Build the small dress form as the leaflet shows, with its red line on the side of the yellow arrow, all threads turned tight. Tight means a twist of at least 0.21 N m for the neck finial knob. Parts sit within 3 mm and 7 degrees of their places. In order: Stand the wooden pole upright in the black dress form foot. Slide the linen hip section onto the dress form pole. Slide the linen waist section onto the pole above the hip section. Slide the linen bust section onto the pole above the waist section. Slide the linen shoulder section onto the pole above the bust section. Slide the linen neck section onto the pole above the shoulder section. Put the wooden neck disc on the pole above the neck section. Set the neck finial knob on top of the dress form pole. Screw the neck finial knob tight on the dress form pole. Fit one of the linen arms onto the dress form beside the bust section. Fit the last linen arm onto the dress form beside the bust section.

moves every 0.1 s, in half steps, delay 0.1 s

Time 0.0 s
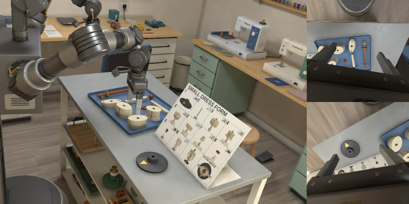C527 R503665550500600500470500595110e463587502 L443648648500600500470500595110e392564691

hold
R500498500 L500498500
R500490500e500490500 L500490500e500490500
R500480500e500480500 L500480500e500480500
R499470499e500470500 L500470500e501468501
R497462500e500462500 L497462500e500462500
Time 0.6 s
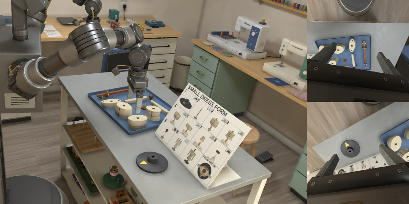C527 R503663550500600500470500595110e463585502 L443646648500600500470500595110e392562691

R500452500e499456501 L497454500e497456500
R500446500e497452503 L500446500e494454497
R500450500e499454501 L500450500e499456499
R500456500e500456500 L500456500e500458500
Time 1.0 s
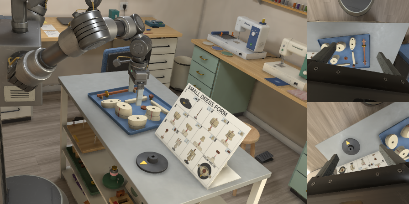C527 R503653550500600500470500595110e463576502 L443636648500600500470500595110e391553691

R500458500e500458500 L500458500e500458500
R500456500e500458500 L500456500e499456499
R500460500e501458499 L500460500e500458500
R500460500e500458500 L500460500e501458501
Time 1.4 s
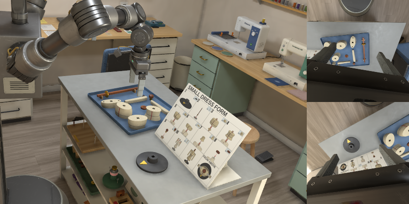C527 R503643550500600500470500595110e462566502 L443627648500600500470500595110e391543691

R500456500e500458500 L500456500e500458500
R500458500e500458500 L500458500e500458500
R499458501e500458500 L500458500e500458500
R499458501e500458500 L500458500e501458501
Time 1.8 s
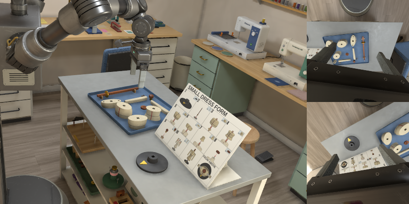C527 R503634550500600500470500595110e462557502 L443618648500600500470500595110e391534691

R500458500e500458500 L499458501e500458500
R500458500e500458500 L499458501e500458500
R500456500e500458500 L500456500e500458500
R500458500e500458500 L500458500e500458500
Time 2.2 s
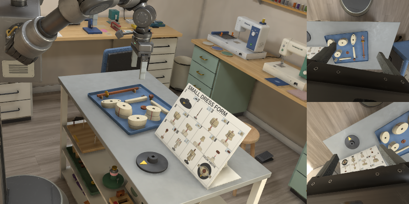C527 R503624550500600500470500595110e462546502 L443608648500600500470500595110e391523691

R500460500e500458500 L500460500e500458500
R500460500e500458500 L500460500e500458500
R500460500e501460499 L500460500e501458501
R500458500e501458499 L500458500e500458500
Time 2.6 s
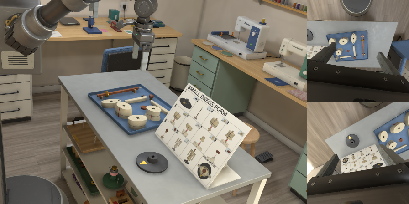C527 R503615550500600500470500595110e463537502 L443599648500600500470500595110e391514691

R499456499e500458500 L500456500e500458500
R497460500e500460500 L500460500e501460501
R499468501e504464498 L499470501e506462503
R500480500e504474498 L499480501e506470503
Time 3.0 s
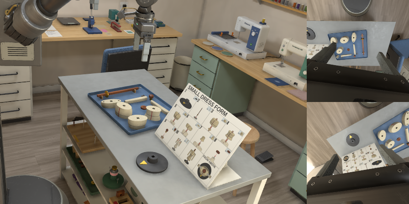C527 R502607550500600500470500595110e463529502 L443590648500600500470500595110e392505691

L500490500
R500498500
hold
hold
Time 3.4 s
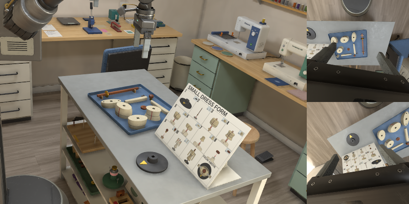C527 R503605550500600500470500595110e463527502 L443589648500600500470500595110e392504691

hold
hold
B500500497
B500500489
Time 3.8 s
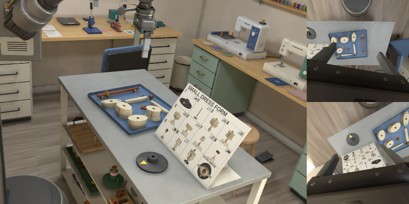C527 R502605550500600500470500595110e463527501 L443588648500600500470500595110e392504691

B500500478
B500500468
R500500494 B500500458
L500498494 B500500450
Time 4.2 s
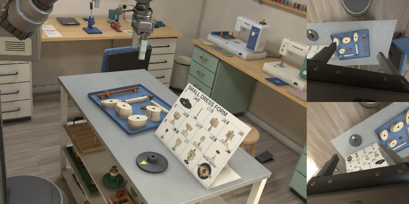C527 R500605542500600500476500597110e457527496 L446588644500600500475500597110e398504689

R498498496 B500500442
B500500436
B500500430
R499500499 L499500499 B500500427
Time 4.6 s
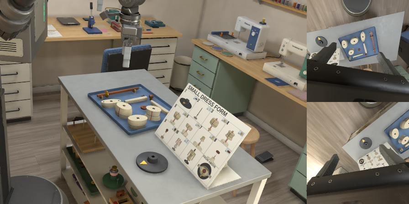C527 R489605518500600500493500600110e439527481 L453588628500600500492500600110e414504681

B500500424
B500500422
B500500421
B500500422
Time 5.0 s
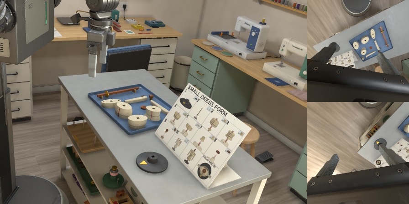C527 R465605488500600500519500598110e403527463 L459588603500600500519500598110e437504663

B500500424
B500500428
B500500433
B500500440
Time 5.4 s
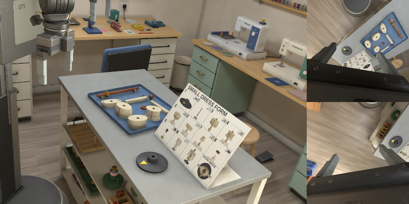C527 R441605469500600500539500592110e380527458 L459588583500600500538500592110e448504649

B500500446
B500500453
B500500463
R501500501 L500500503 B500500474
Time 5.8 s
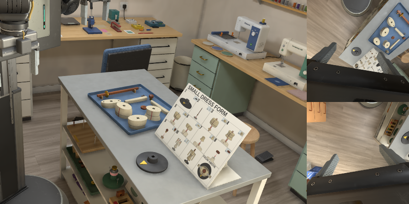C527 R417605457500600500555500584110e353527457 L455588565500600500555500584110e457504631

R503500503 B500500482
R504498504 L504500504
B504500508
B512500527
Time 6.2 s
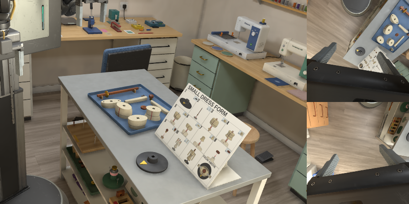C527 R411605455500600500559500581110e349527458 L454588562500600500558500581110e459504628

R507502501 L504500501 B519501544
R514504500 L511504500 B524501555
B526501558
L506502503 B525501554
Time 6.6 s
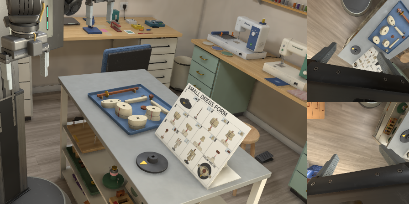C527 R433605458500600500549500587110e372527453 L463588569501600500548500588110e460504635

B519501544
B512500527
hold
R487496496 L487496496
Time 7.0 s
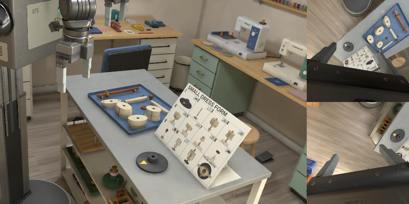C527 R460605464499600500537500593110e398527451 L475589578500600500536500593110e461504644

hold
hold
R504502501
hold
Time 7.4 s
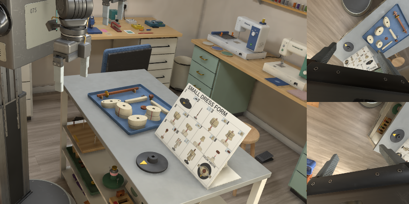C527 R458605463500600500537500593110e397527451 L473588578500600500536500593110e461504643

hold
L497498500
hold
hold
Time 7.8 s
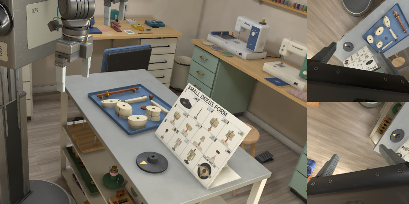C527 R458605464500600500537500593110e397527451 L473588578500600500536500593110e461504643

L502510507500490500460
L502520518500480500460
L502528527500472500460
L502532530500466500460
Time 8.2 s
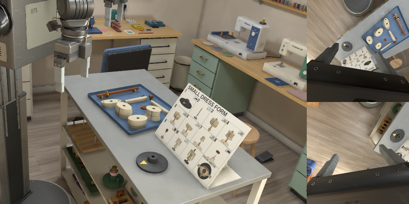C527 R458605464500600500537500593110e397527451 L473590579500600500530500596092e462505644

L507532528500462500463
L512528522500462500500e537526518
L518526516500462500500e539526514
L525526515500462500500
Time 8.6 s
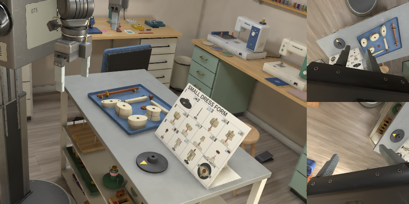C527 R458605464500600500537500593110e397527451 L475597585500600500503500600040e468509649

L527524515500460500500
L526524516500460500500
L526524516500462500500
L528526517500462500500
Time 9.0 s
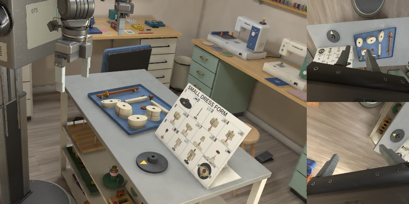C527 R458605464500600500537500593110e397527451 L481603589500600500471500596040e475514651

L530530517500462500500
L530532520500462500500
L532534522501460499500e517518511
L531534523501462499500e516518509
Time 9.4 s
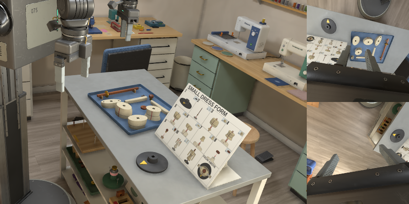C527 R458605464500600500537500593110e397527451 L486609592499600500448500585040e479517653

L529536524500462500500e520522513
L529540527499462499500
L529544530499460499500
L528544532500462500500e536548526
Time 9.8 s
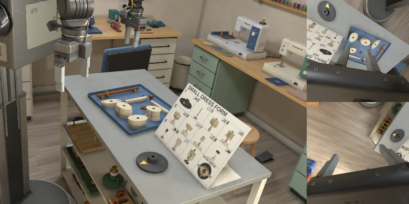C527 R458605464500600500537500593110e397527451 L493617597500600500425500567040e484522656

L528546534500462500500e536552528
L528550537500462500500e535556533
L525552540501460499500e534560534
L523554540501462499500
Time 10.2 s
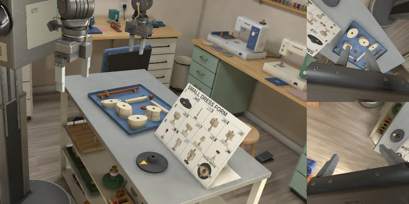C527 R458605464500600500537500593110e397527451 L500628606500600500408500539040e493536664

L520556543500462500500
L519558545500462500500e517554540
L516558548500462500500e517562543
L513560550501462499500e511558543
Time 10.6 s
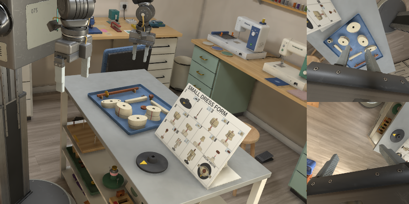C527 R458605464500600500537500593110e397527451 L504639613500600500401500515040e496545670

L509560552501462499500
L503560552500460500500
L500560552499460499500
L496562554499462499500e493564551
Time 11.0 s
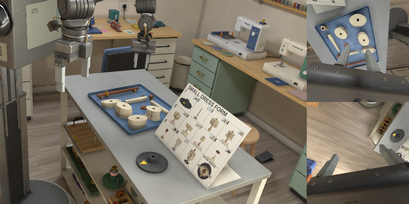C527 R458605464500600500537500593110e397527451 L506652624500600500401500486040e497557679

L493560554500462500500e490560551
L492560555501460499500e487552546
L488558554501460499500e483550544
L482554552500462500500e476560552
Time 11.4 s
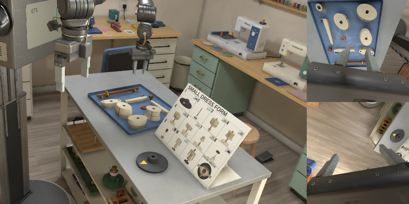C527 R458605464500600500537500593110e397527451 L505665636500600500409500458040e495569689

L479552552500462500500
L478550550500462500500
L475548548500462500500e469542542
L473544546500462500500e465544544
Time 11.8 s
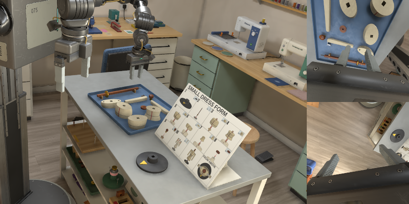C527 R458605464500600500537500593110e397527451 L501677647500600500425500434040e490580700

L473540543500462500500e466536539
L472540542500462500500
L470538541501460499500
L469534539501460499500e463524537
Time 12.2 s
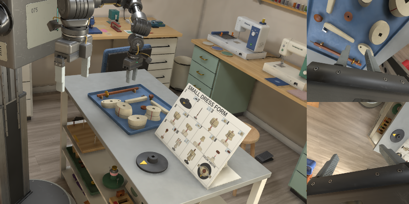C527 R458605464500600500537500593110e397527451 L495686657499600500446500416040e483587708

L469532536500462500500
L467530535500462500500
L470526532500462500500
L469526531500462500500
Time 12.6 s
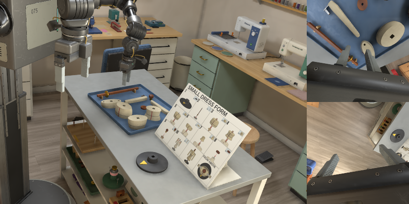C527 R458605464500600500537500593110e397527451 L489693665500600501473500404040e475592715

L468524528500462500500
L470522527500460500500
L471520525500460500500
L471518525500462500500
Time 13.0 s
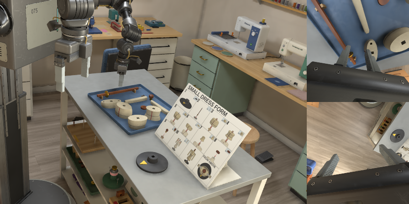C527 R458605464500600500537500593110e397527451 L482698671500600500502500400040e469594719

L471516522500462500500
L472516521499462499500
L475518521500462500500
L480518522500462500500
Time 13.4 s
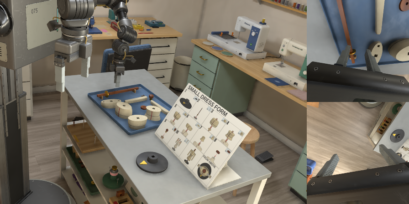C527 R458605464500600500537500593110e397527451 L476702676500600500530500405040e463594723

L487522523500464500500
L492524523500468500500
L496518519500476500500
L498512511500486500500
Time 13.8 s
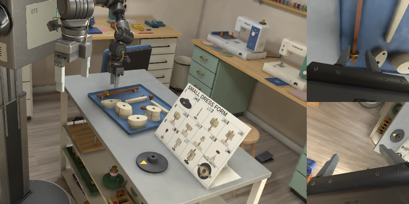C527 R458605464500600500537500593110e397527451 L473707681500600500554500416040e459595724

L500506506
hold
hold
L499514501
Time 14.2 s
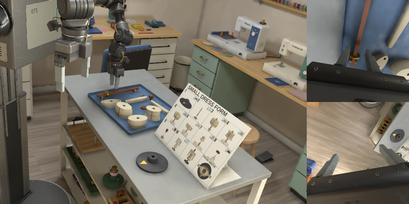C527 R458605464500600500537500593110e397527451 L473709682500600500559500420040e459595725

L499530501499500499500
L499542501
L501544501500500497500e514524488
L501538501e510522493
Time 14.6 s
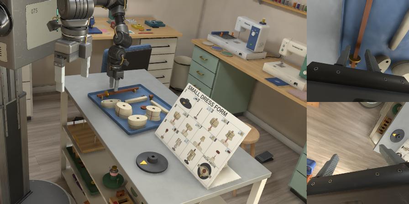C527 R458605464500600500537500593110e397527451 L472714682500600500559500420040e462597723

L499528501499500499500e508514494
L501516499
L500508500
hold
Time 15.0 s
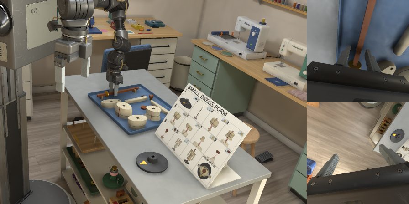C527 R458605464500600500537500593110e397527451 L473721683501600499559499420040e464601721

hold
L499500499500500500460
hold
L500500500
hold
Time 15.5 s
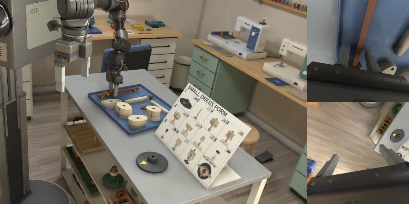C527 R458605464500600500537500593110e397527451 L472721683501600499559499420035e464601721

hold
hold
L500496500
L500482500
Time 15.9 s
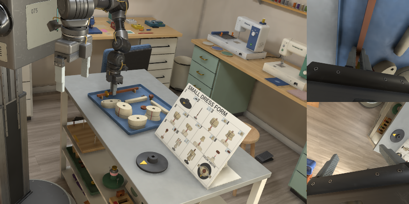C527 R458605464500600500537500593110e397527451 L473721683501600499559499420011e464601721

L501464499
L505446494500502497500
L514434488500506492500
L533432479500510486500
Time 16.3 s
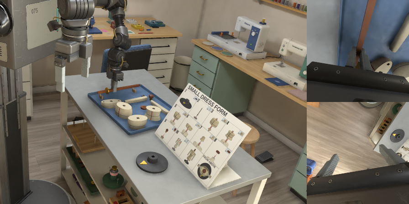C527 R458605464500600500537500593110e397527451 L473714682502600499559498419011e460597724

L553436470498516479500
L574446462496520475500
L586454455495522470500
L590462447495522470500
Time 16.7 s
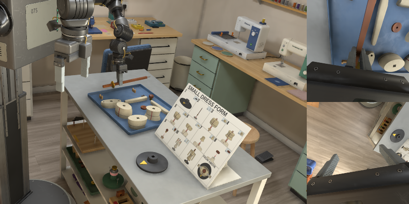C527 R458605464500600500537500593110e397527451 L486699675518598495547487412011e457593726

L587464439493522469500
L584466428493522469500
L578470419495522468500
L569472411495522468500
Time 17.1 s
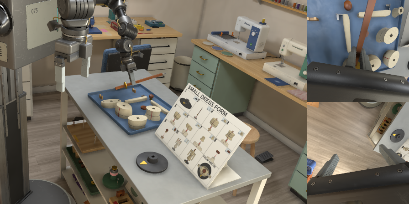C527 R458605464500600500537500593110e397527451 L504692661538592487528475407011e463595722

L560474406495522470500e547518470
L553474399495522470500e551520466
L544476397493522469500e548524463
L533476394493522469500
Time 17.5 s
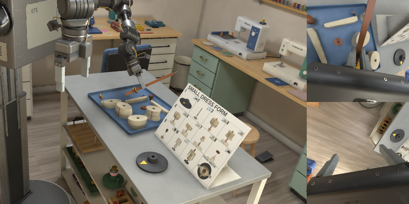C527 R458605464500600500537500593110e397527451 L516687644552582478508469405011e471598717

L526474393493522469500
L517474393493522469500
L512474393493522469500
L506474396493522469500
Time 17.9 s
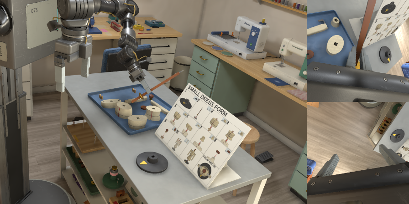C527 R458605464500600500537500593110e397527451 L522682621564568465485465407011e480607708

L502474398493524469500
L506482399493524469500e522570438
L511490401493522469500e523566431
L515498399493522469500
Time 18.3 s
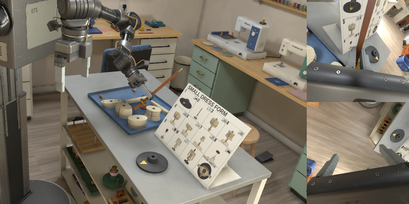C527 R458605464500600500537500593110e397527451 L523677599570551450462467413011e485621696

L518506399493522469500
L519512400493522469500
L518514399493522469500
L515516396493524469500e514540417
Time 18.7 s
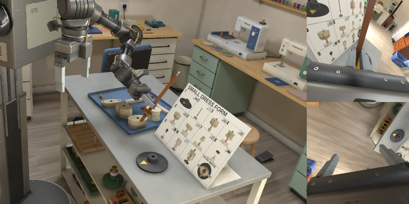C527 R458605464500600500537500593110e397527451 L527678577570533437442474422011e489633681

L513518398495524470500e513536413
L511520398495522470500e507536413
L506522399495522470500e500536409
L502520407493522472500e495532411
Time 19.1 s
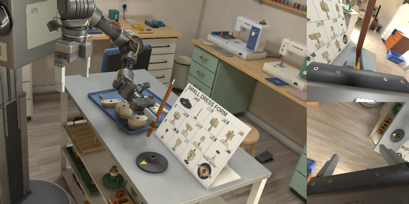C527 R458605464500600500537500593110e397527451 L531682555564515425426486434011e491642663

L500520418495520476500
L499518442498514482500
L499512463500508489500
L498504485
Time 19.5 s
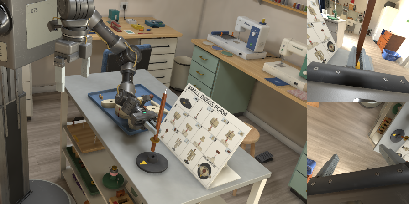C527 R458605464500600500537500593110e397527451 L531685538555501416416498445011e490648646

L498500496499502499500
hold
hold
hold
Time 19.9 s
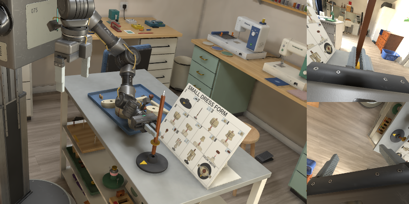C527 R458605464500600500537500593110e397527451 L531686536553499415415500447011e489649644

L501504501
L501506501
L500508503500498500500
L502508504
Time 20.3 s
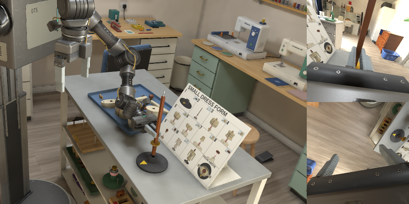C527 R458605464500600500537500593110e397527451 L531687536553499415415500447011e489649643

L502510504
L501510501
L500510500501500501500
L500510500
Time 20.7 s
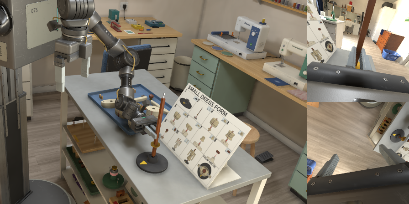C527 R458605464500600500537500593110e397527451 L532689537554500416416500446011e488650643

L499510501
L499510501
L500510500
L500510500
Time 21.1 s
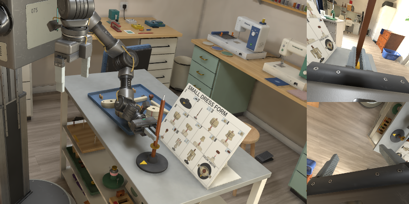C527 R458605464500600500537500593110e397527451 L532692537554500416416500446011e486652642

L500510500
L500508500
L499510501
L499510501
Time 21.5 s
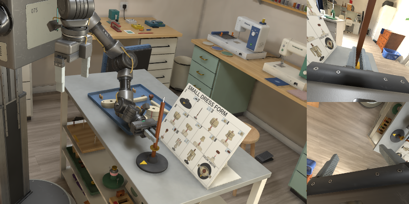C527 R458605464500600500537500593110e397527451 L532694537554500416416500446011e485653641

L500510500
L500510500
L500510500
L500510500
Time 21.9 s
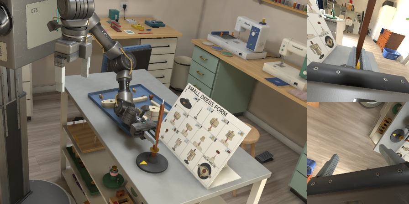C527 R458605464500600500537500593110e397527451 L532696537554500416416499446011e484654640

L500506500
L499504501
hold
L500504500
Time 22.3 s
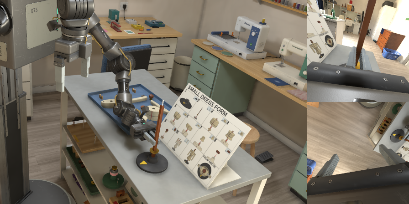C527 R458605464500600500537500593110e397527451 L532697537554500416416500446011e483655639

hold
hold
L500500500
hold
hold
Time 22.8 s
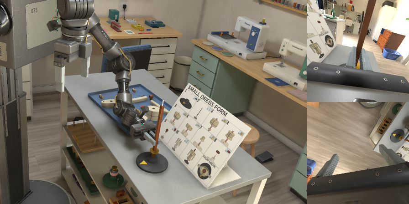C527 R458605464500600500537500593110e397527451 L532697537554500416416500446011e483655639

hold
L500500500500500500525
hold
hold
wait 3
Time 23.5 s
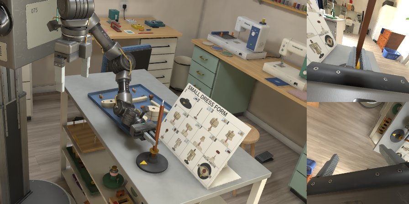C527 R458605464500600500537500593110e397527451 L532697537554500416416500446015e484655639

hold
hold
L499500501
L491502516
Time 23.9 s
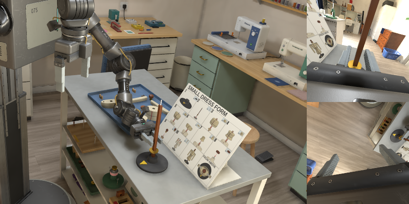C527 R458605464500600500537500593110e397527451 L532697537554500416416500446036e484655639

L480502533
L469502556503498503500
L462502574506498505500
L462500590510496510500
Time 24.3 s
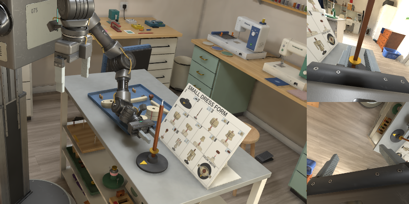C527 R458605464500600500537500593110e397527451 L528697543554502416416500446036e484654646

L465498599515492511540
L470496603517492514540
L471492604518492516540e506448596
L474488607519492518540
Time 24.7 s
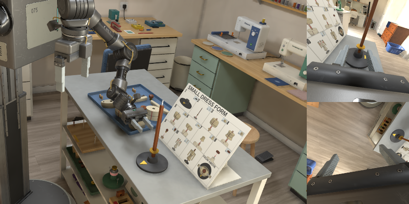C527 R458605464500600500537500593110e397527451 L520697564558515420419498442055e484648667

L476488608519490518527
L474488610518490516500
L471490610519492515500
L470496606520492516500e479438579
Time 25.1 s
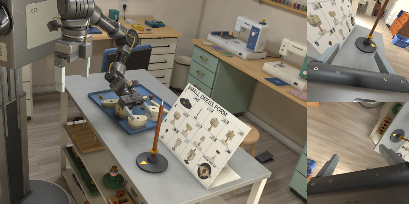C527 R458605464500600500537500593110e397527451 L515695587560533427424497436096e483636687

L467500606519490518500e474440572
L460508605519490518500e467446568
L454516602519492518500e463452561
L445528597520492516500e464464551
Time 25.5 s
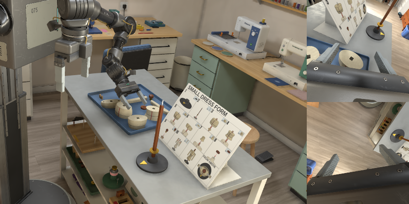C527 R458605464500600500537500593110e397527451 L507695609560550437429497430096e477624703

L441534590520490516500
L441540579518490516500
L442544569516492515500
L455536548512494511500
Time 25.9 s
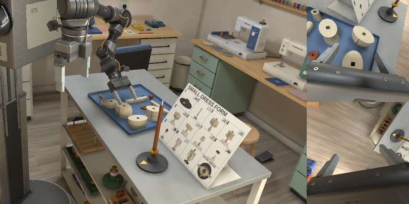C527 R458605464500600500537500593110e397527451 L495701629556565449434499425096e470618713

L470524529507496507500
L485512513504498504500
hold
L500500500
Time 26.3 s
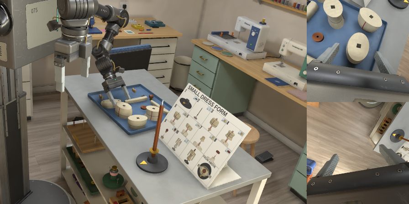C527 R458605464500600500537500593110e397527451 L488707636554572455436500423096e467618715

L500500500
L500502500
L504512496
L510526493
L514538488
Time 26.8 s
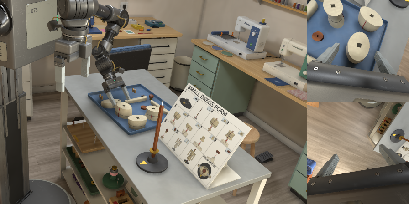C527 R458605464500600500537500593110e397527451 L488708636554572456436500423096e467619714

L515542487e519530471
L514538488
L511530491
L505520494
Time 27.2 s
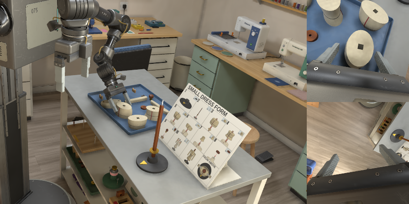C527 R458605464500600500537500593110e397527451 L491716634554572455436500423096e470624709

L503510497
hold
hold
L500500500501500499460
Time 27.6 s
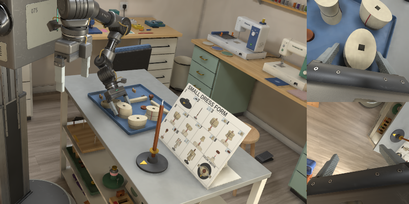C527 R458605464500600500537500593110e397527451 L492719633554572456436500423096e471626707

L500500500501500499460
L499500499500500500460
L500500500500500500460
L500500500500500500490
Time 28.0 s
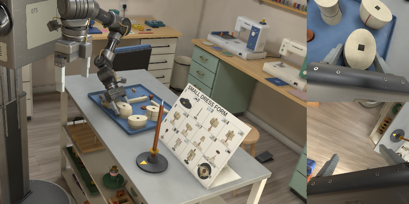C527 R458605464500600500537500593110e397527451 L492719633554572456436501423074e471627707

L500500500500500500490
L500498500500500500490
R507510510500496494500 L500484500
R515524522501490487500 L501466499
R524536533501484479500 L507444496500502500500
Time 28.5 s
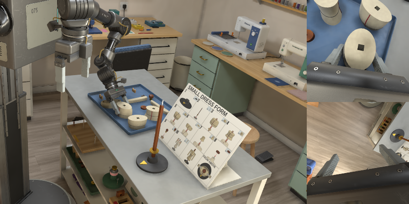C527 R459606465501600500536500593110e397528451 L492718633554572456436501423073e471626708

R530544541503480473500 L514426491500504500500
R533548547503478470500e501552460 L528422479500506500500
R536550550503476470500 L544426464500508500500
R539552550505476469500 L558434450499508501500
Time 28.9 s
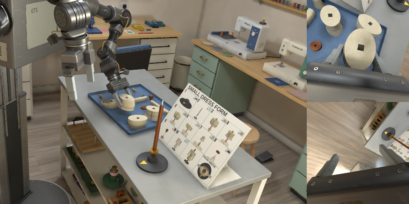C527 R465616474521598503520493598110e398538443 L496702630553572454434501425073e472614713

R540550551505478469500 L564440440499508501500e542462479
R541548549503478467500 L561442431500508500500
R545548545503478467500 L555442426500508500500
R548550545503476467500 L547438423501506501500
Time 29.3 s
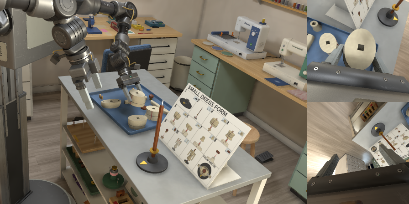C527 R474627485541591510501489599110e401548439 L509690616550571451430500429073e481607707

R551550545505476469500e528558485 L543434422501506501500
R548550545503476470500e526562486 L537430419500506500500
R541550547502478469500e525574485 L528430420500506500500
R533550553503478467500e518582484 L521428421500506500500
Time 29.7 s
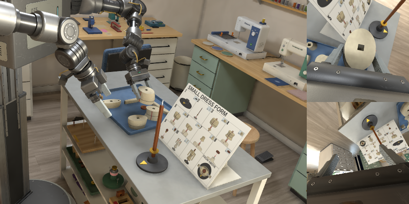C527 R485637495557580520481489598110e408561436 L518676599547572449426500432073e494598694

R526550557503476467500 L514424420500506500500
R518548557503476467500 L506424421501506501500e549432415
R513544556503478467500 L502422422501508501500e541422415
R512540552503480470500 L497424421500508500500
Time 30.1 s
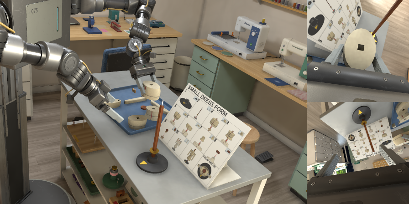C527 R489646505568567531465492593110e411575434 L521662585545572447424500435073e502589681

R512536549503480473500 L494426421500506500500
R511526538501484479500 L501432419500506500500
R508518524501490484500 L511440415500508500500
R505510513 L524454410500508500500
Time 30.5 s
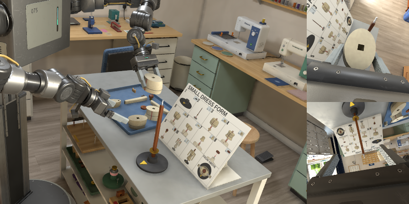C527 R492654515574553541452499588110e411593434 L521646567542572445420500439073e508574663

L534466408500508500500e509476420
L536480411500508500500
L534492417499506499500
L526502437499504499500
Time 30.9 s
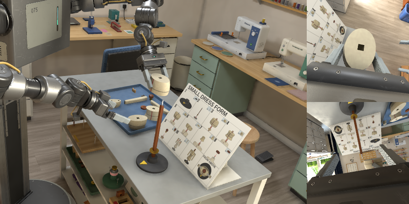C527 R493655517575550543451500587110e411597434 L528638546538572442417500445073e510569643

L518504460499504499500
L509502481
hold
hold
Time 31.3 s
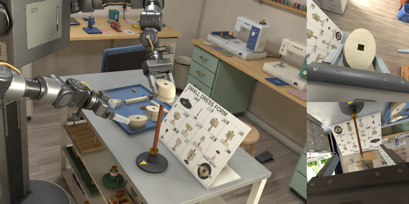C527 R493655517575550543451500587110e411597434 L531639538537572441415500447073e510571639

L499500501
hold
L500510500
L501522501500502500500
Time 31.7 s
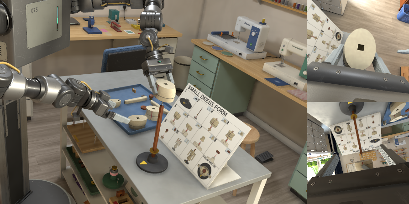C527 R493655517575550543451500587110e411597434 L531639538537572441415500447073e510571639

R500500500 L500532503500506500500
L500536503500506500500
L500534500499504499500
L499532499
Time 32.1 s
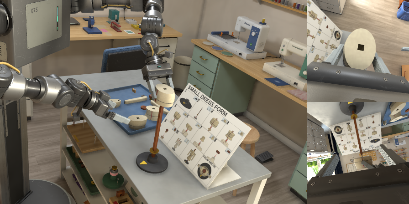C527 R493655517575550543451500587110e411597434 L531646538535572440414500449073e511577639

L500540500
L499550501e503528494
L499564501
L500578500
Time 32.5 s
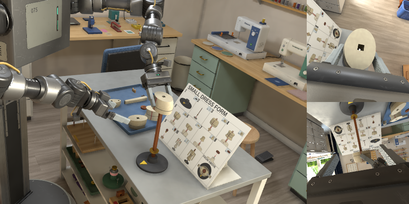C527 R493655517575550543451500587110e411597434 L531656538536571440414501450073e512584638

L500586500500500500500
L499588501
L499588501
L499588501
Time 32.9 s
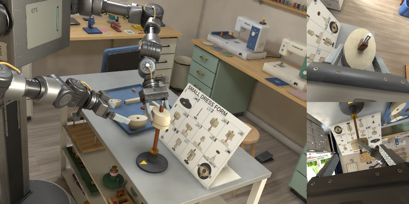C527 R493655517575550543451500587110e411597434 L531674538535572440413501450073e511598637

L500586500e491558486
L499588501e489554482
L499578501e488552486
L499566501
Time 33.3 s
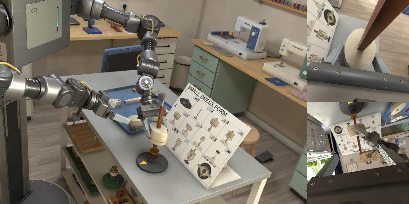C527 R493655517575550543451500587110e411597434 L531691538535572440413500450073e509607634

L499548501
L499532501
L500518500
L500510500
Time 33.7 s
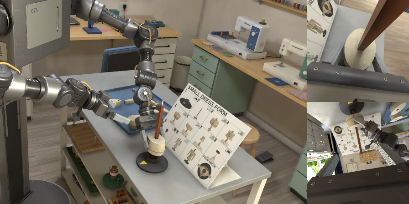C527 R493655517575550543451500587110e411597434 L531702538535572440413501450073e507615632

hold
hold
hold
L500500500500500500500
hold
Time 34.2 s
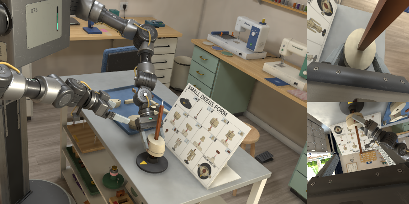C527 R493655517575550543451500587110e411597434 L531703538536571440414501450073e507616632

hold
hold
L500500500500500500515
hold
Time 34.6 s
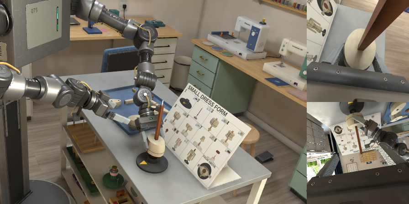C527 R493655517575550543451500587110e411597434 L531703538536571440413501450073e507616632

hold
L500500500
L499498501
L491486513
L484472526
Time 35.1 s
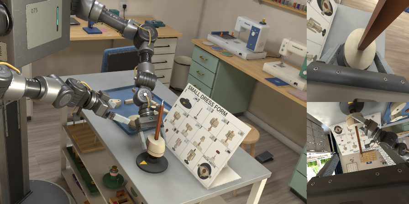C527 R493655517575550543451500587110e411597434 L530702539536571440413501450088e507615634

L477456539
L476448549
L479456560501496501500
L484468570501490501500
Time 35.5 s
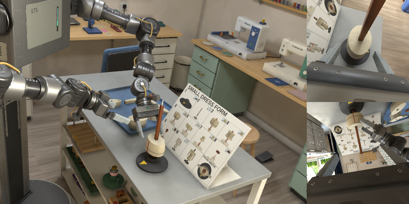C527 R493655517575550543450500587110e411597434 L526693547536571440414501449088e509610642

L492488585503482503500
L501502599503476503494e491492574
L502508606502474504500e487494575
L505510609502474504500e483494577
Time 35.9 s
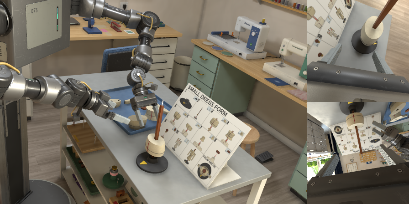C527 R493655517575550543450500587110e411597434 L525691569544573448423500436082e507606661

L504510610503472503500
L504510610503472503500
L505512609503472503500
L505514609503472503500
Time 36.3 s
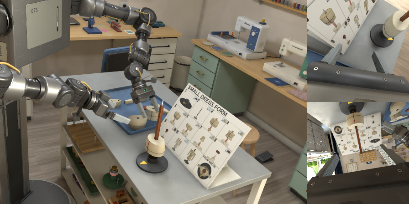C527 R493655517575550543450500587110e411597434 L526693590551575457436499423082e504606674

L504518607502472504500e468496563
L502522609502472504500
L505526606503472503500
L504530605504474504500
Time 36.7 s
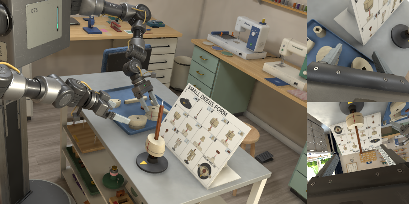C527 R493655517575550543450500587110e411597434 L527697613556577470454499411082e496606688

L503532596503474503500e459516550
L502532583503476503500e463516542
L501524558501484501500e477510525
L501516537501490501500
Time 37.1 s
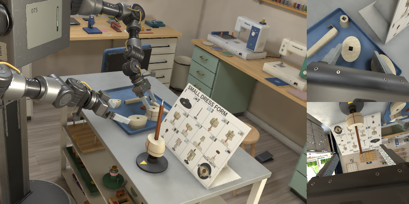C527 R493655517575550543450500587110e411597434 L527704632559579482470500405082e488608699

L499508516
hold
L500500500
hold
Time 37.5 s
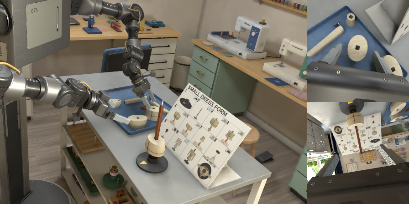C527 R493655517575550543451500587110e411597434 L528705636559579484473500404082e487608701

L501502499
L506514497499500499500
L511526497
L514530497499502499500
L513526495
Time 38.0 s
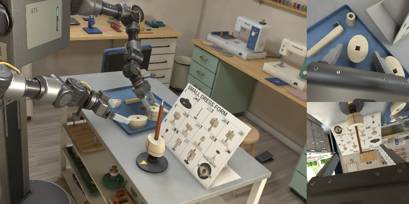C527 R493655517575550543451500587110e411597434 L529709635559579483473500404082e487611698

L508518497
L504508498
hold
hold
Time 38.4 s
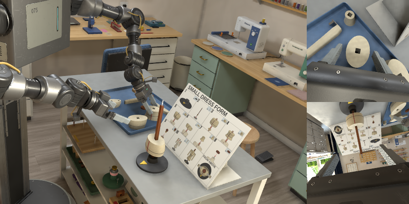C527 R493655517575550543451500587110e411597434 L531712635560578482472500404082e488613697

L500500500500500500460
L500500500500500500460
L500500500500500500460
L500500500500500500460
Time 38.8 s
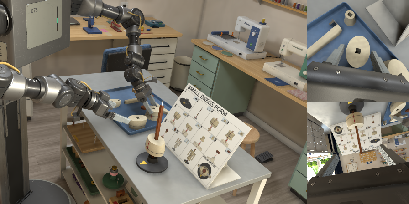C527 R493655517575550543451500587110e411597434 L531713635560578482472500404063e488613697

L500500500500500500490
L500500500500500500490
L500496500500500500490
L500482497
L500462492500502500500
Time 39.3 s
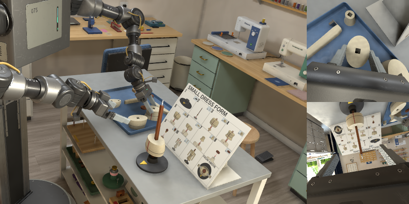C527 R493655517575550543451500587110e411597434 L531712635559578482472500404058e488612698

L499444480500504500500
L500432465500508500500
L501424443500512500500e522460485
L502420428500516500500
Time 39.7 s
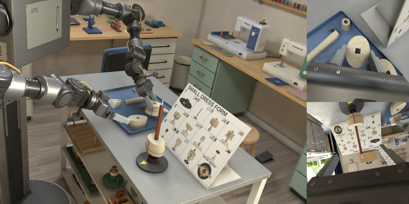C527 R493655517575550543451500587110e411597434 L531700629559578480468500405058e490605698

L502420422501518501500
L500422421501520501500
L502424422500520500500
L500424421500520500500
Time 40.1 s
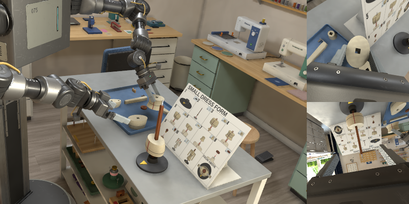C527 R493655517575550543451500587110e411597434 L531685615556578473457500410058e495599692

L499422419500520500500e536444441
L499424419500518500500
L500424418501518501500
L500426418501520501500
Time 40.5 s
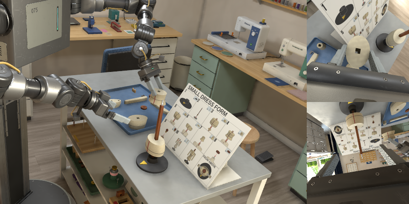C527 R493655517575550543451500587110e411597434 L531668598552578465444500417058e502588681

L500426421500520500500
L500428418500520500500
L498428417500518500500
L498430414499518499500e509450440
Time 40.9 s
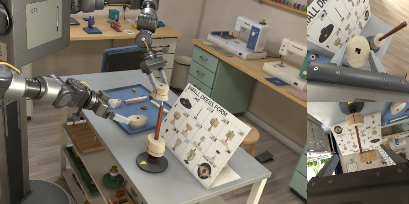C527 R493655517575550543451500587110e411597434 L531651578545579458431500427058e508575665

L498434411499520499500
L498438411500520500500
L500444409500520500500
L500452407500520500500
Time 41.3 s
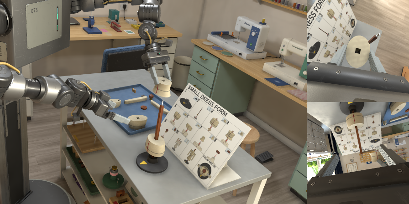C527 R493655517575550543451500587110e411597434 L531639562539579452423500436058e508568654

L498470411500518500500
L498484417499516499500e501492435
L501498441499512499500
L500502465
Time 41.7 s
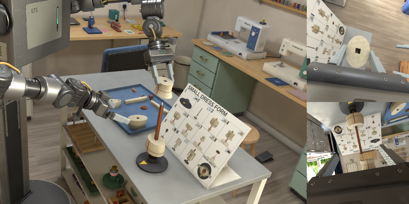C527 R493655517575550543451500587110e411597434 L530632541532579447414500448058e509565637

L498502487
L499500499500502500500
hold
hold
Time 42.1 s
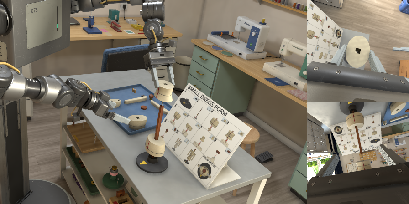C527 R493655517575550543451500587110e411597434 L530632538531579446413500450058e509565635

L500512500
L500522500500498500500
L501532501
L501534501497498500500
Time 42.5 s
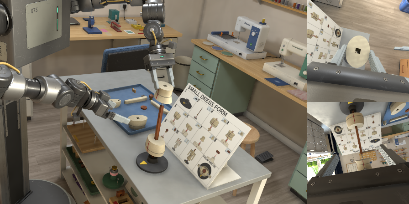C527 R493655517575550543451500587110e411597434 L530635538531579447413500450058e509567635

L500532503
L499530501
L499536499
L500546500
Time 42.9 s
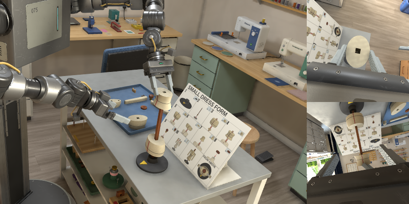C527 R493655517575550543451500587110e411597434 L531642538531578446414499449058e510572635

L501562501
L501574501
L500580500e504548490
L499584501
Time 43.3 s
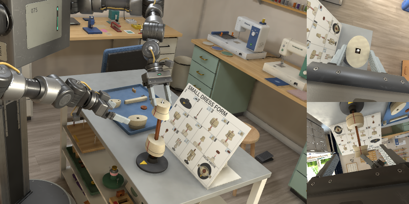C527 R493655517575550543451500587110e411597434 L531657538531578446414499449058e511583634

L499582501
L497580500
L500568500
L500556500
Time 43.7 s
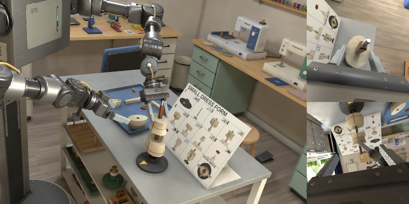C527 R493655517575550543451500587110e411597434 L530674538531578446414499449058e511595633

L500540500
L499524501
L499514501
L499508501
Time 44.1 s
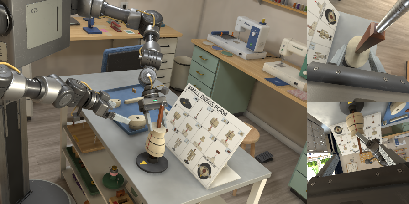C527 R493655517575550543451500587110e411597434 L531682538531578446414499449058e511599632

hold
hold
hold
L500504500500500500516
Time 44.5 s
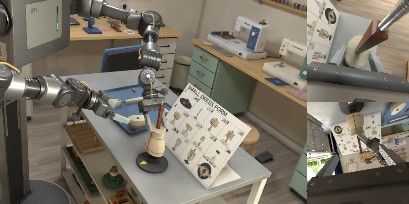C527 R493655517575550543451500587110e411597434 L531682538532578446414500449058e510600632

hold
hold
hold
L497490506
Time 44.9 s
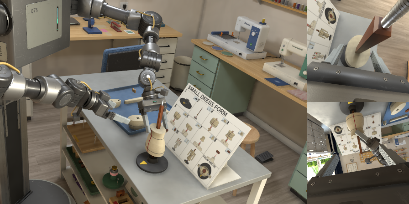C527 R493655517575550543451500587110e411597434 L531683538532578446414500449074e510600632

L489474517
L481460529
L472450539
L458450548e503456544
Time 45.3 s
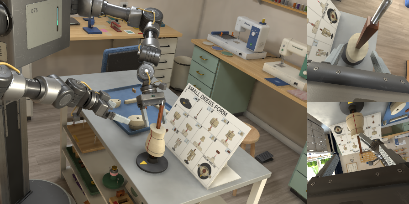C527 R493655517575550543450500587110e411597434 L527675544532578446414500449074e511595639

L445454556
L438462557
L437466556
L446476546501500501500
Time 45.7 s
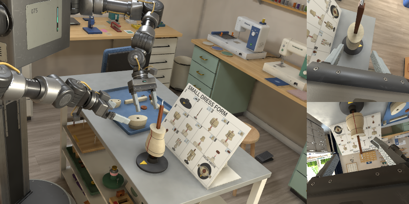C527 R493655517575550543450500587110e411597434 L515667555532578446414500449074e511588649

L460484531
L479494516
L492498506
hold
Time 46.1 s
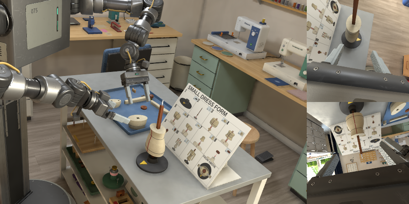C527 R493655517575550543451500587110e411597434 L509664560532578446414500449074e511586651

hold
hold
B500500496
B500500485
B500500469
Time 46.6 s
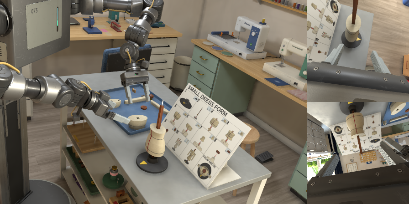C527 R492655516575550542451500587110e409597434 L509664559531578446414500450074e512586649

R497500494 L498500496 B500500454
L498500493 B500500443
L497498494 B500500435
L497498497 B500500432
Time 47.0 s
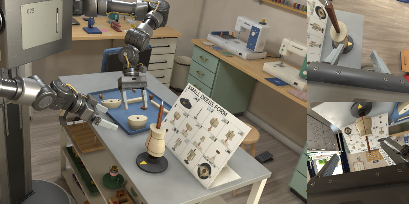C527 R480655499581550530465500594110e383597430 L504665539523578442407500463074e521586625

B499500432
B499500436
B500500444
B500500457
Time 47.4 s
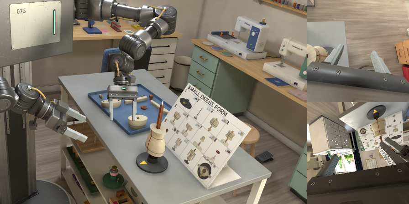C527 R463655482585550515482500598110e358597431 L493664517512578439402500481074e525586602

B499500471
R503500503 L503500503 B499500487
R506498505 L504500507
R504498504
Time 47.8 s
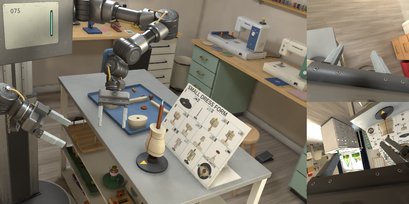C527 R452655474586550507492500600110e344597434 L486664506506578438400500490074e526586589

R501500501
hold
hold
hold
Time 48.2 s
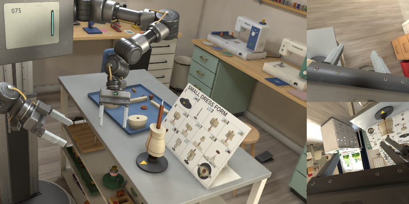C527 R453655475586550507492500600110e344597434 L486665507506578438401500490074e526586589

hold
hold
R500498500
R500492500e500492500 L500502500e500500500
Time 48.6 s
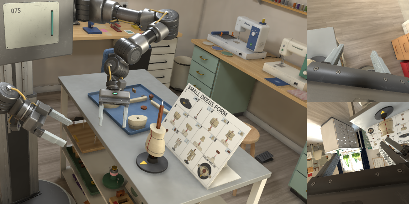C527 R453655475586550507492500600110e344597434 L486664507506578438401500490074e526586589

R500484500e500484500 Le500500500
R500476500e500476500 Le501498501
R499470501e500470500 Le500498503
R500464500e500466500 Le500496503
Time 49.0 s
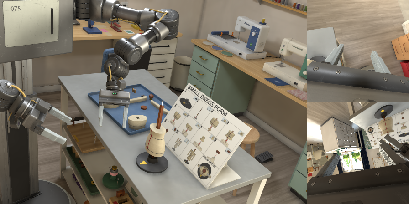C527 R453652474586550507492500600110e344594434 L486665507506578438401500490074e526586589

R500464500e500464500 Le500498503
R500464500e500464500 Le499496504
R500468500e501466501 L500500500e499494504
R500474500e500472500 L500498500
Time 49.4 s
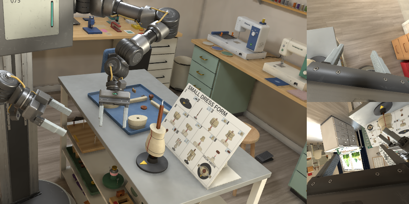C527 R453644475586550507492500600110e344586434 L486665507506578438401500490074e526585590

R499482501
Re500492500 Le499500501
hold
hold
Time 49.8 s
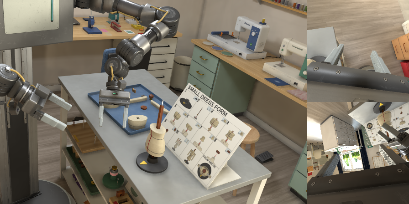C527 R453640475586550507492500600110e344582434 L486665507506578438401500490074e526584590

R500500500
hold
L499498501500500500513
L502504515501494501500
L508514535503484503500
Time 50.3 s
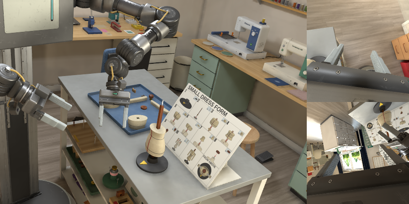C527 R453640474586550507492500600110e344582434 L486665507506578438401500489074e526584591

L515524557504474504500
L520532576503468506500
L520536587504464507500
L523538590506460505500e504516528
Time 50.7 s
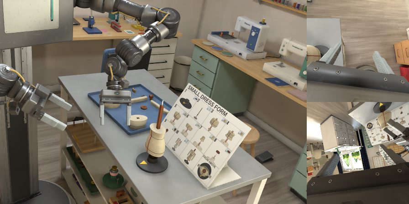C527 R453640474586550507492500600110e344582434 L489670520515580442405497470087e527588598

L521538586506460505500e502514521
L521540583506462505500e502516524
L523544584507462507500
L526544584507462507500
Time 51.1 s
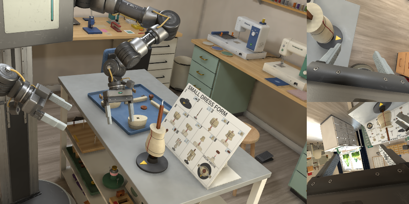C527 R453640474586550507492500600110e344582434 L494677537526583450416494447087e528591603

L526544587506462505500
L523544590506460505500
L522542591506460505500
L520536590506462505500e500512533
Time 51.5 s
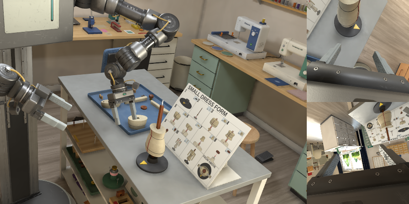C527 R453640475586550507492500600110e344582434 L499688557535587464437493422087e527597612

L517534593507462507500
L515532593506462505500e495520550
L513530594506462505500e492524561
L512530596507462507500
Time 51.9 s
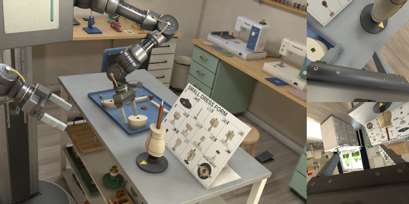C527 R453640474586550507492500600110e344582434 L502694574539589477459494409087e527599619

L513530594507462507500
L515532593506462505500
L514532584506464505500
L514530579506466505500
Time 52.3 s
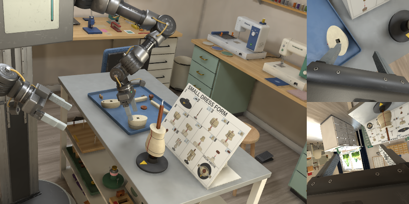C527 R453640474586550507492500600110e344582434 L505701595539592492486497401087e525601632

L509522561503474506500
L506514541503484503500
L504508520501492501500
hold
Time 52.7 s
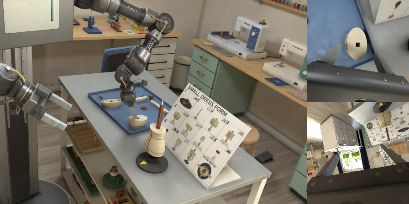C527 R453640475586550507492500600110e344582434 L507706608536593502507500400087e523601642

hold
hold
L503514500
L507532501e497510497
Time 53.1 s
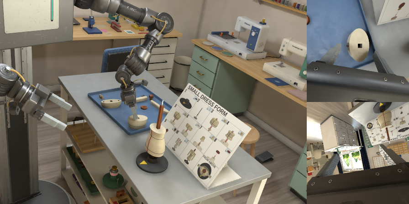C527 R453640474586550507492500600110e344582434 L508706609536593503507500400087e523601642

L510542501499502499500
L510544498
L508538500e489524506
L506528500e489520509
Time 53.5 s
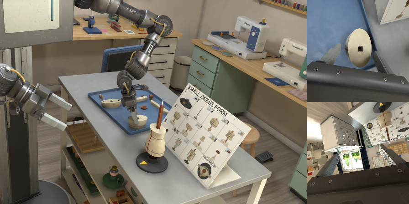C527 R453640474586550507492500600110e344582434 L510715609537593502506500400087e521606642

L503518500e492514506
L501510499
L500504500
hold
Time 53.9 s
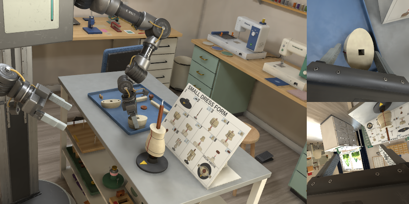C527 R453640475586550507492500600110e344582434 L510719609537593502506500400087e521608643

L500500500
L500500500500500500460
L500500500500500500460
L500500500500500500460
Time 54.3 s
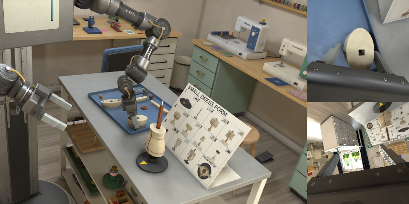C527 R453640474586550507492500600110e344582434 L510719609536593502506500400076e520608643

L500500500500500500490
R502500504 L500496500500500500490
R508502521499494504500 L500482497500498500490
R516506542497486509500 L501464496500496500500
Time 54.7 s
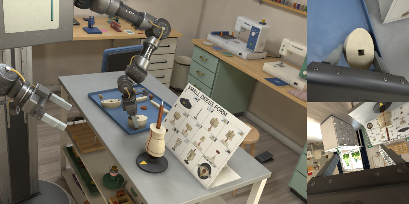C527 R453640475586550507492500600110e345582434 L510719609536593502506500400074e521607643

R525508561496480513500 L503450491500490500500
R531510575495476517500 L506440481501482501500
R531510581495474520500e602456516 L509436470501474501500
R533512580495474520500e604456523 L513434463501466501500e524478418
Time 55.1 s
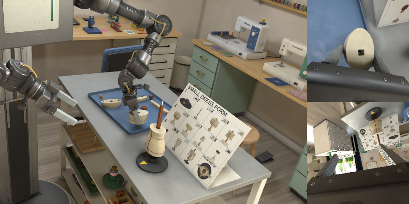C527 R458642487580558517478501598110e358578435 L511709606536593504513499401073e522604642

R529512574495474517500e596464529 L516432460503462500500e528464403
R525508567496476516500 L515428457501460499500e526444396
R516506548496484513500 L513428460503460497500e523434402
R510502531499490507500 L513428460504462498500e517426412
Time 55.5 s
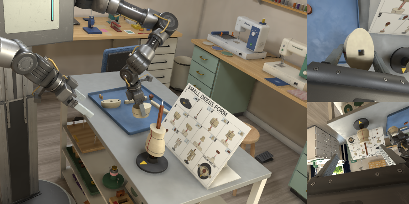C527 R464644503567568529460500592110e378570440 L513695598533594512539499408073e528596625

R502500515 L510428460503462500500e510418422
R499500504500498500500 L510428457500460500500e505408430
R499500499 L510428457500460500500e499406436
L511428456501462501500e491412442
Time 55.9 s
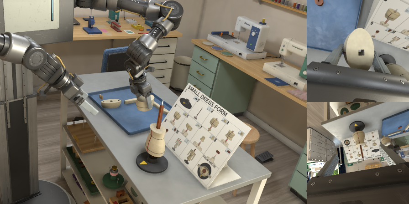C527 R466645507564570531456500590110e383569443 L516678588528593523566499425073e530574605

L511430456501462501500e489426457
L511432456500462500500e486426462
L511432456500462500500e483430465
L511434453500462500500e483444471
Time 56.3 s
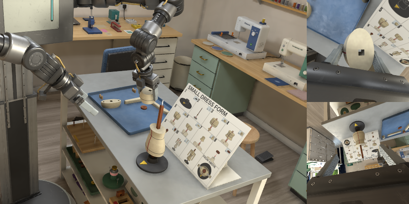C527 R466645507564570531456500590110e383569443 L518665580521593529582499443073e528562599

L511436450500462500500e482448472
L512438449500462500500e478444468
L514440447500462500500e478452465
L514442444500462500500e477464463
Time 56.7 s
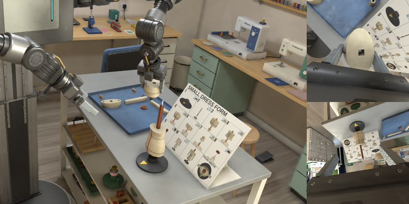C527 R466645507564570531456500590110e383569443 L521649568511593534596499472073e523547591

L516448439500462500500e472464454
L516456433500462500500e468472446
L517468429500464500500e472492442
L519480427500464500500e475510439
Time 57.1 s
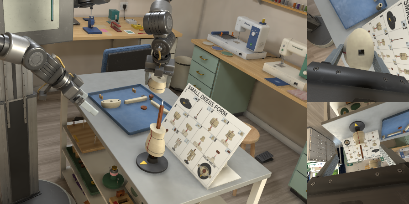C527 R466645507564570531456500590110e383569443 L524640557501593536600500497073e518542583

L517496431500466500500e472518436
L516506439500470500500e468518435
L511508456499478499500e476516450
L507506471499486499500
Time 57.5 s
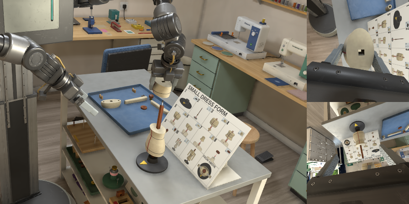C527 R466645507564570531456500590110e383569443 L528638541491593535597500524073e511545567

L502504489
hold
hold
hold
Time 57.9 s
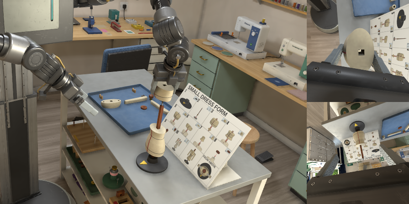C527 R466645507564570531456500590110e383569443 L529639538490593534596500528073e510547565

L501506499501500499500
L503514497
L503522497501502499500
L503528500501502499500
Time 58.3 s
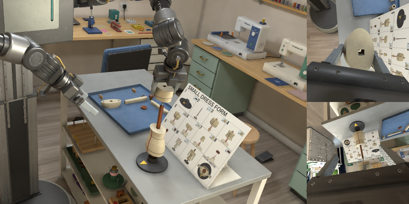C527 R466645507564570531456500590110e383569443 L529641538491593535596499528073e510548565

L501532501
L500532500
L500530500
L500534500
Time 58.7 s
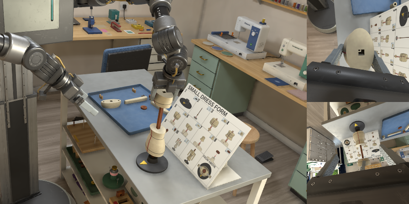C527 R466645507564570531456500590110e383569443 L529648538491593536596499527073e510554563

L500546500
L500562500
L500572500
L500576500
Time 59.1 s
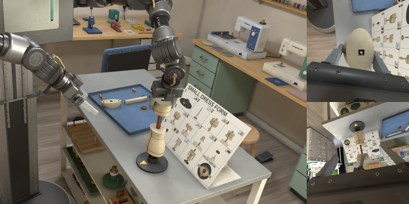C527 R465645507564570531456500590110e383569443 L529657538491593536596499527073e511560562

L500568500
L500554500
L500538500
L499524501
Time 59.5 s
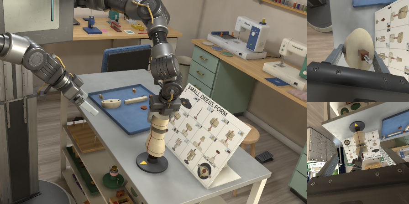C527 R466645507564570531456500590110e383569443 L530671538491593536596499527073e510572559

L499514501
L500508500
hold
hold
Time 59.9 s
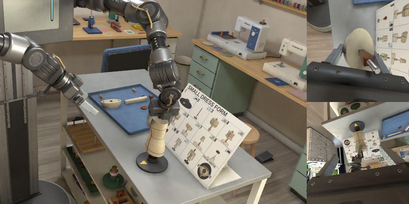C527 R466645507564570531456500590110e383569443 L529675538491593535596499527073e510575559

hold
L500500500
hold
hold
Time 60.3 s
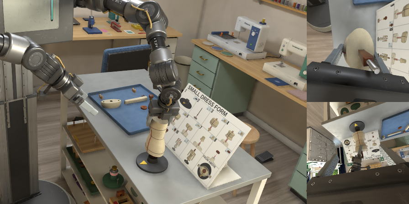C527 R466645507564570531456500590110e383569443 L529675538491593536596499527073e510575559

hold
R500478500 L500500500500500500515
R500458500 L501498499
R500444500 L503484494
R499438501 L504464487
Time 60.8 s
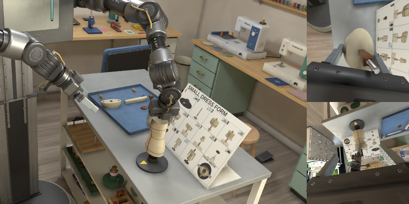C527 R466641507564570531456500590110e382565443 L529675538491593536596499527079e510575559

R499450501 L505444480
R499468501e502468507 L505430477
R500486500 L503420479
L504412484
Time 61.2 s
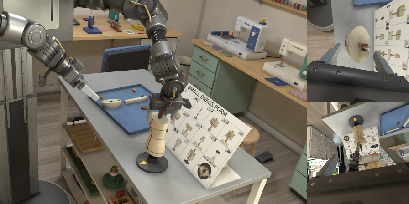C527 R466630507564570531456500590110e381557443 L531664534491593535596499527088e508569557

L501406493
L500400497
L499404501e483430501
L499412501e479434499
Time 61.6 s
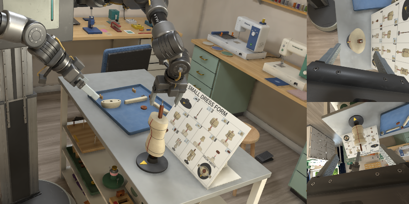C527 R466630507564570531456500590110e381556443 L531642532491593535596499527088e505551557

L499438501
L500462500
L500484500
L500496500
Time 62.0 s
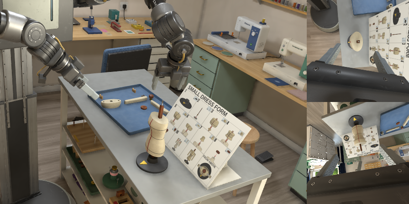C527 R465630507564570531456500590110e381556443 L531630532491593535596499527088e502545557

L501500501
hold
B500500499
B500500489
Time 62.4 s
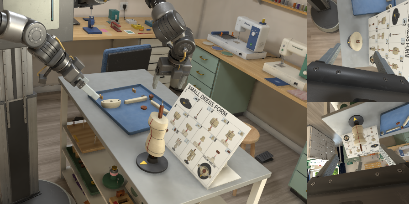C527 R466630507564570531456500590110e381556443 L531630532491593536596499527088e502545557

B500500472
R497500497 L496500496 B500500455
L493498493 B500500447
R491498495 B500500447
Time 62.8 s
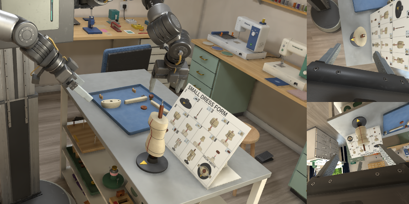C527 R458630499566571525465500594110e364556444 L525630517495593536598499518088e498545542

B500500458
B500500474
R509500508499500501500 B503500491
L510502507 B514500501
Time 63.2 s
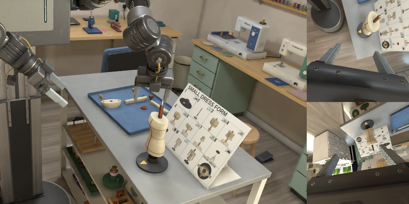C527 R446630489569570518475500597110e351556445 L515629501499593537600498507088e493545531

B528500502
B539500501
B543500501
B539500500
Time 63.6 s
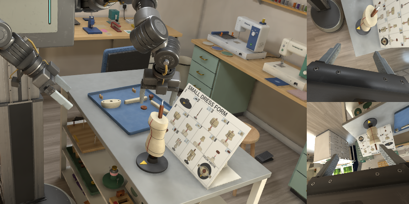C527 R453629483569571517475501597110e358556436 L522629494499593536600499507088e499545522

B527500500
B512500500
B505500499
B502500509
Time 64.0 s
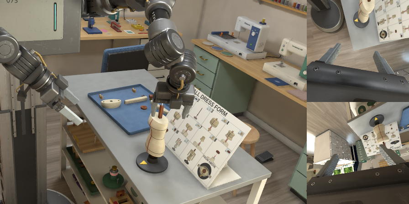C527 R462631469568571519474499597110e366555426 L531631481498593538600499508088e507544515

L488494516 B501500524
R501502493 L500504497 B499500541
R514510483 B497500556
R520508494 L518512495 B496500565
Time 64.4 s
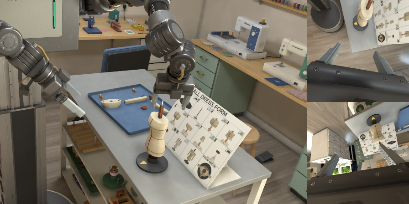C527 R464629476568570521469501595110e373555424 L532628491497593536599498513088e509545519

L510500512 B499500565
L496492519 B500501569
B500501573
B500501576
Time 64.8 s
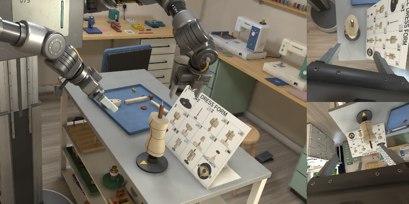C527 R484630494561571535450500587110e403556425 L547630523489593535594499533088e516545546

B500501577
B500501576
B501501574
B501500571
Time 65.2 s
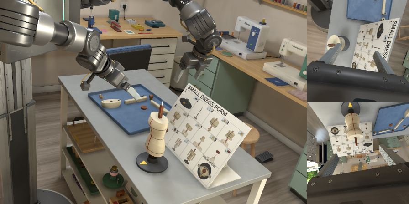C527 R497630517551571549431500573110e435556432 L552630560481593532584498554088e518545576

B500500565
B499501557
B499501549
B500501540
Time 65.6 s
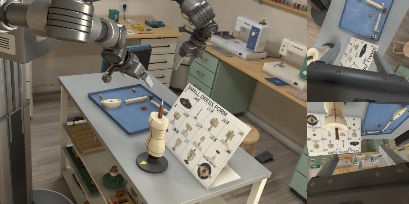C527 R505630543540571558417500556110e466556447 L549630597475593526570499571088e512545607

L501500496 B500501530
R501500499 B500501519
B500501508
R497500494 L498498496
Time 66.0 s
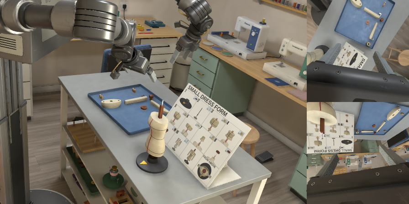C527 R507630552535571561413500549110e473556452 L547630609473593524564499577088e509545614

hold
hold
hold
hold
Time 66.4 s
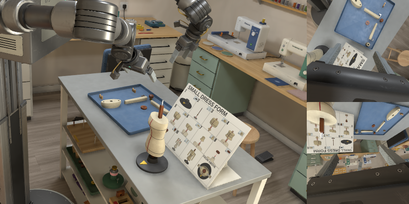C527 R507630551535571562413500549110e473556452 L546630609473593525564498577088e509545614

hold
hold
R499498499
hold
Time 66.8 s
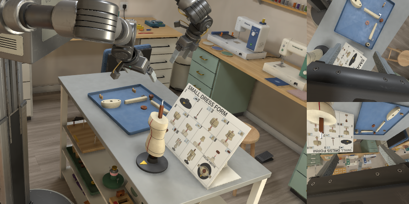C527 R507630552535571562413500549110e473556452 L547630610473593524564499577088e509545614

hold
L489512509497508500494
L477526516493518502500
L467538524490526502500
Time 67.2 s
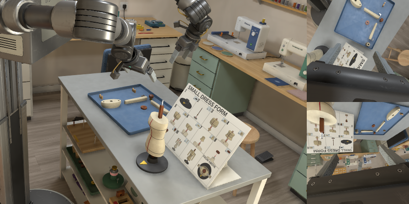C527 R507630551535571562413500549110e473556452 L545632610473593524567500574088e509544619

L460544528489532500500
L454548528487536502500
L454550526487536502500
L454550526486536503500
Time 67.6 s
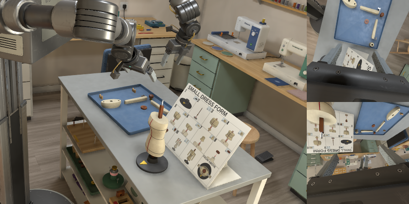C527 R507630552535571562413500549110e473556452 L538640615477595523581505559082e509544632

L453550527486534503500e495524572
L454550528487534502500e495534572
L454550528487536502500e494542574
L454550528487536502500e491536565
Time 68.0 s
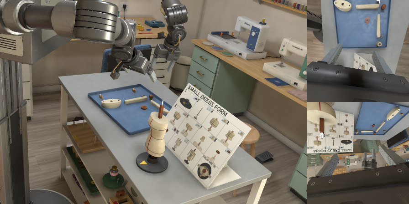C527 R507630551535571562413500549110e473556452 L528651621481596519593511535082e509549647

L454552528487536502500e489544561
L454550526487536502500e487544561
L454548526487534502500e484542559
L453550527487534502500e481550559
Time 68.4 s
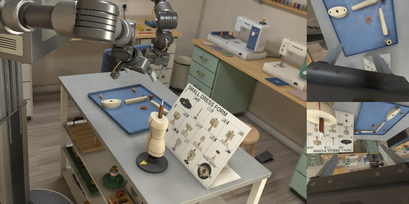C527 R507630552535571562413500549110e473556452 L518662627485598515599514507082e506558661

L454550528487536502500e478550559
L453550530486536503500e472556559
L453550527487536502500e472552556
Re500502500 L453550527487536502500e468550552
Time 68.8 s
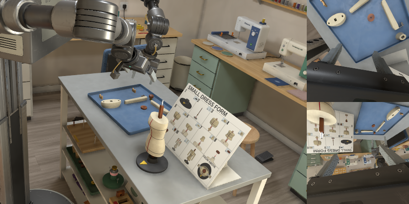C527 R507630552535571562413500549110e473556452 L508672633486599509597516480082e502568673

L453550527487534502500e465552549
L453550527487534502500e463546548
R500500500 L453550527487536502500
L451550529487536502500
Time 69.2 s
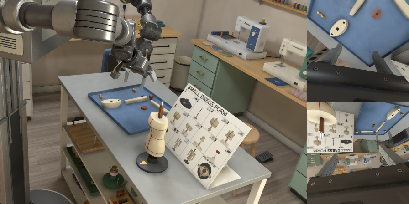C527 R507630552535571562413500549110e473556452 L497685639486599503586513451082e493581686

L453548527487534502500
L453548527487534502500e458536540
L453548527486536500500e456538536
L451550529486536500500e459530533
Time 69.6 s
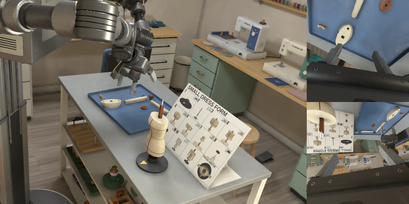C527 R507630552535571562413500549110e473556452 L489694644485599498572510432082e487586691

L454548528487536502500
L457546526487534502500
L461540521489528500500
L471528517493520502500e474520516
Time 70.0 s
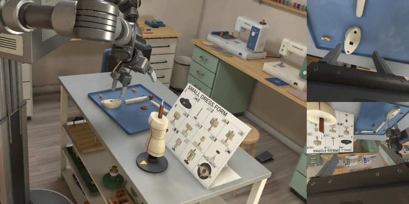C527 R507630552535571562413500549110e473556452 L479705650482598493552503414082e480592697

L482518511496514502500e479520511
L492508506e489510506
L497502500499502499500e497500503
hold
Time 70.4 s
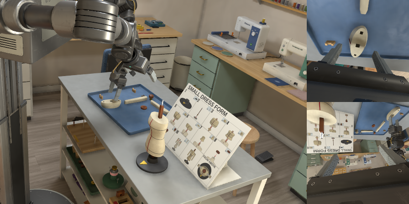C527 R507630552535571562413500549110e473556452 L474709653481598491542500409082e476595699

hold
L499514499
L496530499
L493540499
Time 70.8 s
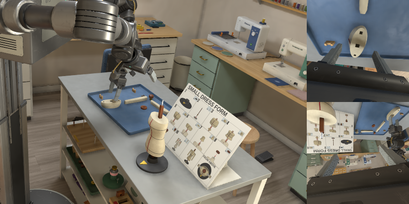C527 R507630551535571562413500549110e473556452 L474711653481598491542500409082e476597698

L494544500501498499500
L496538499
L496526499
L497516500
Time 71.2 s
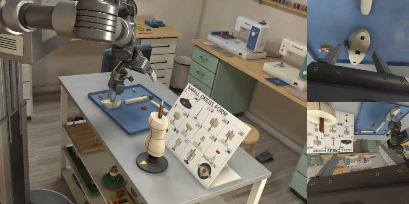C527 R507630552535571562413500549110e473556452 L473720653482598491542500409082e477602696

L497508500
L500504500
hold
hold
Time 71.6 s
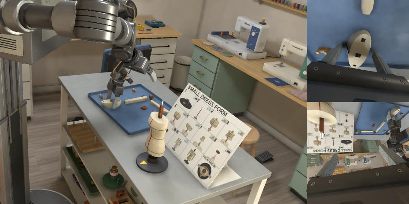C527 R507630552535571562413500549110e473556452 L473721653482598491542500409082e477603695

L499498499500500500460
L499498499500500500460
L500500500500500500460
L500500500500500500460
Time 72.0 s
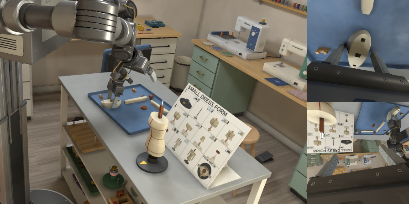C527 R507630552535571562413500549110e473556452 L472721652482598491542500409066e477603695

L500500500500500500460
L500500500500500500490
R501502496 L500498500500500500490
R508510477503494500500 L501484499500500500490
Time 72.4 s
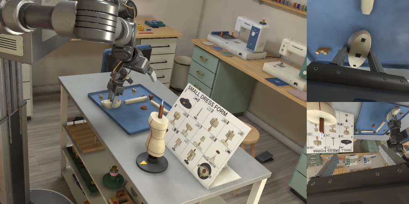C527 R507630551535571562413500549110e473556451 L473721653482598491542500409054e477603695

R517520456507490498500 L504464493500498500500
R526532428510484498500 L511448477500490500500
R531538411511480497500e455546434 L520440455500484500500
R535542404513478495500 L529438437501476501500
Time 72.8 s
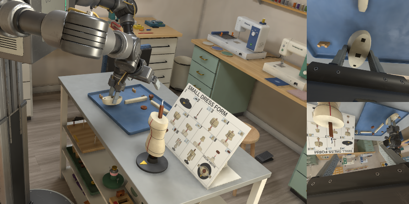C527 R511635541529567568409499541110e468563442 L474713650483598490547500412054e477600697

R536542408513480495500 L537440425501470501500
R536544408511480497500 L540440419499466501500
R538544407511478497500 L541438418499464501500e545478463
R535542407513478495500 L541438418500464500500
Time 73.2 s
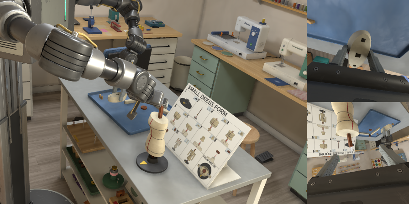C527 R519644520520560577403499526110e460572432 L482700633485598486566500424054e483596693

R534542408514480497500 L541436418500466500500
R532540413511480497500 L540434419500466500500
R528536423510482498500 L540434419500464500500
R521524445507488498500 L541434421499464501500
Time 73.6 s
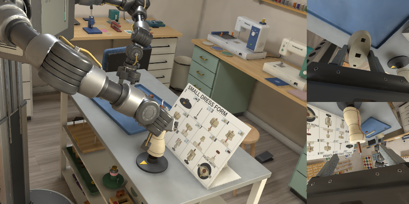C527 R526653501508552585401500510110e460580432 L491686616489598483583499444054e493591683

R513516468504492498500 L541434421499466501500
R507506487 L541434421500466500500e544460435
L540434419500464500500e543456428
L540434419500464500500
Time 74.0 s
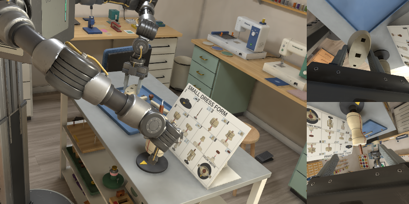C527 R528656495504550587400500505110e463585436 L500672599494598481594500467054e502584671

L541434418500464500500
L541436418500464500500
L542438419500466500500
L544440418500466500500
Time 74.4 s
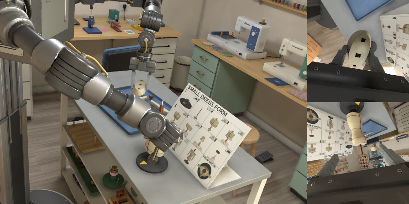C527 R528656495504550587400500505110e463585436 L508658581499598480600500493054e509575656

L542442416500466500500
L542444414500464500500
L544448412500464500500e507448408
L544458412500466500500e501444405
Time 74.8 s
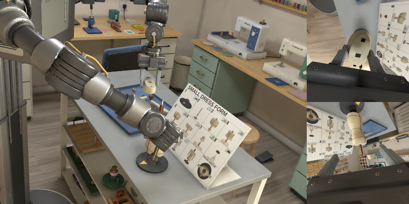C527 R528656495505550586400500505110e463585436 L518646563503598480598500519054e513567639

L548466411500466497500e497460404
L545482414500468497500
L538496424499470499500
L529504445499478499500
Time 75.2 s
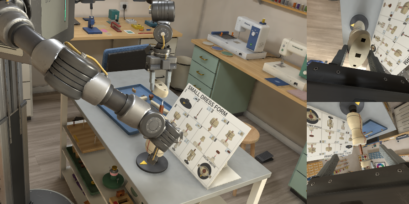C527 R528656495505550587400500505110e463585436 L527640545509598482591500542054e513559618

R499500501 L520506467499486499500
L509504487
hold
L499500501
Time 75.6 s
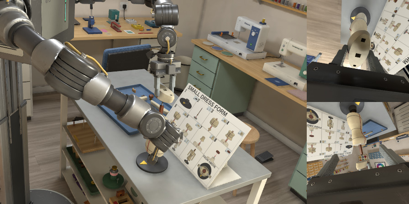C527 R528656495505550587400500505110e463585436 L531641538511598482586500550054e512560609

hold
L499502499
L499512499
L499522501
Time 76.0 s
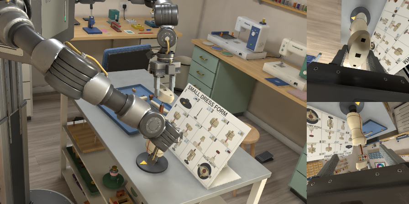C527 R528656495505550587400500505110e463585436 L531642538511598482587500550054e512561608

L499530501501498501500
L499534501
L500534500501500499500
L500532500
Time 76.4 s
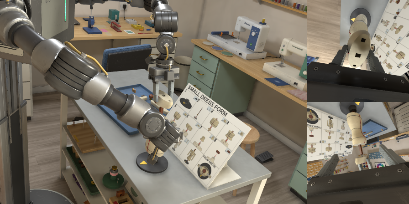C527 R528656495505550586400500505110e463585436 L531648538510598483586500551054e512565608

L499538501
L499544501500498500500
L499550501e501528496
L500550500e498524493
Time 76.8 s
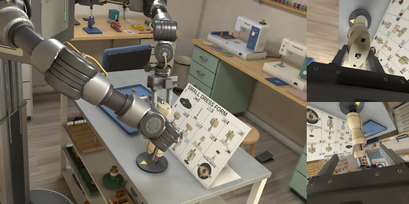C527 R528656495505550586400500505110e463585436 L530657538511598484586499551054e512570607

L500540500e500524494
L500526500499498499500
L500514500
L499508501
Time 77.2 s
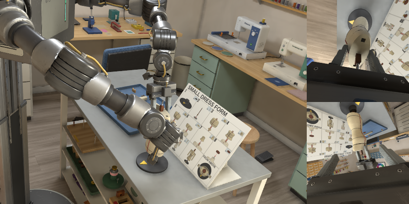C527 R528656495505550587400500505110e463585436 L530665538511598483585499552054e512576606

hold
hold
hold
L500504500501500501518
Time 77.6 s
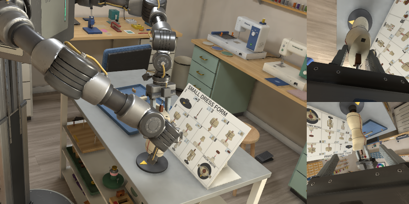C527 R528656495505550587400500505110e463585436 L530665538511598483585499552054e512576606

hold
L500502500
hold
L497486503
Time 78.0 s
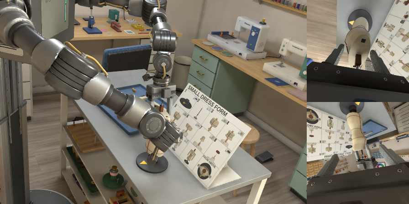C527 R528656495504550587400500505110e463585436 L530665538511598484585499552072e512576606

L496468507
L495446512
L492428512
L489426520
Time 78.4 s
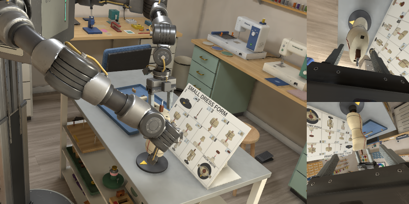C527 R528656495504550587400500505110e463585436 L529655540511598483585499552072e512570609

L487442532500500500500
L489472550e506476558
L491504571497498500500e507496578
L493534587497498500474
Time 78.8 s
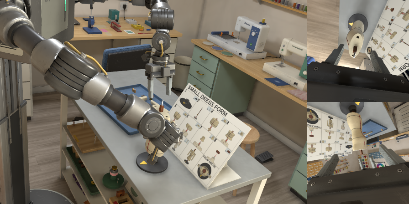C527 R528656495505550587400500505110e463585436 L527647548512598483585499552072e513564616

L495548596499498499500
L498552599497498497500
L502554600496498499500
L508550597496498499500e482534598
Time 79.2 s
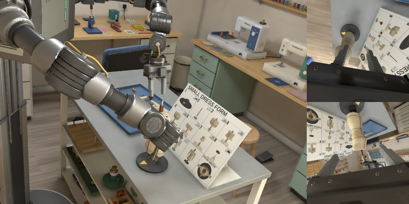C527 R528656495504550587400500505110e463585436 L527659571513597480584499554046e513573642

L512552599e478528594
L518554598497498497500e472528592
L523554598e468534587
L529554595496498499500e463534583
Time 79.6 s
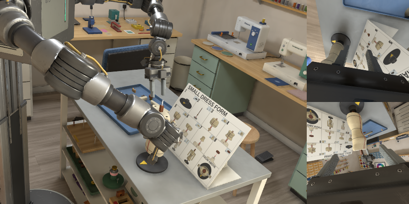C527 R528656495505550587400500505110e463585436 L530669589515597479583499555046e509577657

L532556592496498499500e464530571
L536556591497498497500
L541558588497496497500
L545560583497496497500
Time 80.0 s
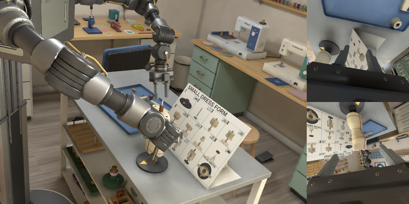C527 R528656495505550586400500505110e463585436 L538682611516596476582500557046e500586674

L548562580497498497500
L552562579497498497500
L555564576497498497500e496532496
L553562569497498497500e501534484
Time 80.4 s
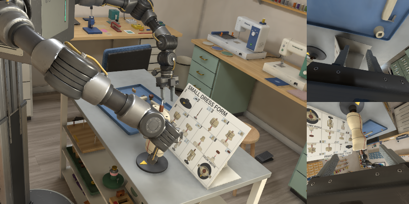C527 R528656495505550586400500505110e463585436 L549696628518595474582500558046e497593677

L552560559497498497500e501538476
L543550548497498497500e505536472
L529534530e502528477
L516516515e501516487
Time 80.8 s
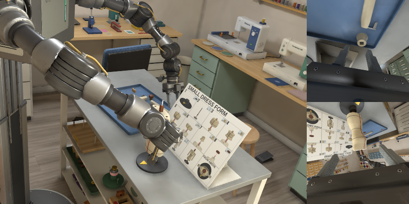C527 R528656495505550586400500505110e463585436 L558706638519594473581501558046e498599673

L506506505501498499500e501506496
hold
hold
hold
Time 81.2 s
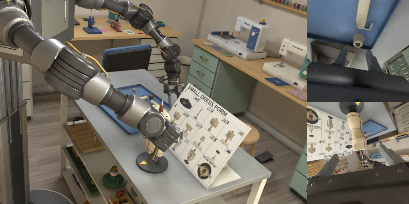C527 R528656495505550586400500505110e463585436 L559707639520594473581500559046e498601671

L503514497
L503528494
L503538491
L504540490499500499500
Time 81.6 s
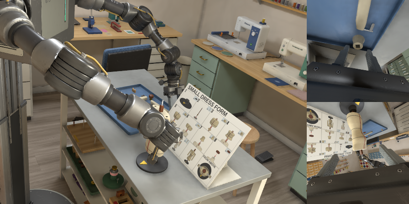C527 R528656495505550586400500505110e463585436 L559713638520594473581500559046e499605667

L505534491
L503526494
L501516499
L501510499
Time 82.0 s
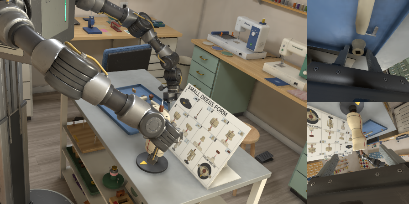C527 R528656495505550586400500505110e463585436 L560718637520594473581500559046e499610663

hold
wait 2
L500500500500498500460
L500500500500498500460
L499500501500500500460
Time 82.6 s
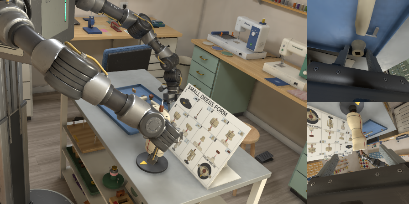C527 R528656495505550586400500505110e463585436 L561719637521594473580500560041e499611662

L499498501500500500467
hold
hold
L499490499
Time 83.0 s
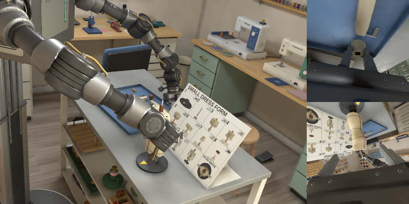C527 R528656495505550586400500505110e463585436 L560719637521594473580500560030e498611662

L499474499
L493450496500502500500
L484430491500506500500
L474416484500506500500e498430552
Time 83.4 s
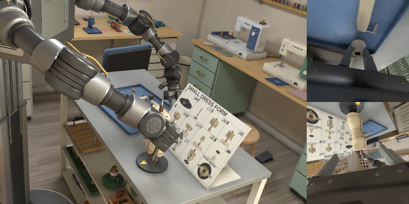C527 R528656495504550587400500505110e463585436 L559712636521594473581499559030e498603670

L464408474499508501500
L458406466499510501500
L457408458499510501500
L459412451500510503500
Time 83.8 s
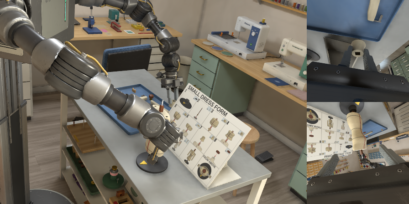C527 R528656495504550587400500505110e463585436 L553695632520594471584499555030e496592678

L458416445501510501500
L461420436500510500500e506454503
L462424432499510501500
L463426425500510503500
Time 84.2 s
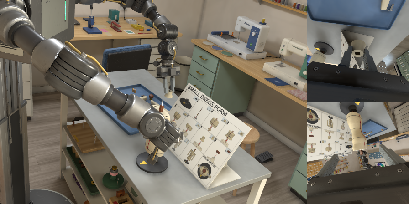C527 R528656495504550587400500505110e463585436 L543675619518594470588499548030e496580681

L466428419501510501500
L467436415500510500500
L471440410499508501500e529464451
L473446409500508503500
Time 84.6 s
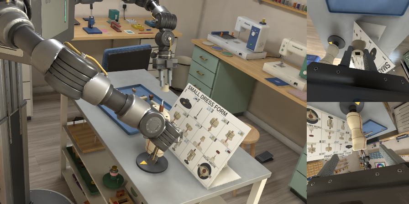C527 R528656495504550587400500505110e462585436 L537661604516594469590499543030e500575676

L475448406500510500500
L478454403500510500500
L482454399500510500500
L485462399500510500500e528470411
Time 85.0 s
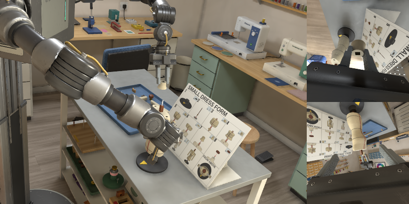C527 R528656495504550586400500505110e463585436 L531649581513594468593500536030e509567658

L489464397500510500500
L493468396500508500500
L498474394500508500500
L501480397500510500500
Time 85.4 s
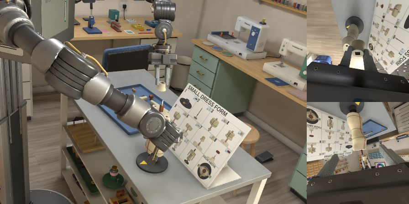C527 R528656495505550586400500505110e463585436 L529643562511594468595500530030e512563643

L504484405499508499500e504490411
L506488423499506499500e499488425
L504492449
L503494473499502499500
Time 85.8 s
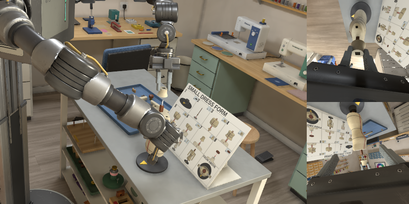C527 R528656495505550587400500505110e463585436 L530639542509594467597500524030e513560623

hold
hold
hold
R500500500
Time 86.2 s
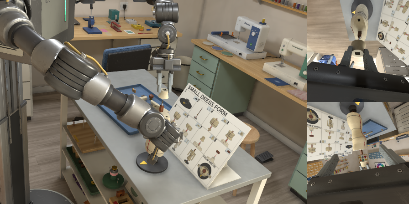C527 R528656495505550586400500505110e463585436 L530639538509594467597499524030e513560620

L499506499
L500518500
L501528501500498500500
L501536501500496500500
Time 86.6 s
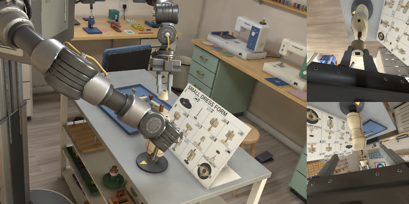C527 R528656495505550587400500505110e463585436 L530640538509594467597499523030e513561620

L500538503
L499534501
L500530500501498499500
L500530500
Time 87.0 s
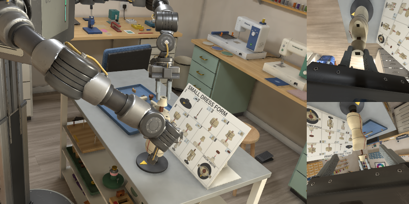C527 R528656495505550586400500505110e463585436 L530648538509594467597499525030e514567620

L500528500500496500500
L499524501
L499518501500498500500
L500512500
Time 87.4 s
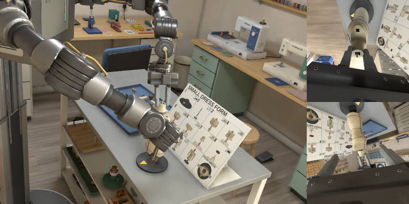C527 R528656495505550587400500505110e463585436 L530654538510594467596499527030e514571619

L500506500
hold
hold
hold
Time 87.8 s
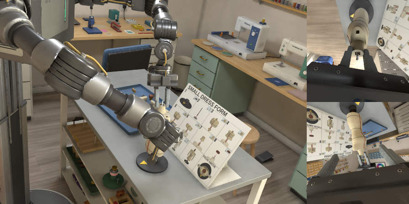C527 R528656495505550587400500505110e463585436 L530655538511594468596499527030e514572619

L501500501 B500500500
hold
hold
hold
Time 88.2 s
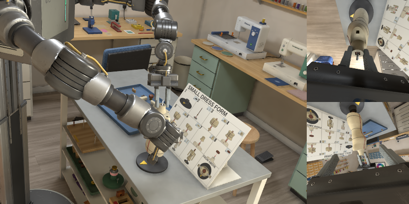C527 R528656495504550587400500505110e463585436 L531655538510594468596499527030e514572619

hold
L499500499500500500516
hold
L500500500
hold
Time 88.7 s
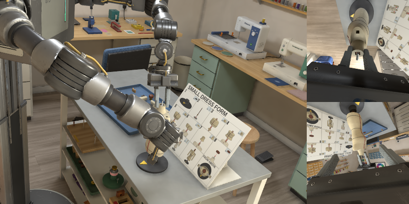C527 R528656495505550587400500505110e463585436 L530655538510594468596499527030e514572619

hold
hold
L499494501
L497478509
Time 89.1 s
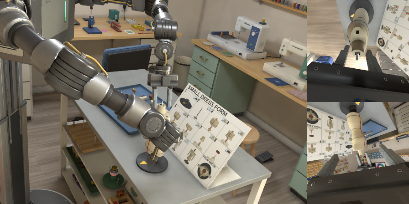C527 R528656495505550587400500505110e463585436 L530655538510594468596499527046e514572619

L494462519
L491456533501504499500
L490464546503510500500
L490492564504518498500
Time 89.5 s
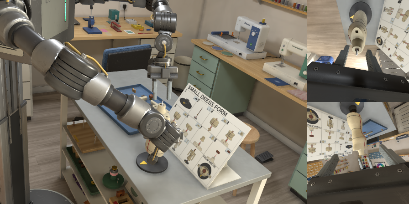C527 R528656495504550587400500505110e463585436 L529647545510594468597498524046e514566626

L490522578506526497500
L490546589508532497500e497512568
L491556595508534497509e492514567
L489558597508536497500
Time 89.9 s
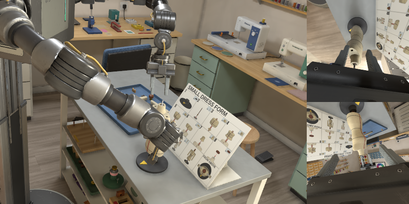C527 R528656495505550587400500505110e463585436 L527653560506595471600495506046e513567636

L488556595508536497500
L491554595508534497500
L489558597508534497500
L489558597508534497500e485518554
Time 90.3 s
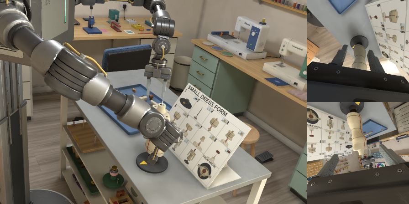C527 R528656495505550587400500505110e462585435 L525667583501597476597493476055e510574654

Re502494504 L491558595510536495500e482514552
L491558598510536495500e479520552
L491558598508534497500e479520549
L491556598508534497500
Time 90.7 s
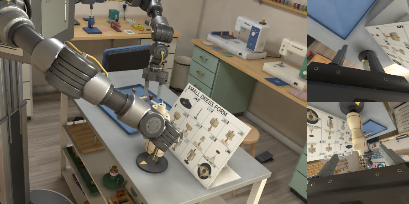C527 R528656495504550587400500505110e463585436 L523679604498598483587493452055e506577665

L491556595508536494500
L491556595508536494500e473532546
L489556597508534497500e470534546
L491556598508534497500e469532545
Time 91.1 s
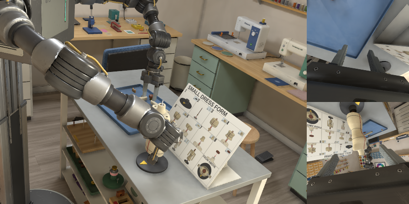C527 R528656495505550587400500505110e463585436 L521690622498599488574494433055e502581672

L492556597508536494500e469536539
L492556597508536494500e470534535
L492556594508534497500e467532535
L492552588508532497500e470534529
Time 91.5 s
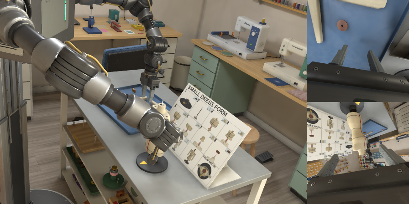C527 R528656495505550586400500505110e463585436 L519704645498600496551497414055e494590683

L496542575507528496500e475524524
L496530554504520496500e486510515
L497518530503510497500
L499508513501504499500
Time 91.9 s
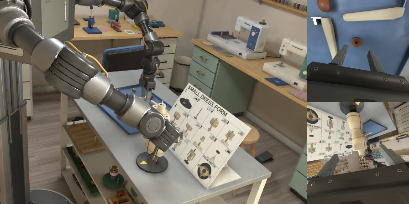C527 R528656495505550586400500505110e463585436 L518711657500600499538499407055e490593686

hold
hold
hold
L499514499
L499530499500502500500
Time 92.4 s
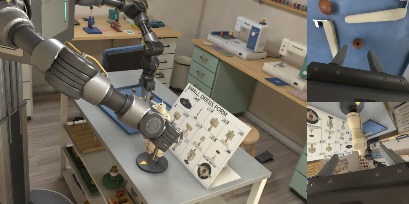C527 R528656495505550587400500505110e463585436 L518711658500600499537499407055e490594686

L499540499
L500540500
L500534500
L500526500
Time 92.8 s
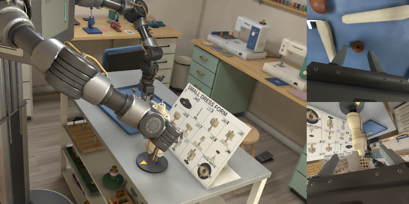C527 R528656495505550586400500505110e463585436 L518719658500600499536500407055e491599683

L500516500
L499510499
hold
L500500500
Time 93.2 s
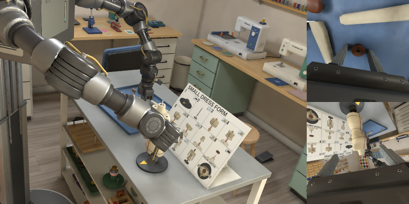C527 R528656495505550586400500505110e463585436 L518723657500600499536499407055e491602681

L500498500500500500460
L500498500500500500460
L500500500500500500460
L500500500500500500460
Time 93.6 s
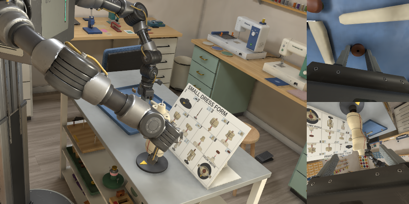C527 R528656495505550586400500505110e463585436 L518723657500600499536499407033e491602681

L500500500500500500467
hold
L500498500
L500484497
L501466493500502500500
L503450476500510500500
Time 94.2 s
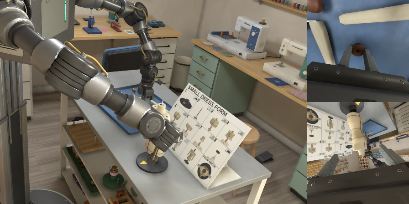C527 R528656495505550586400500505110e463585436 L518722657500600499536499407032e491601682

L503442456500516500500
L505438433501522501500
L508440415501528501500e536462465
L509440408501532501500e541462453
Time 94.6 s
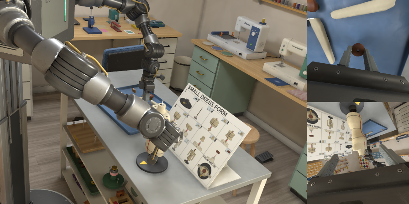C527 R528656495505550586400500505110e463585436 L519710649500600499526499403032e493594682

L509440408500532500500e539466449
L509438408500532500500
L509438408500532500500
L509436408500532500500
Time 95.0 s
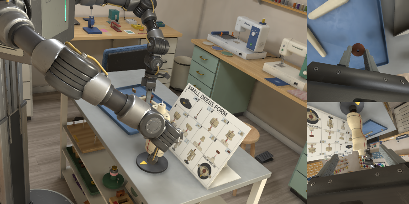C527 R528656495504550587400500505110e463585436 L521695626501600500499500400032e504585668

L509438408501532501500
L508438406501532501500
L509438405500532500500
L509438408499532501500e524454424
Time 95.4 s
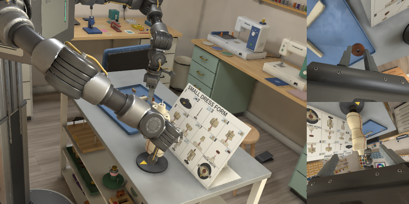C527 R528656495504550586400500505110e463585436 L523683609500600500478500402032e509579657

L508438409499532501500
L509438408500532500500
L511440406500532500500
L509442405500532500500
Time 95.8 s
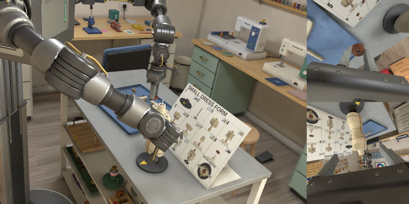C527 R528656495504550586400500505110e463585436 L525669587500600500453500412032e513568636

L509444405500532500500
L509446402500532500500
L509446402500532500500
L509448402499532499500
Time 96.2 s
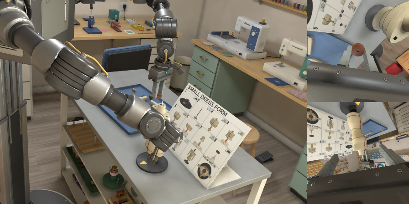C527 R528656495505550586400500505110e463585436 L527658569500600500436500423032e513562622

L509452402499530499500
L509458408500528500500
L508464418500526500500
L506474438500520497500
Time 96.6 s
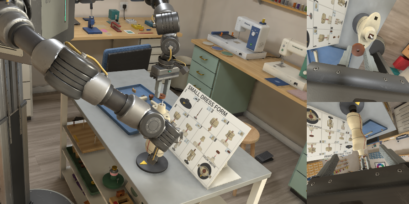C527 R528656495505550586400500505110e463585436 L529648548500600500420500440032e509556602

L504486463500512497500
L502494486
L500496497
hold
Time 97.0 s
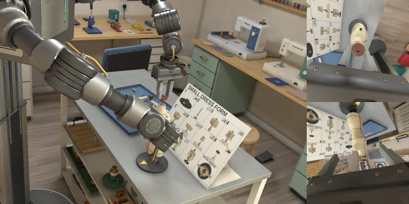C527 R528656495505550587400500505110e463585436 L530644538501600500414501448032e506554592

hold
L500500500
L500504500500500503500
L501506501
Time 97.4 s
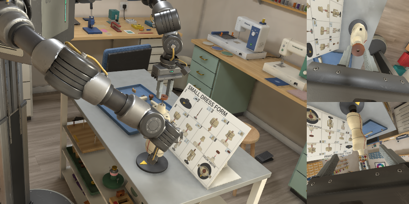C527 R528656495505550587400500505110e463585436 L530644539501600500414500448032e506555592

L500508503502500504500
L500510503
L500510503
L499510501
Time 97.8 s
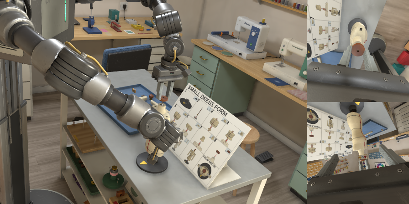C527 R528656495505550586400500505110e463585436 L530646539498600501415499448032e505556591

L499510501
L500510500
L500510500
L500510500
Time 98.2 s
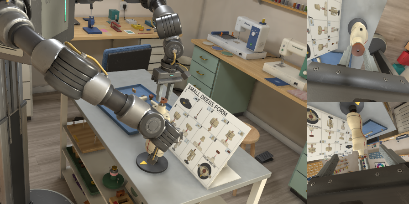C527 R528656495505550587400500505110e463585436 L530648539498600501415499448032e506557591

L500510500
L500510500
L499510501
L499510501
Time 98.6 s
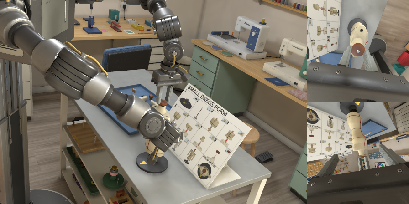C527 R528656495505550587400500505110e463585436 L530650539498600501415499448032e506559590

hold
L500504500
hold
hold
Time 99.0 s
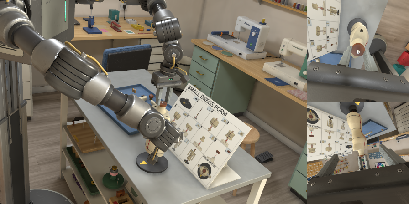C527 R528656495505550587400500505110e463585436 L530651539498600501415499448032e506560590

hold
L500502500500500500518
hold
hold
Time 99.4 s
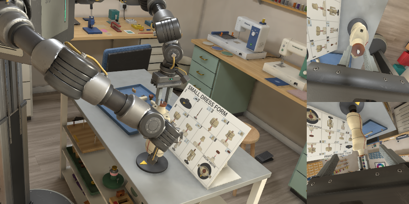C527 R528656495505550587400500505110e463585436 L530651539498600501415499448039e506560590

hold
L500496500
L500480503e497480500
L497464509
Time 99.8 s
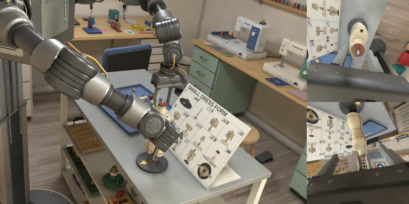C527 R528656495504550587400500505110e463585436 L530650539498600501414499448050e506558590

L492464526500496500500
L486474547500490500500
L480496571500484500500
L476518593500480500500
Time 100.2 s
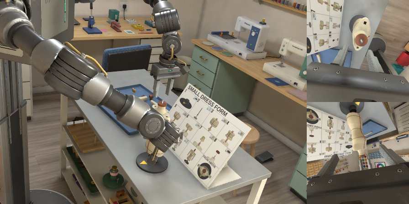C527 R528656495505550587400500505110e463585436 L528645546499600501417499444050e507554597

L475532603501478501500
L480534604501478501497
L484538602500478500500
L487540602500478500500
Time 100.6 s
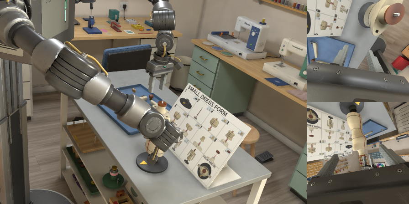C527 R528656495504550587400500505110e463585436 L523652570499600501429500430050e513558624

L489542602500478500500e501526596
L495544602500478500500e495522591
L498546602500478500500
L499546600500478500500
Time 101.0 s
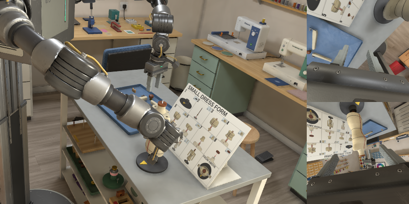C527 R528656495505550587400500505110e463585436 L522661589499600500439499420047e513562639

L501548602500478500500
L504548602500478500500
L505550600500478500500
L508548597501478499500
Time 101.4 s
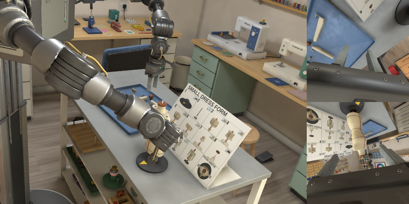C527 R528656495505550587400500505110e463585436 L523671611499600500453499412047e509569658

L508550600501478499500e471524566
L508550600500478500500
L509548596500478500500
L509550599500478500500e461542559
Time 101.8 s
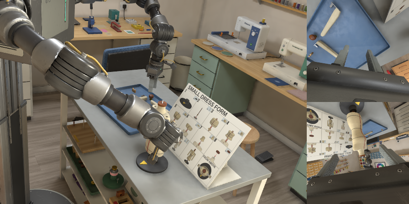C527 R528656495505550586400500505110e463585436 L525683634498600500470500404047e500576676

L511550600501476499500
L508550600501476499500
L508548597500478497500
L506550599500478497500
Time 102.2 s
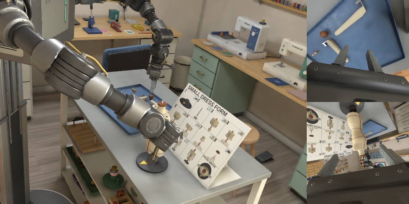C527 R528656495505550586400500505110e463585436 L526693653499600500485500401047e494582684

L506550599501478499500
L505548600500478500500
L503544593500480500500
L502538583501482499500
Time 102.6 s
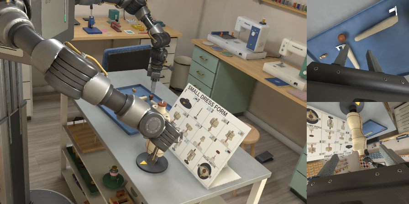C527 R528656495505550586400500505110e463585436 L528704677499600500503500400047e487590690

L502528559501486499500
L500516538501492499500
L501506517
L499502504500498500500
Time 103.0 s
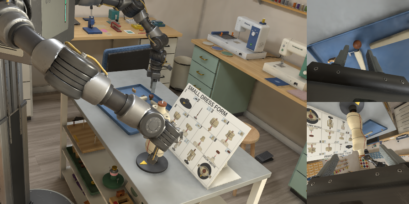C527 R528656495505550586400500505110e463585436 L528709686499600500510500400047e486593691

hold
hold
L500518500501502499500
L500538500501504499500
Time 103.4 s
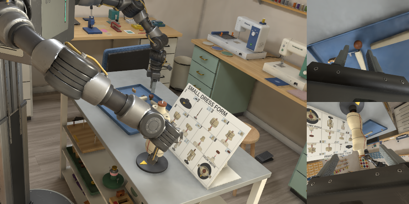C527 R528656495505550586400500505110e463585436 L528710686500600500510500401047e486594691

L499548499
L500544500500502500500
L500532500
L500516500
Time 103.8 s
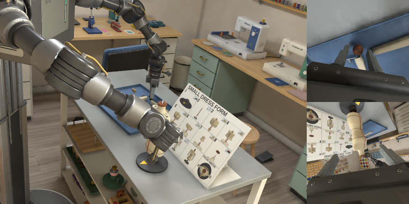C527 R528656495505550586400500505110e463585436 L528719686499600501508501400047e487600687

L499506499
hold
hold
L501500501500500500460
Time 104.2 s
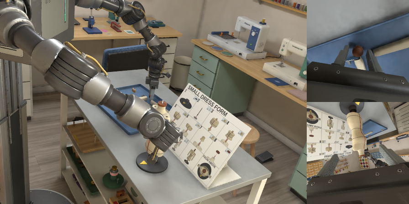C527 R528656495505550586400500505110e463585436 L528720686500600501508501400047e488602686

L501500501500500500460
L500500500500500500460
L499498499500500500460
L499498499500500500470
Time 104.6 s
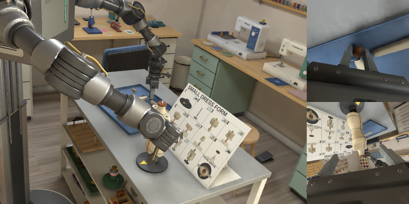C527 R528656495505550586400500505110e463585436 L528720686500600501508501400027e488602686

hold
L500498500
L500482497
L500466492500498500500e499470513
L500452473499492499500e498458517
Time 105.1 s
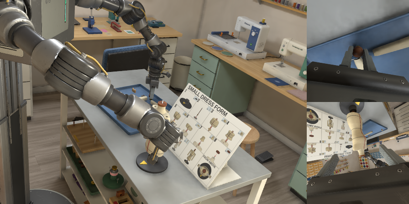C527 R528656495504550586400500505110e463585436 L528717685500600501509501400026e487599687

L501444452499484499500
L500444429500478500500
L501450411501474501500
L502452401500472500500
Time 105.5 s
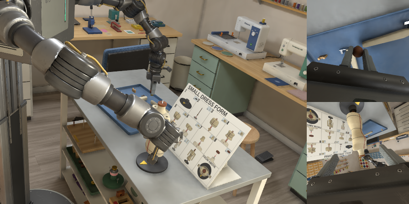C527 R528656495504550586400500505110e463585436 L528706674501600500521500402026e488591689

L502450398499472501500
L501450400499472501500
L502452398499472501500e534482463
L501452400500472500500
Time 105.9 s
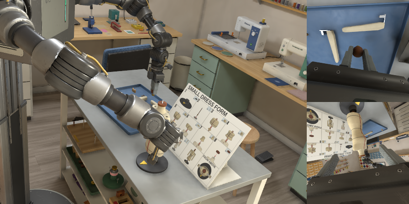C527 R528656495504550587400500505110e463585436 L528697655501600500539500408026e491589686

L504452399501474501500
L502450398501472501500
L502452398499472501500
L501452400499472501500
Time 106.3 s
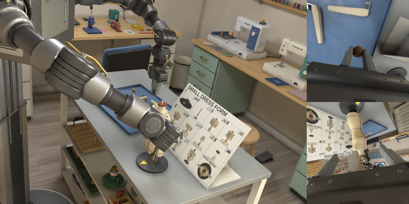C527 R528656495505550586400500505110e463585436 L529687633501600501557500418026e499586676

L501452402500474500500
L501452400500474500500e536478427
L502452398500472500500e535464418
L502450398500472500500e535456410
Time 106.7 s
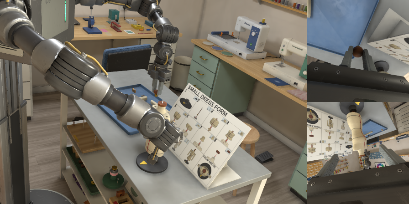C527 R528656495505550586400500505110e463585436 L529676612501600500572500431026e507583662

L501450400500472500500e529450410
L501450400500472500500e522444406
L501450400499474501500e515444405
L501452400499474501500e508454403
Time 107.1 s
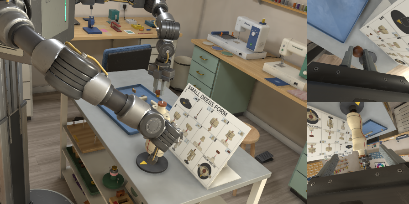C527 R528656495505550587400500505110e463585436 L530664588501600501586500449026e513569638

L502452401500472500500e502458407
L504450399500472500500e497462404
L504450399500474500500e489456403
L501452400500474500500e484464400
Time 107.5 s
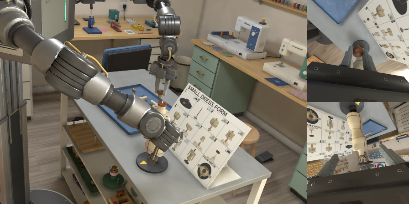C527 R528656495505550587400500505110e463585436 L530655569500600501594500465026e513562622

L499450401499474499500e480470404
L501454408499474499500e476476409
L501460419500476500500e470472415
L501470441500484500500e474478434
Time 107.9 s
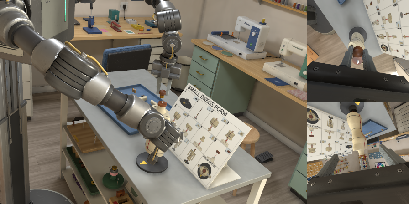C527 R528656495505550587400500505110e463585436 L530645548500600501599500484026e509556602

L500482462499484499500
L502492483499458499500e494500483
L501498499500428500500e498502493
L500500503500412500500e501504499
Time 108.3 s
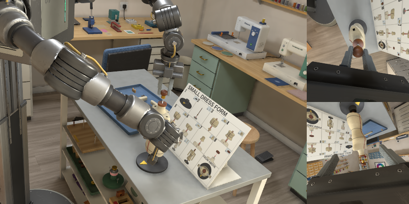C527 R528656495505550587400500505110e463585436 L531641538500600500599500512026e505553592

L499500501500410500500e501502501
L500500500500408500500e499496499
L500500500500408500500
L500498500500410500500
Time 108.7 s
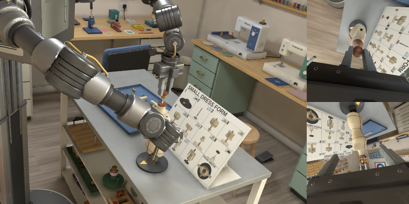C527 R528656495504550587400500505110e463585436 L531641539500600501576500565026e505553592

L499500501500414500500e504514504
L499500501500446500500
L499500501500480500500
hold
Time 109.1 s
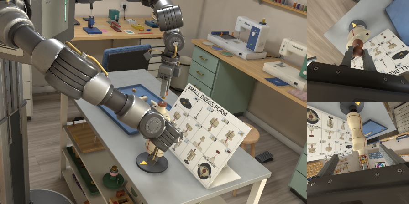C527 R528656495505550586400500505110e463585436 L531641539500600500529500596026e506556592

hold
L500500500500500500500
L500504500
L500506500
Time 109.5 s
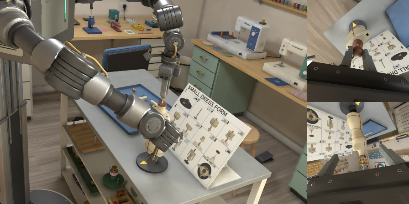C527 R528656495505550587400500505110e463585436 L530641539500600500528500596026e506556592

L499508499499500499500
L499510499
L499510501
L500508500
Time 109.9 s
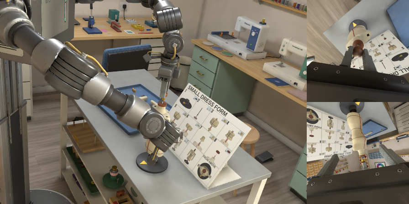C527 R528656495505550587400500505110e463585436 L530643538500600500528500596026e506557593

L500510500
L500510500
L500510500
L500508500
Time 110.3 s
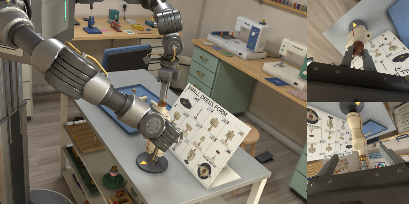C527 R528656495505550587400500505110e463585436 L530645538500600500528500596026e507558592

L499506501
L499500501
hold
hold
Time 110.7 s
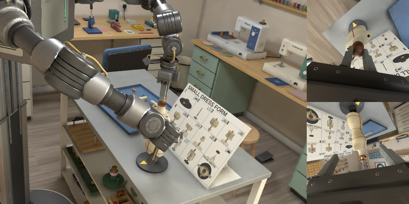C527 R528656495505550586400500505110e463585436 L530646539500600500528500596026e507559593

hold
hold
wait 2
L500502500500506500500
L500502500500544500500
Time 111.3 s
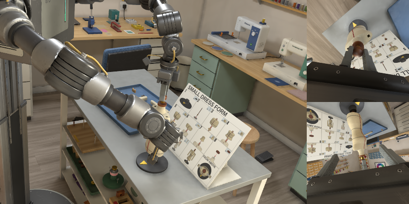C527 R528656495505550587400500505110e463585436 L530646538500600500529500596026e507559593

L500502500500586500500
L500502500501608499500
L500502500501612499500e491474492
L501502501500610500500
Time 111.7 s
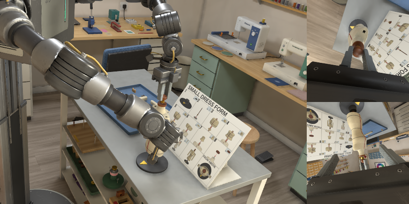C527 R528656495505550586400500505110e463585436 L530646538500600500579500561026e506556592

L501502501500608500500e490470493
L500502500499610499500
L500502500500610497500e494484497
L500502500500610497500e499496499
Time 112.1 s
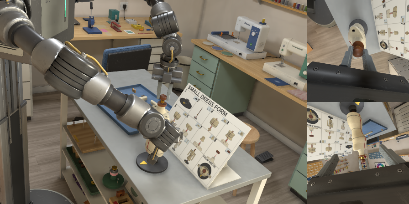C527 R528656495505550587400500505110e463585436 L530646539500600500597500475026e504550590

L503502500500610500500e499498501
L503502500499610499500e500498500
L501502499499610499500e502502504
L501502499499612499500e501502501
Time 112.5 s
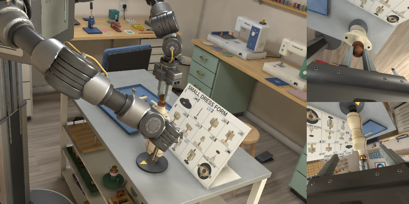C527 R528656495505550587400500505110e463585436 L530646539500600500548500413026e503549589

L501502499499612499500e502500504
L501502499499610499500e502498507
L501502499497610500500e503502506
L501502499497610500500e503502506
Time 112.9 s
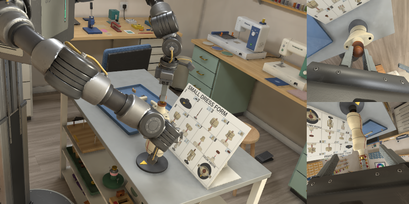C527 R528656495505550587400500505110e463585436 L530646539500600501479501402026e503549589

L499502499497612500500e503502506
L499502499497612500500e503502506
L499502499499608501500e503504506
L499502499499608501500e503504503
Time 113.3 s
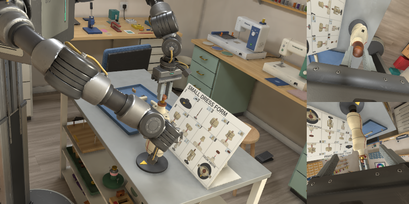C527 R528656495505550587400500505110e463585436 L530646539501600500414501449026e503549589

L500502500499610501500e501502501
L500502500499610501500e501502501
L500502500499610501500e503504503
L499502499499610501500e503506503
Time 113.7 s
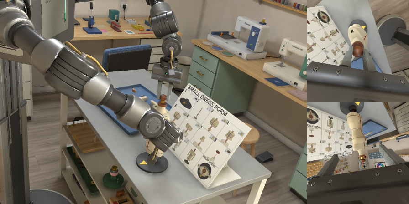C527 R528656495505550587400500505110e463585436 L530646538501600500404501527026e503549589

L500502500500610500500
L500502500500610500500
L500502500500604500511
L500502500500566500500
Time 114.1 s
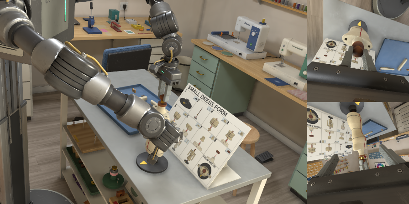C527 R528656495505550587400500505110e463585436 L530646538500600500461500592026e502546588

hold
hold
L501500501500492500500
L499498501500454500500
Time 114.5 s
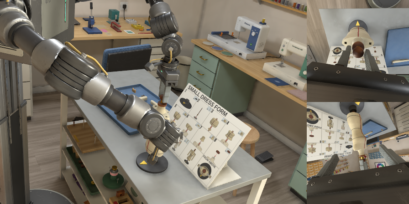C527 R528656495505550587400500505110e463585436 L530646538500600500471500596037e501546587

L497498500500412500500
L500500500500390500500
L500500500500388500500
L501500501500386500500
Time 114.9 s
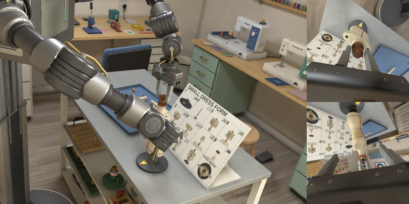C527 R528656495505550587400500505110e463585436 L530646538500600500414500551037e504550590

L500500500500386500500
L500500500500386500500
L500500500500386500500
L500500500500388500500
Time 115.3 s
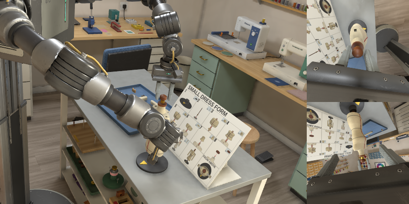C527 R528656495505550587400500505110e463585436 L530646538500600499402500480037e506555592

L499500501500388503500e503510503
L499500501500386503500e500500500
L500500500500386500500e500500500
L499500499500388500500e500500500
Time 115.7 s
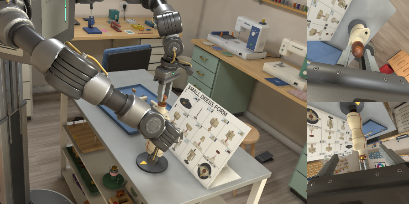C527 R528656495505550587400500505110e463585436 L530646538500600499459499409037e507558593

L500500500500386500500e500500500
L500500500500386500500e499494499
L499500501500386500500
L499498501500388500500e500502497
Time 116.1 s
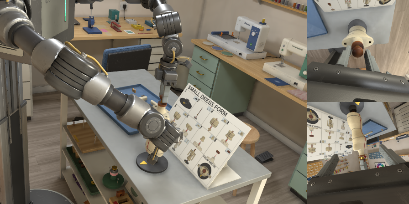C527 R528656495505550587400500505110e463585436 L530646538501600499540499408037e507558593

L500500500501388501500e497494497
L500500500499388501500e498496496
L500500500500388500500e500502500
L499500501500388500500e500502500
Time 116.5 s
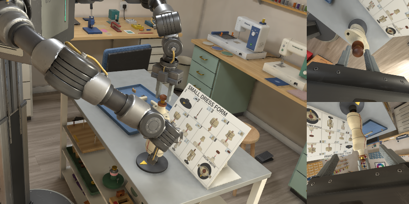C527 R528656495505550587400500505110e463585436 L530646538501600499591499459037e506558592

L499500501500388500500e499496499
L500500500499388501500e500502497
L500498500499386501500e500500497
L500500500500386500500e499498499
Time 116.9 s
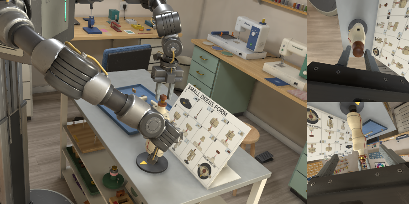C527 R528656495505550587400500505110e463585436 L530646538501600500587500549037e506558592

L499500501500386500500e500502500
L499500501499388501500
L501498501499394501500
L500500500500434500500
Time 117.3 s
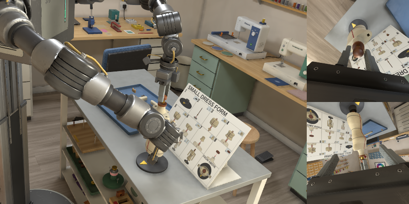C527 R528656495505550587400500505110e463585436 L530646538500600500532500595037e507559593

L500500500500476500500
hold
hold
L499500501500500500463
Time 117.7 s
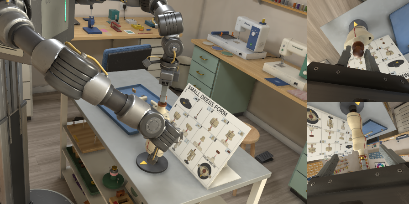C527 R528656495505550587400500505110e463585436 L530646538500600500513500599037e507561593

hold
hold
hold
L500500500500508500500
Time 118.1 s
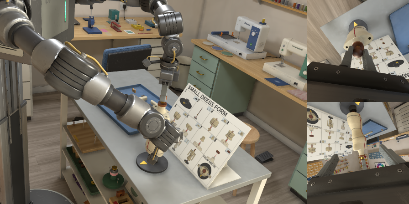C527 R528656495505550587400500505110e463585436 L530646538500600500513500599026e507562593

L500500500500548500500e496482493
L500500500501588499500
L500500500501610499500
L500500500501612499500
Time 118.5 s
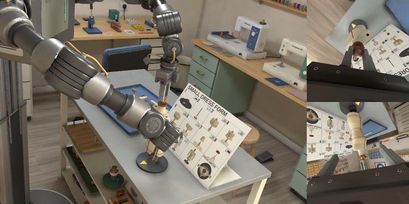C527 R528656495505550587400500505110e463585436 L530646538500600500562500579026e506557592

L500500500501614499500
L500500500501612499500e490470490
L500500500501612499500
L500500500501612499500
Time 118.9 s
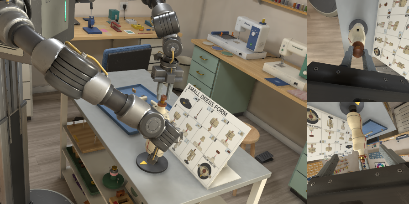C527 R528656495505550587400500505110e463585436 L530646538500600500598500517026e505553591

L500500500500614497500
L501500501500614497500e497490500
L501500501500612497500
L503500500499612499500e500498503
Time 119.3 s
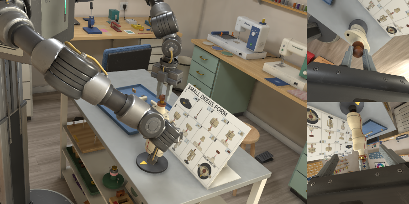C527 R528656495505550587400500505110e463585436 L530646538500600500579500438026e503549589

L501500499499612499500e503504506
L500500500499612499500e504504507
L500500500499612499500e504504507
L500500500499612499500e503502506
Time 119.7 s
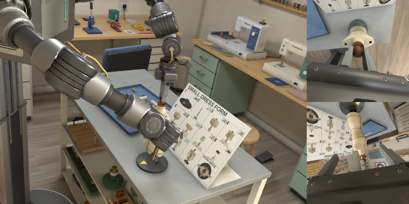C527 R528656495505550587400500505110e463585436 L530646539500600500508500400026e503549589

L501500499499614499500e502500504
L501500499497614500500e502498504
L499500499499612501500e502500504
L499500499500614500500e500498503
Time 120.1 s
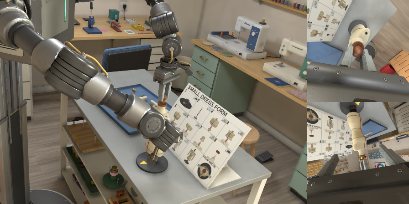C527 R528656495505550586400500505110e463585436 L531646539501600500432500427026e503549589

L499500499500614500500e500498503
L499500501499612501500e502500504
L499500501499612501500e501502501
L500500500500614500500e501504501
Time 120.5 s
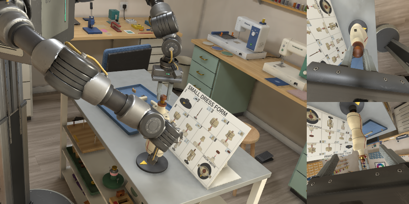C527 R528656495505550587400500505110e463585436 L530646539501600500401501513026e503549590

L500500500500612500500e501504499
L500500500500614500500e500500500
L500500500500612500500
L500500500500604500511
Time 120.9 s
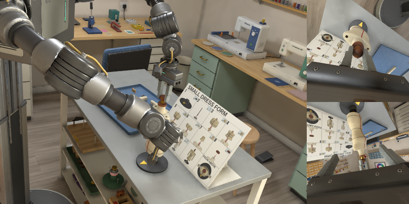C527 R528656495505550586400500505110e463585436 L530646538500600500442500582026e503549589

L499500501500566500500
hold
L500500500500504500500
L500500500500492500500
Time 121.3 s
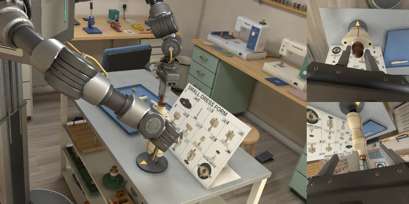C527 R528656495505550587400500505110e463585436 L530646538500600500469500595037e502547588

L500500500500454500500
L500500500500412500500
L500500500500390500500
L500500500500386500500
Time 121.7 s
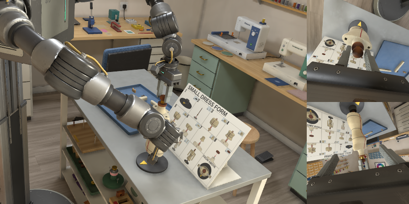C527 R528656495505550587400500505110e463585436 L530646538500600500432500573037e503549589

L501500501500386500500
L499500501500388500500
L499500501500388500500
L500500500500388500500
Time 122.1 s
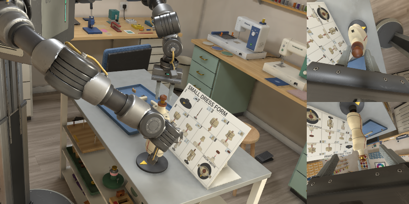C527 R528656495505550587400500505110e463585436 L530646538500600499401500488037e506556592

L500500500500386500500e504516504
L500500500500386500500e500500500
L500500500500388500500e500498503
L497498500500388500500e500500500
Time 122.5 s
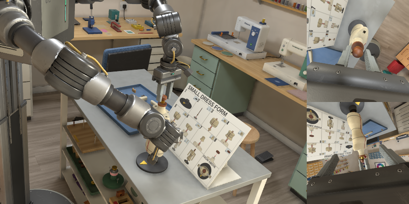C527 R528656495505550587400500505110e463585436 L531646538501600499442500418037e507558593

L499500501500386500500e500500500
L500500500500388500500e498500496
L500500500499386501500e500500500
L500500500499386501500e499494499
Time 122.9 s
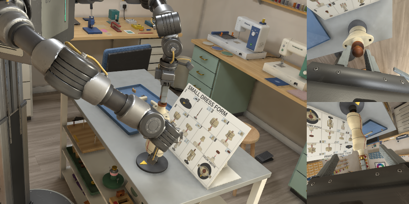C527 R528656495504550587400500505110e463585436 L530646538501600500512500401037e507558592

L500500500500388500500
L499500501500388500500e500502497
L499500501500386500500e499496499
L500498500500386500500e497492497
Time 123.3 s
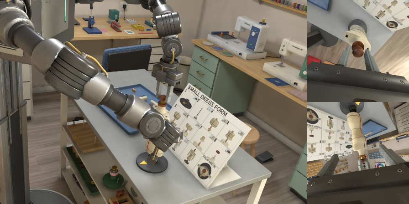C527 R528656495505550587400500505110e463585436 L530646538501600500587499451037e506558592

L500500500499388501500e500502500
L500498500499388501500e500502497
L499500501500388500500e500500500
L499500501500386500500e500502497
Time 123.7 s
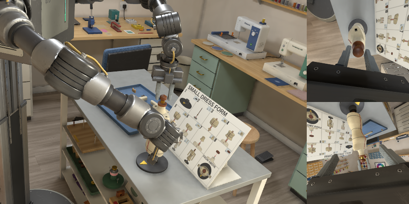C527 R528656495505550587400500505110e463585436 L530646538501600500598499522037e506558592

L499500501499386501500e501504501
L500500500499386501500e501506501
L500500500500386500500
L500500500500394500500
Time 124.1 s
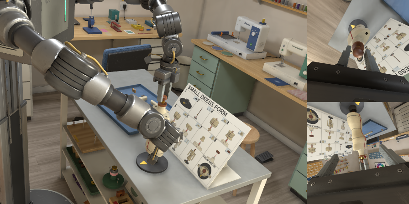C527 R528656495505550587400500505110e463585436 L530646538501600500539500592037e507560592

L500500500500434500500
L500500500500474500500
hold
hold
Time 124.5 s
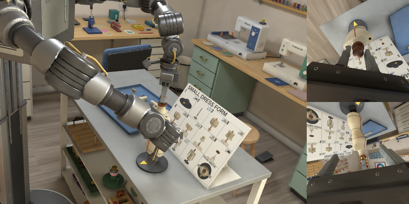C527 R528656495505550587400500505110e463585436 L530646538501600500510500599037e507562592

L499498501499500501463
hold
L500500500
hold
L500500500501508499500
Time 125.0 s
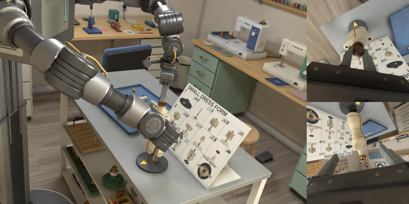C527 R528656495505550586400500505110e463585436 L530646539500600500510500599026e507562593

L500500500500548500500
L500502500500590500500e496480496
L500502500500610500500
L499500501500612500500
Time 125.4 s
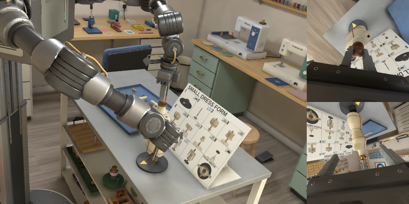C527 R528656495505550587400500505110e463585436 L530646538500600500552500586026e506559592

L500502500500612500500e491470495
L500502500500612500500
L500502500500612500500
L500502500500612500500
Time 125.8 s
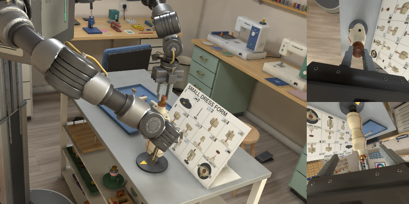C527 R528656495504550587400500505110e463585436 L530646538500600500596500530026e505554591

L500502500501612499500
L500500500501614499500e496490496
L501500501500612500500e500498500
L501502501500614500500e500500500
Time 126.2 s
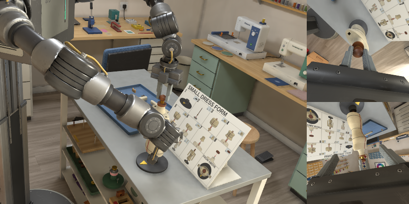C527 R528656495505550587400500505110e463585436 L530646538500600501586500449026e503550589

L501502501500612500500e500500500
L500502500500612500500e501504501
L500502500500612500500e500500500
L500500500500614500500e500498503
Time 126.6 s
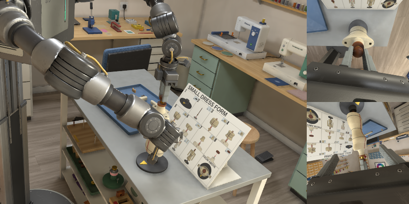C527 R528656495505550587400500505110e463585436 L530646539500600501520501402026e503550589

L500500500500614500500e502500504
L500502500500614500500e501502501
L500502500500612500500e500498500
L500502500500612500500e500498500
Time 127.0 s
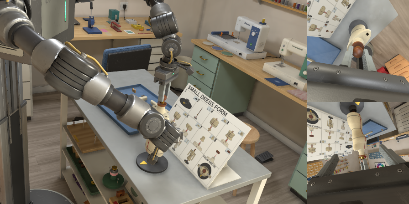C527 R528656495505550587400500505110e463585436 L530646538501600501433501426026e503550589

L500502500500614500500e501502501
L500500500500614500500e502500504
L501500501500612500500e503504503
L501502501501612501500e500500503
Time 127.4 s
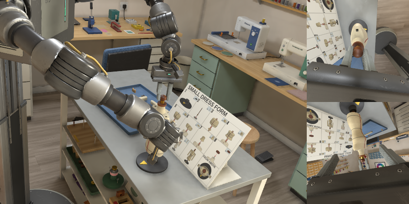C527 R528656495505550587400500505110e463585436 L530646538501600500400501490026e503549589

L500502500501612501500e499498501
L499502501500614500500e501502501
L500502500500614500500
L500500500501604501511
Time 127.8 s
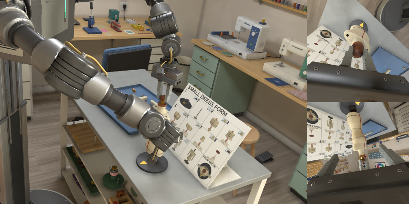C527 R528656495505550587400500505110e463585436 L530646538501600500426501568026e503550590

L500500500501566501500
L499500501500524500500
hold
L500500500500492500500
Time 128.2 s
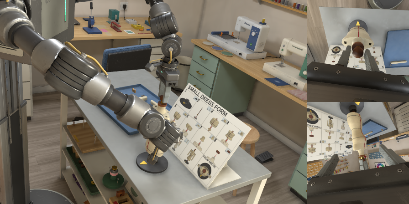C527 R528656495505550587400500505110e463585436 L530647538500600500468500595037e502547588

L500500500500454500500
L500500500500412500500
L500500500500392500500
L500500500500388500500
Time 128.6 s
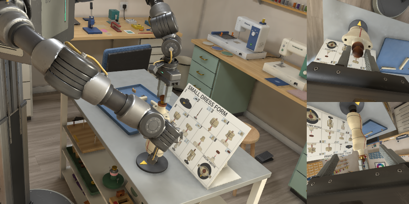C527 R528656495505550587400500505110e463585436 L530647538500600500431500572037e504551590

L501500501500386500500
L500500503500388500500
L499500501500386500500
L500500500501388499500
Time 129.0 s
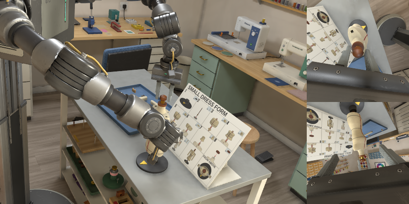C527 R528656495505550586400500505110e463585436 L530647539500600500400500497037e506556592

L500502500500388500500e501508499
L499500499499388499500e500498500
L499498501500388500500e500498500
L499500501500386500500e500502500
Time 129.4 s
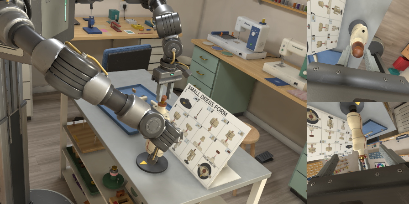C527 R528656495505550587400500505110e463585436 L531647538501600500427501432037e506558592

L500500500500388500500e498500496
L499500499500386500500e499498499
L500498500500386500500e500500500
L499500501500386500500e500500500
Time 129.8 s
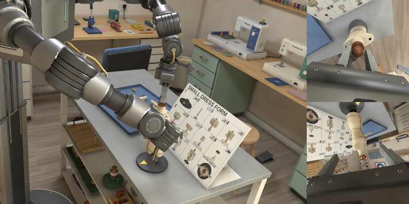C527 R528656495504550587400500505110e463585436 L530647538500600500513500401037e506558591

L499500501500388500500e500500500
L499500501500388500500e500500500
L500500500500388500500e500502500
L500500500500386500500e500502500
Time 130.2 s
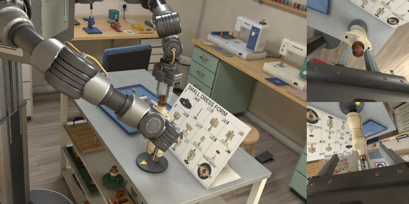C527 R528656495505550587400500505110e463585436 L530647539500600500582500443037e506558592

L500500500500386500500e500500500
L500500500500388500500e500498500
L499500501500386500500e500498500
L499500501500386500500e500500500
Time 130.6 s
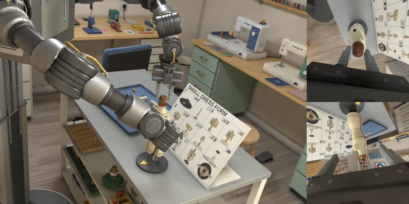C527 R528656495505550587400500505110e463585436 L530647538500600500597500523037e506558591

L500498500500388500500e502504504
L500498500500388500500e501506501
L500500500500388500500e501506501
L500500500499394499500
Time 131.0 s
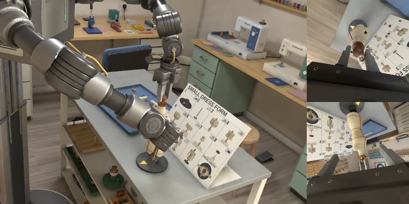C527 R528656495505550587400500505110e463585436 L530646539500600500557500582037e506559592

L500500500499434499500
L499500501500476500500
hold
L500500500500500500500
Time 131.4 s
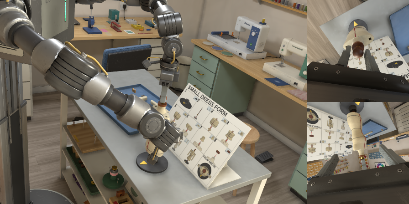C527 R528656495505550586400500505110e463585436 L530647539500600500510500600037e507561592

L500500500500500500492
hold
L500500500500500500492
L500500500500500500492
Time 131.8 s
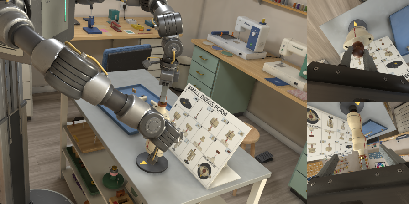C527 R528656495505550587400500505110e463585436 L530647539500600500510500600028e507561592

hold
hold
L500500500500508500500
L500500500500546500492
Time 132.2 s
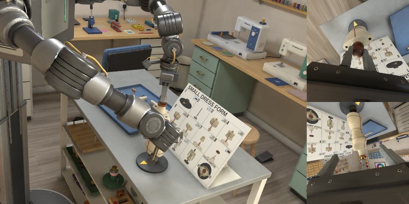C527 R528656495505550587400500505110e463585436 L530647538500600500512500599026e507561592

L500500500500588500500
L499500501500610500500e494472497
L497500500500614500500
L500500500500614500500
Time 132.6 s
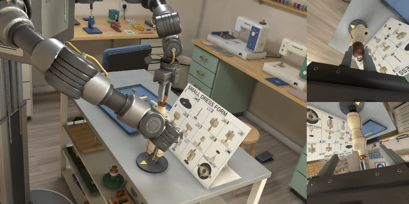C527 R528656495505550587400500505110e463585436 L530647539500600500567500574026e506557592

L500500500500614500500e488470486
L500500500500612500500
L500500500500612500500
L500500500501614499500e496490496
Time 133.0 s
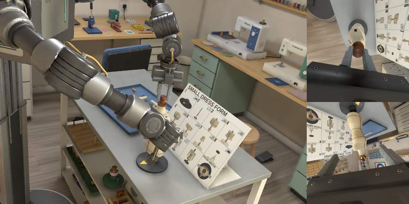C527 R528656495505550587400500505110e463585436 L530647538500600500600500499026e504551590

L500500500501612499500e499498499
L501500501500614500500e500500500
L501500501500614500500e500500503
L500500500500612500500e501504501
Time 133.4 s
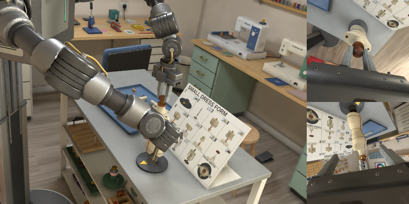C527 R528656495505550587400500505110e463585436 L530647539500600500558500419026e503550589

L500500500499614499500e501500501
L500500500499614499500e502498504
L500500500499614499500e501500501
L500500500500612500500e501502501
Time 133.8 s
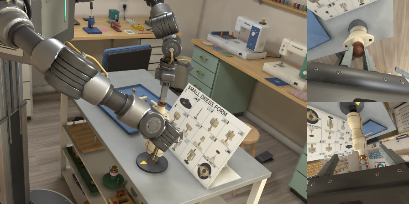C527 R528656495505550587400500505110e463585436 L530647539501600500479500402026e503550589

L500500500500614500500e500498503
L500500500500614500500e500498503
L500500500500614500500e500500503
L500500500500614500500e500500500
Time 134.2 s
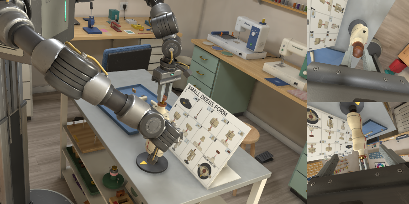C527 R528656495505550587400500505110e463585436 L530647539501600500419501441026e503550589

L500500500500614500500e500498500
L500500500500614500500e501502501
L500500500500614500500e501502501
L500500500500612500500e501502501
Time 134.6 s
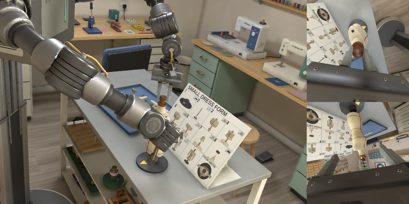C527 R528656495505550587400500505110e463585436 L530647538501600500402501522026e503550589

L500500500500612500500e500500500
L500500500500614500500e499498499
L499500501500606500511
L499500501500568500500
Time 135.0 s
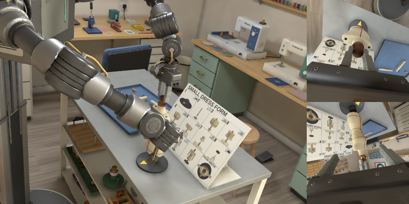C527 R528656495505550587400500505110e463585436 L530647538500600500449500586026e503550589

hold
hold
L500500500500492500500
L500500500500454500500
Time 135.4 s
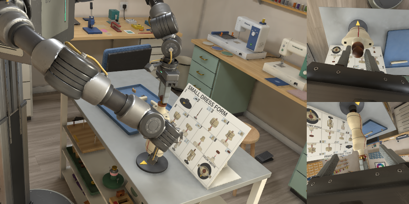C527 R528656495505550587400500505110e463585436 L530647539500600500467500595037e503548589

L500500500500412500500
L500500500500392500500
L500498500500388500500
L500500500500388500500
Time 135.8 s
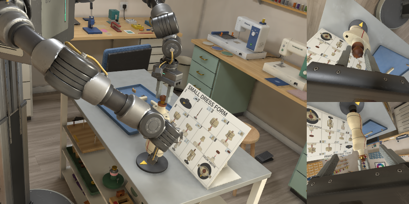C527 R528656495505550587400500505110e463585436 L530647538500600500418500557037e504552590

L500500500500386500500
L500500500500386500500
L499500501500388500500e504512507
L499500501500388500500e502502504
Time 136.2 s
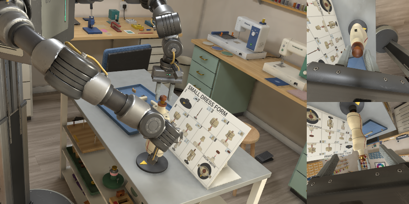C527 R528656495505550587400500505110e463585436 L530647538500600500403500476037e506558592

L499500501500386500500e502502504
L500500500500386500500e500500500
L500500500500386500500e499496499
L500500500500388500500e500502500
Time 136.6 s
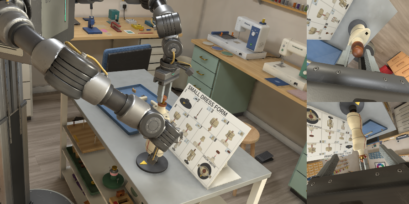C527 R528656495505550587400500505110e463585436 L530647539500600500462500407037e506558592

L500500500500388500500e500502500
L500500500500386500500e498498496
L500498500500386500500e498498496
L499498501500388500500e500500500
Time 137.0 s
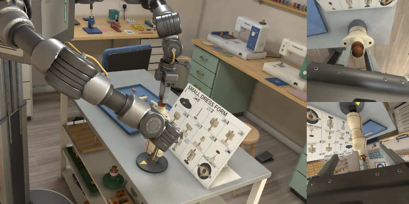C527 R528656495505550587400500505110e463585436 L530647538500600500533500406037e506558592

L499500501500386500500e500500500
L499500501500386500500e500500500
L500500500500386500500e500500500
L500500500500386500500e500502500
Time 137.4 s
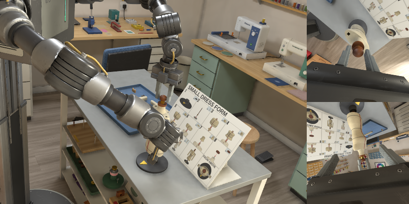C527 R528656495505550587400500505110e463585436 L530647539501600500592500461037e506558592

L500500500500386500500e500502500
L500500500500386500500e500500503
L500500500500394500500e499496499
L499500501500434500500
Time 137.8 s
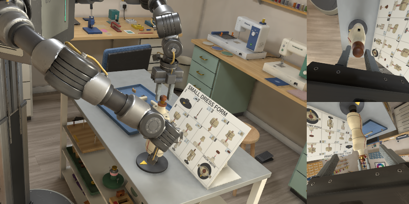C527 R528656495505550587400500505110e463585436 L530647538501600500590499543037e506558592

L499498501500476500500
hold
L500500500
L500500500500500500492
hold
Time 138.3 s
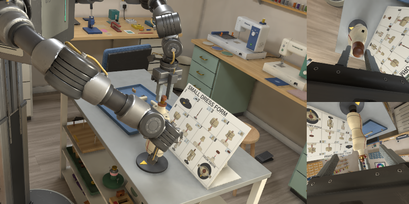C527 R528656495505550587400500505110e463585436 L530647539501600500580499560037e506558592

hold
L500500500500502500492
hold
L500500500500500500492
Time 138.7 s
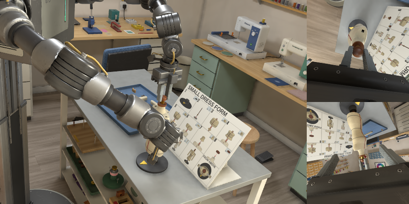C527 R528656495505550587400500505110e463585436 L530647538500600501580499559027e506558592

L500500500500506500500
L499500501500544500492e497486500
L499500501500584500500
L499500499500602500500e491472495
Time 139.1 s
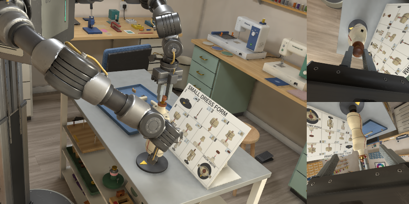C527 R528656495505550587400500505110e463585436 L530647539500600500588499548026e506557591

L499500499500604500500
L500500500501606501500
L500500500501606501500
L499500501500606500500e496488496
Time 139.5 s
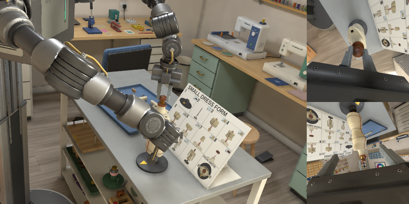C527 R528656495505550587400500505110e463585436 L530647538500600501594500465026e504551589

L499500501499602501500e500496500
L499500501500578503500
L500500500501550501500e498502496
L500500500500538500500
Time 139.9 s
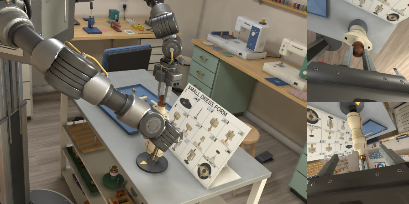C527 R528656495505550586400500505110e463585436 L530647538500600500554500416026e503550589

L499500501500534500500e501504499
L499500501500534500500
L500500500500536500500
L500500500500536500500e501506499
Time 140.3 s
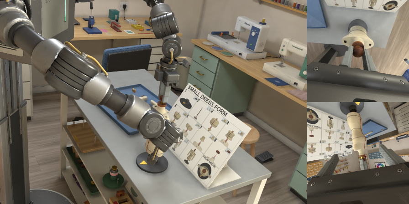C527 R528656495505550587400500505110e463585436 L530647538500600500531500405026e503550589

L500500500500536500500
L500500500500536500500
L500500500500536500500e500502497
L499500501500536500500
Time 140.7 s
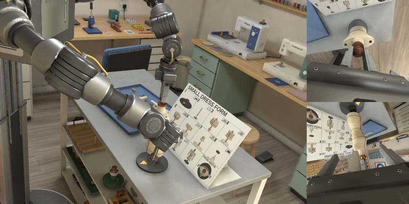C527 R528656495505550587400500505110e463585436 L530647538500600500505500400026e503550589

L499500501500536500500
L500500500500536500500
L500500500500536500500e501506499
L500500500500534500500
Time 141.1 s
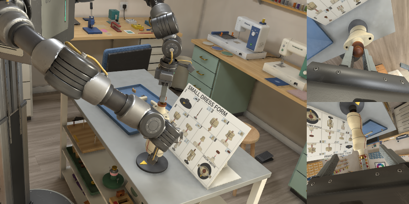C527 R528656495505550587400500505110e463585436 L530647538500600500482500402026e503550589

L500500500500536500500
L500500500500536500500e499498499
L499500501500536500500
L499500501500534500500e503506503
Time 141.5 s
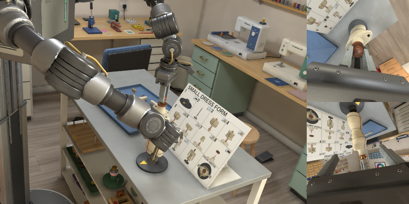C527 R528656495505550587400500505110e463585436 L530647538500600500455500411026e503550589

L500500500500536500500
L500500500500536500500
L500500500500536500500
L500500500500536500500e500500500
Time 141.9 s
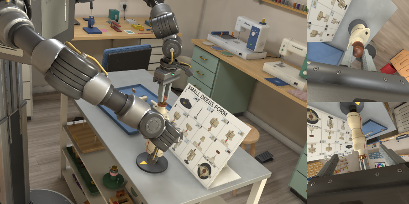C527 R528656495505550586400500505110e463585436 L530647539500600500433500425026e503550589

L500500500500540500500
L500500500500564500500e501502501
L499500501500592500500e501502501
L499500501500604500500e501502501
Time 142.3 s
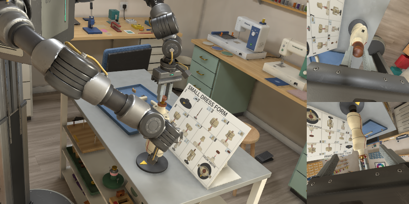C527 R528656495505550587400500505110e463585436 L530647538500600501409500458026e503550589

L500500500500600500500e502502504
L500500500500578500500
L500500500500500500500
hold
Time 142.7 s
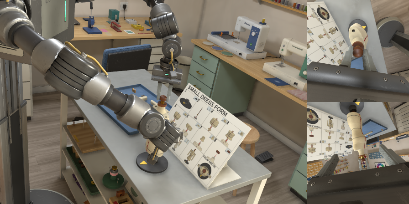C527 R528656495505550587400500505110e463585436 L530647539500600501401500515026e503550589

hold
hold
hold
L499500501500506500500
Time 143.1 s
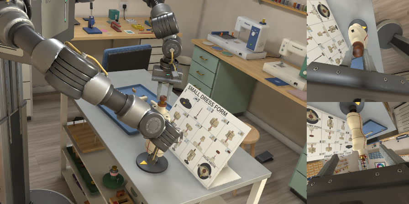C527 R528656495505550587400500505110e463585436 L530647539500600501400500503026e504551589

L499500501500544500500
L500500500500582500500e496490496
L500500500500594500500e500500500
L500500500500592500500e501504499
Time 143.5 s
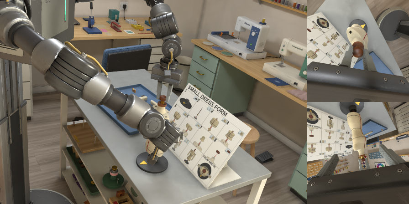C527 R528656495505550587400500505110e463585436 L530647539501600500408500540027e503550589

L499500501501582501500
L499500501501570501500e496494496
L500500500500562500500
L499500499500554500500
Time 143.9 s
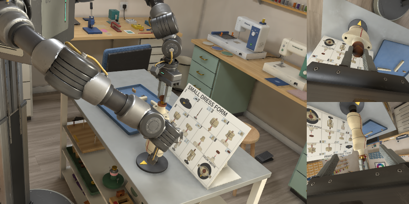C527 R528656495504550587400500505110e463585436 L530647539500600501444500583027e503549589

L497500500500546500500
L499500501500538500500
L500500500500524500500
hold
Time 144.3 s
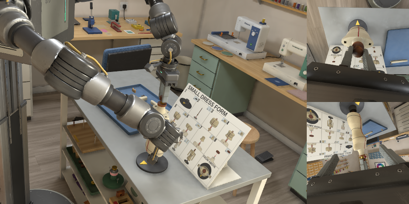C527 R528656495505550587400500505110e463585436 L530647539501600501471500596027e502547588

hold
L501500501500488500490
L500500500500478500500
L500500500500482500500
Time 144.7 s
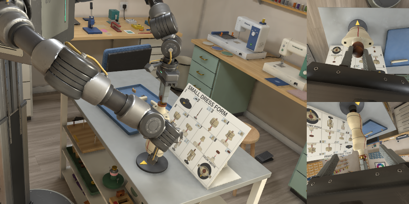C527 R528656495505550587400500505110e463585436 L530647539501600501468499595026e502547588

L500500500500492500516
hold
hold
hold
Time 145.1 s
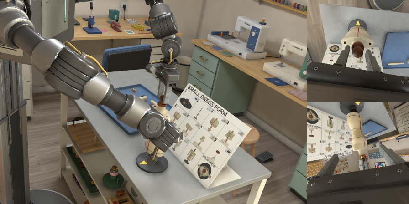C527 R528656495505550587400500505110e463585436 L530647538500600501462499593042e502548588

L499496501
L499480501
L499462504499498501500
L496452513499490501500
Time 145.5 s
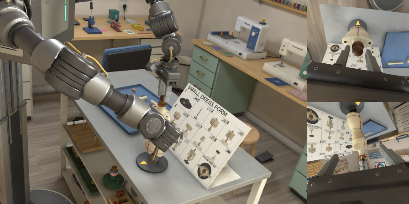C527 R528656495505550587400500505110e463585436 L530644539501600501462500592042e502547588

L492452526500482500500
L490466540499474501500
L488482551500468503500
L485496557499464504500
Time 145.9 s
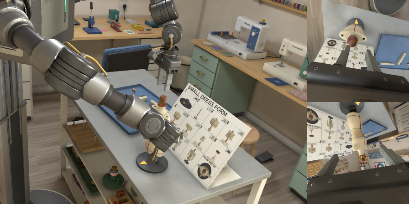C527 R528656495505550587400500505110e463585436 L528636546499600500446500584042e503539598

L484506559497462503500
L484514559499460501500
L485516557500462503500
L485520554499462501500
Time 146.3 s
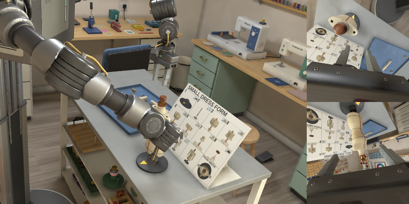C527 R528656495504550587400500505110e463585436 L525637557498600498426500568042e506540610

L486522553499462501503
L485526554497462503500
L486528553497462503500
L488528554499462501500
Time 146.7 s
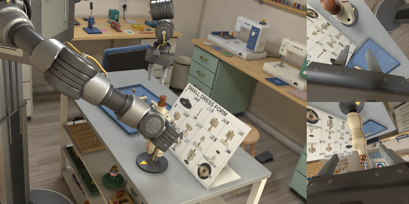C527 R528656495505550587400500505110e463585436 L522642569498600496410500544045e509543623

L488528551499462501500
L486530550497462500500
L486532550497462500500
L486532550499464501500
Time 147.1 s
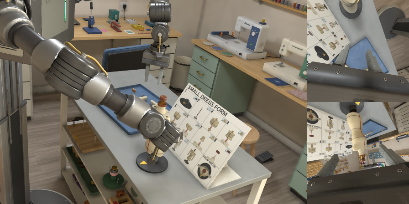C527 R528656495505550587400500505110e463585436 L520649580499600494401500517045e510549636

L488532551499462501500
L488534549497462500500
L488534549497462500500e493522548
L488534549497462500500
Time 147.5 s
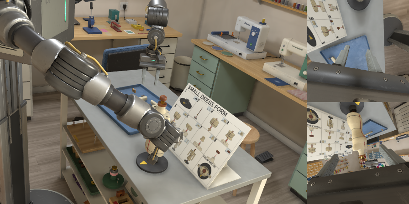C527 R528656495505550587400500505110e463585436 L517657592501600492401499485045e510556650

L489534547499462499500
L488534549499462499500
L488534549497464500500
L489534550497464500500
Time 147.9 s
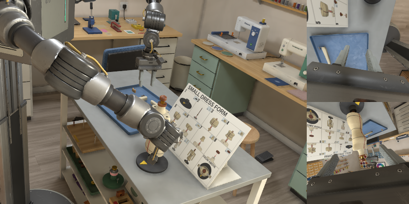C527 R528656495505550587400500505110e463585436 L515663601503600491408500461045e508560657

L489536550499462499500
L489536547499462499500
Re500502500 L489536547499462499500e476544552
L489534550499462499500e475544553
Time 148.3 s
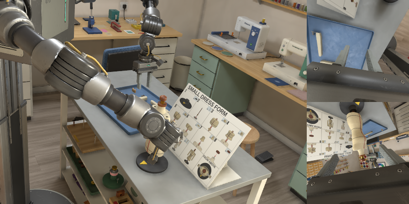C527 R528656495504550587400500505110e463585436 L512672612507599491424499435045e503570670

L488536551499462499500
L490534548498462496500
L488536549498462496500
L488536549499462499500
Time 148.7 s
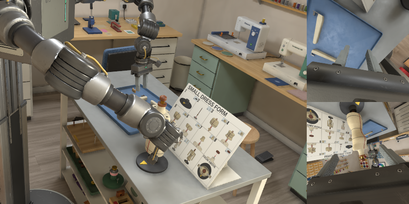C527 R528656495505550586400500505110e463585436 L510679622511599492443500418045e499575678

L489536550499462499500
L490534548500462497500
L488534549500462497500
L489534550500462497500e465532538
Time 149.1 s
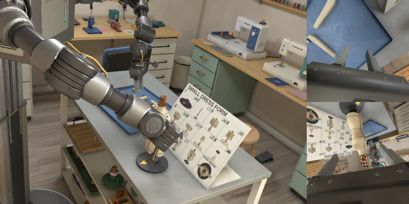C527 R528656495505550586400500505110e463585436 L508686632514599495468499405045e493581685

L489534550500462497500
L488534551500462497500
L489534550500462497500
L489534550500462497500
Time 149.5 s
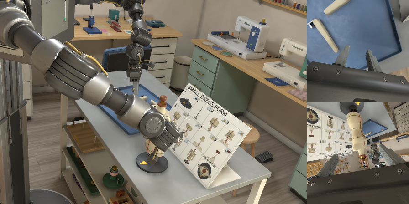C527 R528656495505550586400500505110e463585436 L505695644517599500500500400045e485588694

L488534551500462497500
L488532551500462497500
L486532553500462497500
L488532551501464496500
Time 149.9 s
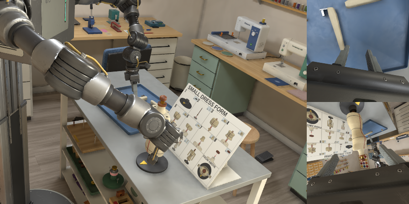C527 R528656495505550586400500505110e463585436 L503702655518598505528499404045e479591698

L488532551503464497500
L488528549501464499500
L489524544500468497500
L491518533500476497500
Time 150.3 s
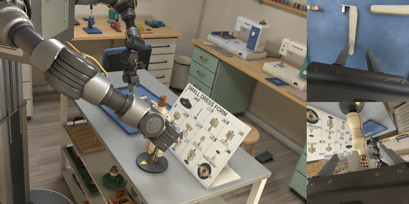C527 R528656495505550586400500505110e463585436 L500708666518598510552499414045e474594701

L494510519500486500500
L497504509
hold
hold
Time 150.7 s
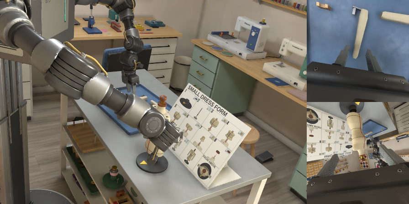C527 R528656495505550586400500505110e463585436 L499710669518598511557499418045e474594701

hold
L500516500e511504491
L501532501500498500500
L504540501
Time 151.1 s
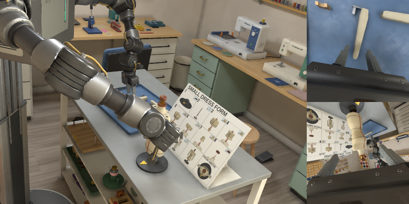C527 R528656495505550586400500505110e463585436 L499712668518598511557499418045e474595701

L504542504
L503538503
L501528501
L501516501
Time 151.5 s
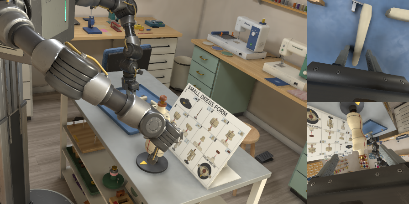C527 R528656495505550586400500505110e463585436 L500721669518598511558499418045e477601697

L500508503
L500504500
hold
hold
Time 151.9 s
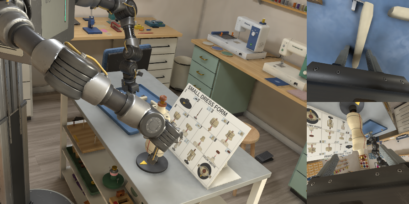C527 R528656495505550586400500505110e463585436 L500722669518598512558499418045e477602696

L500500500500500500460
L500500500500500500460
L499500499500500500460
L499500499500500500463
hold
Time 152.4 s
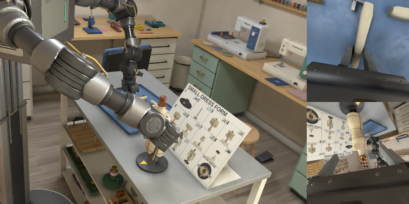C527 R528656495505550586400500505110e463585436 L500722669518598512558499418020e477602696

hold
R497500500500498500460 L500496500
R486500506497492494460 L499482499499500499500
R474500514494486489460 L500468494499502499500
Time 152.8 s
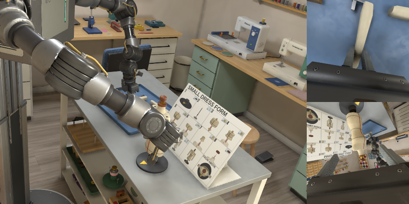C527 R527656495503551586400502503099e463584436 L500721669518598511558499418020e477601697

R460500520492480485460 L498458482496508496500
R450500522491474481462 L495456465493514493500
R444502525491472481500 L491460448487522491500
R444502525489470479500e500468497 L491468434483528489500
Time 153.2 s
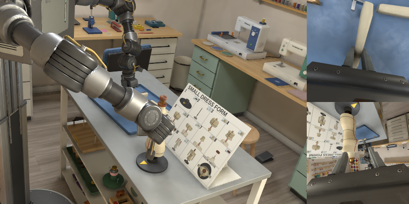C527 R519656499497555583402513487048e462580435 L500713664522597506551494414020e474597700

R447502525489470479500e498478496 L492474427483528486500
R447502525488470481500e497482497 L490476423481530485500
R446502523488470481500e497482497 L489476421480532487500
R446502523489470479500e497484497 L487476423481532488500
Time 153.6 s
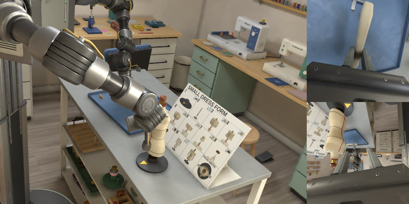C527 R507657505488563577410525465046e462575434 L498707648530595488530478407020e471596703

R447502525489470479500 L486478421481530488500
R447502525489470479500e501482501 L487480420480530487500
R447504525488470481500e503488500 L489480421480530487500
R447502525489470479500e504484504 L486480421480532487500e507516490
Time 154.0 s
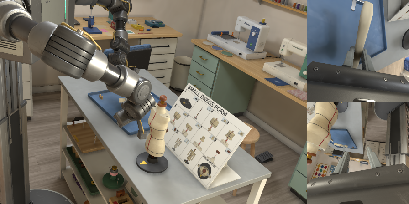C527 R495658511482572567427535442046e461570433 L495702629534588465503462408020e470599703

R448502523491470481500 L484482420480532487500e512516487
R448502523491472481500 L484484420483530486500
R453502521489474482500 L484484420483530486500
R458502518491476483500e509488511 L486482421480530487500
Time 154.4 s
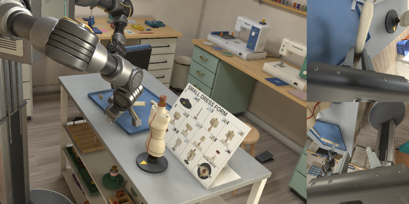C527 R485658515480579558444540427046e462567435 L492699614532580449481452414020e472602700

R469502515492482488500e506502505 L485484423480530487500
R481500509496488493500e503508503 L483484421481532488500
R492500503 L482486420481532488500
L482486420481530488500
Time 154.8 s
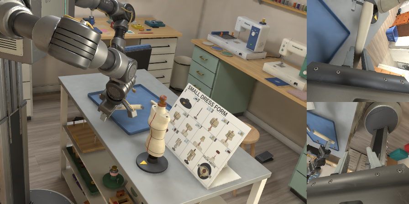C527 R479658518480583552456540420046e464566436 L488695595524567430455443431020e476609693

R499500499500500500500 L482486423483530486500
L483486424483530486500e528524458
L480486424481530488500e531522455
L480486424481530488500
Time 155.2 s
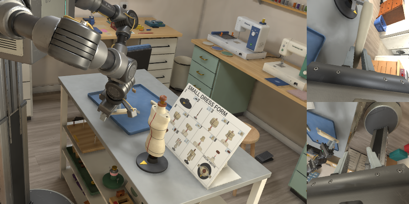C527 R479658518480583552456540419046e464566436 L484693578512555417436440451020e482615684

R500500500 L480486424481530488500
L480486424481532488500
L482486426483530486500
L482486426483530486500
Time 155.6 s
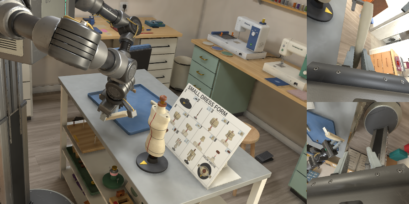C527 R479658518480583552456540420046e464566436 L480690562497542409422442476020e488620673

L479486426481530488500e530516432
L479486426481530488500
L479486429483530486500
L481484430483530486500
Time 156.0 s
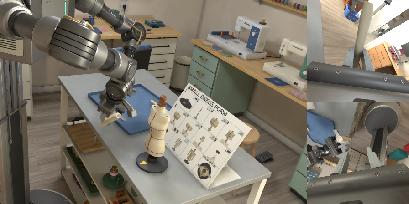C527 R479658518480583552456540420046e464567436 L475687546480531407414448502020e493623659

L481484433484530488500
L484486441485526489500
L487490458488518492500
L492494476493510496500
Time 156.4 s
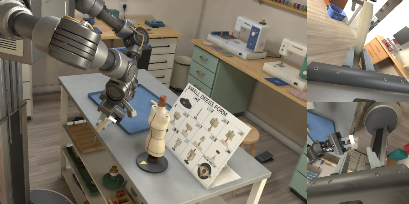C527 R479658518480583552456540420046e464566436 L472684535465524409413456522020e496624647

L497496489
hold
L500500500500500500500
hold
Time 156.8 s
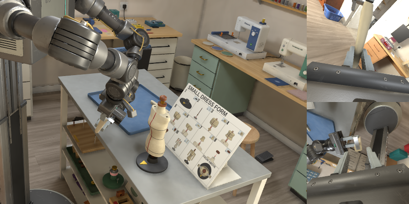C527 R479658518480583552456540420046e464567436 L471684532463522410413457525020e497625644

R499502501 L500500500
R496512507
R493524516500498500500
R492532520499498501500
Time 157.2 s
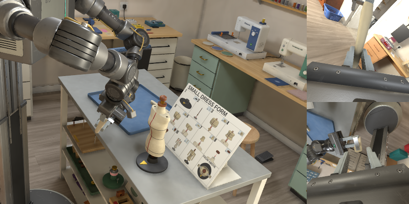C527 R478661519480583552457540419046e465569437 L471684532463522410413457525020e497625644

R492534520
R492530517
R495522512
R496514507
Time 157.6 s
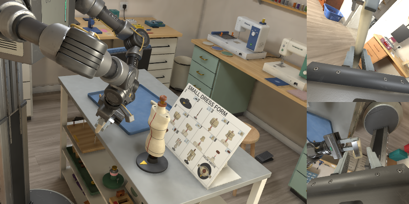C527 R477667523479583552457539419046e467574440 L472684532463522410413457525020e497625644

R499508504
hold
R499500501
R499500501500500500460
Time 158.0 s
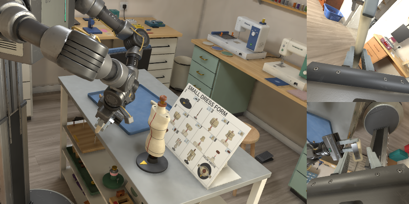C527 R477668524479583552457539419046e468575441 L472684532463522410413457525020e497625644

R500500500501500501460
R500500500501500501460
R500500500500500500469
hold
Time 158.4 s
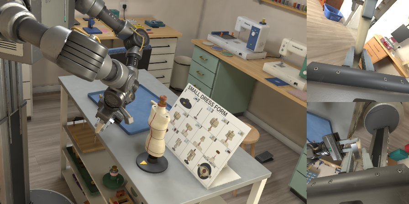C527 R477668524479583552457540419021e468575441 L472684532463522410413457525020e497625644

hold
hold
hold
L500500500500500500524
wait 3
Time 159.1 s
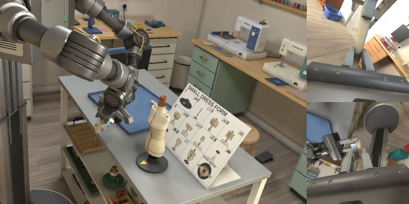C527 R477668524479583552457540419021e468575441 L472684532463522410413457525027e497625644

hold
hold
L503496508
L511492527
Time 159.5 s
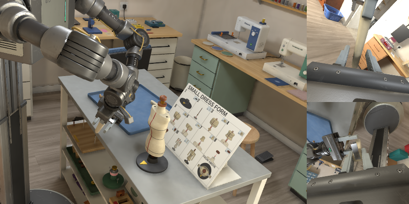C527 R477668524479583552457540419021e468575441 L472684533463522410413457525044e497625644

L520492549501500499500
L528492567504498498500e507466551
R507496507497504500500 L534498581508496500500e505458559
R520488519490508499500 L541508588515492498500
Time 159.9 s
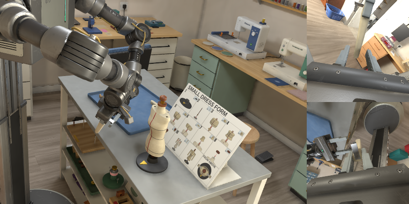C527 R477668524479583552456539419021e468575441 L477682544464524410412457523044e498620651

R537482534486514498500 L544518593523488496500
R547474546480520498500 L547522599525486496500
R553468552477522498500e545454578 L549524600527486498500e483464569
R552464556476522497500 L549526600528486496500
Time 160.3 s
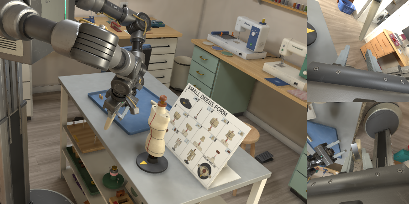C527 R485664531485589544447530421021e474571449 L486686564473540412410457508044e497611666

R552462556476524497500 L549526600528486496500
R551464553476524497500 L547526599530486498500e476468555
R556468552476524497500 L547526599531486496500
R558474549476524497500 L549526600530486495500
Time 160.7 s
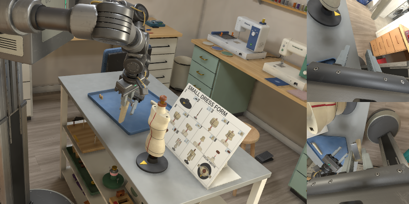C527 R498656544494596527433516428021e483559474 L498692588485560422409460487044e491602682

R564486546476524497500 L550526602528486496500
R567502540474524498500 L549526603528484496500
R566516532477522498500 L550524602530484495500e480480530
R562524522479520497500 L549526603531486496500e482484525
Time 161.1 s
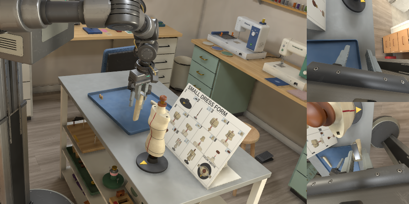C527 R510655552498599512422506437021e486557492 L507697608494574433410466471044e488597687

R550526511484518496500 L547524602530486498500e491482516
R534522504489512498500 L549522600528484496500
R518514498493506499500 L549522600530484495500
R507506498 L547522602530486495500
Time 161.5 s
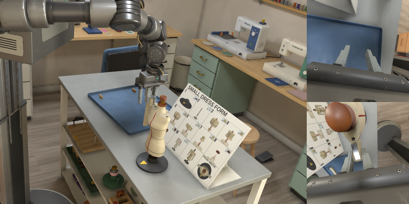C527 R520660555500600501416500446021e486561510 L519703633504588452414478453044e485593692

L546522603528486496500
L546522603528486496500e500504500
L545522599528486496500e500508497
L541520593528486496500
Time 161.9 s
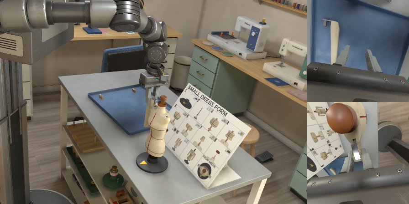C527 R520660555501600501416501446021e486562510 L528707652509595469419489443044e485593692

L534516575523488496500
L523510549515492498500
L512504525508496500500
L503500508
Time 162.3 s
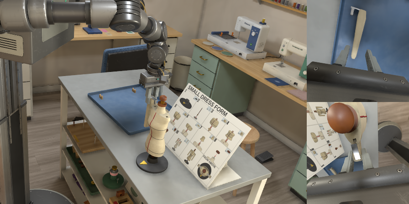C527 R520660555500600501416501446021e486562510 L535710666513598484423499436044e486594690

L500500503
hold
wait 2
R500502497
R501506496
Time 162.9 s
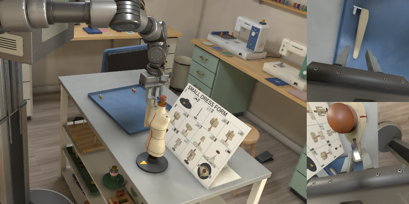C527 R520660555500600501416501446021e486562510 L535710667513598484423500436044e486594690

R501508496
R503508497
R501508499
R500510500
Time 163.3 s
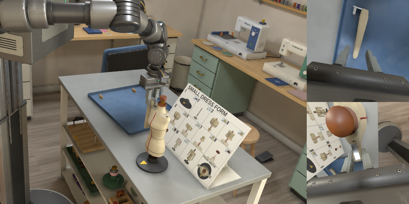C527 R521662554500600501416501446021e487563510 L535710667513598484423500436044e486594690

R500510500
R499510499
R499508499
R500508497
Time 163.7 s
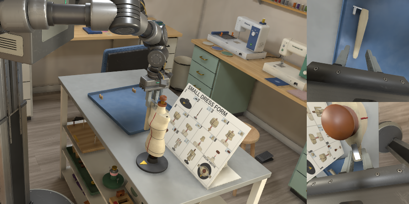C527 R521664554500600501416501446021e487564510 L535710667513598484423500436044e486594690

R501508499e503516494
R500510500
R500510500
R500508497
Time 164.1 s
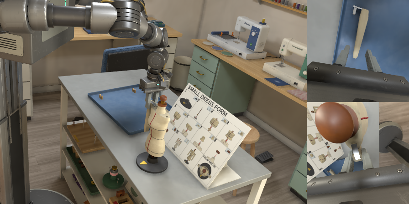C527 R521666554500600501416501446021e487568510 L535710667513598484423500436044e486594690

R499506499
hold
hold
R501504499
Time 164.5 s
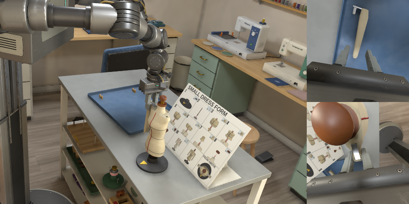C527 R521667554501600500416501446021e487568510 L535710667513598484423500436044e486594690

hold
hold
hold
R500500500500500500500
hold
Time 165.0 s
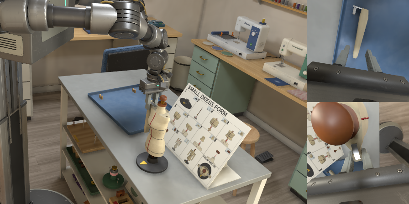C527 R521667554501600500416501446021e487568510 L535710667513598484423500436044e486594690

hold
hold
R499500499500500500511 L500514497
L501532496
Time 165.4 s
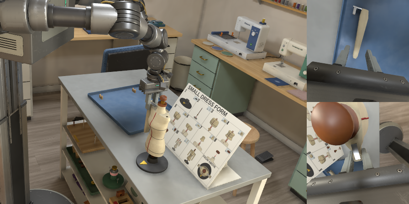C527 R521666554501600500416501446021e487568510 L535711667513598484423500436044e487595690

R501500499 L504542496
L504544496501500499500
R500500500 L504538496
L501526496
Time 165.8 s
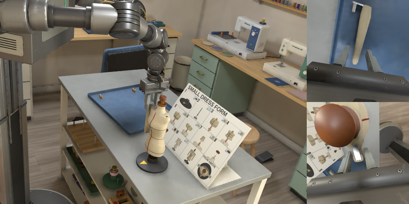C527 R521667554501600500416501446032e487568510 L536720666513598484423500436044e488602685

L501516499
L500508500
L500504500
hold
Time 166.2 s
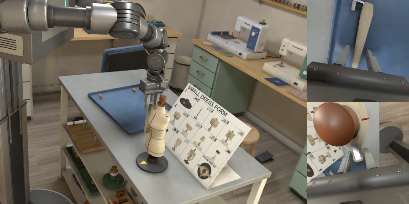C527 R521666554501600500416501446032e487568510 L536722666513598484423500436044e489604683

hold
L500500500500500500460
L500500500500500500460
L499498499500500500460
L499498499500500500468
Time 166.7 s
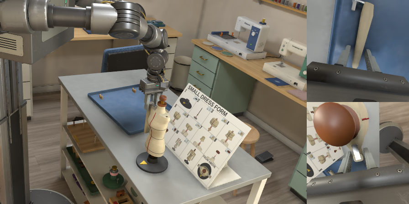C527 R521667554501600500416501446032e487568510 L536723666513598484423500436033e489604683

hold
hold
R500496500 L500498500
R499482499 L499484499
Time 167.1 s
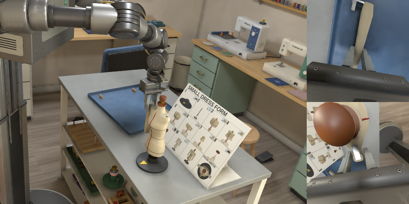C527 R521667554501600500416501446032e487568510 L536722665513598484423500436020e489604683

R497466497503500500500 L497466492499500499500
R493454496504494498500 L489454473491502495500
R487450493503486497500 L483452451485504489500
R478460491501478496500 L475456427481506485500
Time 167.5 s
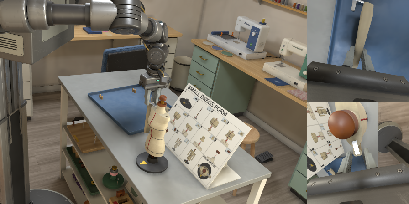C527 R520659553501600502417502444032e487563507 L535715662516597481423500437020e487599687

R473476488504470496514 L468462408475508482500
R471488487505466494500 L464468398472510480500
R473494485504464493500 L464472395471510478500e477506519
R473498485504464493500 L462474394471510478500e482516511
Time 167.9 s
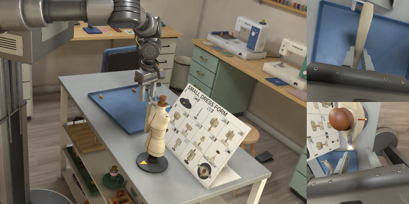C527 R514654551505600505432507427046e486557499 L528708643527589464419500441020e480597695

R470502485505464494500 L462476394471510478500
R470506485505464494500 L459480394471508478500
R470508485505464491500e496490469 L461482392471508478500
R470510485505464491500 L459484391472510480500
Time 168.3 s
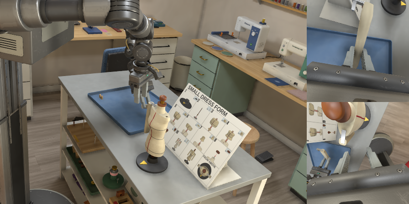C527 R507655548509599511458514411046e485554490 L519702617537573442415502447020e477604695

R471510487504464493500 L459486394472510480500
R471514487504464493500 L459488394471510478500
R473514488504464493500 L459488394471510478500
R471514487504466493500 L460486397472508480500e498570452
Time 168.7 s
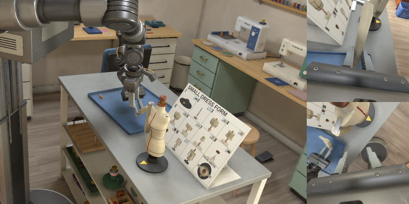C527 R502658545511598517484518403046e485554484 L510699595542553427412505453020e476617689

R470514488504464493500 L457486394471508478500e497572445
R471514487505464494500 L455486395472510477500
R471514487505464494500 L457486397474510478500
R471514487504464493500 L458486398472508480500
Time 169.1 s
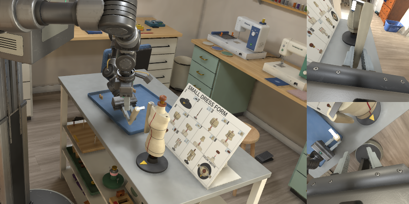C527 R495661542511597523511522403046e484557477 L501696572543531415410510458020e474632676

R471512487504466493500 L458484401472508480500
R473510488504468493500 L459484407474508481500
R476508491505470494500 L465486418478508482500e486550430
R480506492504478496500 L474488440484506488500e491534445
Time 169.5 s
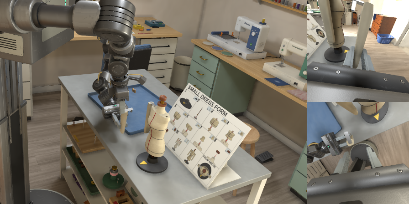C527 R490663540510595528535523409046e482559471 L493693552541508409409515461020e470646661

R488504495501488499500 L483492462490502493500e492520465
R496500499500494500500 L494496483496500496500
R497500503
L499500501
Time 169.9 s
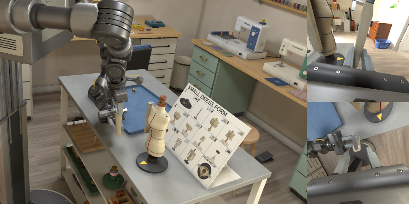C527 R488664539509595530541524412046e482560469 L491692547540502408409517461020e469648656

hold
R500502500
R502514504499500499500e505504510
R503526508e508516518
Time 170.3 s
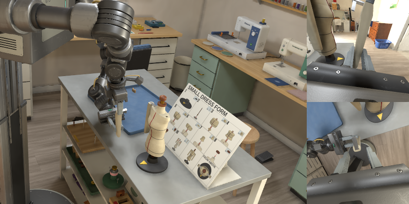C527 R488664540509595530541524412046e482560469 L491692547540503408409517461020e469648656

R505534513500500497500e509526522
R506538514500500497500e509532519
R503532511499498499500e508530518
R503524508
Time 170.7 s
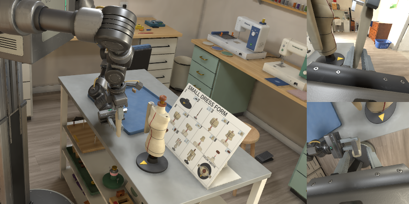C527 R489672542510595529542522412046e484566474 L491692547540503408409517461020e469648656

R502516507
R502508504
hold
hold
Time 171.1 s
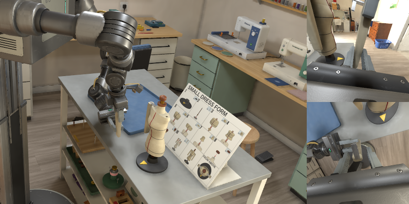C527 R489674543510595529542522412046e485568475 L491692547540503408409517461020e469648656

R499500499500500500460
R499500499500500500460
R500500500500500500460
R500500500500500500461
hold
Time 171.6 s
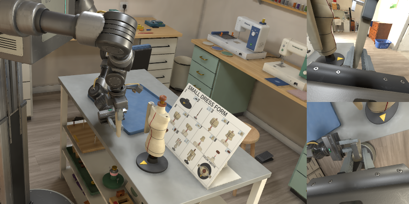C527 R489674543510595529542522412022e485569475 L491692547540503408409517461020e469648656

hold
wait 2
R500500500 L500498500499502501524
hold
L500500500500500500500
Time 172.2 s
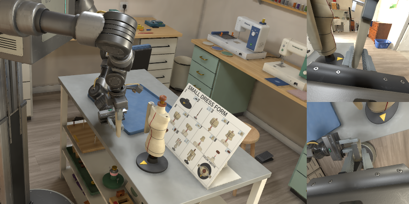C527 R489675543510595529542522412021e485569475 L491692547539503408409516462038e469648656

hold
hold
hold
L495500512
L487498529
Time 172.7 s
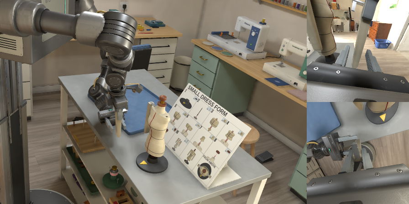C527 R489675543510595529542522412021e485569475 L491692547540503408409516461044e469648656

L485494546
L491488557499502501500
R504496498499496499500 L506472555497506503500
R514492491497488497500e497508486 L533456541496512504500
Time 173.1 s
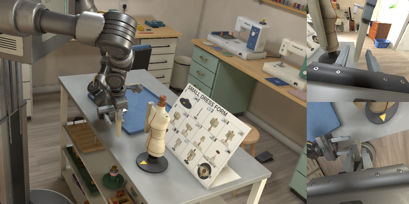C527 R489675543510595529542522412021e485569475 L488691556539503408409516462044e468646664

R526488484497478497500e493504475 L555442529497514506500
R533484476496470499500 L572434523496516507500
R536478470494466497500 L577428520496518507500
R531474469493466496500 L577428520497518509500
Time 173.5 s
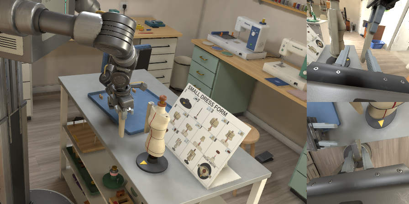C527 R494672540507596528555519419021e484568472 L499679563530502405405511470044e476633673

R531472469493464496500 L579424521497518509500
R529472469493464496500 L576426521496518507500
R529472466493464496500 L573430519496516507500
R528472464493464496500 L569434517496514507500
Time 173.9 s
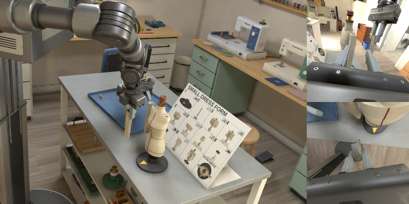C527 R501666533503597523577513438021e482558471 L517662568516501401401504484044e486615679

R528472464493464496500e493478490 L556448514497512506500e527460500
R528472464493466496500e493484490 L537466510499508504500
R529472466493464496500e494484495 L520480505499506501500
R531472466493464496500e496484496 L507492501500502500500
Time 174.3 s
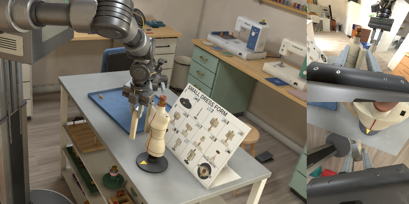C527 R508660525500598519591508460021e481554469 L527652571508500400400499492044e490609679

R533474468493464496500e499488504 L501498501
R537476472493464496500
R540480477493464496500
R545484481493464496500e507496525
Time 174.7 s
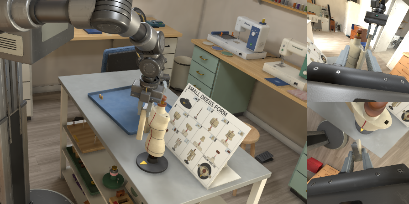C527 R514655519499599514598504482021e481552470 L528652571508500400400500492044e490609679

R548492487493466496500e511506532
R548498493493464496500e513508539
R548502501491464495500e516516548
R548508507491464495500e517530549
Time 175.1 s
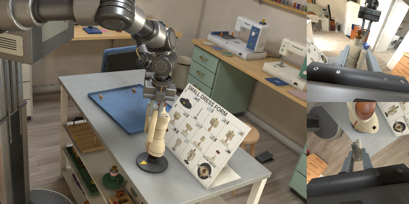C527 R524653516498600509600501509021e482551477 L528652571508500400400500492044e490609679

R547514514493464496500e516532553
R546518518493464496500e513528559
R542518520493466496500
R535518521493468496500
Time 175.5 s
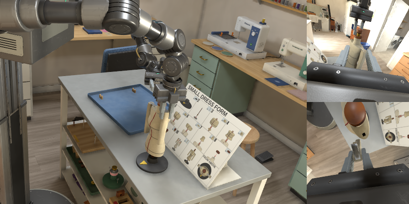C527 R534656519499600503594500535021e486557488 L528652571508500400400500492044e490609679

R528516517494474495500
R519510512497482497500
R512504505499490499500
R504502501
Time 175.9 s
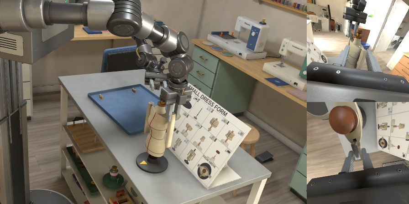C527 R541659523501600499585500553021e487562500 L528652571508500400400500492044e490609678

hold
hold
hold
hold
R497502500
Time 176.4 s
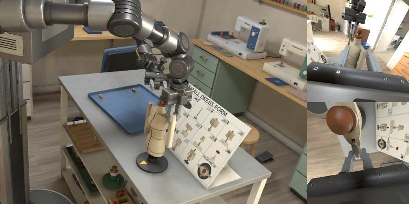C527 R541659523502600499584499554021e487562500 L528652571508500400400500492044e490609678

R494506500501500501500
R494508500
R496508502503500500500
R497510500503500500500
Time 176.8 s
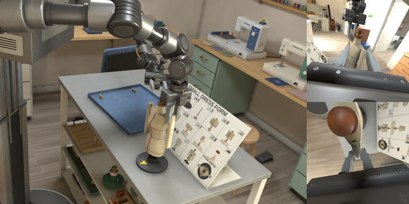C527 R540661523501600500584499554021e487563499 L528652571508500400400500492044e490609678

R497510500
R499510499
R500510500
R500510500
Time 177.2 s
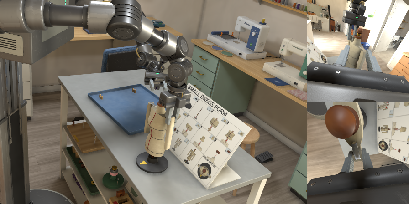C527 R540663523501600500584499554021e487564499 L528652571508500400400500492044e490609678

R499510501
R499508501
R497508500
R499510499
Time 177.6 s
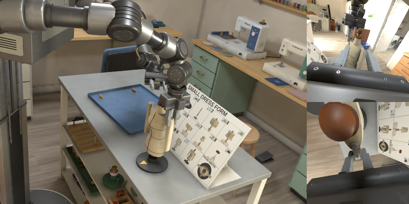C527 R540665523501600500584499554021e487566499 L528652571508500400400500492044e490609678

R500510500
R500506500
hold
hold
hold
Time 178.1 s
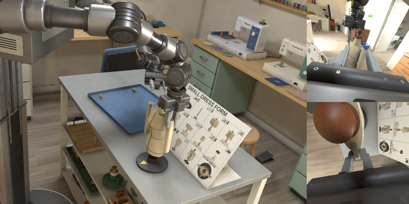C527 R540666523501600500584499554021e488567499 L528652571508500400400500492044e490609678

R500502500500500500511
hold
hold
hold
R500490500
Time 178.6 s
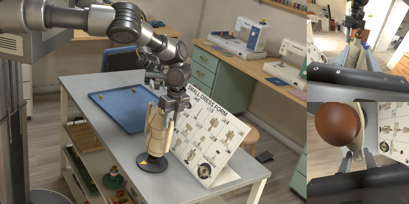C527 R540667523501600500584499554032e488567499 L528652571508500400400500492044e490609678

R500472500
R499450499
R499430499
R499416499
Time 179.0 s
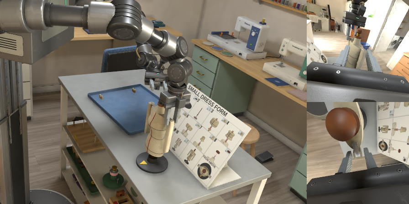C527 R540659523501600500584499554032e487560498 L528652571508500400400500492044e490609678

R499408501
R497410500
R497414500
R499430499
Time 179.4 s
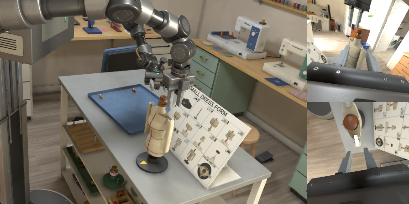C527 R540643523501600500584499554032e485549497 L528652571508500400400500492044e490609678

R500452500
R500474500
hold
R501498499
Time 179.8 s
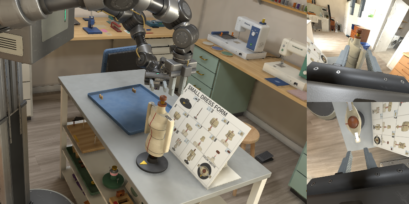C527 R539631523501600501584499554032e482542497 L528652571508500400400500492044e490609678

hold
hold
R499500499
hold
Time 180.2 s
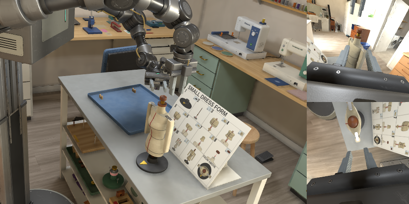C527 R540631523501600500584499554032e482542497 L528652571508500400400500492044e490609678

hold
hold
hold
hold
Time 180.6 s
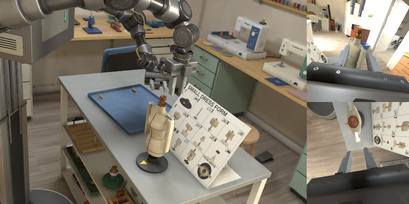C527 R540631523501600500584499554032e482542497 L528652571508500400400500492044e490609678

hold
hold
hold
hold
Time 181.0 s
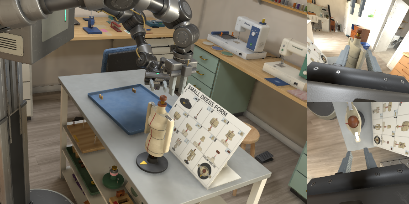C527 R540631523501600500584499554032e482542497 L528652571508500400400500492044e490609678

done
